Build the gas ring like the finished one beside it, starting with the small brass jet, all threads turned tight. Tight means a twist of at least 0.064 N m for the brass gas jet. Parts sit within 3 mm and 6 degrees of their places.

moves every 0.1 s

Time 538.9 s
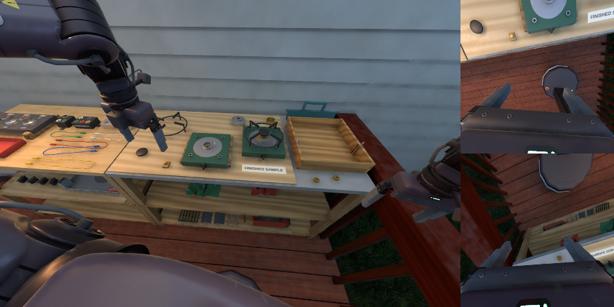C546 R610604296500600500406500534110e622517224 L440578333500600500594500466110e401498267

R500499499 L500499499
B502501503
L499500499 B506503511
R499500500 B512507523
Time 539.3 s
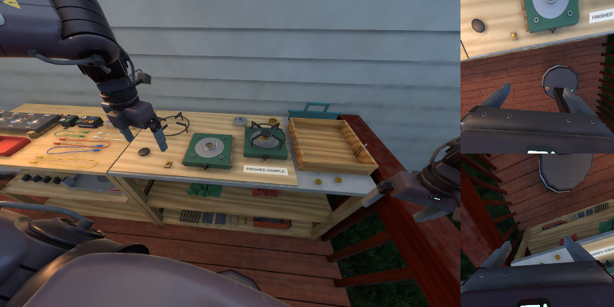C546 R610604296500600500406500534110e621517224 L440577333500600500594500466110e401498269

B519511534
B525515544
B529518553
B533520562
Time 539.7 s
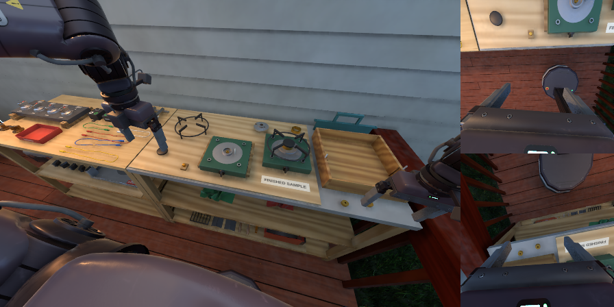C546 R610604296500600500406500534110e621517220 L440578333500600500594500466110e402498268

B536522568
B538524573
B540526575
L498500499 B541527577
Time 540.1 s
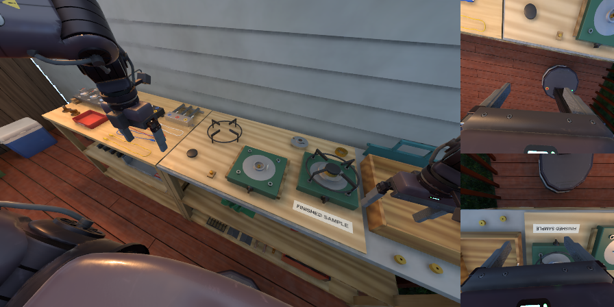C546 R610604296500600500406500534110e622517218 L440578333500600500594500466110e402498268

B541526577
B539525575
B538524571
B535522566
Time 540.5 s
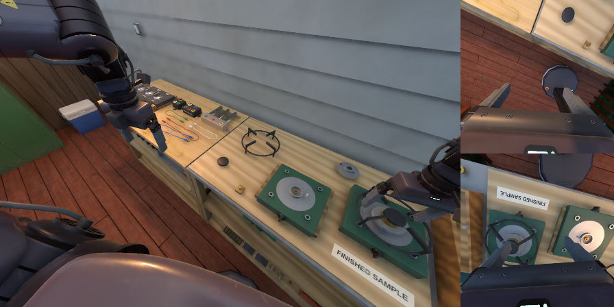C546 R610604295500600500406500534110e622517218 L440578333500600500594500466110e402498267

B531519559
B527517551
B523514542
B517510532
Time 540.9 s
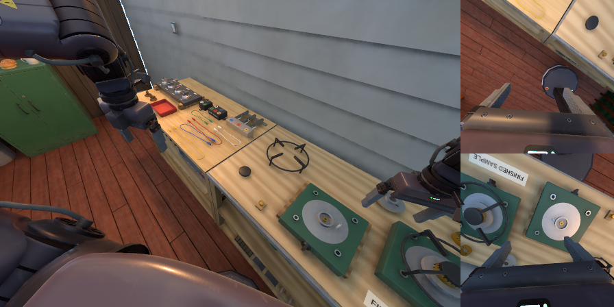C546 R610604295500600499406500534110e622517223 L440578332500600500594500466110e401498266

B511506521
B505502509
hold
hold
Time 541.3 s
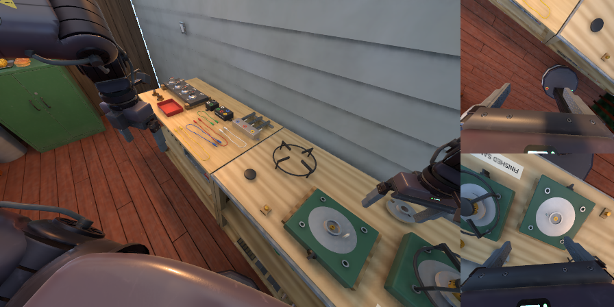C546 R610604295500600500406500534110e622517224 L440578332500600500594500466110e401498267

hold
hold
hold
hold
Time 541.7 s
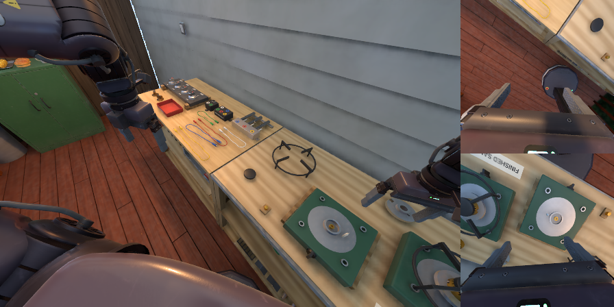C546 R610604296500600500406500534110e622517224 L440578333500600500594500466110e401498267

hold
hold
R500499498
hold
hold
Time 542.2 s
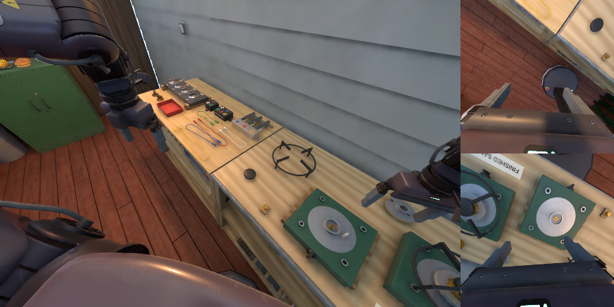C546 R610604296500600500406500534110e622517224 L440578333500600500594500466110e401498267

R501499499
R504499497501501500500
R506498496502502501500
R508497494502502501500e501500492
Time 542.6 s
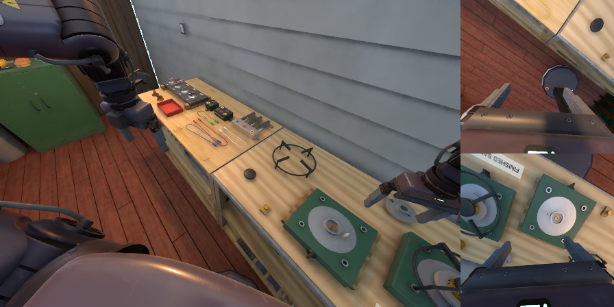C546 R611604295499600501406499535110e622518222 L440578333500600500594500466110e401498267

R510497493502502501500e500499491
R511497493502503502500e501502488
R513497492503503502500e502505486
R513498491503503503500e503506483
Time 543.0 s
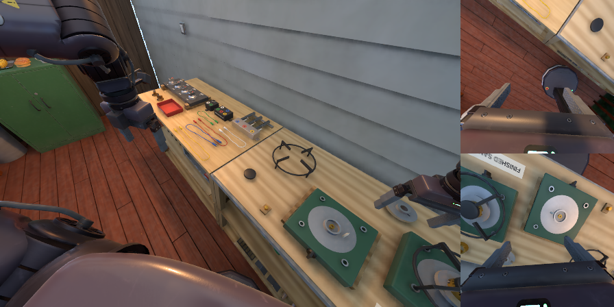C546 R616602292497600505408495539110e623519216 L440578333500600500594500466110e401498267

R513499490504504503500e503507482
R512500489504504504500e503509481
R510501490505503505500e503512481
R508503491505503505500e504516481
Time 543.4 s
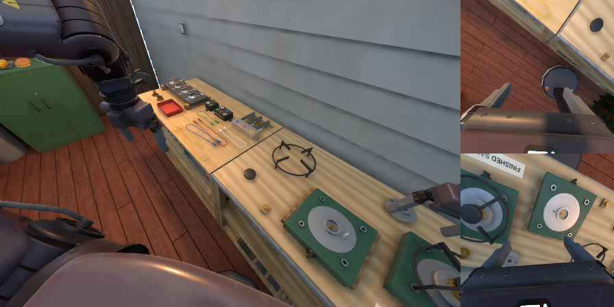C546 R622603289490599511411486543110e625524207 L440578333500600500594500466110e401498268

R506504492505502506500e504518481
R503506493506501507500e503519482
R498508495507500508500e503523483
R494510499507499509500e504526486
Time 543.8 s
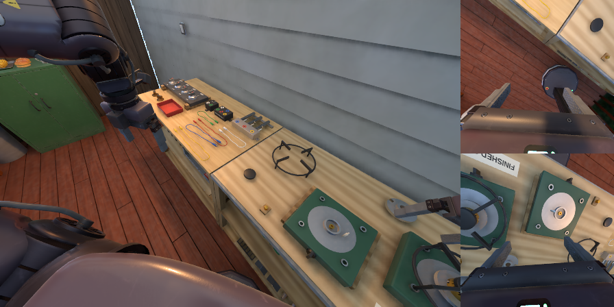C546 R623606286480596521414473543110e626534198 L440578333500600500594500466110e401498268

R489511502508498509500e503528489
R484511506508497509500
R479511511509495510500
R473511514509493510500e503533503
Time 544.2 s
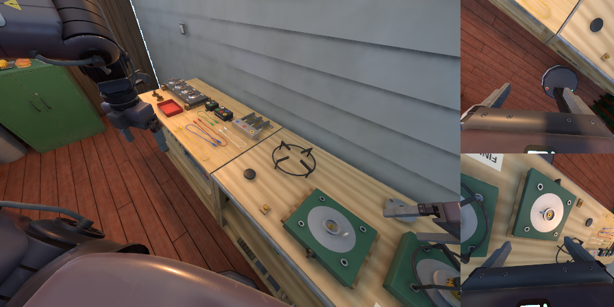C546 R617611290465588531417455534110e628546195 L440578333500600500594500466110e401498268

R468508518509491509500e503538508
R463506521509489509500e502538514
R458502525510487509500e502533520
R452500526510486508500e502531526
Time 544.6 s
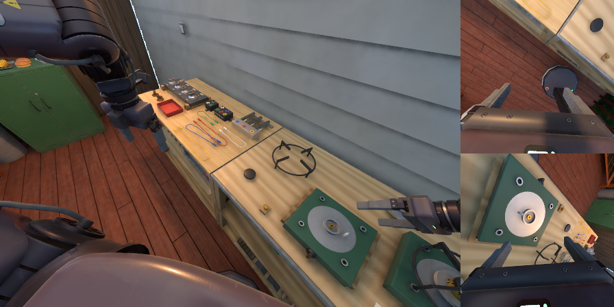C546 R603614298450579535420442516110e629561201 L440578333500600500594500466110e401498268

R448496527511484507500e501527530
R445493526511482505500e500522535
R443490524511481504500e499517540
R442488521510480502500e498510543
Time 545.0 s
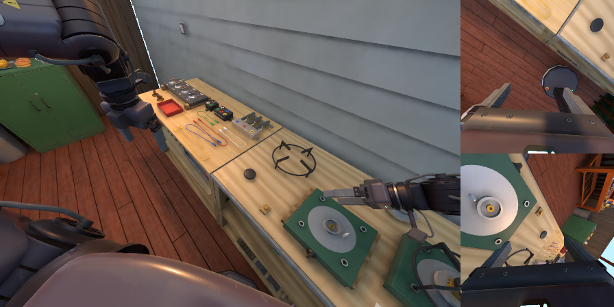C546 R577612311432567530427434482110e629571215 L440578333500600500594500466110e401498268

R442487518510480500500e496506544
R443486514510479499500e494501546
R445487509510478497500e493493546
R448488505510478495500e491488546
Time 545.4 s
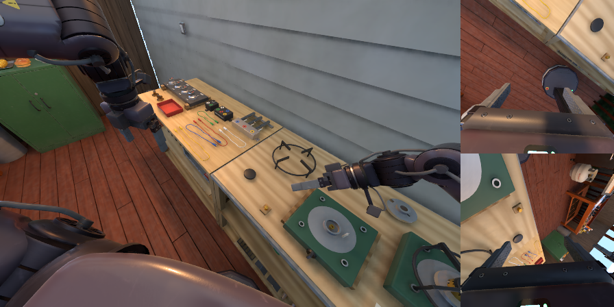C546 R555607317426564518435439454110e627571235 L440578333500600500594500466110e401498267

R452491501509479493500e489483544
R457494498508480492500e488476541
R463496496508480491500e486474538
R469499494508480489500e484470537
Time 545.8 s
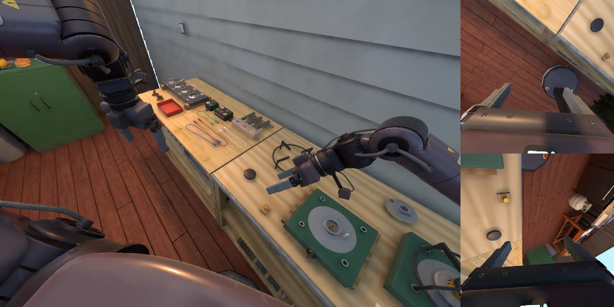C546 R533604317431572502451455425110e621562252 L440578333500600500594500466110e401498267

R475501493507482488500e482467531
R481503493507483487500e481468528
R488505494507484486500e480467524
R494506495506486486500e480464519
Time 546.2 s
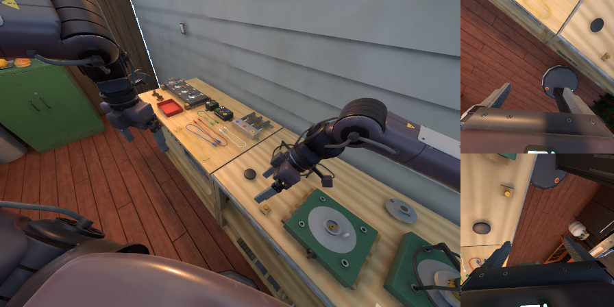C546 R524605314447585494466473410110e613547264 L440578333500600500594500466110e401498267

R499506496505487486500e480466516
R504506497505488486500e479468513
R508506499505489486500e479470510
R510505500505491487500e480472507
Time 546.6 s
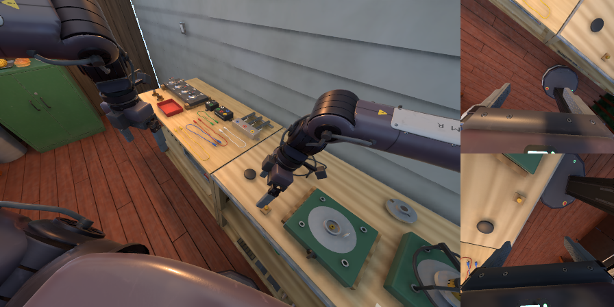C546 R526608314468594493479486403110e605533270 L440578333500600500594500466110e401498267

R512504501504492487500e480474506
R514502501504493488500e481476504
R514501502503495489500e483479502
R514500502503496490500e484481501
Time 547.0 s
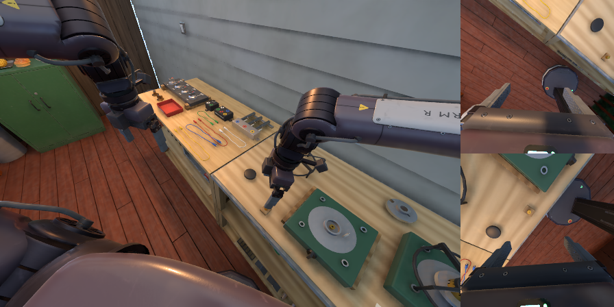C546 R530610315484599496487494401110e597522271 L440578333500600500594500466110e401498267

R513500502503496492500e486484500
R511499502502497493500e488487500
R510499501501498494500e489491501
R507498501501498496500e492493501
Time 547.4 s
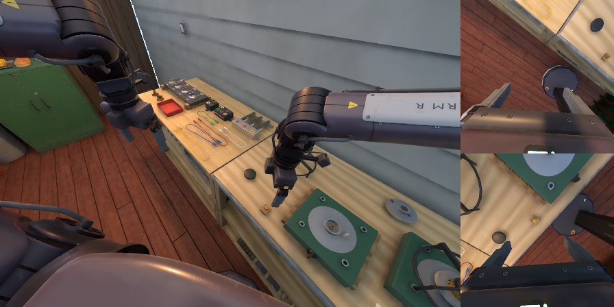C546 R535610317496600499492499400110e592516271 L440578333500600500594500466110e401498267

R505498501501499497500
hold
hold
R501500498
hold
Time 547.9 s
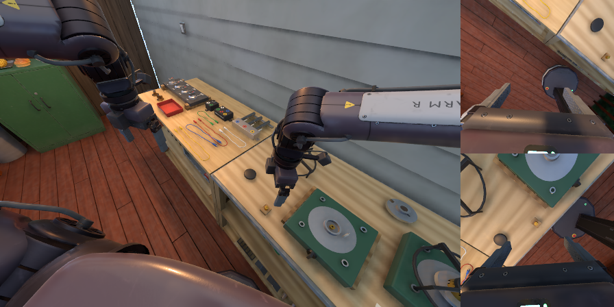C546 R537610317500600500493500400110e591515271 L440578333500600500594500466110e401498267

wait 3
R501499498
R501499497
hold
hold
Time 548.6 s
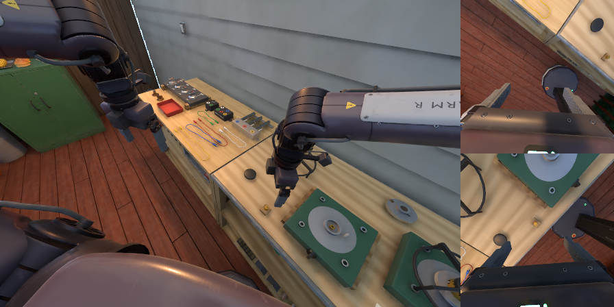C546 R537610317500600500493500400110e591515271 L440578333500600500594500466110e401498267

hold
R500507499501495500460
R500516499501489500460
R501529499500482500460
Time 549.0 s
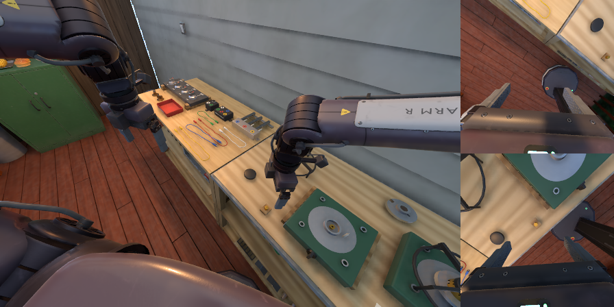C546 R537615317500600500504500400105e591516272 L440578333500600500594500466110e401498267

R501538499500477500500
R500542499500475500460e493515513
R500540499501477500460e491514512
R501533499501484500466
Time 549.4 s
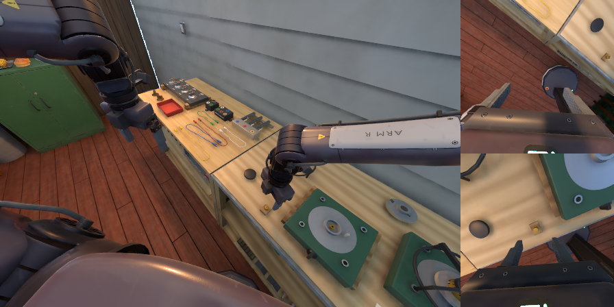C546 R537631317500600500536500407061e588522277 L440578333500600500594500466110e401498267

R501526498501490501500
R501519499500495501500
R501513499
R500506499
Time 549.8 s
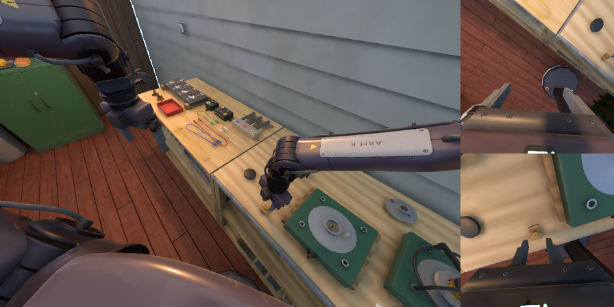C546 R537640317500600500544500410036e587527280 L440578333500600500594500466110e401498267

R500501499501500500500
hold
hold
R501504500
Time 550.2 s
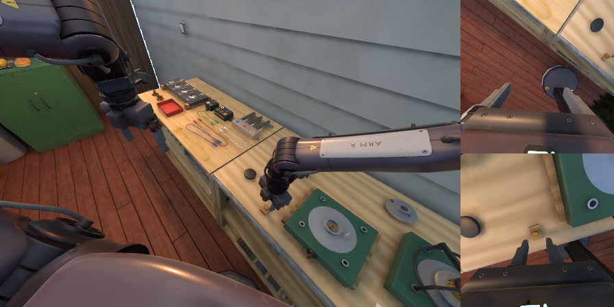C546 R537640317500600501545501410036e587528280 L440578333500600500594500466110e401498267

R501510501
R501515502
R501515502
R501514500
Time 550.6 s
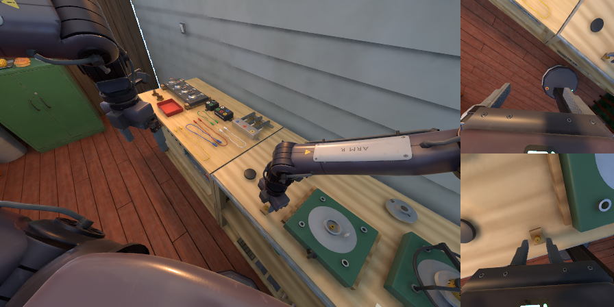C546 R537647318500600500544500410036e586532281 L440578333500600500594500466110e401498267

R501513499500500500500
R501511499
R500508499e493504504
R500504499e496501502
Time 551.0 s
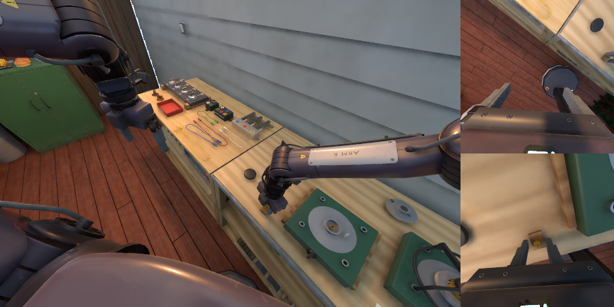C546 R537651318500600500544500410036e584534283 L440578333500600500594500466110e401498267

hold
hold
R501499498500500500464
hold
hold
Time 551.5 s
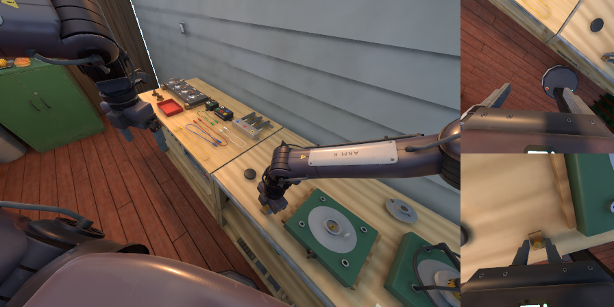C546 R538652318500600500544500410025e584534283 L440578333500600500594500466110e401498267

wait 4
R500500499
hold
hold
R500491499
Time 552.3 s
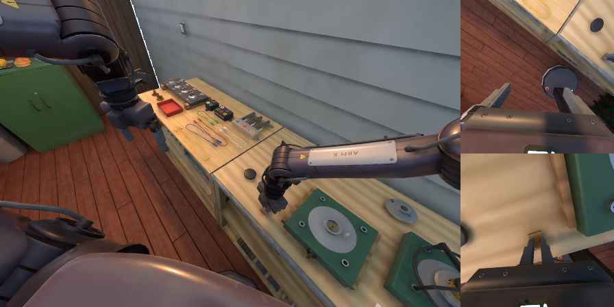C546 R538652318500600500544500410013e584535283 L440578333500600500594500466110e401498267

R502481498500499500500
R512473495500490500500
R522471490500480500500
R530477487500473500500e524482480
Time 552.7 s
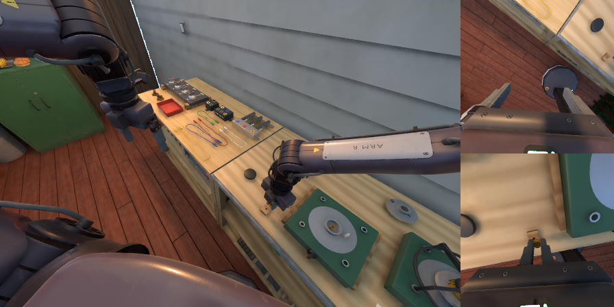C546 R542641316500600500558500418014e589526278 L440578333500600500594500466110e402498267

R535486485500469500500e530494479
R537491485500467500500e534504477
R537492485500466500500e532506476
R536491485500465500500e530505474
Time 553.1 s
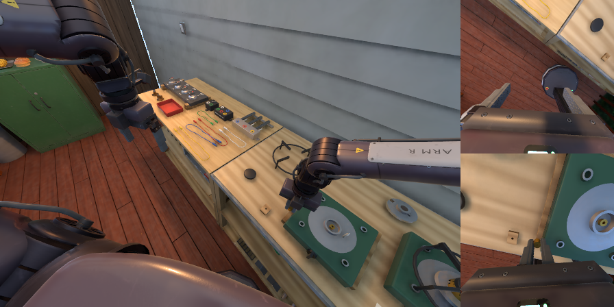C546 R557636311500600500589500455014e603526267 L440578333500600500594500466110e401498267

R536491485500465500500e528505473
R536491484500466499500e526506472
R536491484500466499500e525508470
R536491485500466500500e524510468
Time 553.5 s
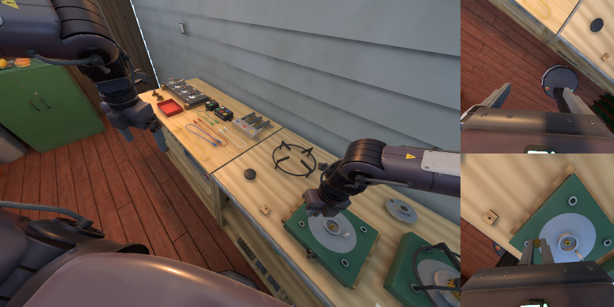C546 R573633304500600500600500505014e616528254 L440578333500600500594500466110e401498267

R535492486500467500500e520508469
R532493487500470500500
R527494489500475500500
R519498492500481500500
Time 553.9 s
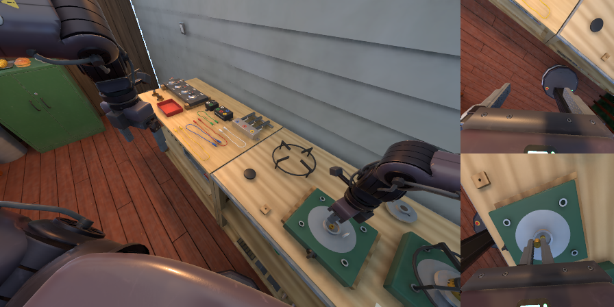C546 R587630299499600500588500548014e623530241 L440578333500600500594500466110e401498267

R512503494500487499500
R507507496500493499500
R503508498500497500500e502507501
R501505499e502506501
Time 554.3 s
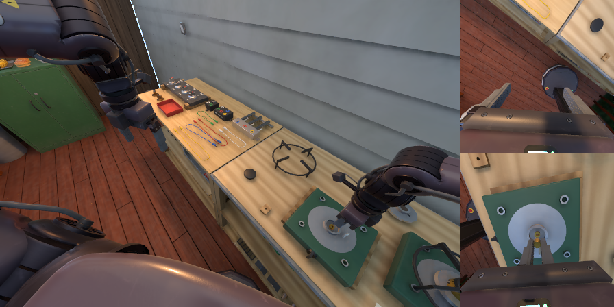C546 R591632298500600500581500559014e624532239 L440578333500600500594500466110e401498267

Re500503502
hold
hold
hold
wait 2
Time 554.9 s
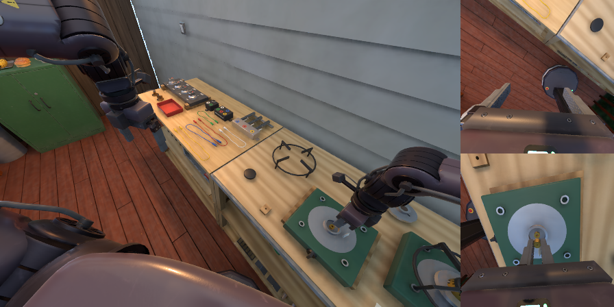C546 R591633298500600500581500559014e625532239 L440578333500600500594500466110e401498267

R499499500
hold
hold
hold
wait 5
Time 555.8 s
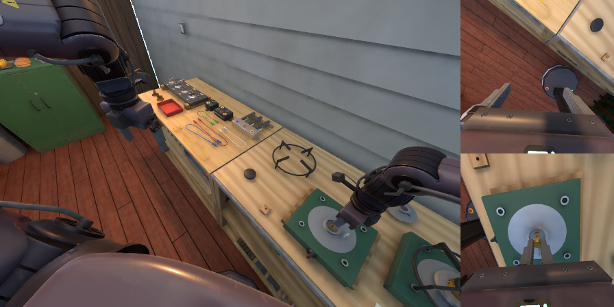C546 R591633298500600500581500559014e624532240 L440578333500600500594500466110e401498267

R500506499
R500513499e501510505
R500513499e502513504
R499509499e502512503
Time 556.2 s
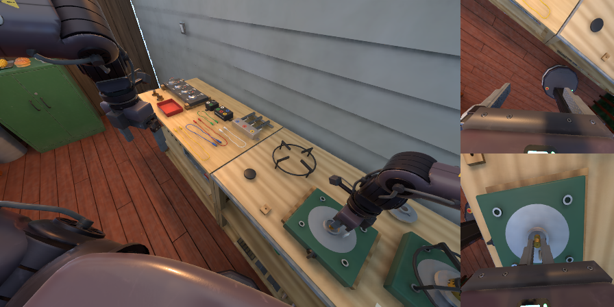C546 R591637298500600500581500559014e625536241 L440578333500600500594500466110e401498267

R500506499e501506502
R500505499
R500504499
R499504499
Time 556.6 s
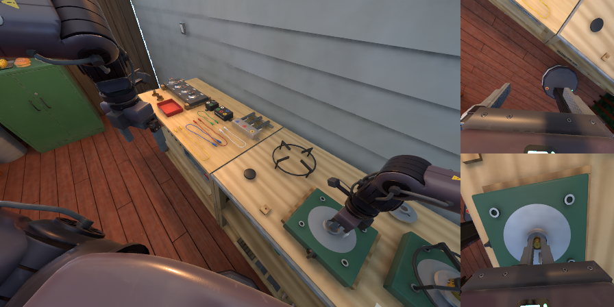C546 R591639298500600500581500559014e625538241 L440578333500600500594500466110e401498267

hold
hold
R500500499501521500500
R500500499501543500500
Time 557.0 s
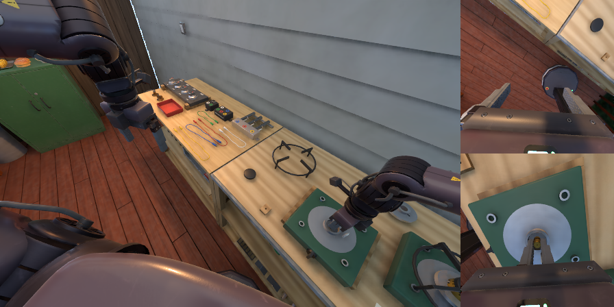C546 R591640298500600500592500540014e625539241 L440578333500600500594500466110e401498267

R500500499500551500500
R500500499500551500500e500505502
R500500499500551500500
R500500499500551500500
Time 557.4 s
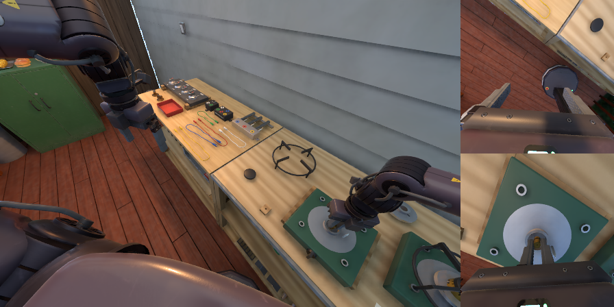C546 R591640298500600500593500464014e626542240 L440578333500600500594500466110e401498267

R500500499500551500500
R500500499500551500500e501504500
R500500499500551500500
R500500499500551500500
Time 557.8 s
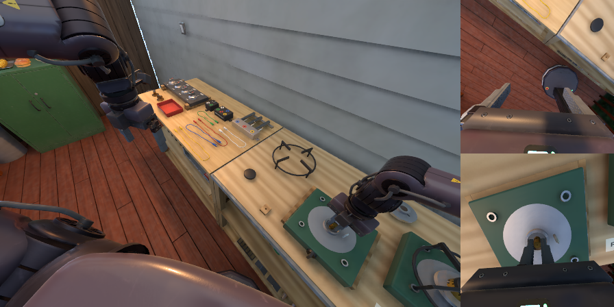C546 R591640298500600500542500409014e627544240 L440578333500600500594500466110e401498267

R500500499500551501500e501504499
R500500499500552501500
R500500499500552500500
R500500499500551500500
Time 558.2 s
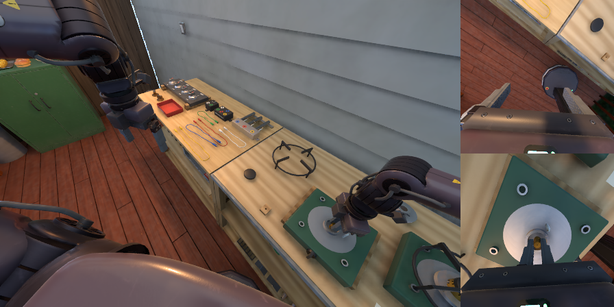C546 R591640298500600500476500403014e627546239 L440578333500600500594500466110e401498267

R500500499500551500500e500503501
R500500499500551500500
R500500499500551500500
R500500499500551500500e499499503
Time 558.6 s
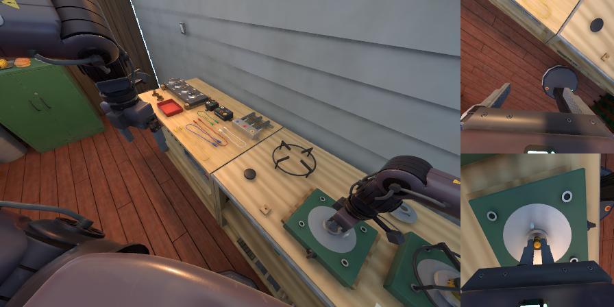C546 R591640298500600500410500456014e628548239 L440578333500600500594500466110e401498267

R500500499500551501500e499493502
R500500499500551501500
R500500499500551500500
R500500499500549500500
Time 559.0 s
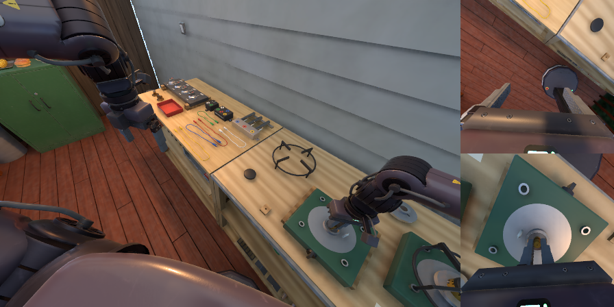C546 R591640298500600500405500531014e628548239 L440578333500600500594500466110e401498267

R500500499500536501500
R500500499500520500513
R500500499500509500500
hold
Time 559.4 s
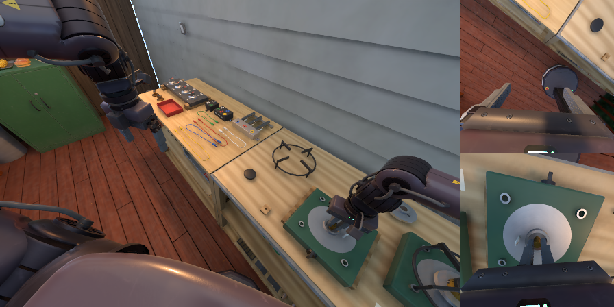C546 R591640298500600500417500556017e628550239 L440578333500600500594500466110e401498267

hold
hold
hold
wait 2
R500499499500493500500e500496501
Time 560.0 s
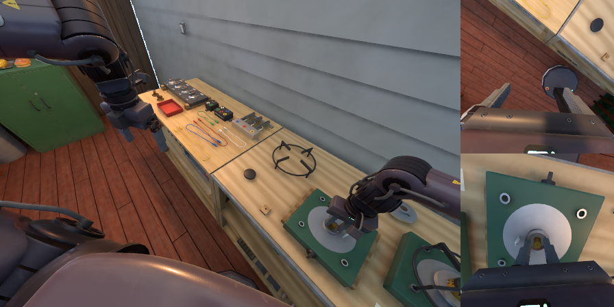C546 R591641298500600500416500555027e628550239 L440578333500600500594500466110e401498267

R500499499500483500500
R499499499500467500500
R499499499500453500500
R500499499500446500500e498493504
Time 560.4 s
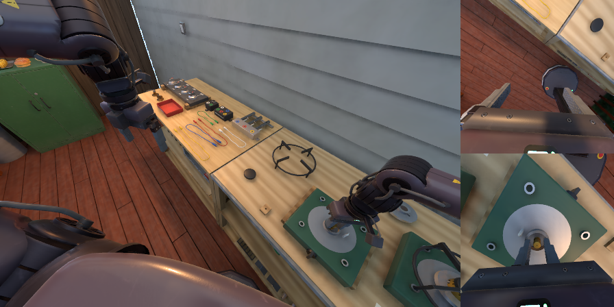C546 R590640298500600500400500502027e627548239 L440578333500600500594500466110e401498267

R500500499501445500500
R500500499501445500500
R500500499500445500500e498494504
R500499499500445499500
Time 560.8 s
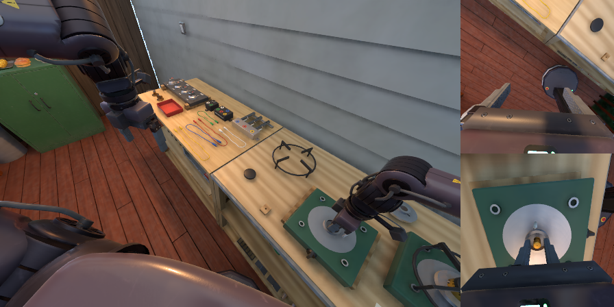C546 R591640298500600500432500427027e627545239 L440578333500600500594500466110e401498267

R500499499500445499500
R499499499500445500500
R500499499500445500500e498492503
R500499499501445500500
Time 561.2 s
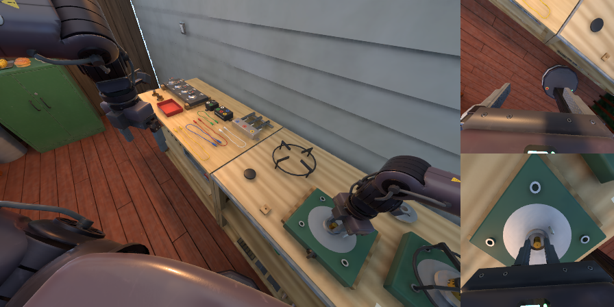C546 R591640298500600500508500400027e626543240 L440578333500600500594500466110e401498267

R500500499500445500500
R500500499500445500500e497494505
R500499499501445500500
R500499499501445500500
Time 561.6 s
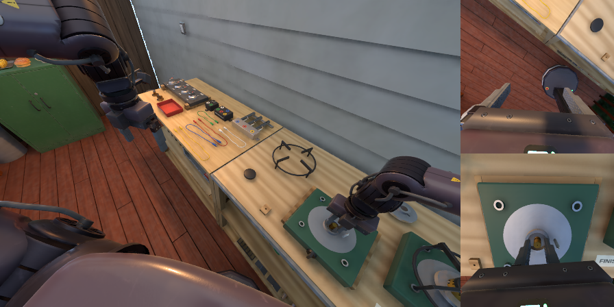C546 R591640298500600500572500431027e626540241 L440578333500600500594500466110e401498267

R500500499500445500500e498493503
R500499499500445500500
R499499499500445500500e499501503
R499499499500445500500
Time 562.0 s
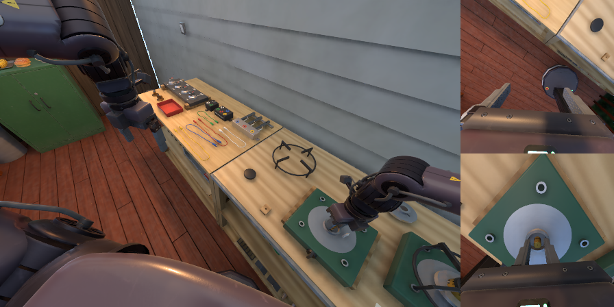C546 R590640298500600500599500517027e625539241 L440578333500600500594500466110e401498267

R500500499501445500500
R500500499501445500500e500500500
R500499499500446500500
R500499499500445500500
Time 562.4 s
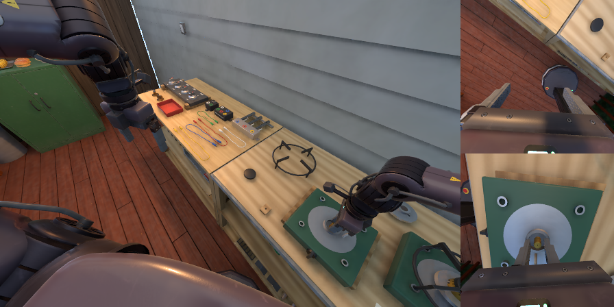C546 R590640298500600500554500584027e625538241 L440578333500600500594500466110e401498267

R500499500501445500500e499501502
R500500499500445500500e501506501
R500500498500448500500
R500499499500463500500
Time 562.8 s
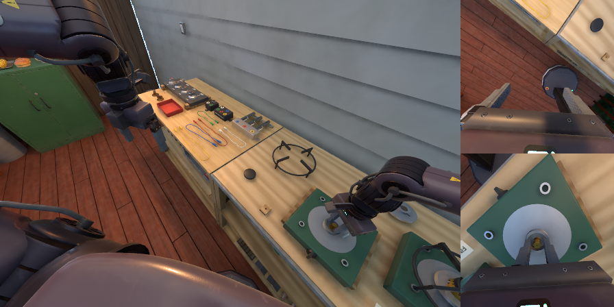C546 R591640298500600500479500598027e625539241 L440578333500600500594500466110e401498267

R500499499500479500500
R500500499501491500500
hold
R500499499
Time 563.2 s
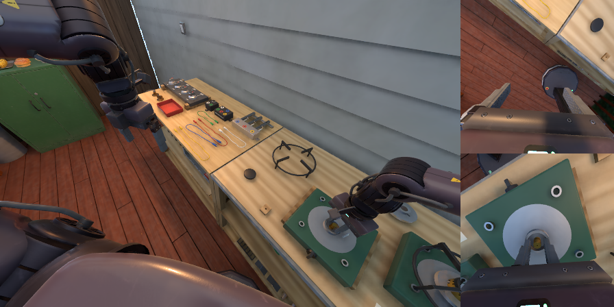C546 R591640298500600501467499594027e625538241 L440578333500600500594500466110e401498267

R500499499500500500474
hold
hold
hold
hold
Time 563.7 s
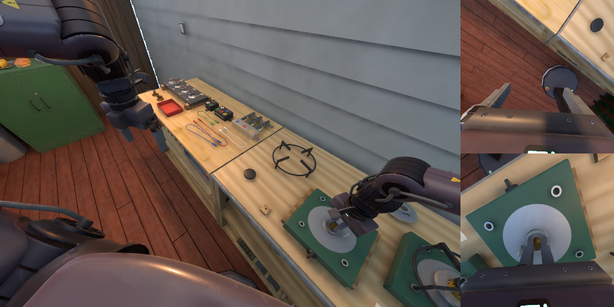C546 R591640298500600500466499594014e625538241 L440578333500600500594500466110e401498267

hold
R500499499500504500500
R500499499500522500500
R500499499500542500500e500502501
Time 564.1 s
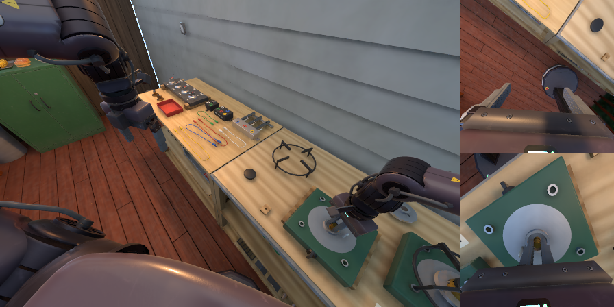C546 R591640298500600500480500598014e626539241 L440578333500600500594500466110e401498267

R500499499500551500500
R500499499500552500500
R500499499500552500500
R500499499500552500500
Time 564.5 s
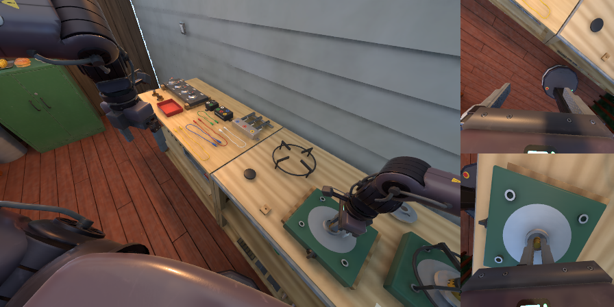C546 R591640298500600501555499584014e626541240 L440578333500600500594500466110e401498267

R500499499500552501500e500504501
R500499499500552501500
R500499499500552500500
R500499499500552500500
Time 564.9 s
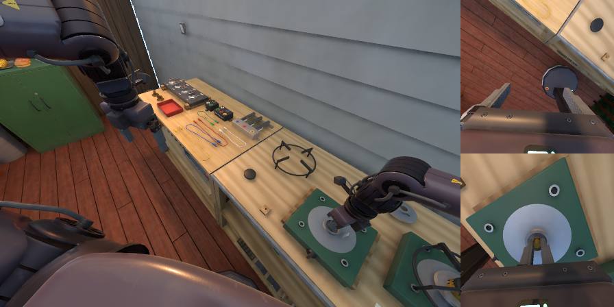C546 R591641298500600500598500520014e627544240 L440578333500600500594500466110e401498267

R500499499500553501500
R500499499500553500500e500503501
R500499499500552500500
R500499499500552500500
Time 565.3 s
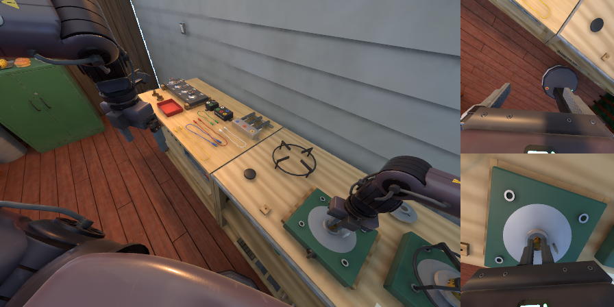C546 R591640298500600500583500444014e627546239 L440578333500600500594500466110e401498267

R500499499500552500500
R500499499500552501500e500502500
R500499499500552501500
R500499499500552500500e500499501
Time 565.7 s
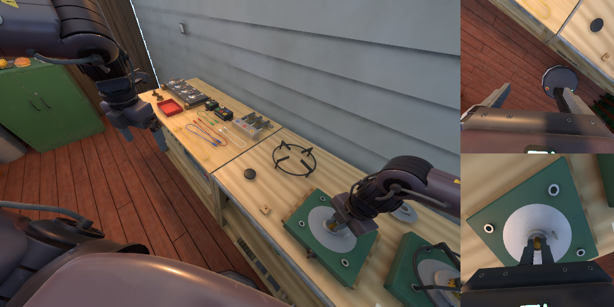C546 R591640298500600500519500402014e628548239 L440577333500600500594500466110e401498267

R500499499500552500500e498496504
R500499499500552500500
R500499499500553500500
R500499499500553500500e501503500
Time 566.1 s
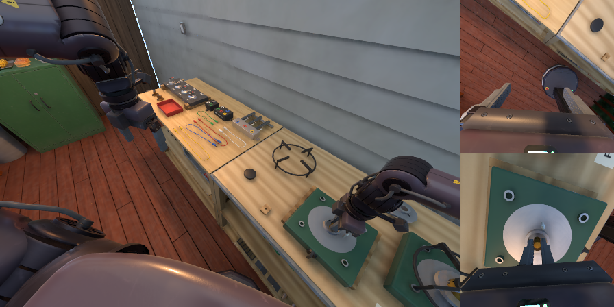C546 R591640298500600500443500418014e628548239 L440578333500600500594500466110e401498267

R500499499500552500500e499495503
R500499499500552501500
R500499499500552501500e500500500
R500499499500552500500
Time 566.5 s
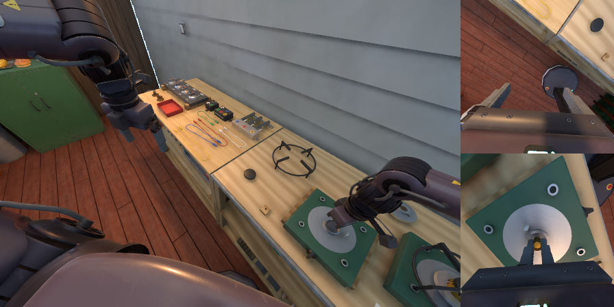C546 R591641298500600500402500482014e628548239 L440578333500600500594500466110e401498267

R500499499500552500500
R500499499500550501500
R500498499500536500500e500500501
R500498499500520500513
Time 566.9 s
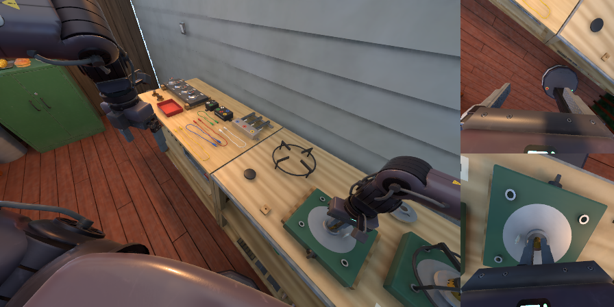C546 R591641298500600500413500549014e628549239 L440578333500600500594500466110e401498267

R500498499500509500500
hold
hold
hold
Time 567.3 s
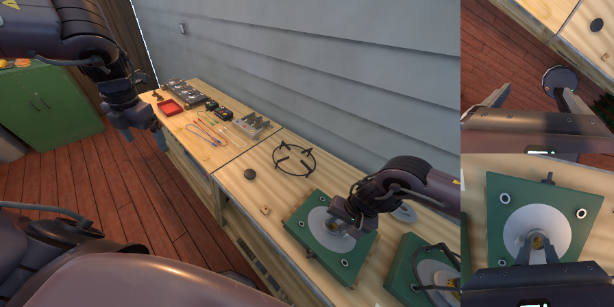C546 R591640298500600500417500556027e628549239 L440578333500600500594500466110e401498267

hold
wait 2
R500500499500493500500
R500500499500483500500
R499500499500467500500
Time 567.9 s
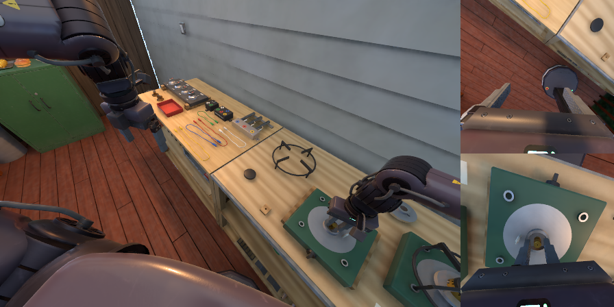C546 R591641298500600500411500545027e628549239 L440578333500600500594500466110e401498267

R499499499500453500500
R500499499500447500500e500494501
R500499499500445500500
R500499499500445500500
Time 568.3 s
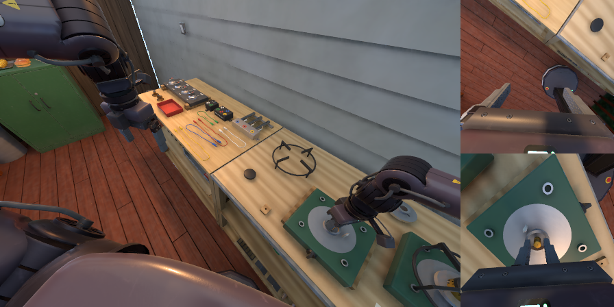C546 R591640298500600500402500481027e627547239 L440578333500600500594500466110e401498267

R500500499500445500500e498494504
R500500499501445500500
R499499499501445500500
R500499499500445500500e499494502
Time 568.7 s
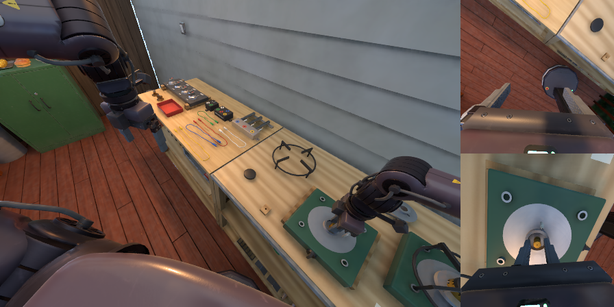C546 R591641298500600500457500410027e627545239 L440578333500600500594500466110e401498267

R500499499500445500500
R500499499501445499500
R500500499501445500500e498494503
R500500499500445500500
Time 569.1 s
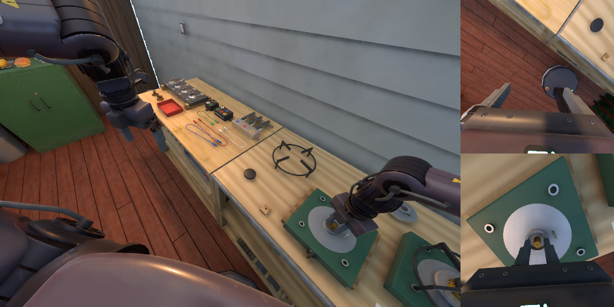C546 R591640298500600500538500407027e627543240 L440578333500600500594500466110e401498267

R500499499500445500500
R500500498500445500500e497492504
R499499499501445500500
R499499500501445500500
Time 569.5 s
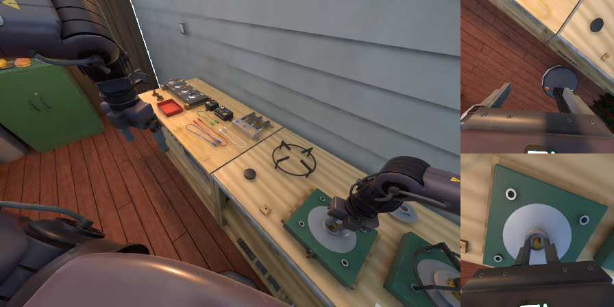C546 R591640298500600500594500466027e626539241 L440578333500600500594500466110e401498267

R500499499500445500500
R500499499500445500500
R500500499501445500500e500499500
R500500499501445500500
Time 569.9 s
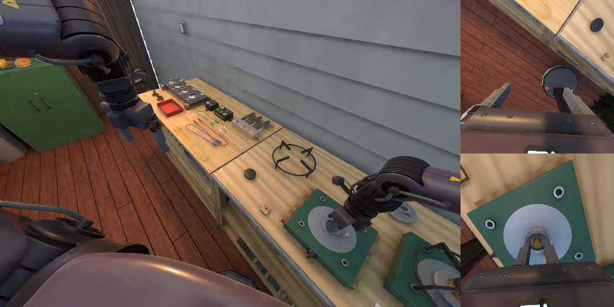C546 R591640298500600500589500547027e625538241 L440578333500600500594500466110e401498267

R500499499500445499500e500502502
R500499499500445499500
R500500499500445500500
R500499499500445500500
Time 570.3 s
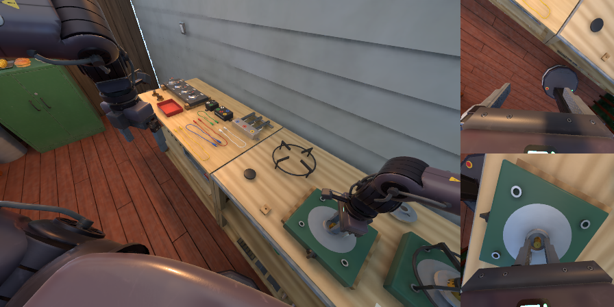C546 R591640298500600500535500594027e625538241 L440578333500600500594500466110e401498267

R500499499500448500500
R500500499500463500500
R500499499500480500500
R500499499500491500500
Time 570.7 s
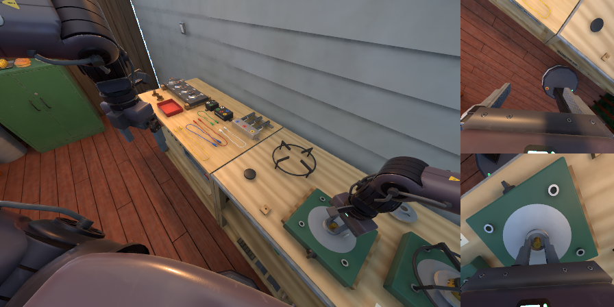C546 R591640298500600500469500595027e625536242 L440578333500600500594500466110e401498267

hold
hold
R500500499500500500474
hold
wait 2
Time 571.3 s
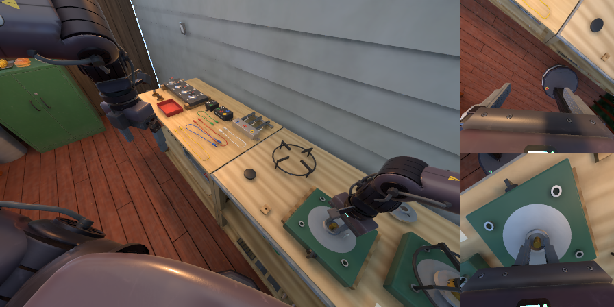C546 R591640298500600500467500594020e625536242 L440578333500600500594500466110e401498267

hold
hold
R500499499500504500500
R500499499500522500500
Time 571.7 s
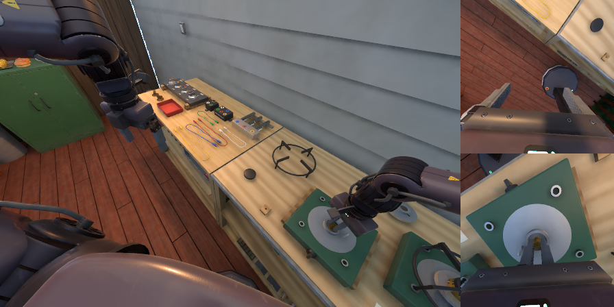C546 R591640298500600500469500595013e625536242 L440578333500600500594500466110e401498267

R500499499500542500500
R500499499500551500500
R500499499500552500500e501505500
R500499499500552500500
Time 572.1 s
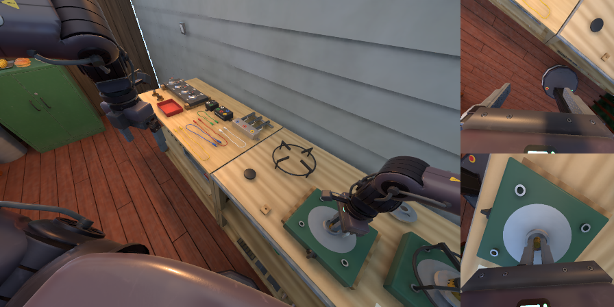C546 R591640298500600500537500593013e626539241 L440578333500600500594500466110e401498267

R500499499500552500500
R500499499500552500500
R500499499500552500500e501504500
R500499499500552500500
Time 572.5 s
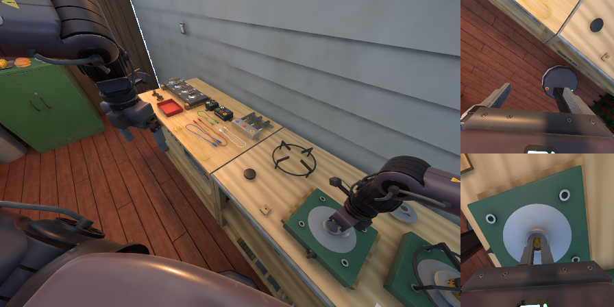C546 R591640298500600500592500539013e626542240 L440578333500600500594500466110e401498267

R500499499500553500500
R500499499500553500500
R500499499500552500500e500503501
R500499499500552500500
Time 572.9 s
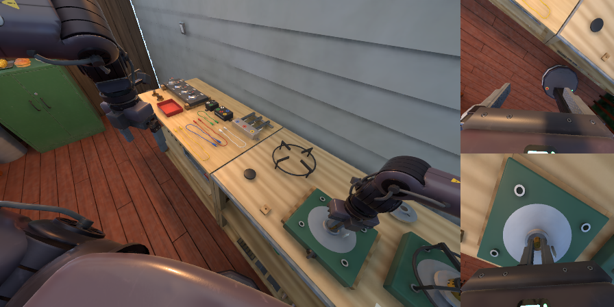C546 R591641298500600500592500462013e627544240 L440578333500600500594500466110e401498267

R500499499500552500500
R500499499500552500500
R500499499500552500500e500503501
R500499499500552500500
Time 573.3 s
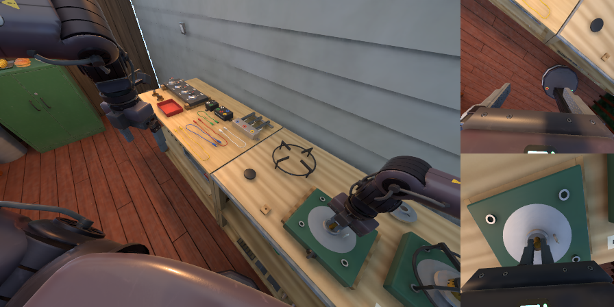C546 R591641298500600500538500408013e627547239 L440578333500600500594500466110e401498267

R500499499500553500500
R500499499500553500500
R500499499500552500500e500497501
R500499499500552500500e498493504
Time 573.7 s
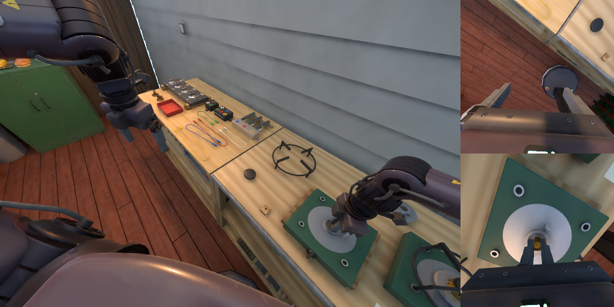C546 R591641298500600500461500408013e627548239 L440578333500600500594500466110e401498267

R500498499500552500500
R500498499500552500500
R500498499500552500500e500503501
R500498499500553500500e500495501
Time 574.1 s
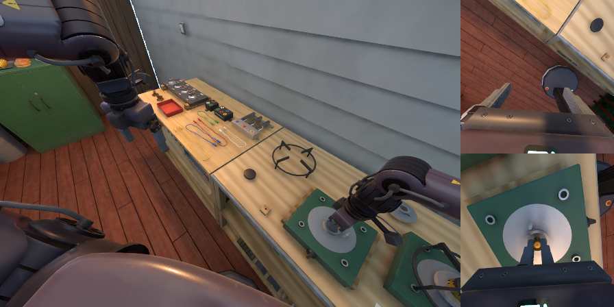C546 R590641298500600500407500463013e627549239 L440578333500600500594500466110e401498267

R500498499500553500500e500494501
R500498499500552500500
R500498499500549500500
R500498499500536500500
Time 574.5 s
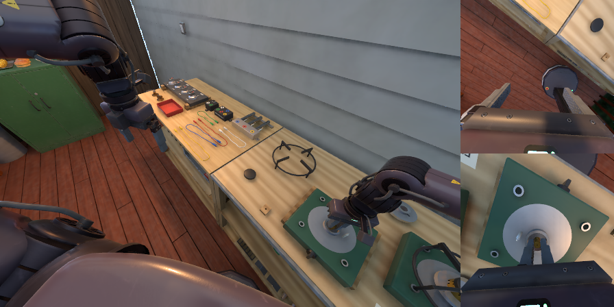C546 R591641298500600500408500539013e627549239 L440578333500600500594500466110e401498267

R500498499500521500513e500499501
R500498499500509500500
hold
hold
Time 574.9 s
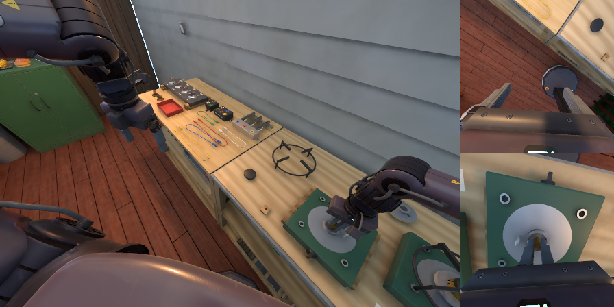C546 R591641298500600500417500556015e627548239 L440578333500600500594500466110e401498267

hold
hold
hold
hold
R500500499501493500500
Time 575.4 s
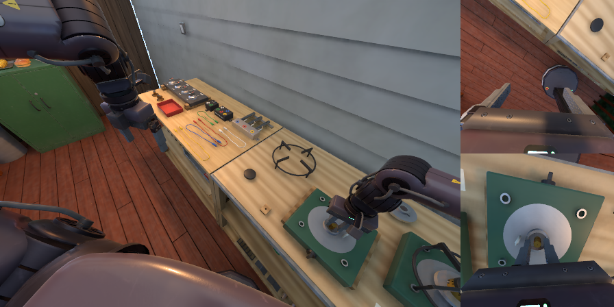C546 R591640298500600500416500554026e627548239 L440578333500600500594500466110e401498267

R500500499501483500500
R500499499500467500500
R499499499500453500500e498494504
R499499499500447500500
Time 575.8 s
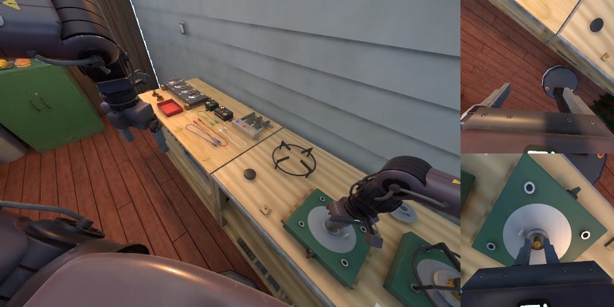C546 R591640298500600500400500502026e627547239 L440578333500600500594500466110e401498267

R500500499500446500500
R500500499500446500500
R500499499500446500500e499493502
R500499499500445500500
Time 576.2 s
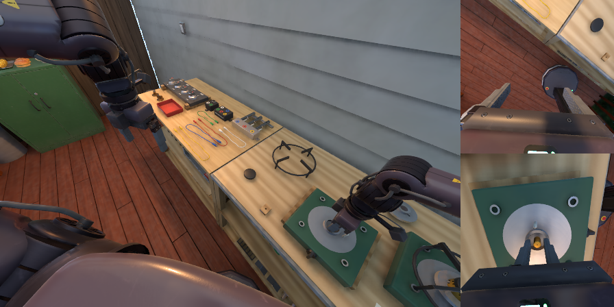C546 R591640298500600500431500428026e627545239 L440578333500600500594500466110e401498267

R500499499501445499500
R500499499501446500500e498494503
R500499499500446500500
R500500499500446500500
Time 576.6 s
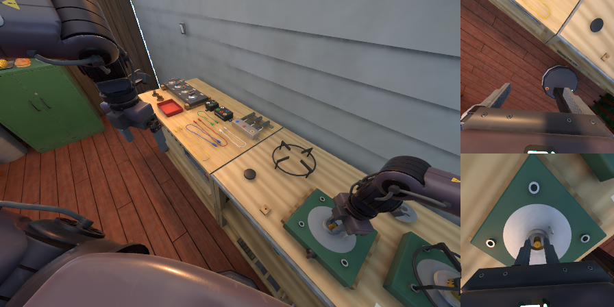C546 R591640298500600500505500400026e626543240 L440578333500600500594500466110e401498267

R499500499500446500500e497493505
R500499499501446500500
R500499499501446500500
R500500498500445500500e497493504
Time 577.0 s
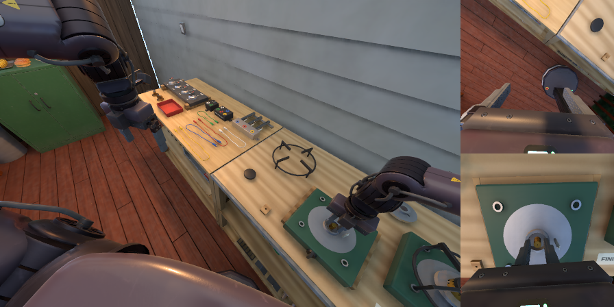C546 R591640298499600500570500428026e626540241 L440578333500600500594500466110e401498267

R500500498500445499500
R499499499501446500500e500499500
R499499500501446500500
R500499499500446500500
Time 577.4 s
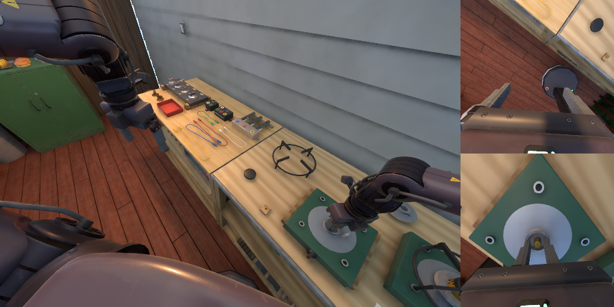C546 R590640298500600500599500513026e625538241 L440578333500600500594500466110e401498267

R500499499500446500500e500500501
R500499499500445500500e501504500
R500500499500445500500
R500500499501446500500
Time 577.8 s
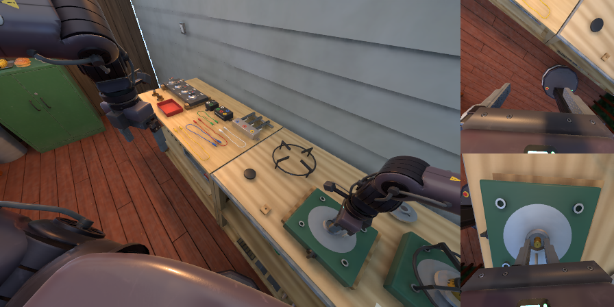C546 R590640298500600500566500575026e625538241 L440578333500600500594500466110e401498267

R500499499501446500500e499502502
R500499499500446500500
R500500499500449500500
R500500499500463500500
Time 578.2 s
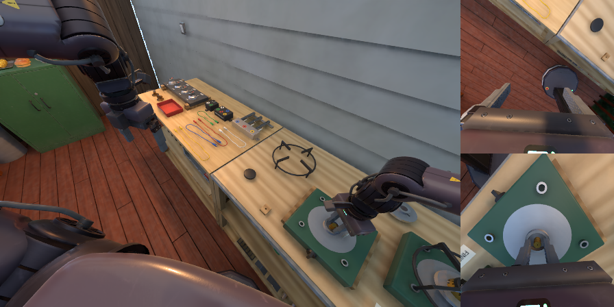C546 R590640298500600500485500599026e625538241 L440578333500600500594500466110e401498267

R500499499500479500500
R500499499500491500500
hold
hold
R500500499500500500474
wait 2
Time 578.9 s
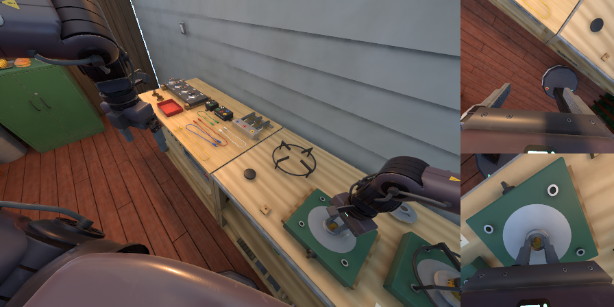C546 R590640298500600500472500596026e625538242 L440578333500600500594500466110e401498267

hold
hold
R500499499
R500499499500504500500
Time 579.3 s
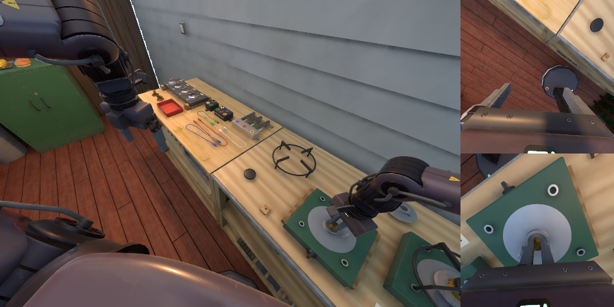C546 R591640298500600500472500596014e625538242 L440578333500600500594500466110e401498267

R500499499500522500500
R500499499500542500500
R500499499500551500500
R500499499500553500500e501504500
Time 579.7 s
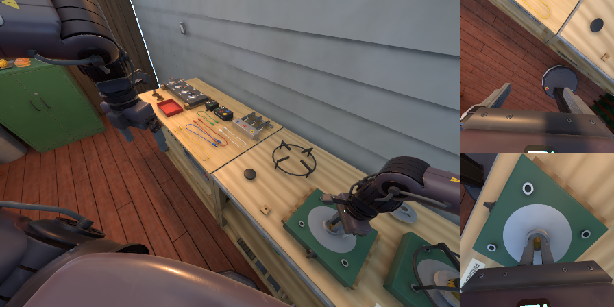C546 R591640298500600500525500597014e626540241 L440578333500600500594500466110e401498267

R500499499500553500500
R500499499500552500500
R500499499500553500500
R500499499500553500500
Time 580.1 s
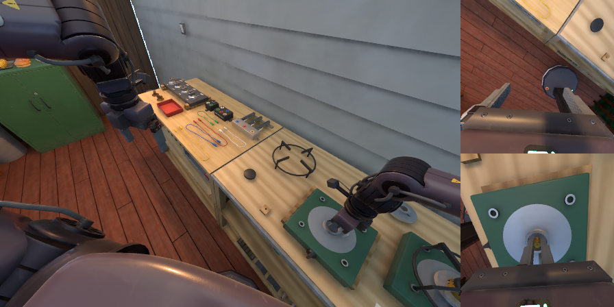C546 R591641298500600500581500559014e627543240 L440578333500600500594500466110e401498267

R500499499500553500500e500503501
R500499499500553500500
R500499499500553500500
R500499499500553501500
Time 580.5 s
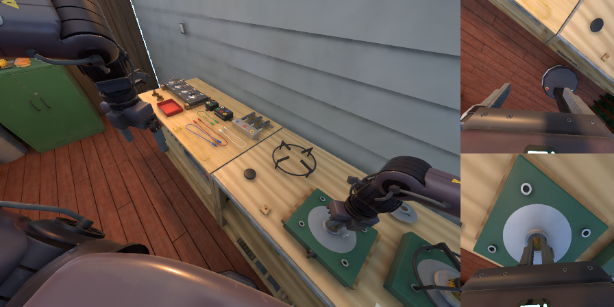C546 R591640298500600500596500472014e627545239 L440578333500600500594500466110e401498267

R500499499500552501500e499503502
R500499499500552500500
R500499499500553500500
R499499499500553500500
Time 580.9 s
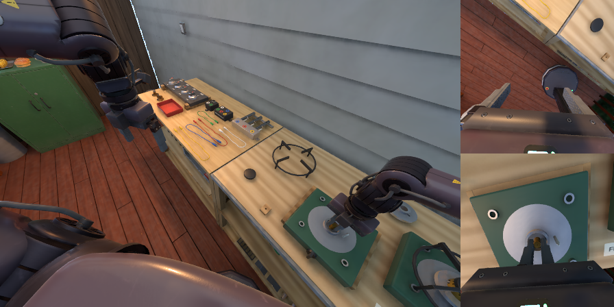C546 R591640298500600500548500412014e627547239 L440578333500600500594500466110e401498267

R499499499500553500500
R500499499500550501500e500502500
R500499499500536501500e498495503
R500499499500521500512
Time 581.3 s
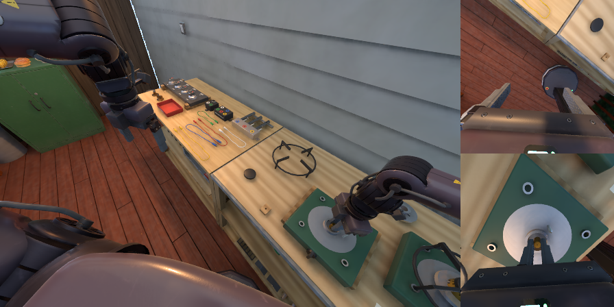C546 R591640298500600500481500402014e627547239 L440578333500600500594500466110e401498267

R500499499500510500500e498495504
hold
hold
hold
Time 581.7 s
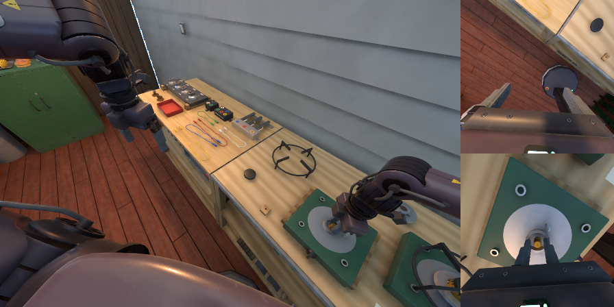C546 R591641298500600500472500404026e627546239 L440578333500600500594500466110e401498267

hold
R499491499
R500481499500499500540e499489499
R506471500501498499540e498476495
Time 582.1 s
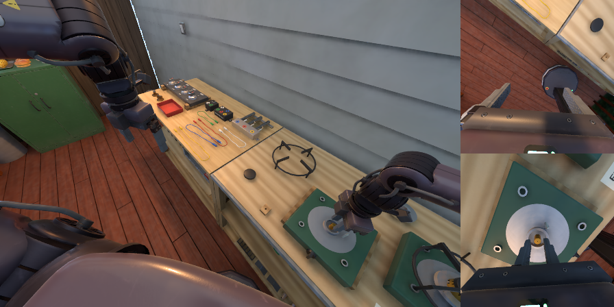C546 R591635298500600500473500404026e627544238 L440578333500600500594500466110e401498267

R513466502501495499540e497472493
R528477505501490498540e499480490
R542493508502485497540e500493492
R548503510502483496540e502501493
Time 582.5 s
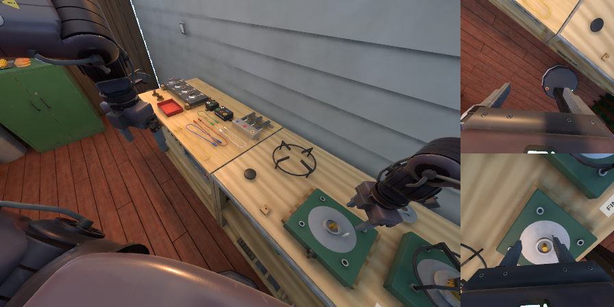C546 R605628302503600503490503401071e627536234 L440578333500600500594500466110e401498267

R548505511503483496540e502505495
R548506511502483495532e502506497
R548505510502483495500e501505500
R546505510502483495500e500502502
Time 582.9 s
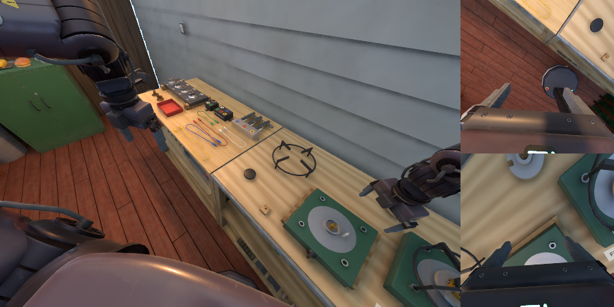C546 R623630306507600507513506401110e628538232 L440578333500600500594500466110e401498267

R547506510502483494500e500503504
R547505511502483494500e500507506
R547505510501483494500e500509507
R546505510501483494500e500511509
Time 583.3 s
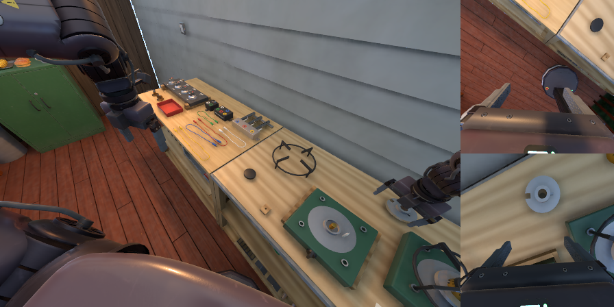C546 R647633312514598512541505409110e628540233 L440578333500600500594500466110e401498267

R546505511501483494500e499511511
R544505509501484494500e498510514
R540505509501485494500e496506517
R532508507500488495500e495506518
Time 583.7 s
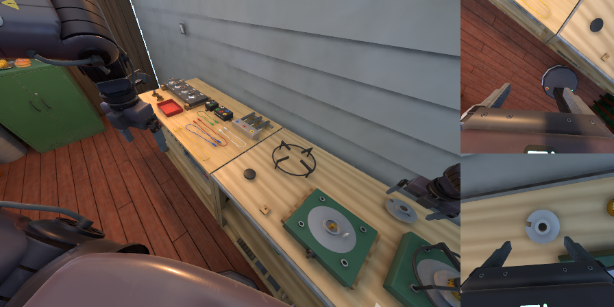C546 R664636316517597516560502420110e627544238 L440578333500600500594500466110e400498267

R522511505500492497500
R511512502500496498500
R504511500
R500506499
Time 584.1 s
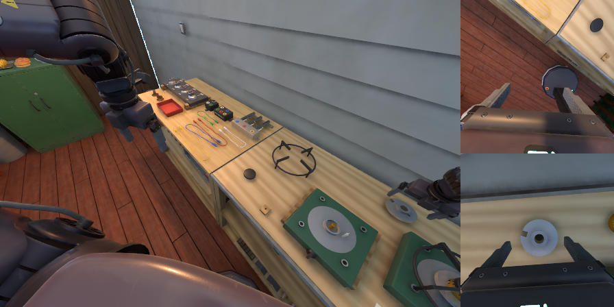C546 R670641318519597517566500425110e626547243 L440578333500600500594500466110e400498267

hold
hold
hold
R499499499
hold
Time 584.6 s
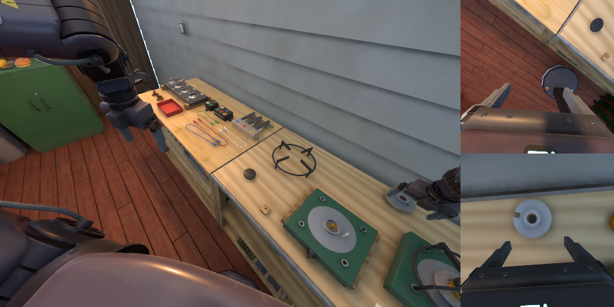C546 R670641318519597517566500425110e626547243 L440578333500600500594500466110e401498267

R502500502
R507500507501499500500
R509506510e492514519
R508517507
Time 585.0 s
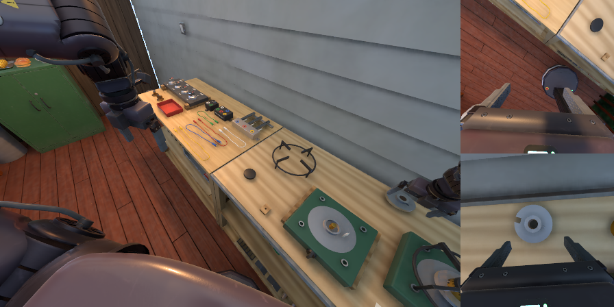C546 R673642320519597518566501425110e624550247 L440578333500600500594500466110e401498267

R505521504
R503518503
R502513502
R501511501
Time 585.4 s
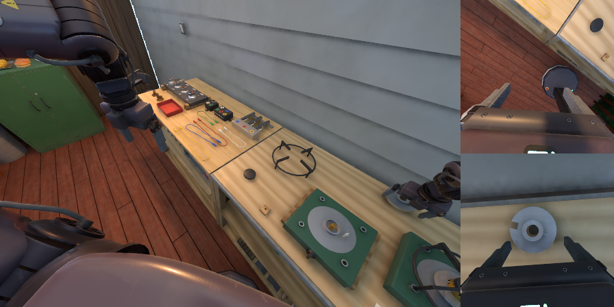C546 R675651322519597518566501425110e622556252 L440578333500600500594500466110e400498267

R500507500
R499503499
hold
hold
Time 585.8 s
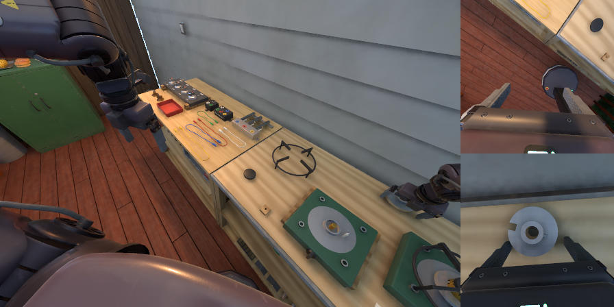C546 R675654323519597518567501425110e621558253 L440578333500600500594500466110e400498267

R499498499500500500460
R499498499500500500460
R499499499500500500460
hold
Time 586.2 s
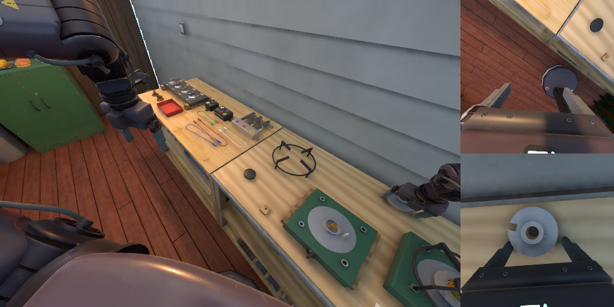C546 R675654323519597518567501425095e621558253 L440578333500600500594500466110e401498267

R499499499500500500460
R499499498500500499460
R499498499500500499490
R499498499500500500460
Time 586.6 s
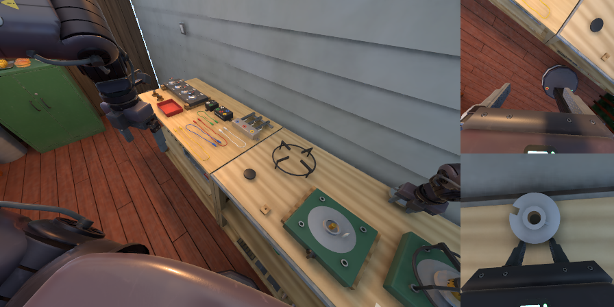C546 R675654323520596517567500425049e621558253 L440578333500600500594500466110e400498267

R499498499500500500460
R499499499500500500460
R499499499500500500460
R499499498500500500460
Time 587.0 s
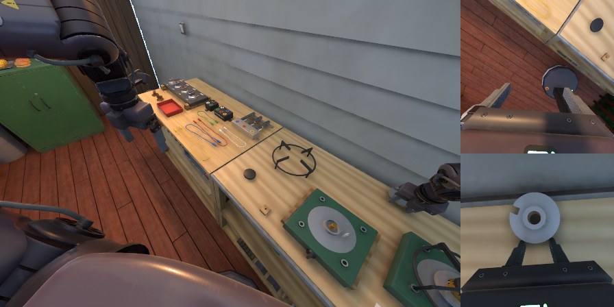C546 R675654323519597517567500425041e621558254 L440578333500600500594500466110e401498267

R499499498500500500460
R499499499500500500467
hold
hold
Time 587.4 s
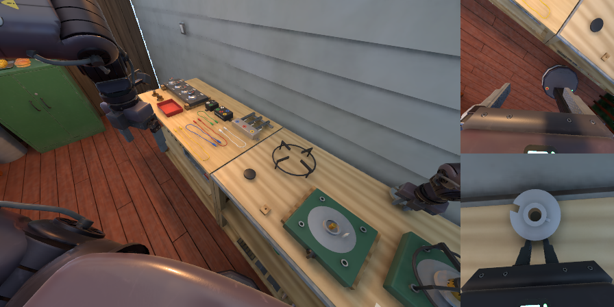C546 R675654323519597517567500425024e621558254 L440578333500600500594500466110e401498267

hold
hold
hold
hold
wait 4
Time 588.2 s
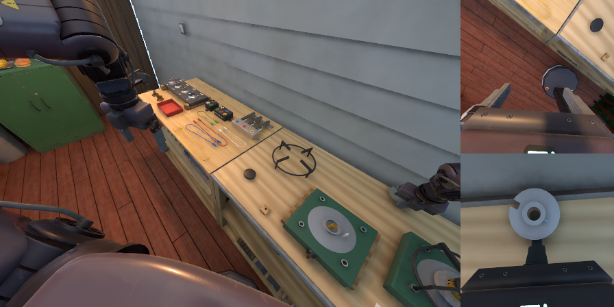C546 R675654323519597517567500425000e621558254 L440578333500600500594500466110e400498267

R499498498
hold
hold
hold
R498493498500500500540
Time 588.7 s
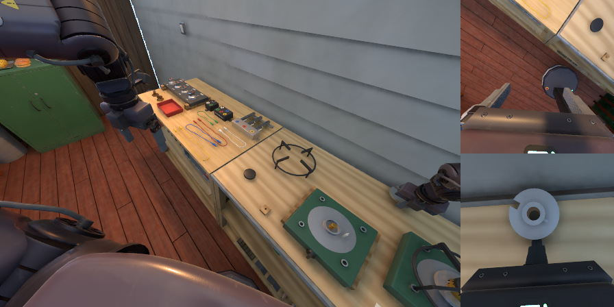C546 R675653323519597517567500425000e621558253 L440578333500600500594500466110e400498267

R498486498501501499540
R502480502503501497540
R507478506505502494540
R510482509507502491540
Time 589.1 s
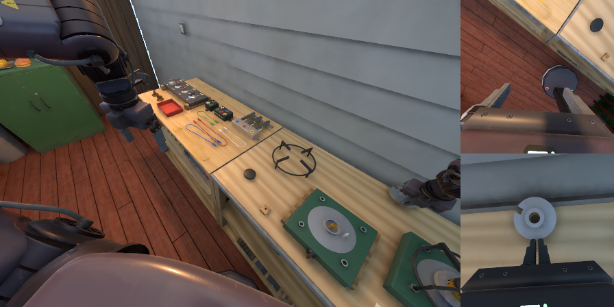C546 R676647323523595520566500425005e623554249 L440578333500600500594500466110e400498267

R512487511508502490540
R511490510507502492540
R509492508506502494540
R506494506504501495540
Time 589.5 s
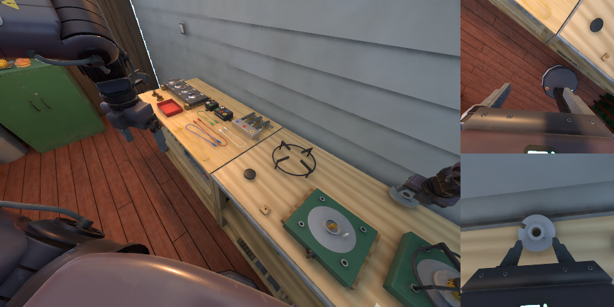C546 R682642329536589529563500422070e625553245 L440578333500600500594500466110e400498267

R503496503503500497540
R501498501502500498526
hold
hold
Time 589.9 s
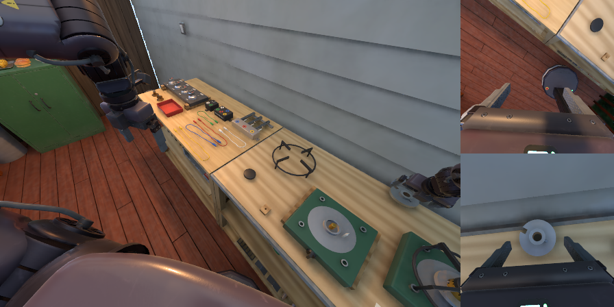C546 R683641330539586532563500422110e625553244 L440578333500600500594500466110e400498267

hold
R500505500
R502511501
R504515503
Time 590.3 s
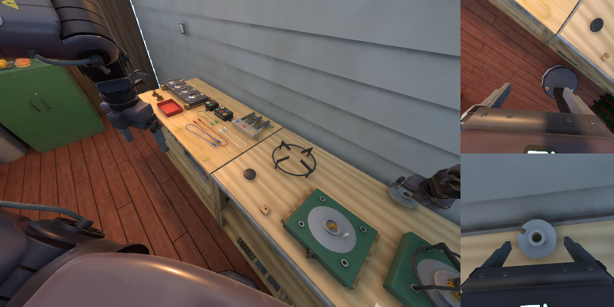C546 R684644330539586532563500422110e625554246 L440578333500600500594500466110e401498267

R504516504
R504515504
R504512503500500500500
R504509502
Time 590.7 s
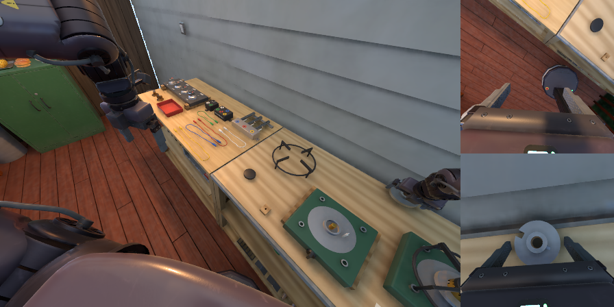C546 R686651332539587531563500422110e622560252 L440578333500600500594500466110e400498267

R503507502
hold
hold
hold
R499499498500500500460
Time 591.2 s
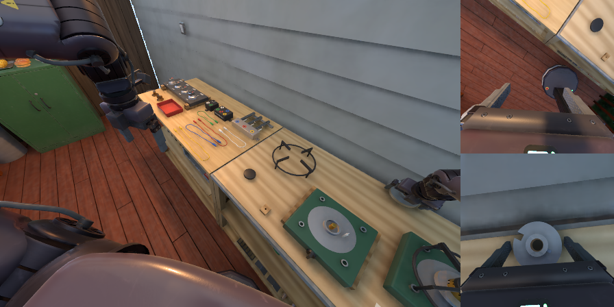C546 R687653333539587532563500422110e620562254 L440578333500600500594500466110e400498267

R499499499500500500460
R499499499500500500460
hold
hold
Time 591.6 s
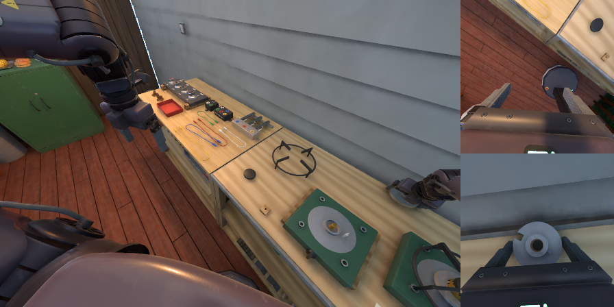C546 R687653333539587532563500422096e620562254 L440578333500600500594500466110e400498267

R499499498500500500460
R499499498500500500490
R499499498500500500490
R499499499500500500490
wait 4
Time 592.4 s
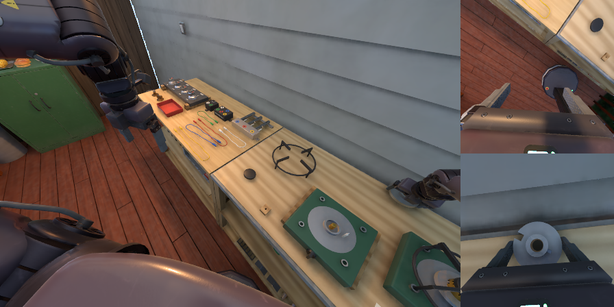C546 R687653333539587532563500422096e620562255 L440578333500600500594500466110e401498267

R498491498500501500500
R496482497500502501500
R488472495501508504500
R476468491501516508500
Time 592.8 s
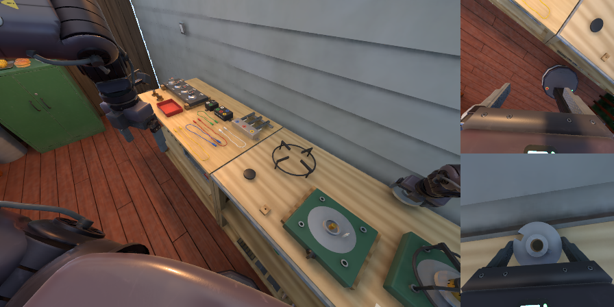C546 R685647332538588530558502419096e622558251 L440578333500600500594500466110e400498267

R466475487501522512500
R461486485501527514500
R459492485500529513500e500494500
R458493485499530513500e498495502
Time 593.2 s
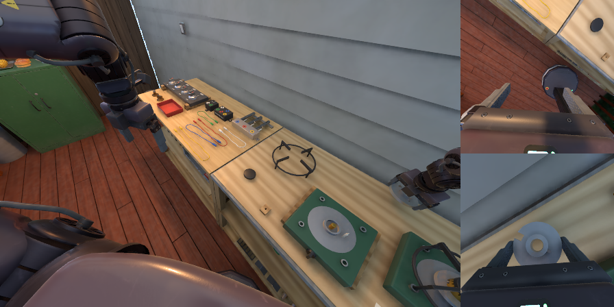C546 R669640326530594518523511403096e624553247 L440578333500600500594500466110e400498267

R458494484499531512500e498496503
R458494484498531510500e498501505
R459492484497531509500e496499508 Le502498503
R458493484496531509500e495494510
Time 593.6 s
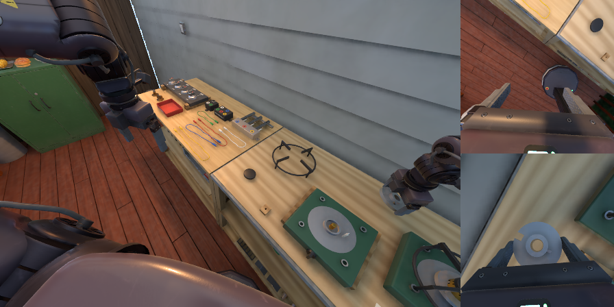C546 R652637320520598504475509403096e624551247 L440578333500600500594500466110e401498267

R458493485495531507500e493488513
R458493484494532506500e492485514
R458493484494532505500e491483515
R458492484493531504500e491485514
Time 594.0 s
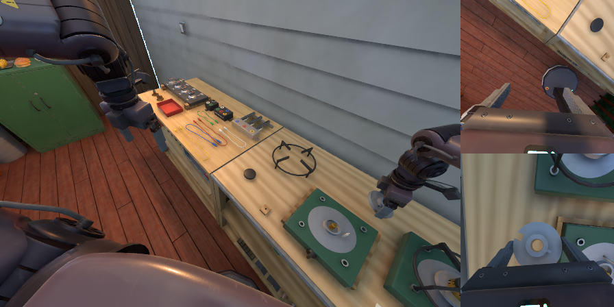C546 R635634313509599489434498425096e622545251 L440578333500600500594500466110e401498267

R458492484492531502500e489484515
R458492484491532501500e488483515
R459492484490531500500e487483515
R459492484489531500500e486485516
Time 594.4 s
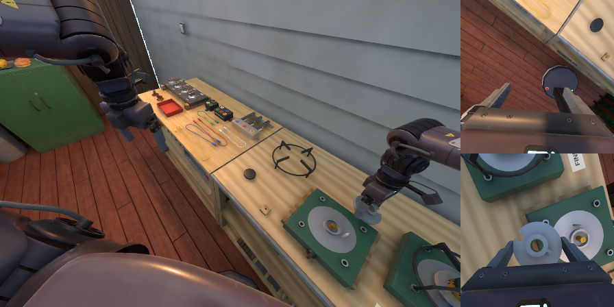C546 R617631307500597474407490464096e618538256 L440578333500600500594500466110e401498267

R459492484489531498500e486488516
R459491484488530497500e486489515
R462492485488527497500e486490514
R466493487489524496500e488495513
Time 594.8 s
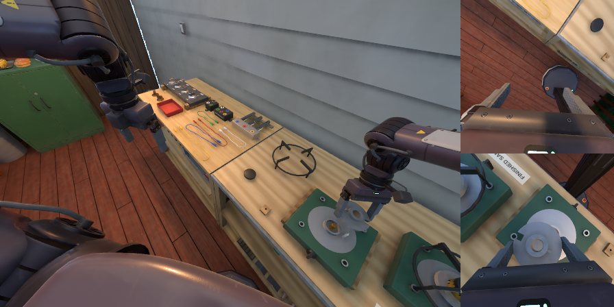C546 R600628300489591461401492509096e613532260 L440578333500600500594500466110e401498267

R473496490491519497500e490497511
R480500492493514498500e491498510
R488505494495509498500e492498508
R493508496498505499500e494502508
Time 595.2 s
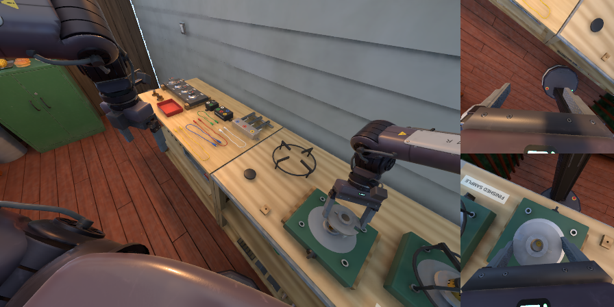C546 R591629297484587454405499532096e610531264 L440578333500600500594500466110e401498267

R496509498499502500500
R499508498
R500505499
hold
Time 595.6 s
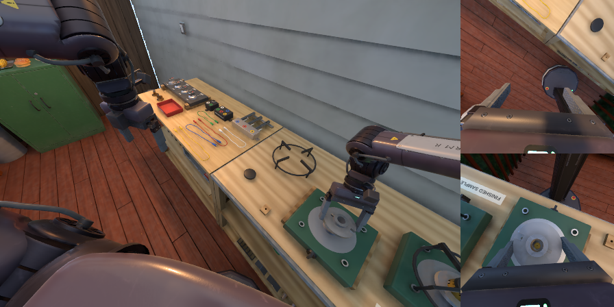C546 R590632297483587453406500534096e609533265 L440578333500600500594500466110e401498267

hold
hold
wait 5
R501504498
R501510498
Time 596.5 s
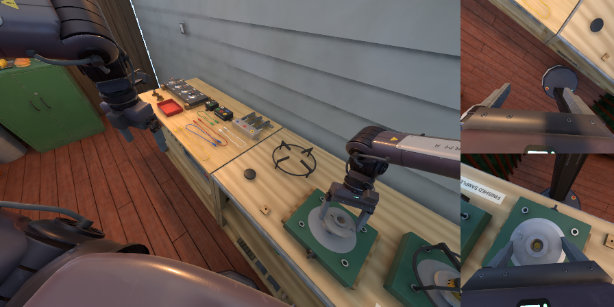C546 R590632297483587453406500534096e609533265 L440578333500600500594500466110e401498267

R501511498
R500509499
R500506499
R500504499
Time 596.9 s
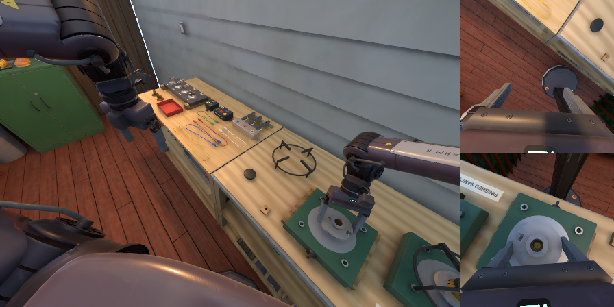C546 R590637297483587453406500534096e609536266 L440578333500600500594500466110e401498267

R500503499
R500503499
hold
hold
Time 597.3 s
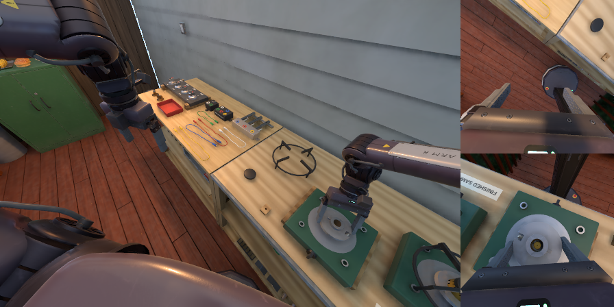C546 R590639297483587453406500534096e609537266 L440578333500600500594500466110e401498267

hold
R500501498
R500504498
R500505499
R500504499
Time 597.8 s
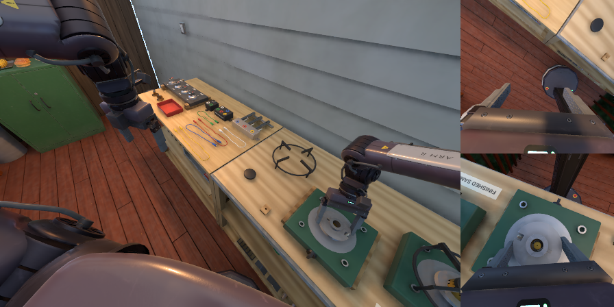C546 R590641297483587453406500534096e609538267 L440578333500600500594500466110e401498267

hold
R500500499500500499515
hold
hold
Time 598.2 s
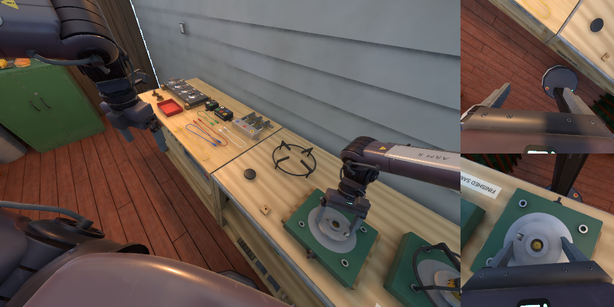C546 R590642297484587453406500534096e609538267 L440578333500600500594500466110e401498267

hold
hold
R500500498
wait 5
R501500499
hold
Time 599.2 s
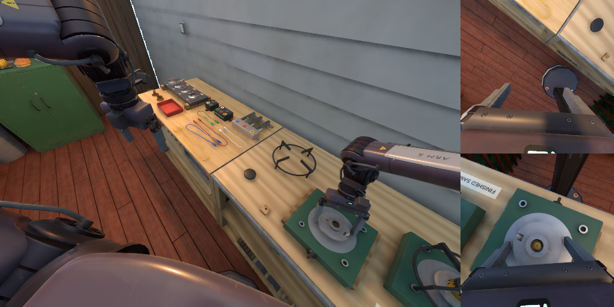C546 R590641297484587453406500534110e609538267 L440578333500600500594500466110e401498267

hold
hold
R500492499
R500482499
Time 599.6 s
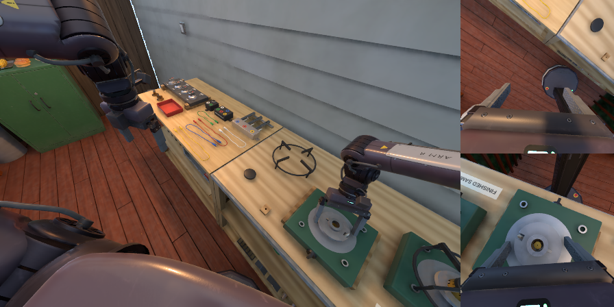C546 R590640297484587453406501534110e609538267 L440578333500600500594500466110e401498267

R500469498e498479494
R502459498501499501472e494468493
R511455497504494502500e495464487
R521458495506487503500
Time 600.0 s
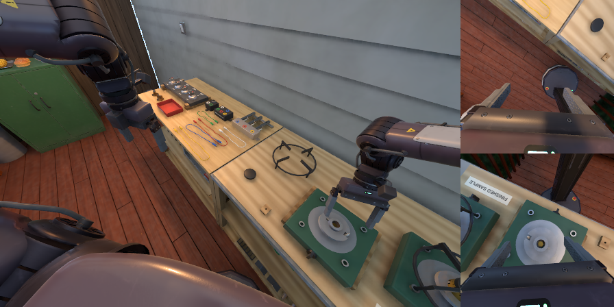C546 R594622296485588456404497527110e609525262 L440578333500600500594500466110e401498267

R534473492509480504500
R545488491511475505500
R549498491512472505500
R549502491512471503500
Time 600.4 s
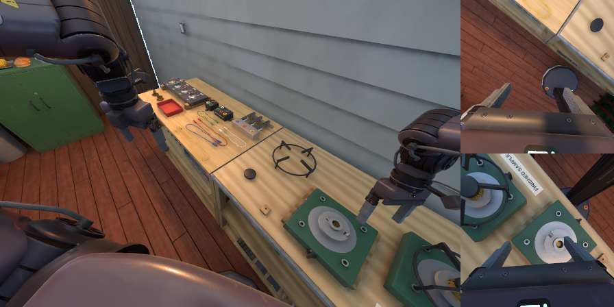C546 R613617293493594467401488488104e613518250 L440577333500600500594500466110e401498267

R548503491511470502500
R548503491510470501500
R548502492510470500500
R548500492509470499500
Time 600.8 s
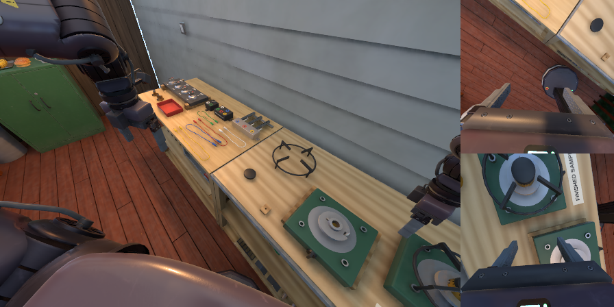C546 R634618290503598481417492444082e622522236 L440577333500600500594500466110e401498267

R547499491508470497500
R547500491507469496500
R547500492506469496500
R548499492506469495500
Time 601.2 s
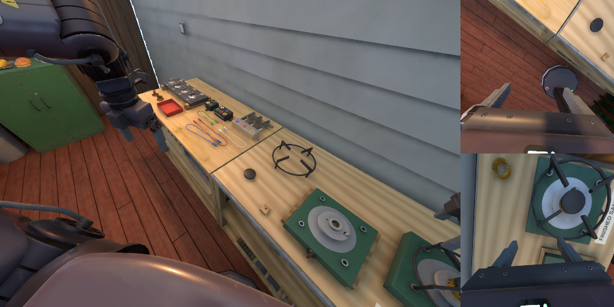C546 R655618287513599495451502413082e627529223 L440577333500600500594500466110e401498267

R547499492505469493500e508522474
R547499492504469492500e507526476
R547501492503470491500e505526479
R547503492503470490500e503524481
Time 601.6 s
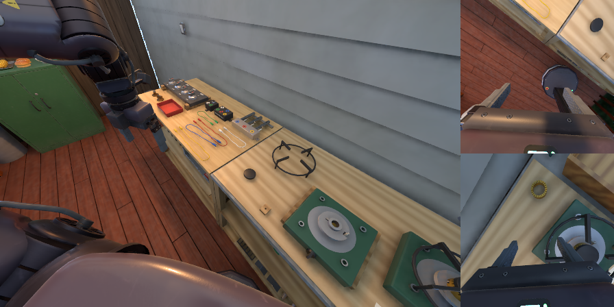C546 R676619284523597510495511401082e630540212 L440578333500600500594500466110e401498267

R547505492502470489500e502522485
R547507492501470488500e501519488
R546510492500471487500e500515490
R543513493500473486500e501512495
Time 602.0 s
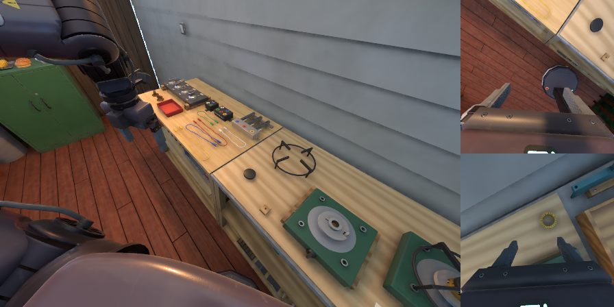C546 R695623281532592521535510407082e630548206 L440578333500600500594500466110e401498268

R535516494500478488500
R527518496500483490500
R517519498500488493500
R510520500500492496500
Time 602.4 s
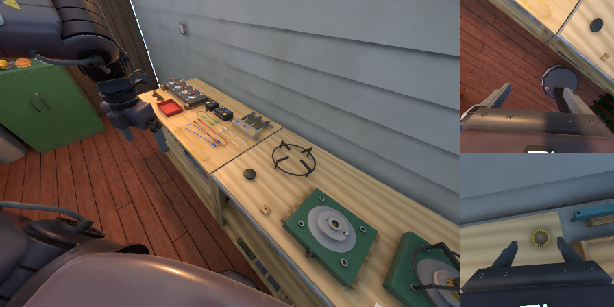C546 R708632279538587530560502420082e630551206 L440578333500600500594500466110e400498268

R505521500500495497500
R502520500500497498500
R500517499
R499512500
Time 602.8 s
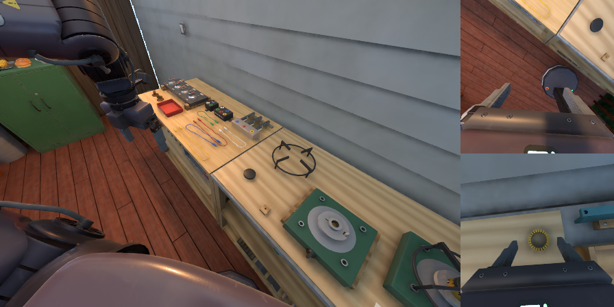C546 R710640279539587532563500422082e630553209 L440578333500600500594500466110e401498268

R498505500
hold
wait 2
R499499499
hold
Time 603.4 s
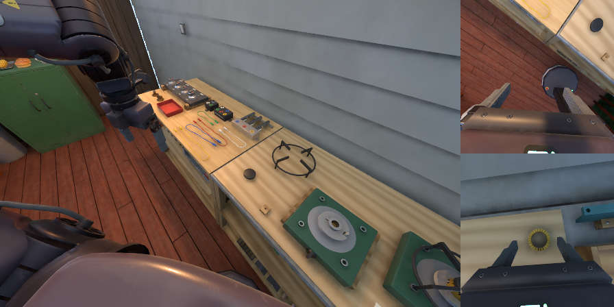C546 R710642279539587532563500422082e631553210 L440578333500600500594500466110e401498268

R499500500
R499502500500502500500
R499506499500506500500
R500509499500509500500
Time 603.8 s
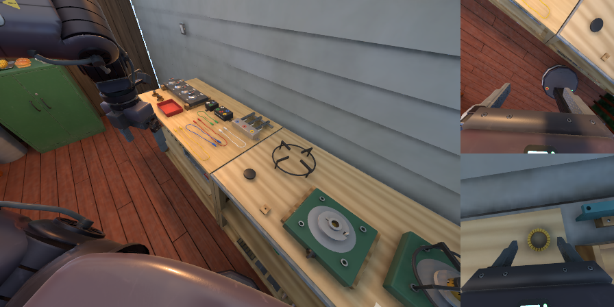C546 R710643279539587531561501421082e631553211 L440578333500600500594500466110e401498268

R500511499500510500500
R500511499500509499500
R501511499500507499500
R503511501500504500500
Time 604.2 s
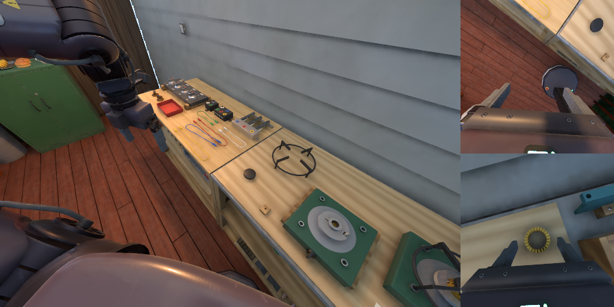C546 R711649279544587524549500413082e631555215 L440578333500600500594500466110e401498267

R505511502500502500500
R504510502
R502505502
R500501500
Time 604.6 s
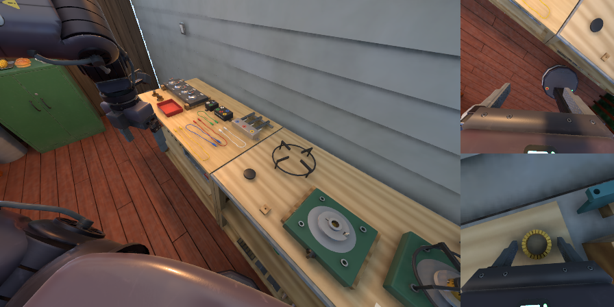C546 R713654280544587524547500412082e630557221 L440578333500600500594500466110e400498267

hold
hold
R498498499500500500460
R499498500500500500460
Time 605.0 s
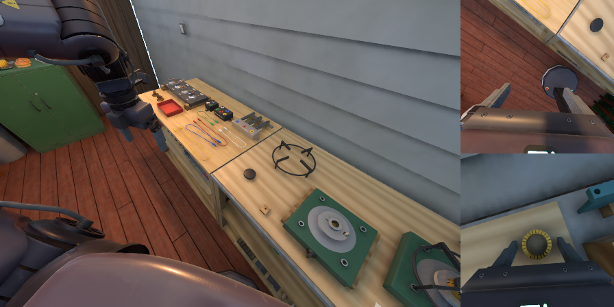C546 R713654280544587524547500412082e631558221 L440578333500600500594500466110e401498267

R499499500500500500460
hold
hold
R499498499500500499460
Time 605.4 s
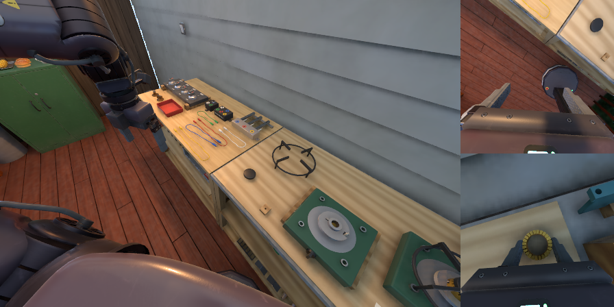C546 R713654280544587524547500412058e630558221 L440578333500600500594500466110e401498267

R499498499500500499460
R499498499500500500490
R498498499500500500490
R498498500500500500490
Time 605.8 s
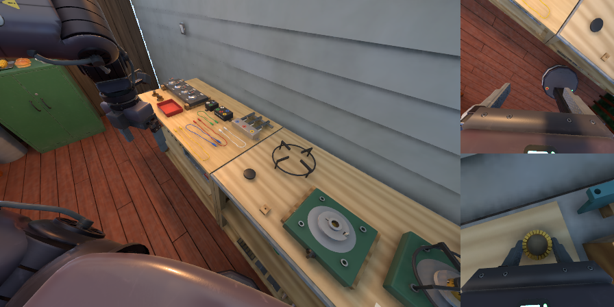C546 R713654280544587523547500412058e630558221 L440578333500600500594500466110e400498267

hold
hold
hold
R499498499
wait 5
R498497500
hold
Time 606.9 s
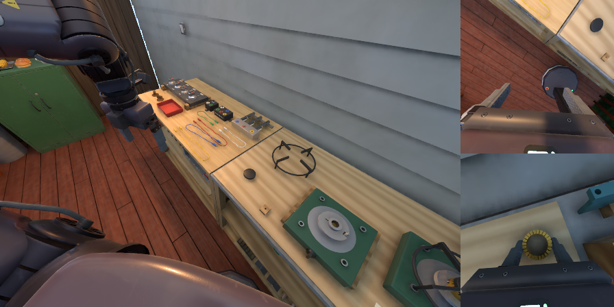C546 R713654280544587523547500412058e630558221 L440578333500600500594500466110e400498267

R498497499
hold
hold
R498490500
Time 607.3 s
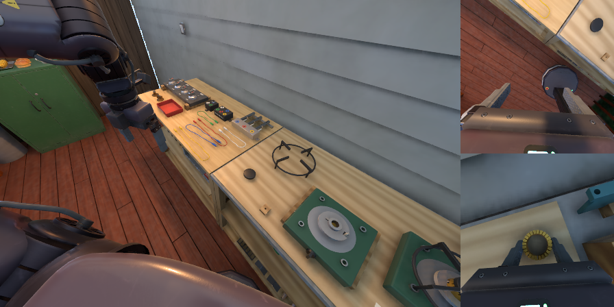C546 R713654280544587523547500412058e630557221 L440578333500600500594500466110e400498267

R496481502500499500500
R489474509499495501500
R481473517498490501500
R474479524498487502500
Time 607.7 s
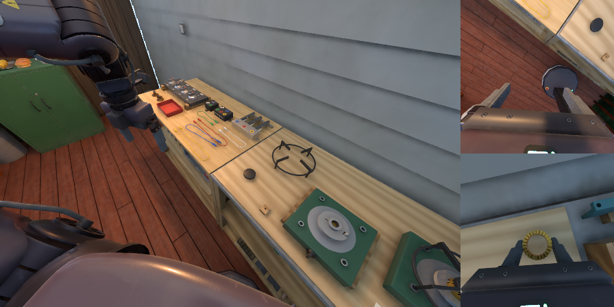C546 R708645284541587525554499416058e631554217 L440578333500600500594500466110e400498268

R469486526497486503500
R465490526497485502500
R462491523498484502500
R458491518499484502500
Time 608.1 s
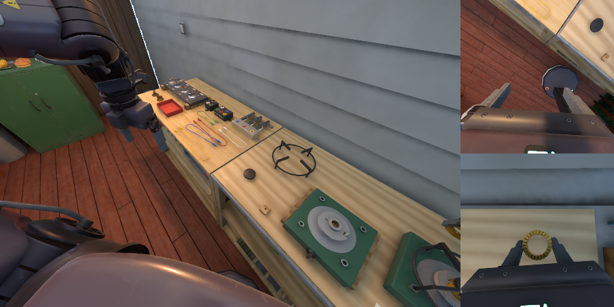C546 R692640296531590531573498432058e631551216 L440578333500600500594500466110e400498267

R453490514499484502500
R448490511499484502500
R446490509499484502500
R446491508500484501500
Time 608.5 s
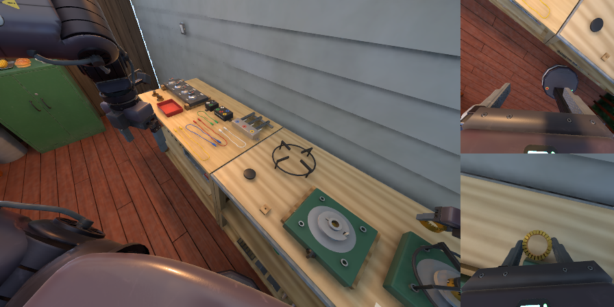C546 R670636301520591536588499452058e630551209 L440578333500600500594500466110e401498267

R446491508501484501500
R445491508501484501500
R446491507501484501500
R446491505501485501500
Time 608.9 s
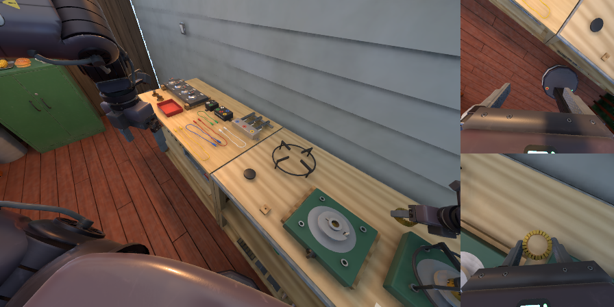C546 R646633304510591541597501475058e630552204 L440578333500600500594500466110e401498267

R445491503502486501500
R445492500502486500500
R445492498502487500500
R446492496503488500500
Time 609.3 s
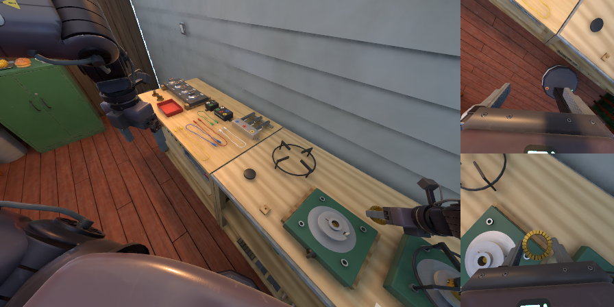C546 R623629304502589545600501494058e629553200 L440578333500600500594500466110e401498267

R446492494503488500500
R447493492503489500500
R450494492502490500500
R456495493502491500500
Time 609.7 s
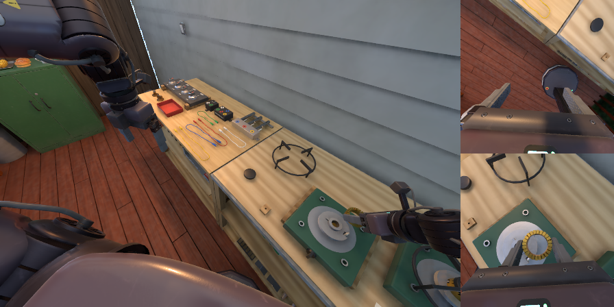C546 R600627301495588548599500511058e629553198 L440578333500600500594500466110e401498268

R464496494502492500500
R475500495502495500500
R485504497501497500500
R492507498
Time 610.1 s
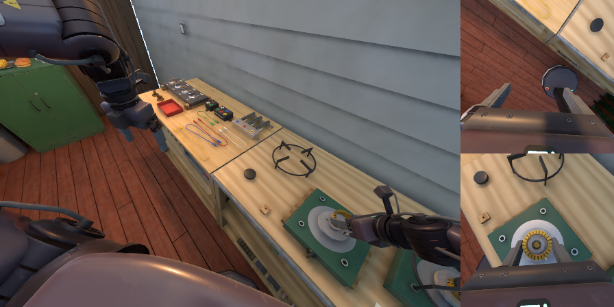C546 R591628299491587549598500518058e629553199 L440578333500600500594500466110e401498268

R497507499
R499504499
hold
hold
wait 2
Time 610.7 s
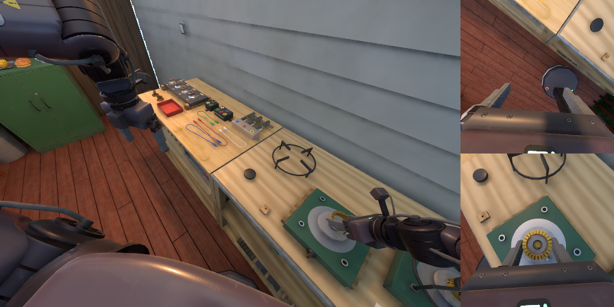C546 R590630299491587549598500518058e629553200 L440578333500600500594500466110e401498268

R500500499
hold
hold
R500499500
hold
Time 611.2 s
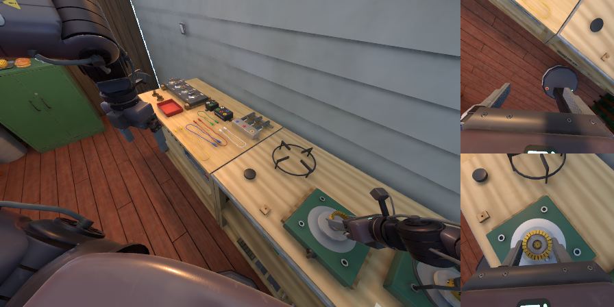C546 R591630299491587549598500518058e629553200 L440578333500600500594500466110e401498268

hold
hold
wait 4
R499504498
R499509498
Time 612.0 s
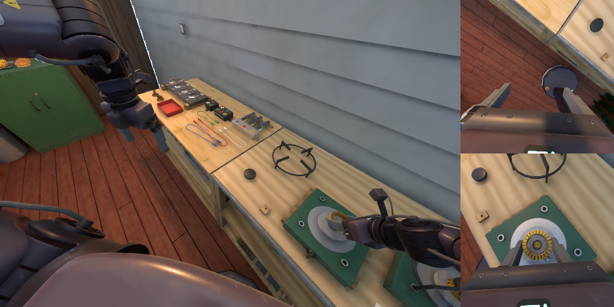C546 R590632299491587549598500518058e629554200 L440578333500600500594500466110e401498268

R499509499
R499506499
R499504499
R499503498
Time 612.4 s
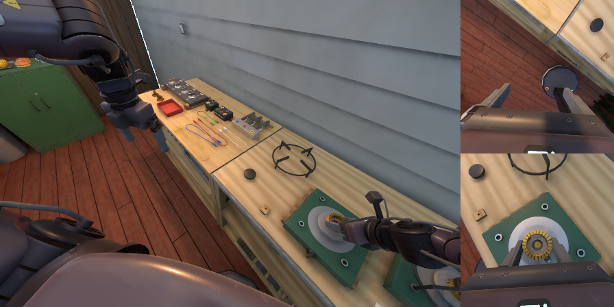C546 R590635299491587549598500518058e630554201 L440578333500600500594500466110e401498268

hold
R500500499
hold
hold
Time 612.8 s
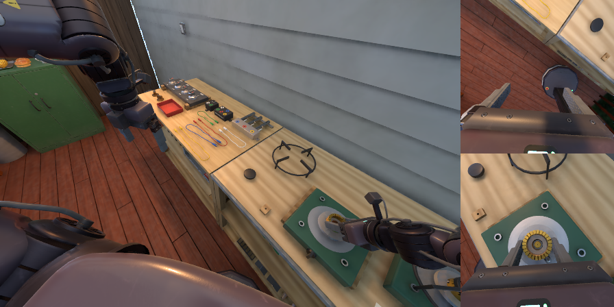C546 R590635299491587549598500518058e630554201 L440578333500600500594500466110e401498268

R499501499
R500503499
R500503499
R500503499
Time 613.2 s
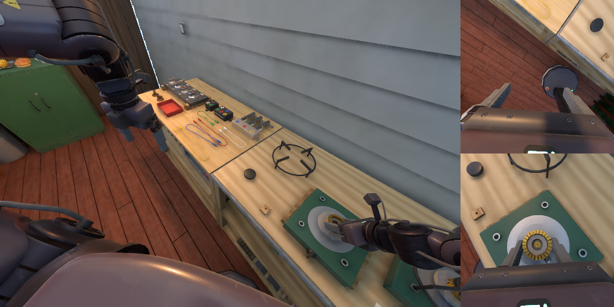C546 R590636299491587549598500518058e630554201 L440578333500600500594500466110e401498268

hold
R499501499500500500513
R499500499
hold
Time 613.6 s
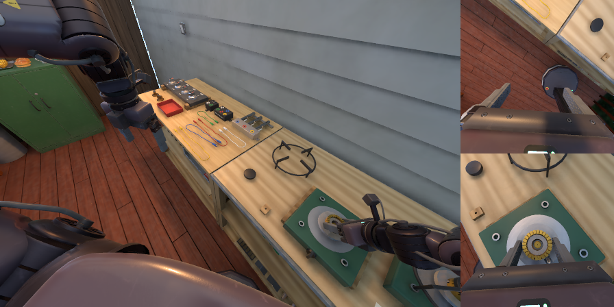C546 R590637299491587549598500518070e630554202 L440578333500600500594500466110e401498268

hold
hold
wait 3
R500491499
R499482500500500500514
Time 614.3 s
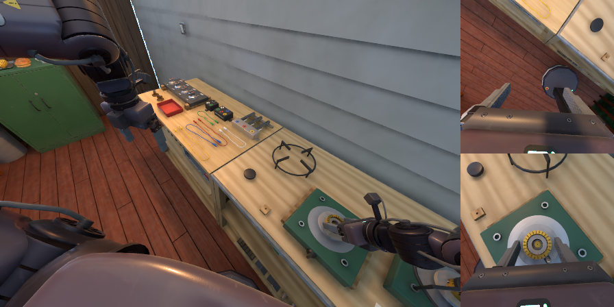C546 R590635299491587549598500518071e630554201 L440578333500600500594500466110e401498268

R492473506500499499500
R484470513498498499500
R473482523496497498500
R465498532494496498500e501485576
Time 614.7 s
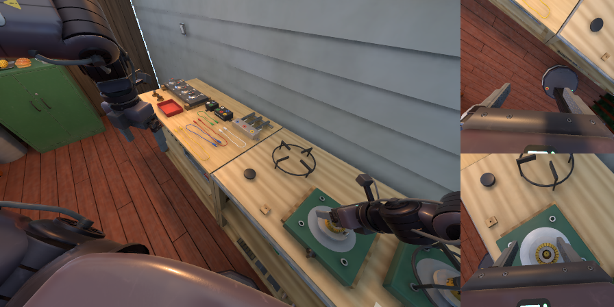C546 R582626307491589545598499521085e631551213 L440578333500600500594500466110e401498268

R461506535493496498500e493486581
R460507535494496497500e484488577
R459506533494495497500
R460505533494495498500
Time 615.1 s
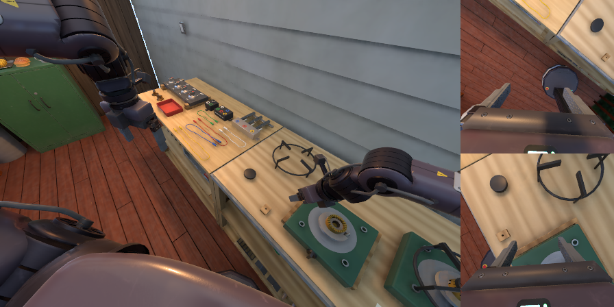C546 R564629322492593535596497528085e625545246 L440577333500600500594500466110e401498267

R460506533494495498500
R461507534494495498500
R461506534495495498500
R461505534495495498500
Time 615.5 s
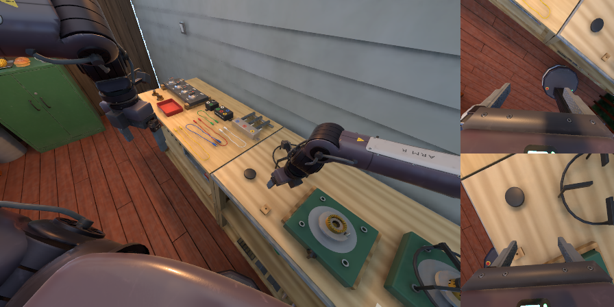C546 R547632337493596526594497535085e608545270 L440577333500600500594500466110e401498267

R461506533494496499500
R462506533494496499500
R464505532495495499500
R467506529496495499500
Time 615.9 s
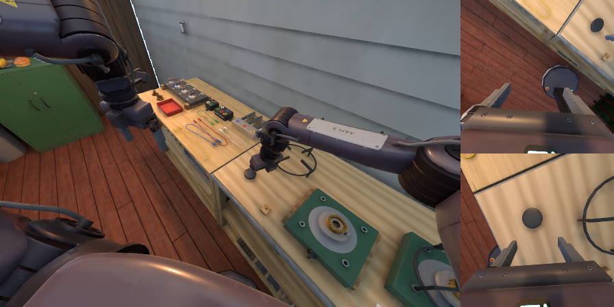C546 R531635352494599516591499542085e585547285 L440577333500600500594500466110e401498266

R475509523497497499500
R483512516498498499500
R492512508499499500500
R498511502
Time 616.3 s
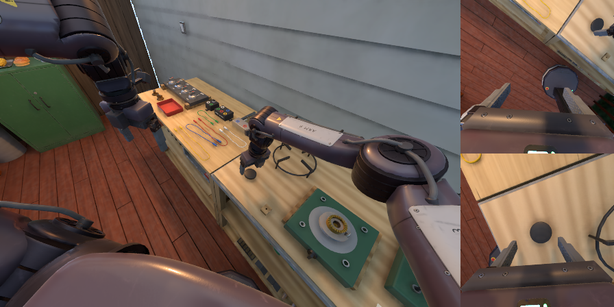C546 R524640358494599512590500544085e569551290 L440577332500600500594500466110e402497266

R501506499
hold
hold
hold
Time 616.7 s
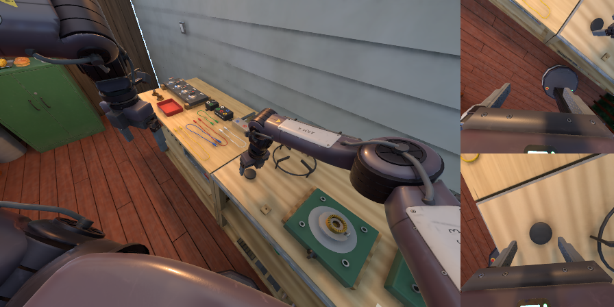C546 R524641358494599512590500544085e568552290 L440577332500600500594500466110e402497266

hold
hold
R502500498
hold
hold
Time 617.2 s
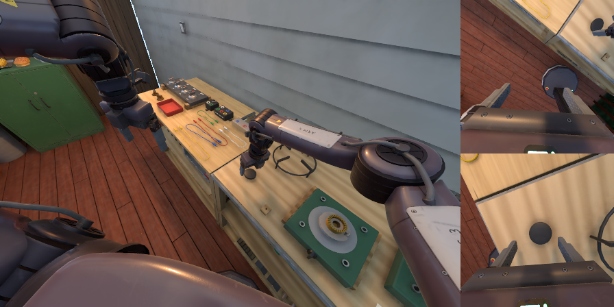C546 R524642358494599513590500544085e568552290 L440577333500600500594500466110e402497266

hold
R502499499502500501500
R504499500505500502500
R506503501507500503500
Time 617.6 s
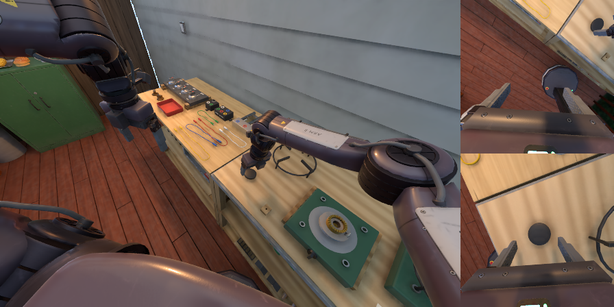C546 R525642358493598516590500544085e572552289 L440577332500600500594500466110e402497266

R505507502508500504500
R502512503506500503500
R500517503
R498517502
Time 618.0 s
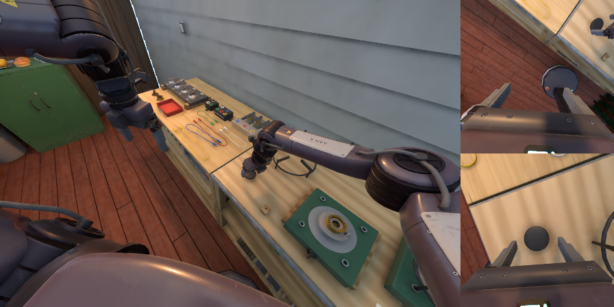C546 R525648360489597524590500544085e577556288 L440577333500600500594500466110e401498267

R498514502
R500511501
R500509500
R500504500
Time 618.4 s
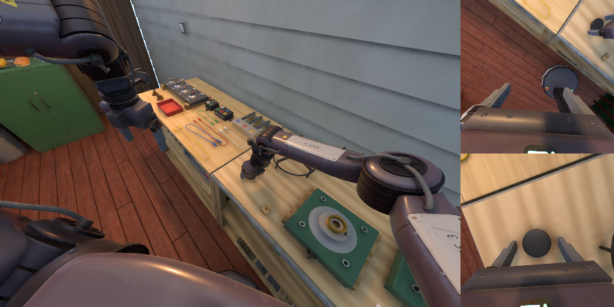C546 R525653361489597524590500544085e574559288 L440577332500600500594500466110e401498266

R500501499
hold
R501499498500500500460
R501499498500500500460
R501499499500500500460
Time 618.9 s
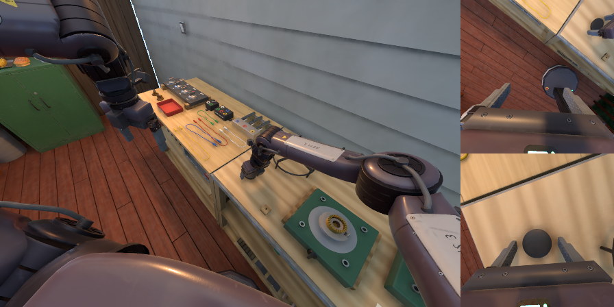C546 R525653361489597523590500544078e574559288 L440577333500600500594500466110e402498266

hold
R501499498500500500460
R501499498500500500460
R501499498500500500490
R501499499500500500490
R501499499500500500490
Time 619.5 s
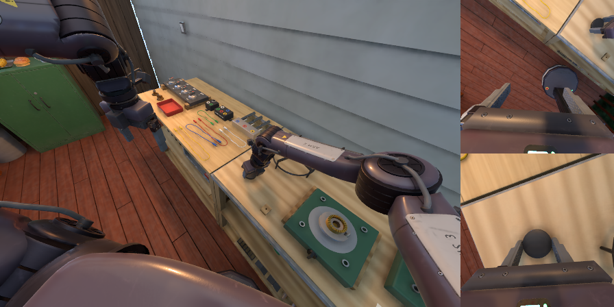C546 R525653361489597523590500544059e574559289 L440577332500600500594500466110e402498266

hold
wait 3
R501491498
R503482496500502500500
R512474488499509501500e516483497
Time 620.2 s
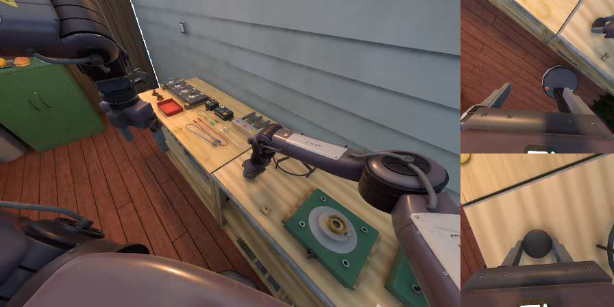C546 R526650361489597523590500543059e575557288 L440577332500600500594500466110e402497266

R521471477497516501500e526482493
R532475467496523500500
R538483462495528500500
R540486461496530500500
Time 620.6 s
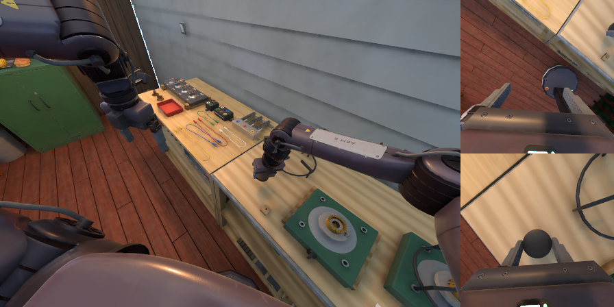C546 R538641349496598521599502512059e590552283 L440578332500600500594500466110e401498267

R539487461497530500500
R539487460497530499500e528484480
R539487460497530499500e523471480
R540486460498531499500e521468478
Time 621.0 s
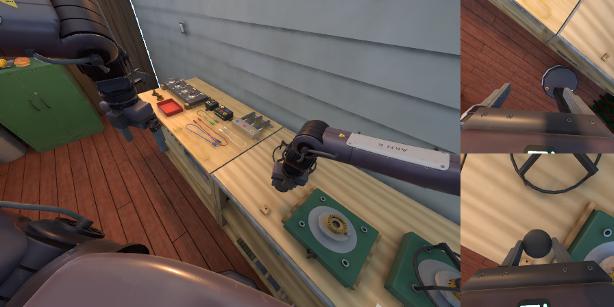C546 R555635332505598517594501467059e604545273 L440577333500600500594500466110e401498267

R540487460499531498500e519469476
R540488459500530498500e517472474
R540487460501530498500e518478471
R539486460501530497500e518482470
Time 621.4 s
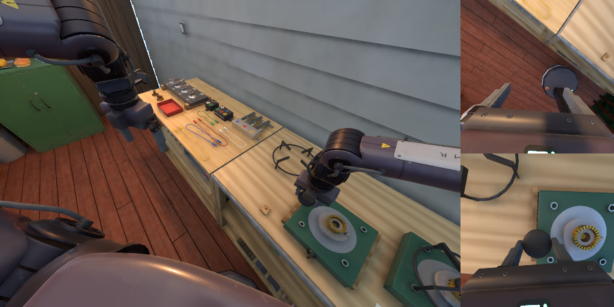C546 R572630316514598513570499428059e613533261 L440578333500600500594500466110e401498267

R538487461501529497500e516486470
R534489466502526497500e514490472
R528491472502521497500e510491476
R520496480502515498500e504491484
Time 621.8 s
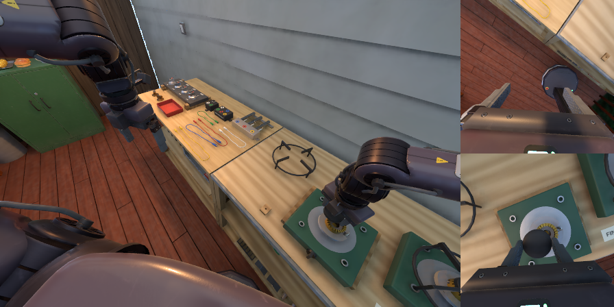C546 R587625302522597509537500407059e619528249 L440578333500600500594500466110e401498267

R513501486501510498500e502495492
R507505492500505499500e501501499
R503508497500502500500e501503502
hold
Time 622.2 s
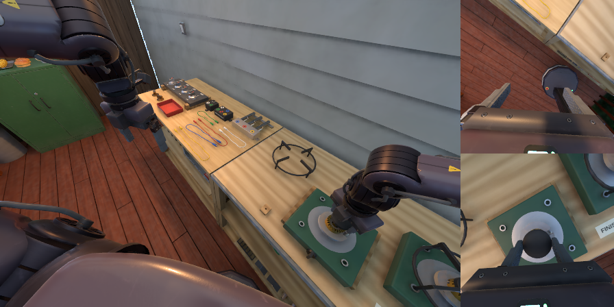C546 R591628298524597507528500404059e620528246 L440578333500600500594500466110e401498267

hold
hold
hold
hold
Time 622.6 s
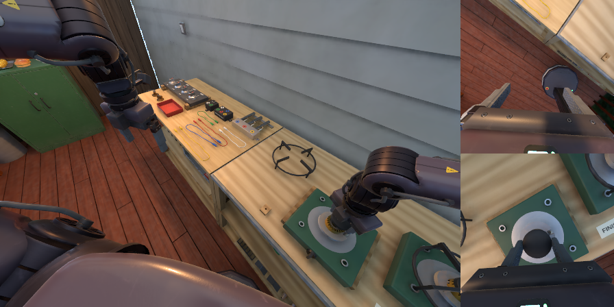C546 R591628298524597507528500404059e620528246 L440578333500600500594500466110e401498267

R499499499
hold
hold
hold
R500499499
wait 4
R500504499
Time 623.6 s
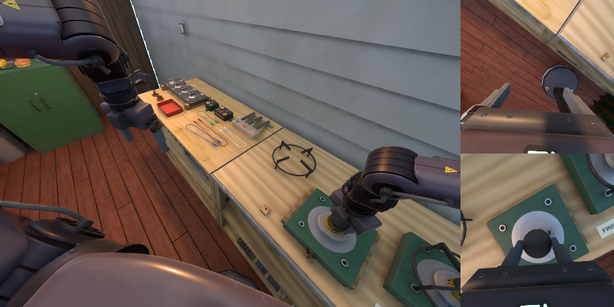C546 R591628298524597507528500404059e620528247 L440578333500600500594500466110e401498267

R500509499
R500509499
R500505499
R500503499
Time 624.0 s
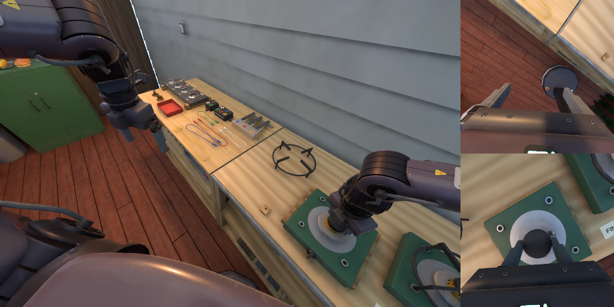C546 R591632298524597507528500404059e620530248 L440578333500600500594500466110e401498267

R500503499
R500502499
hold
hold
hold
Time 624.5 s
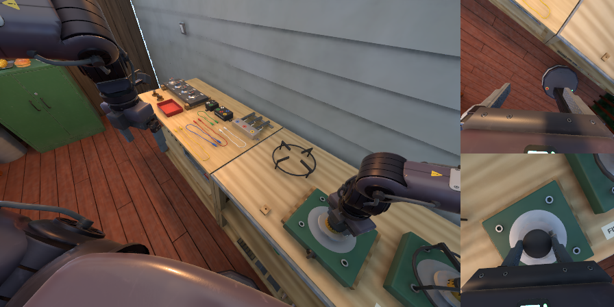C546 R591633298524597507528500404059e620530248 L440578333500600500594500466110e401498267

R500500499
R500502499
hold
R500501499500500500513
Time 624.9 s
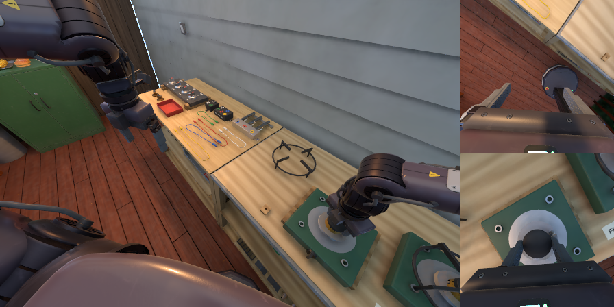C546 R591634298524597507528500404059e620531249 L440578333500600500594500466110e401498267

hold
hold
hold
hold
hold
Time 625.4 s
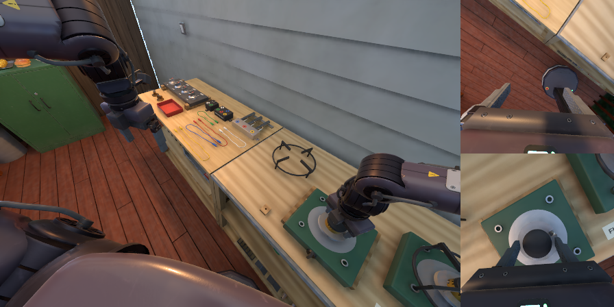C546 R591634298524597507528500404072e620531249 L440578333500600500594500466110e401498267

hold
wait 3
R500491499
R500483500501500500522
R499475508
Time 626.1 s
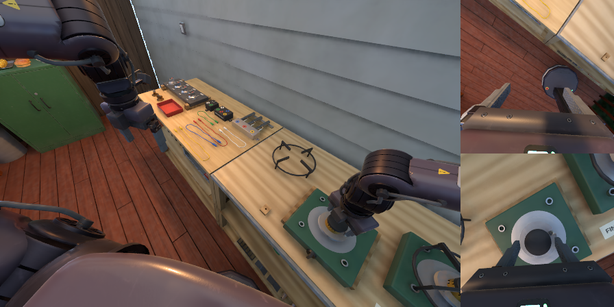C546 R591629299524597508528501404072e620529247 L440578333500600500594500466110e401498267

R498472519500499500500
R498481535499497500500e484488520
R497493547500496500500
R496499551500496499500
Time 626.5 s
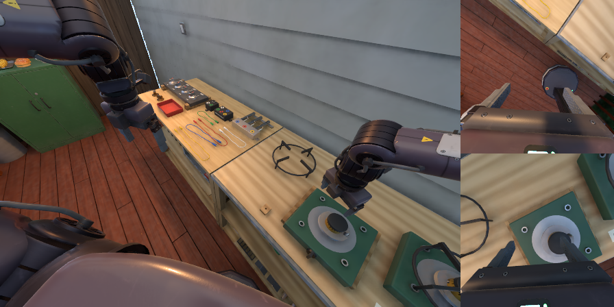C546 R590622313524597508531500405094e614525255 L440578333500600500594500466110e401498268

R496501551500496500500
R496501551501496500500
R497500550501497500500
R497500550501497500500e467507532
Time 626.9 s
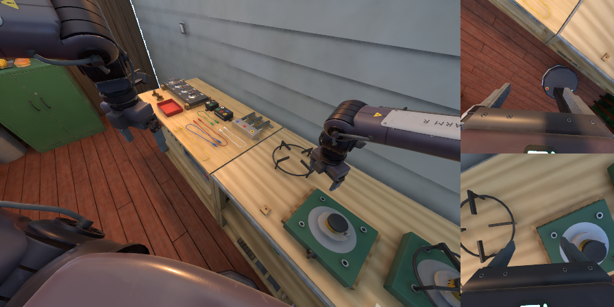C546 R588623338524597509537500407094e603528269 L440578333500600500594500466110e401498267

R497501550501496500500
R497500548501496499500
R498501543501497500500
R498506533501497500500
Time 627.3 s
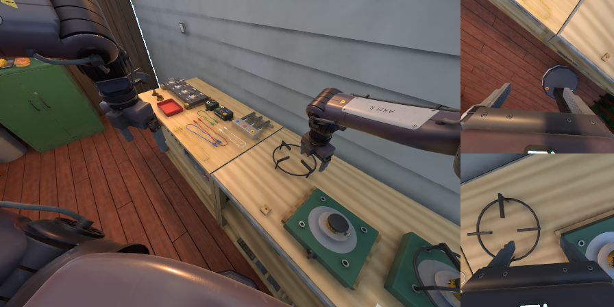C546 R586624359523597511542500409094e588533281 L440578333500600500594500466110e401498266

R500511522
R501512511
R502510503
R501506499
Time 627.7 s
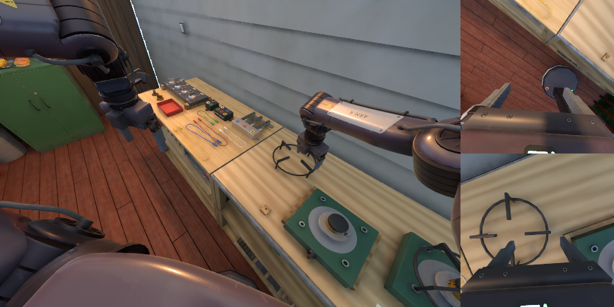C546 R586629364523597511543500410094e581539285 L440578332500600500594500466110e401498266

hold
hold
hold
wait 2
R501499497
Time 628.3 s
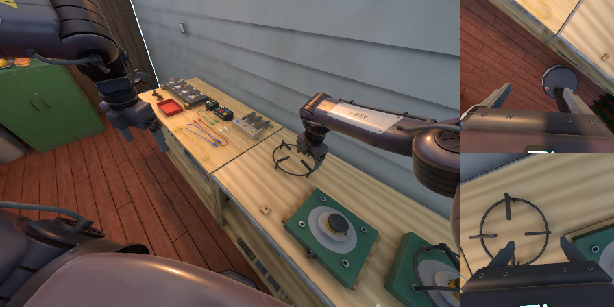C546 R586629364524597511543500410094e581539285 L440578332500600500594500466110e401498266

hold
R501499498
hold
hold
R503506499
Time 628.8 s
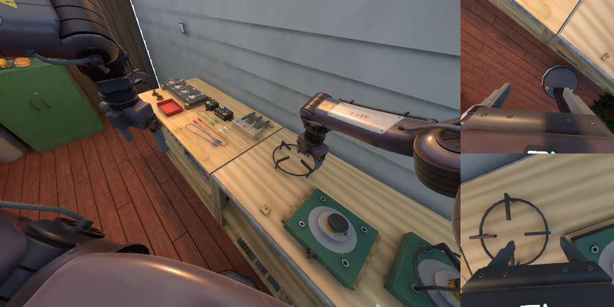C546 R586629364524597511543500410094e581539285 L440578332500600500594500466110e401498266

R505512500500501500500
R507515500
R507516500500501500500
R506516500
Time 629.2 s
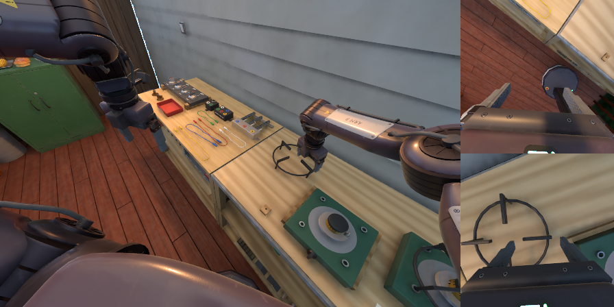C546 R588634364524597511542500409094e580544286 L440578333500600500594500466110e401498266

R504513500
R503510499e497515503
R503508499e497515502
R503505498
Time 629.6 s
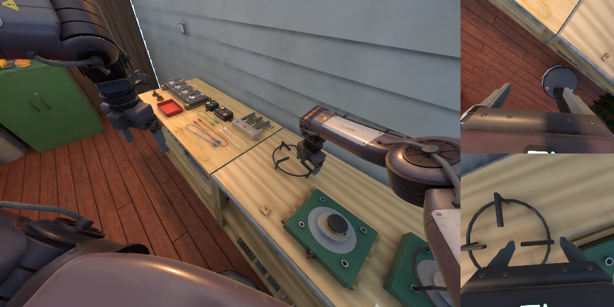C546 R590641365524597511541500409094e580549287 L440578332500600500594500466110e401498267

hold
hold
R500499498500501500460
R500499498500501500460
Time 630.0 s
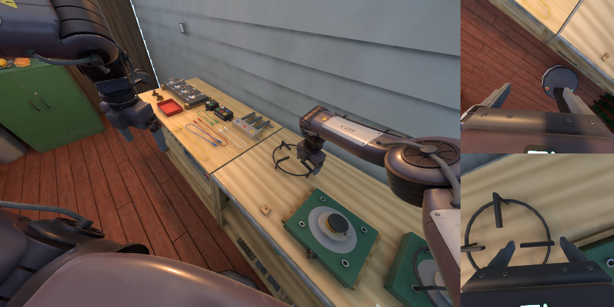C546 R590641365524597511541500409094e579549287 L440578332500600500594500466110e401498266

R500500498500500500460
hold
hold
R501499497500500500460
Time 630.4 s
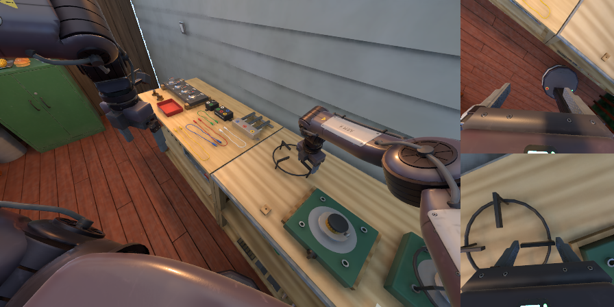C546 R590641365524597510541500409076e579550287 L440578332500600500594500466110e401498266

R500499498501500500460
R500499498501500500490
R500499498500500500490
R500499498500500500490
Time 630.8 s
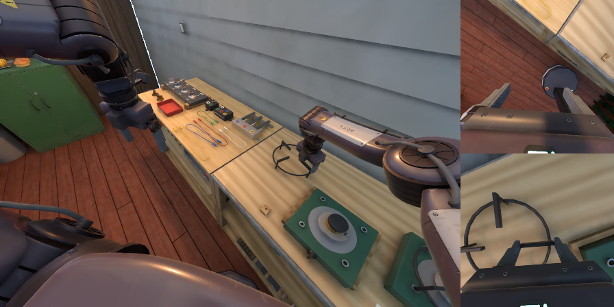C546 R590641365524597510541500409070e579550287 L440578332500600500594500466110e401498266

hold
hold
R501499498
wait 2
R501490497
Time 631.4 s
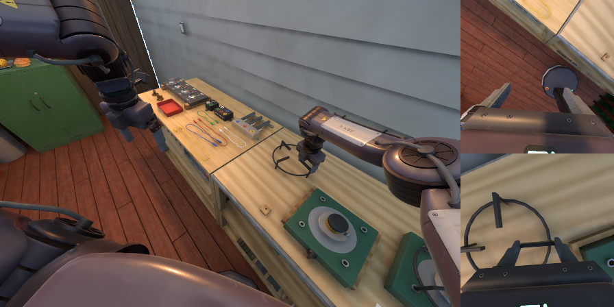C546 R590641365524597510541500409070e579550287 L440578332500600500594500466110e401498267

R501480497
R500465497502504501500
R501455493503509503500
R504459487503518505500
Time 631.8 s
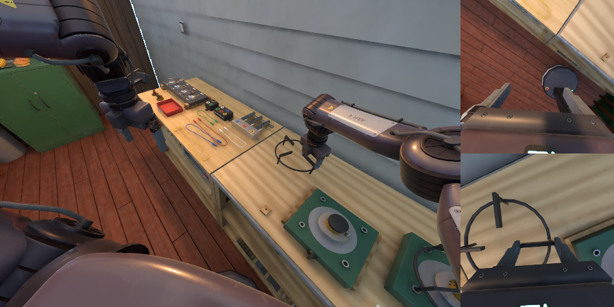C546 R590632364524597508537499407070e581542285 L440578332500600500594500466110e401498266

R505471480503527506500
R505482475502531506500e516489491
R502486474502532505500e514483490
R497490470501532505500e514480488
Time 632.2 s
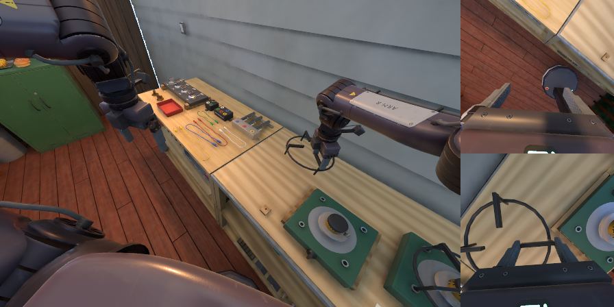C546 R592621354518598500490502401070e588536281 L440578332500600500594500466110e401498266

R493491466501531504500e515479486
R492493463500531503500e516482484
R491494463500532502500e515484484
R490494463499532501500e514486484
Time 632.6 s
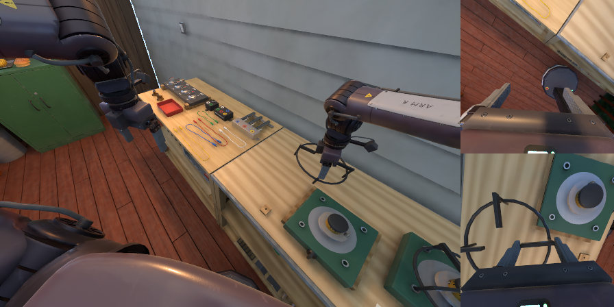C546 R588618339511599492444499417070e595527274 L440578332500600500594500466110e401498266

R490494463499532500500e514488484
R489494462498532499500e512487484
R486493460497531499500e512487482
R483492457497531498500e511487482
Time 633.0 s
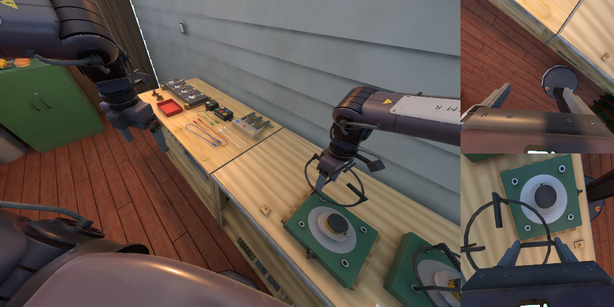C546 R583616322504598483411496454070e602522267 L440578332500600500594500466110e401498266

R481492456496531497500e510487482
R481493458496527497500e508489484
R483496463497522497500e508496487
R487501473497516497500e507502493
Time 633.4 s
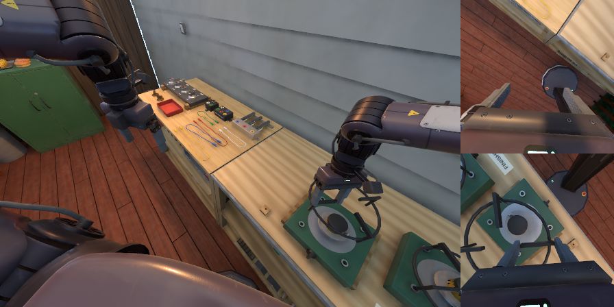C546 R576615307499597477401497490070e607518259 L440578333500600500594500466110e401498267

R491505482498511498500e504505499
R495508489498506498500
R497508493499503498500
R498509496500502498500
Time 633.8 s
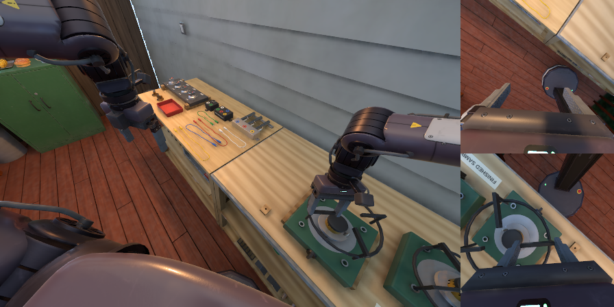C546 R572618299497597474400499506070e609521258 L440578333500600500594500466110e401498267

R499509496500502498500
R500509497
R501507498
R501503499500500498500
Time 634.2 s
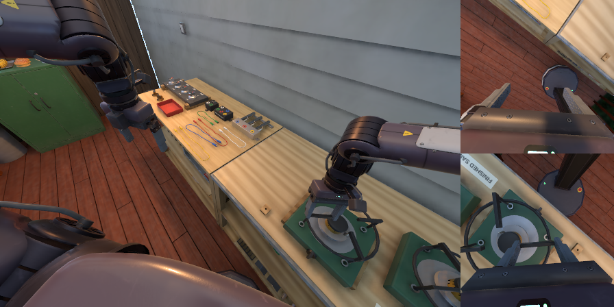C546 R572623299497597474400499508070e610523259 L440578333500600500594500466110e401498267

hold
R500498499
R500498499499500498500
hold
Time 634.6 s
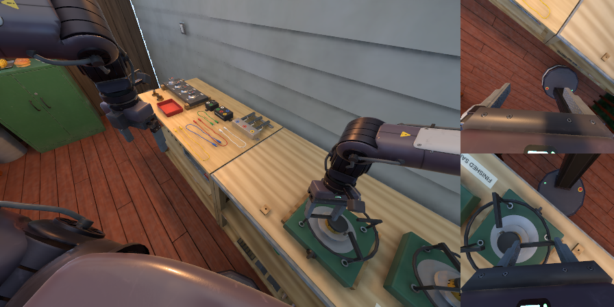C546 R572624299498597474400500508070e610524260 L440578333500600500594500466110e401498267

R500498499500500498500
hold
R501497498
hold
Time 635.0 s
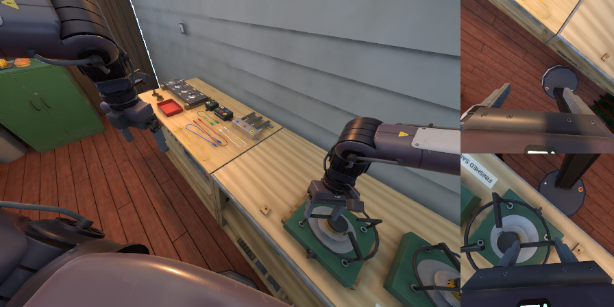C546 R572624299498597474400500508070e610523260 L440578333500600500594500466110e401498267

hold
hold
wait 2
R501503499
R501508499
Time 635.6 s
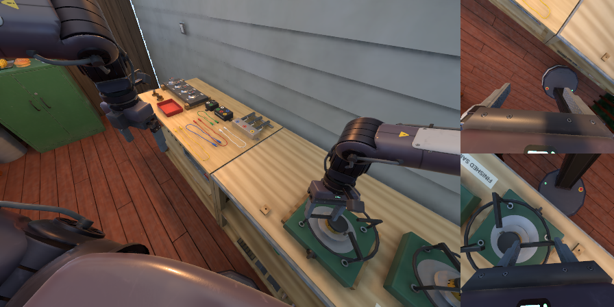C546 R572624299498597474400500508070e610524260 L440578333500600500594500466110e401498267

R501508499
R500505499
R500503499
R500502499
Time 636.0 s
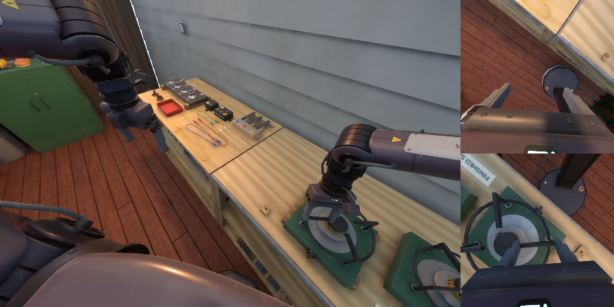C546 R572628299498597474400500508070e610526261 L440578333500600500594500466110e401498267

hold
R501498499
hold
hold
R501500499
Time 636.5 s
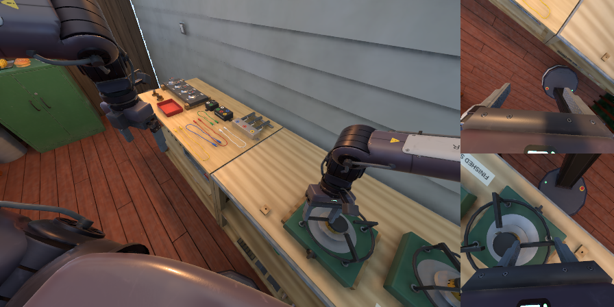C546 R572629299498597474400500508070e610526261 L440578333500600500594500466110e401498267

R500502499
R500502498
R500502498500500500512
hold
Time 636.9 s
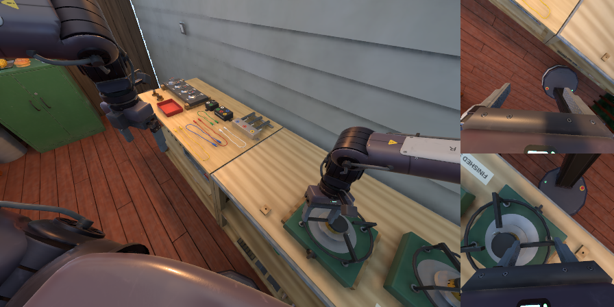C546 R572630299498597474400500508070e610527261 L440578333500600500594500466110e401498267

hold
hold
hold
hold
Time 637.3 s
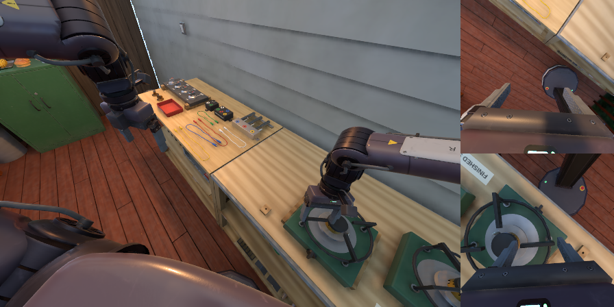C546 R572630299498597474400500508082e610527262 L440578333500600500594500466110e401498267

hold
hold
R501492499e498494499
R500484499e498490496
R498474497e499487493
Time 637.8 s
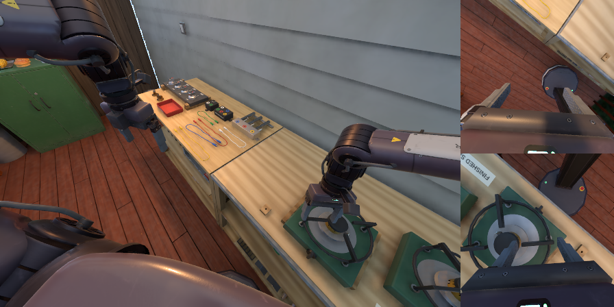C546 R572627299498597474400500508082e609525261 L440578333500600500594500466110e401498267

R495466494e499483490
R489462489e498480488
R484464484e493475487
R484470484e493478489
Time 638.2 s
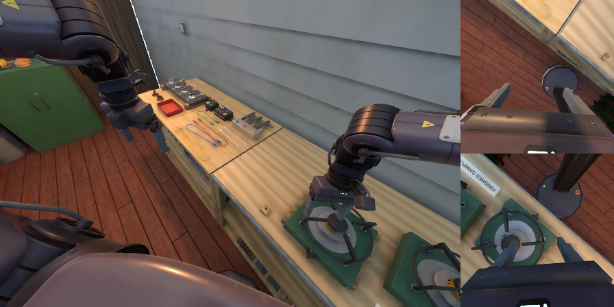C546 R569614296498597474400500508082e609516255 L440578333500600500594500466110e401498267

R487477486e496486492
R491485490
R494491494
R497495497
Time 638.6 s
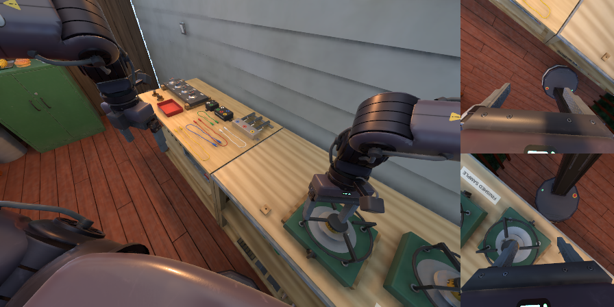C546 R563605291498597474400500508082e608512252 L440578333500600500594500466110e401498267

hold
hold
hold
hold
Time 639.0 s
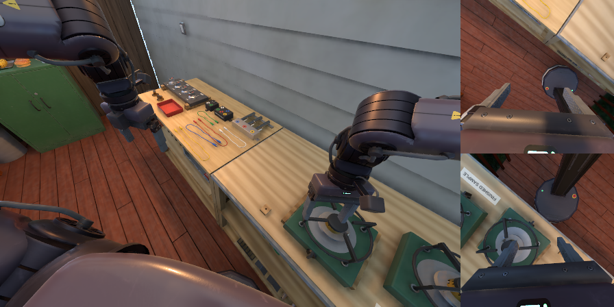C546 R563604291498597474400500508082e608512252 L440578333500600500594500466110e401498267

hold
hold
hold
hold
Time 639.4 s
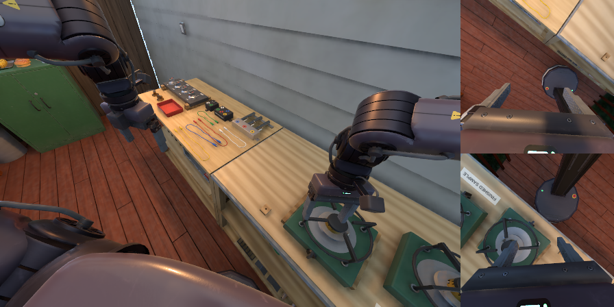C546 R563604291498597474400500508082e608512252 L440578333500600500594500466110e401498267

done
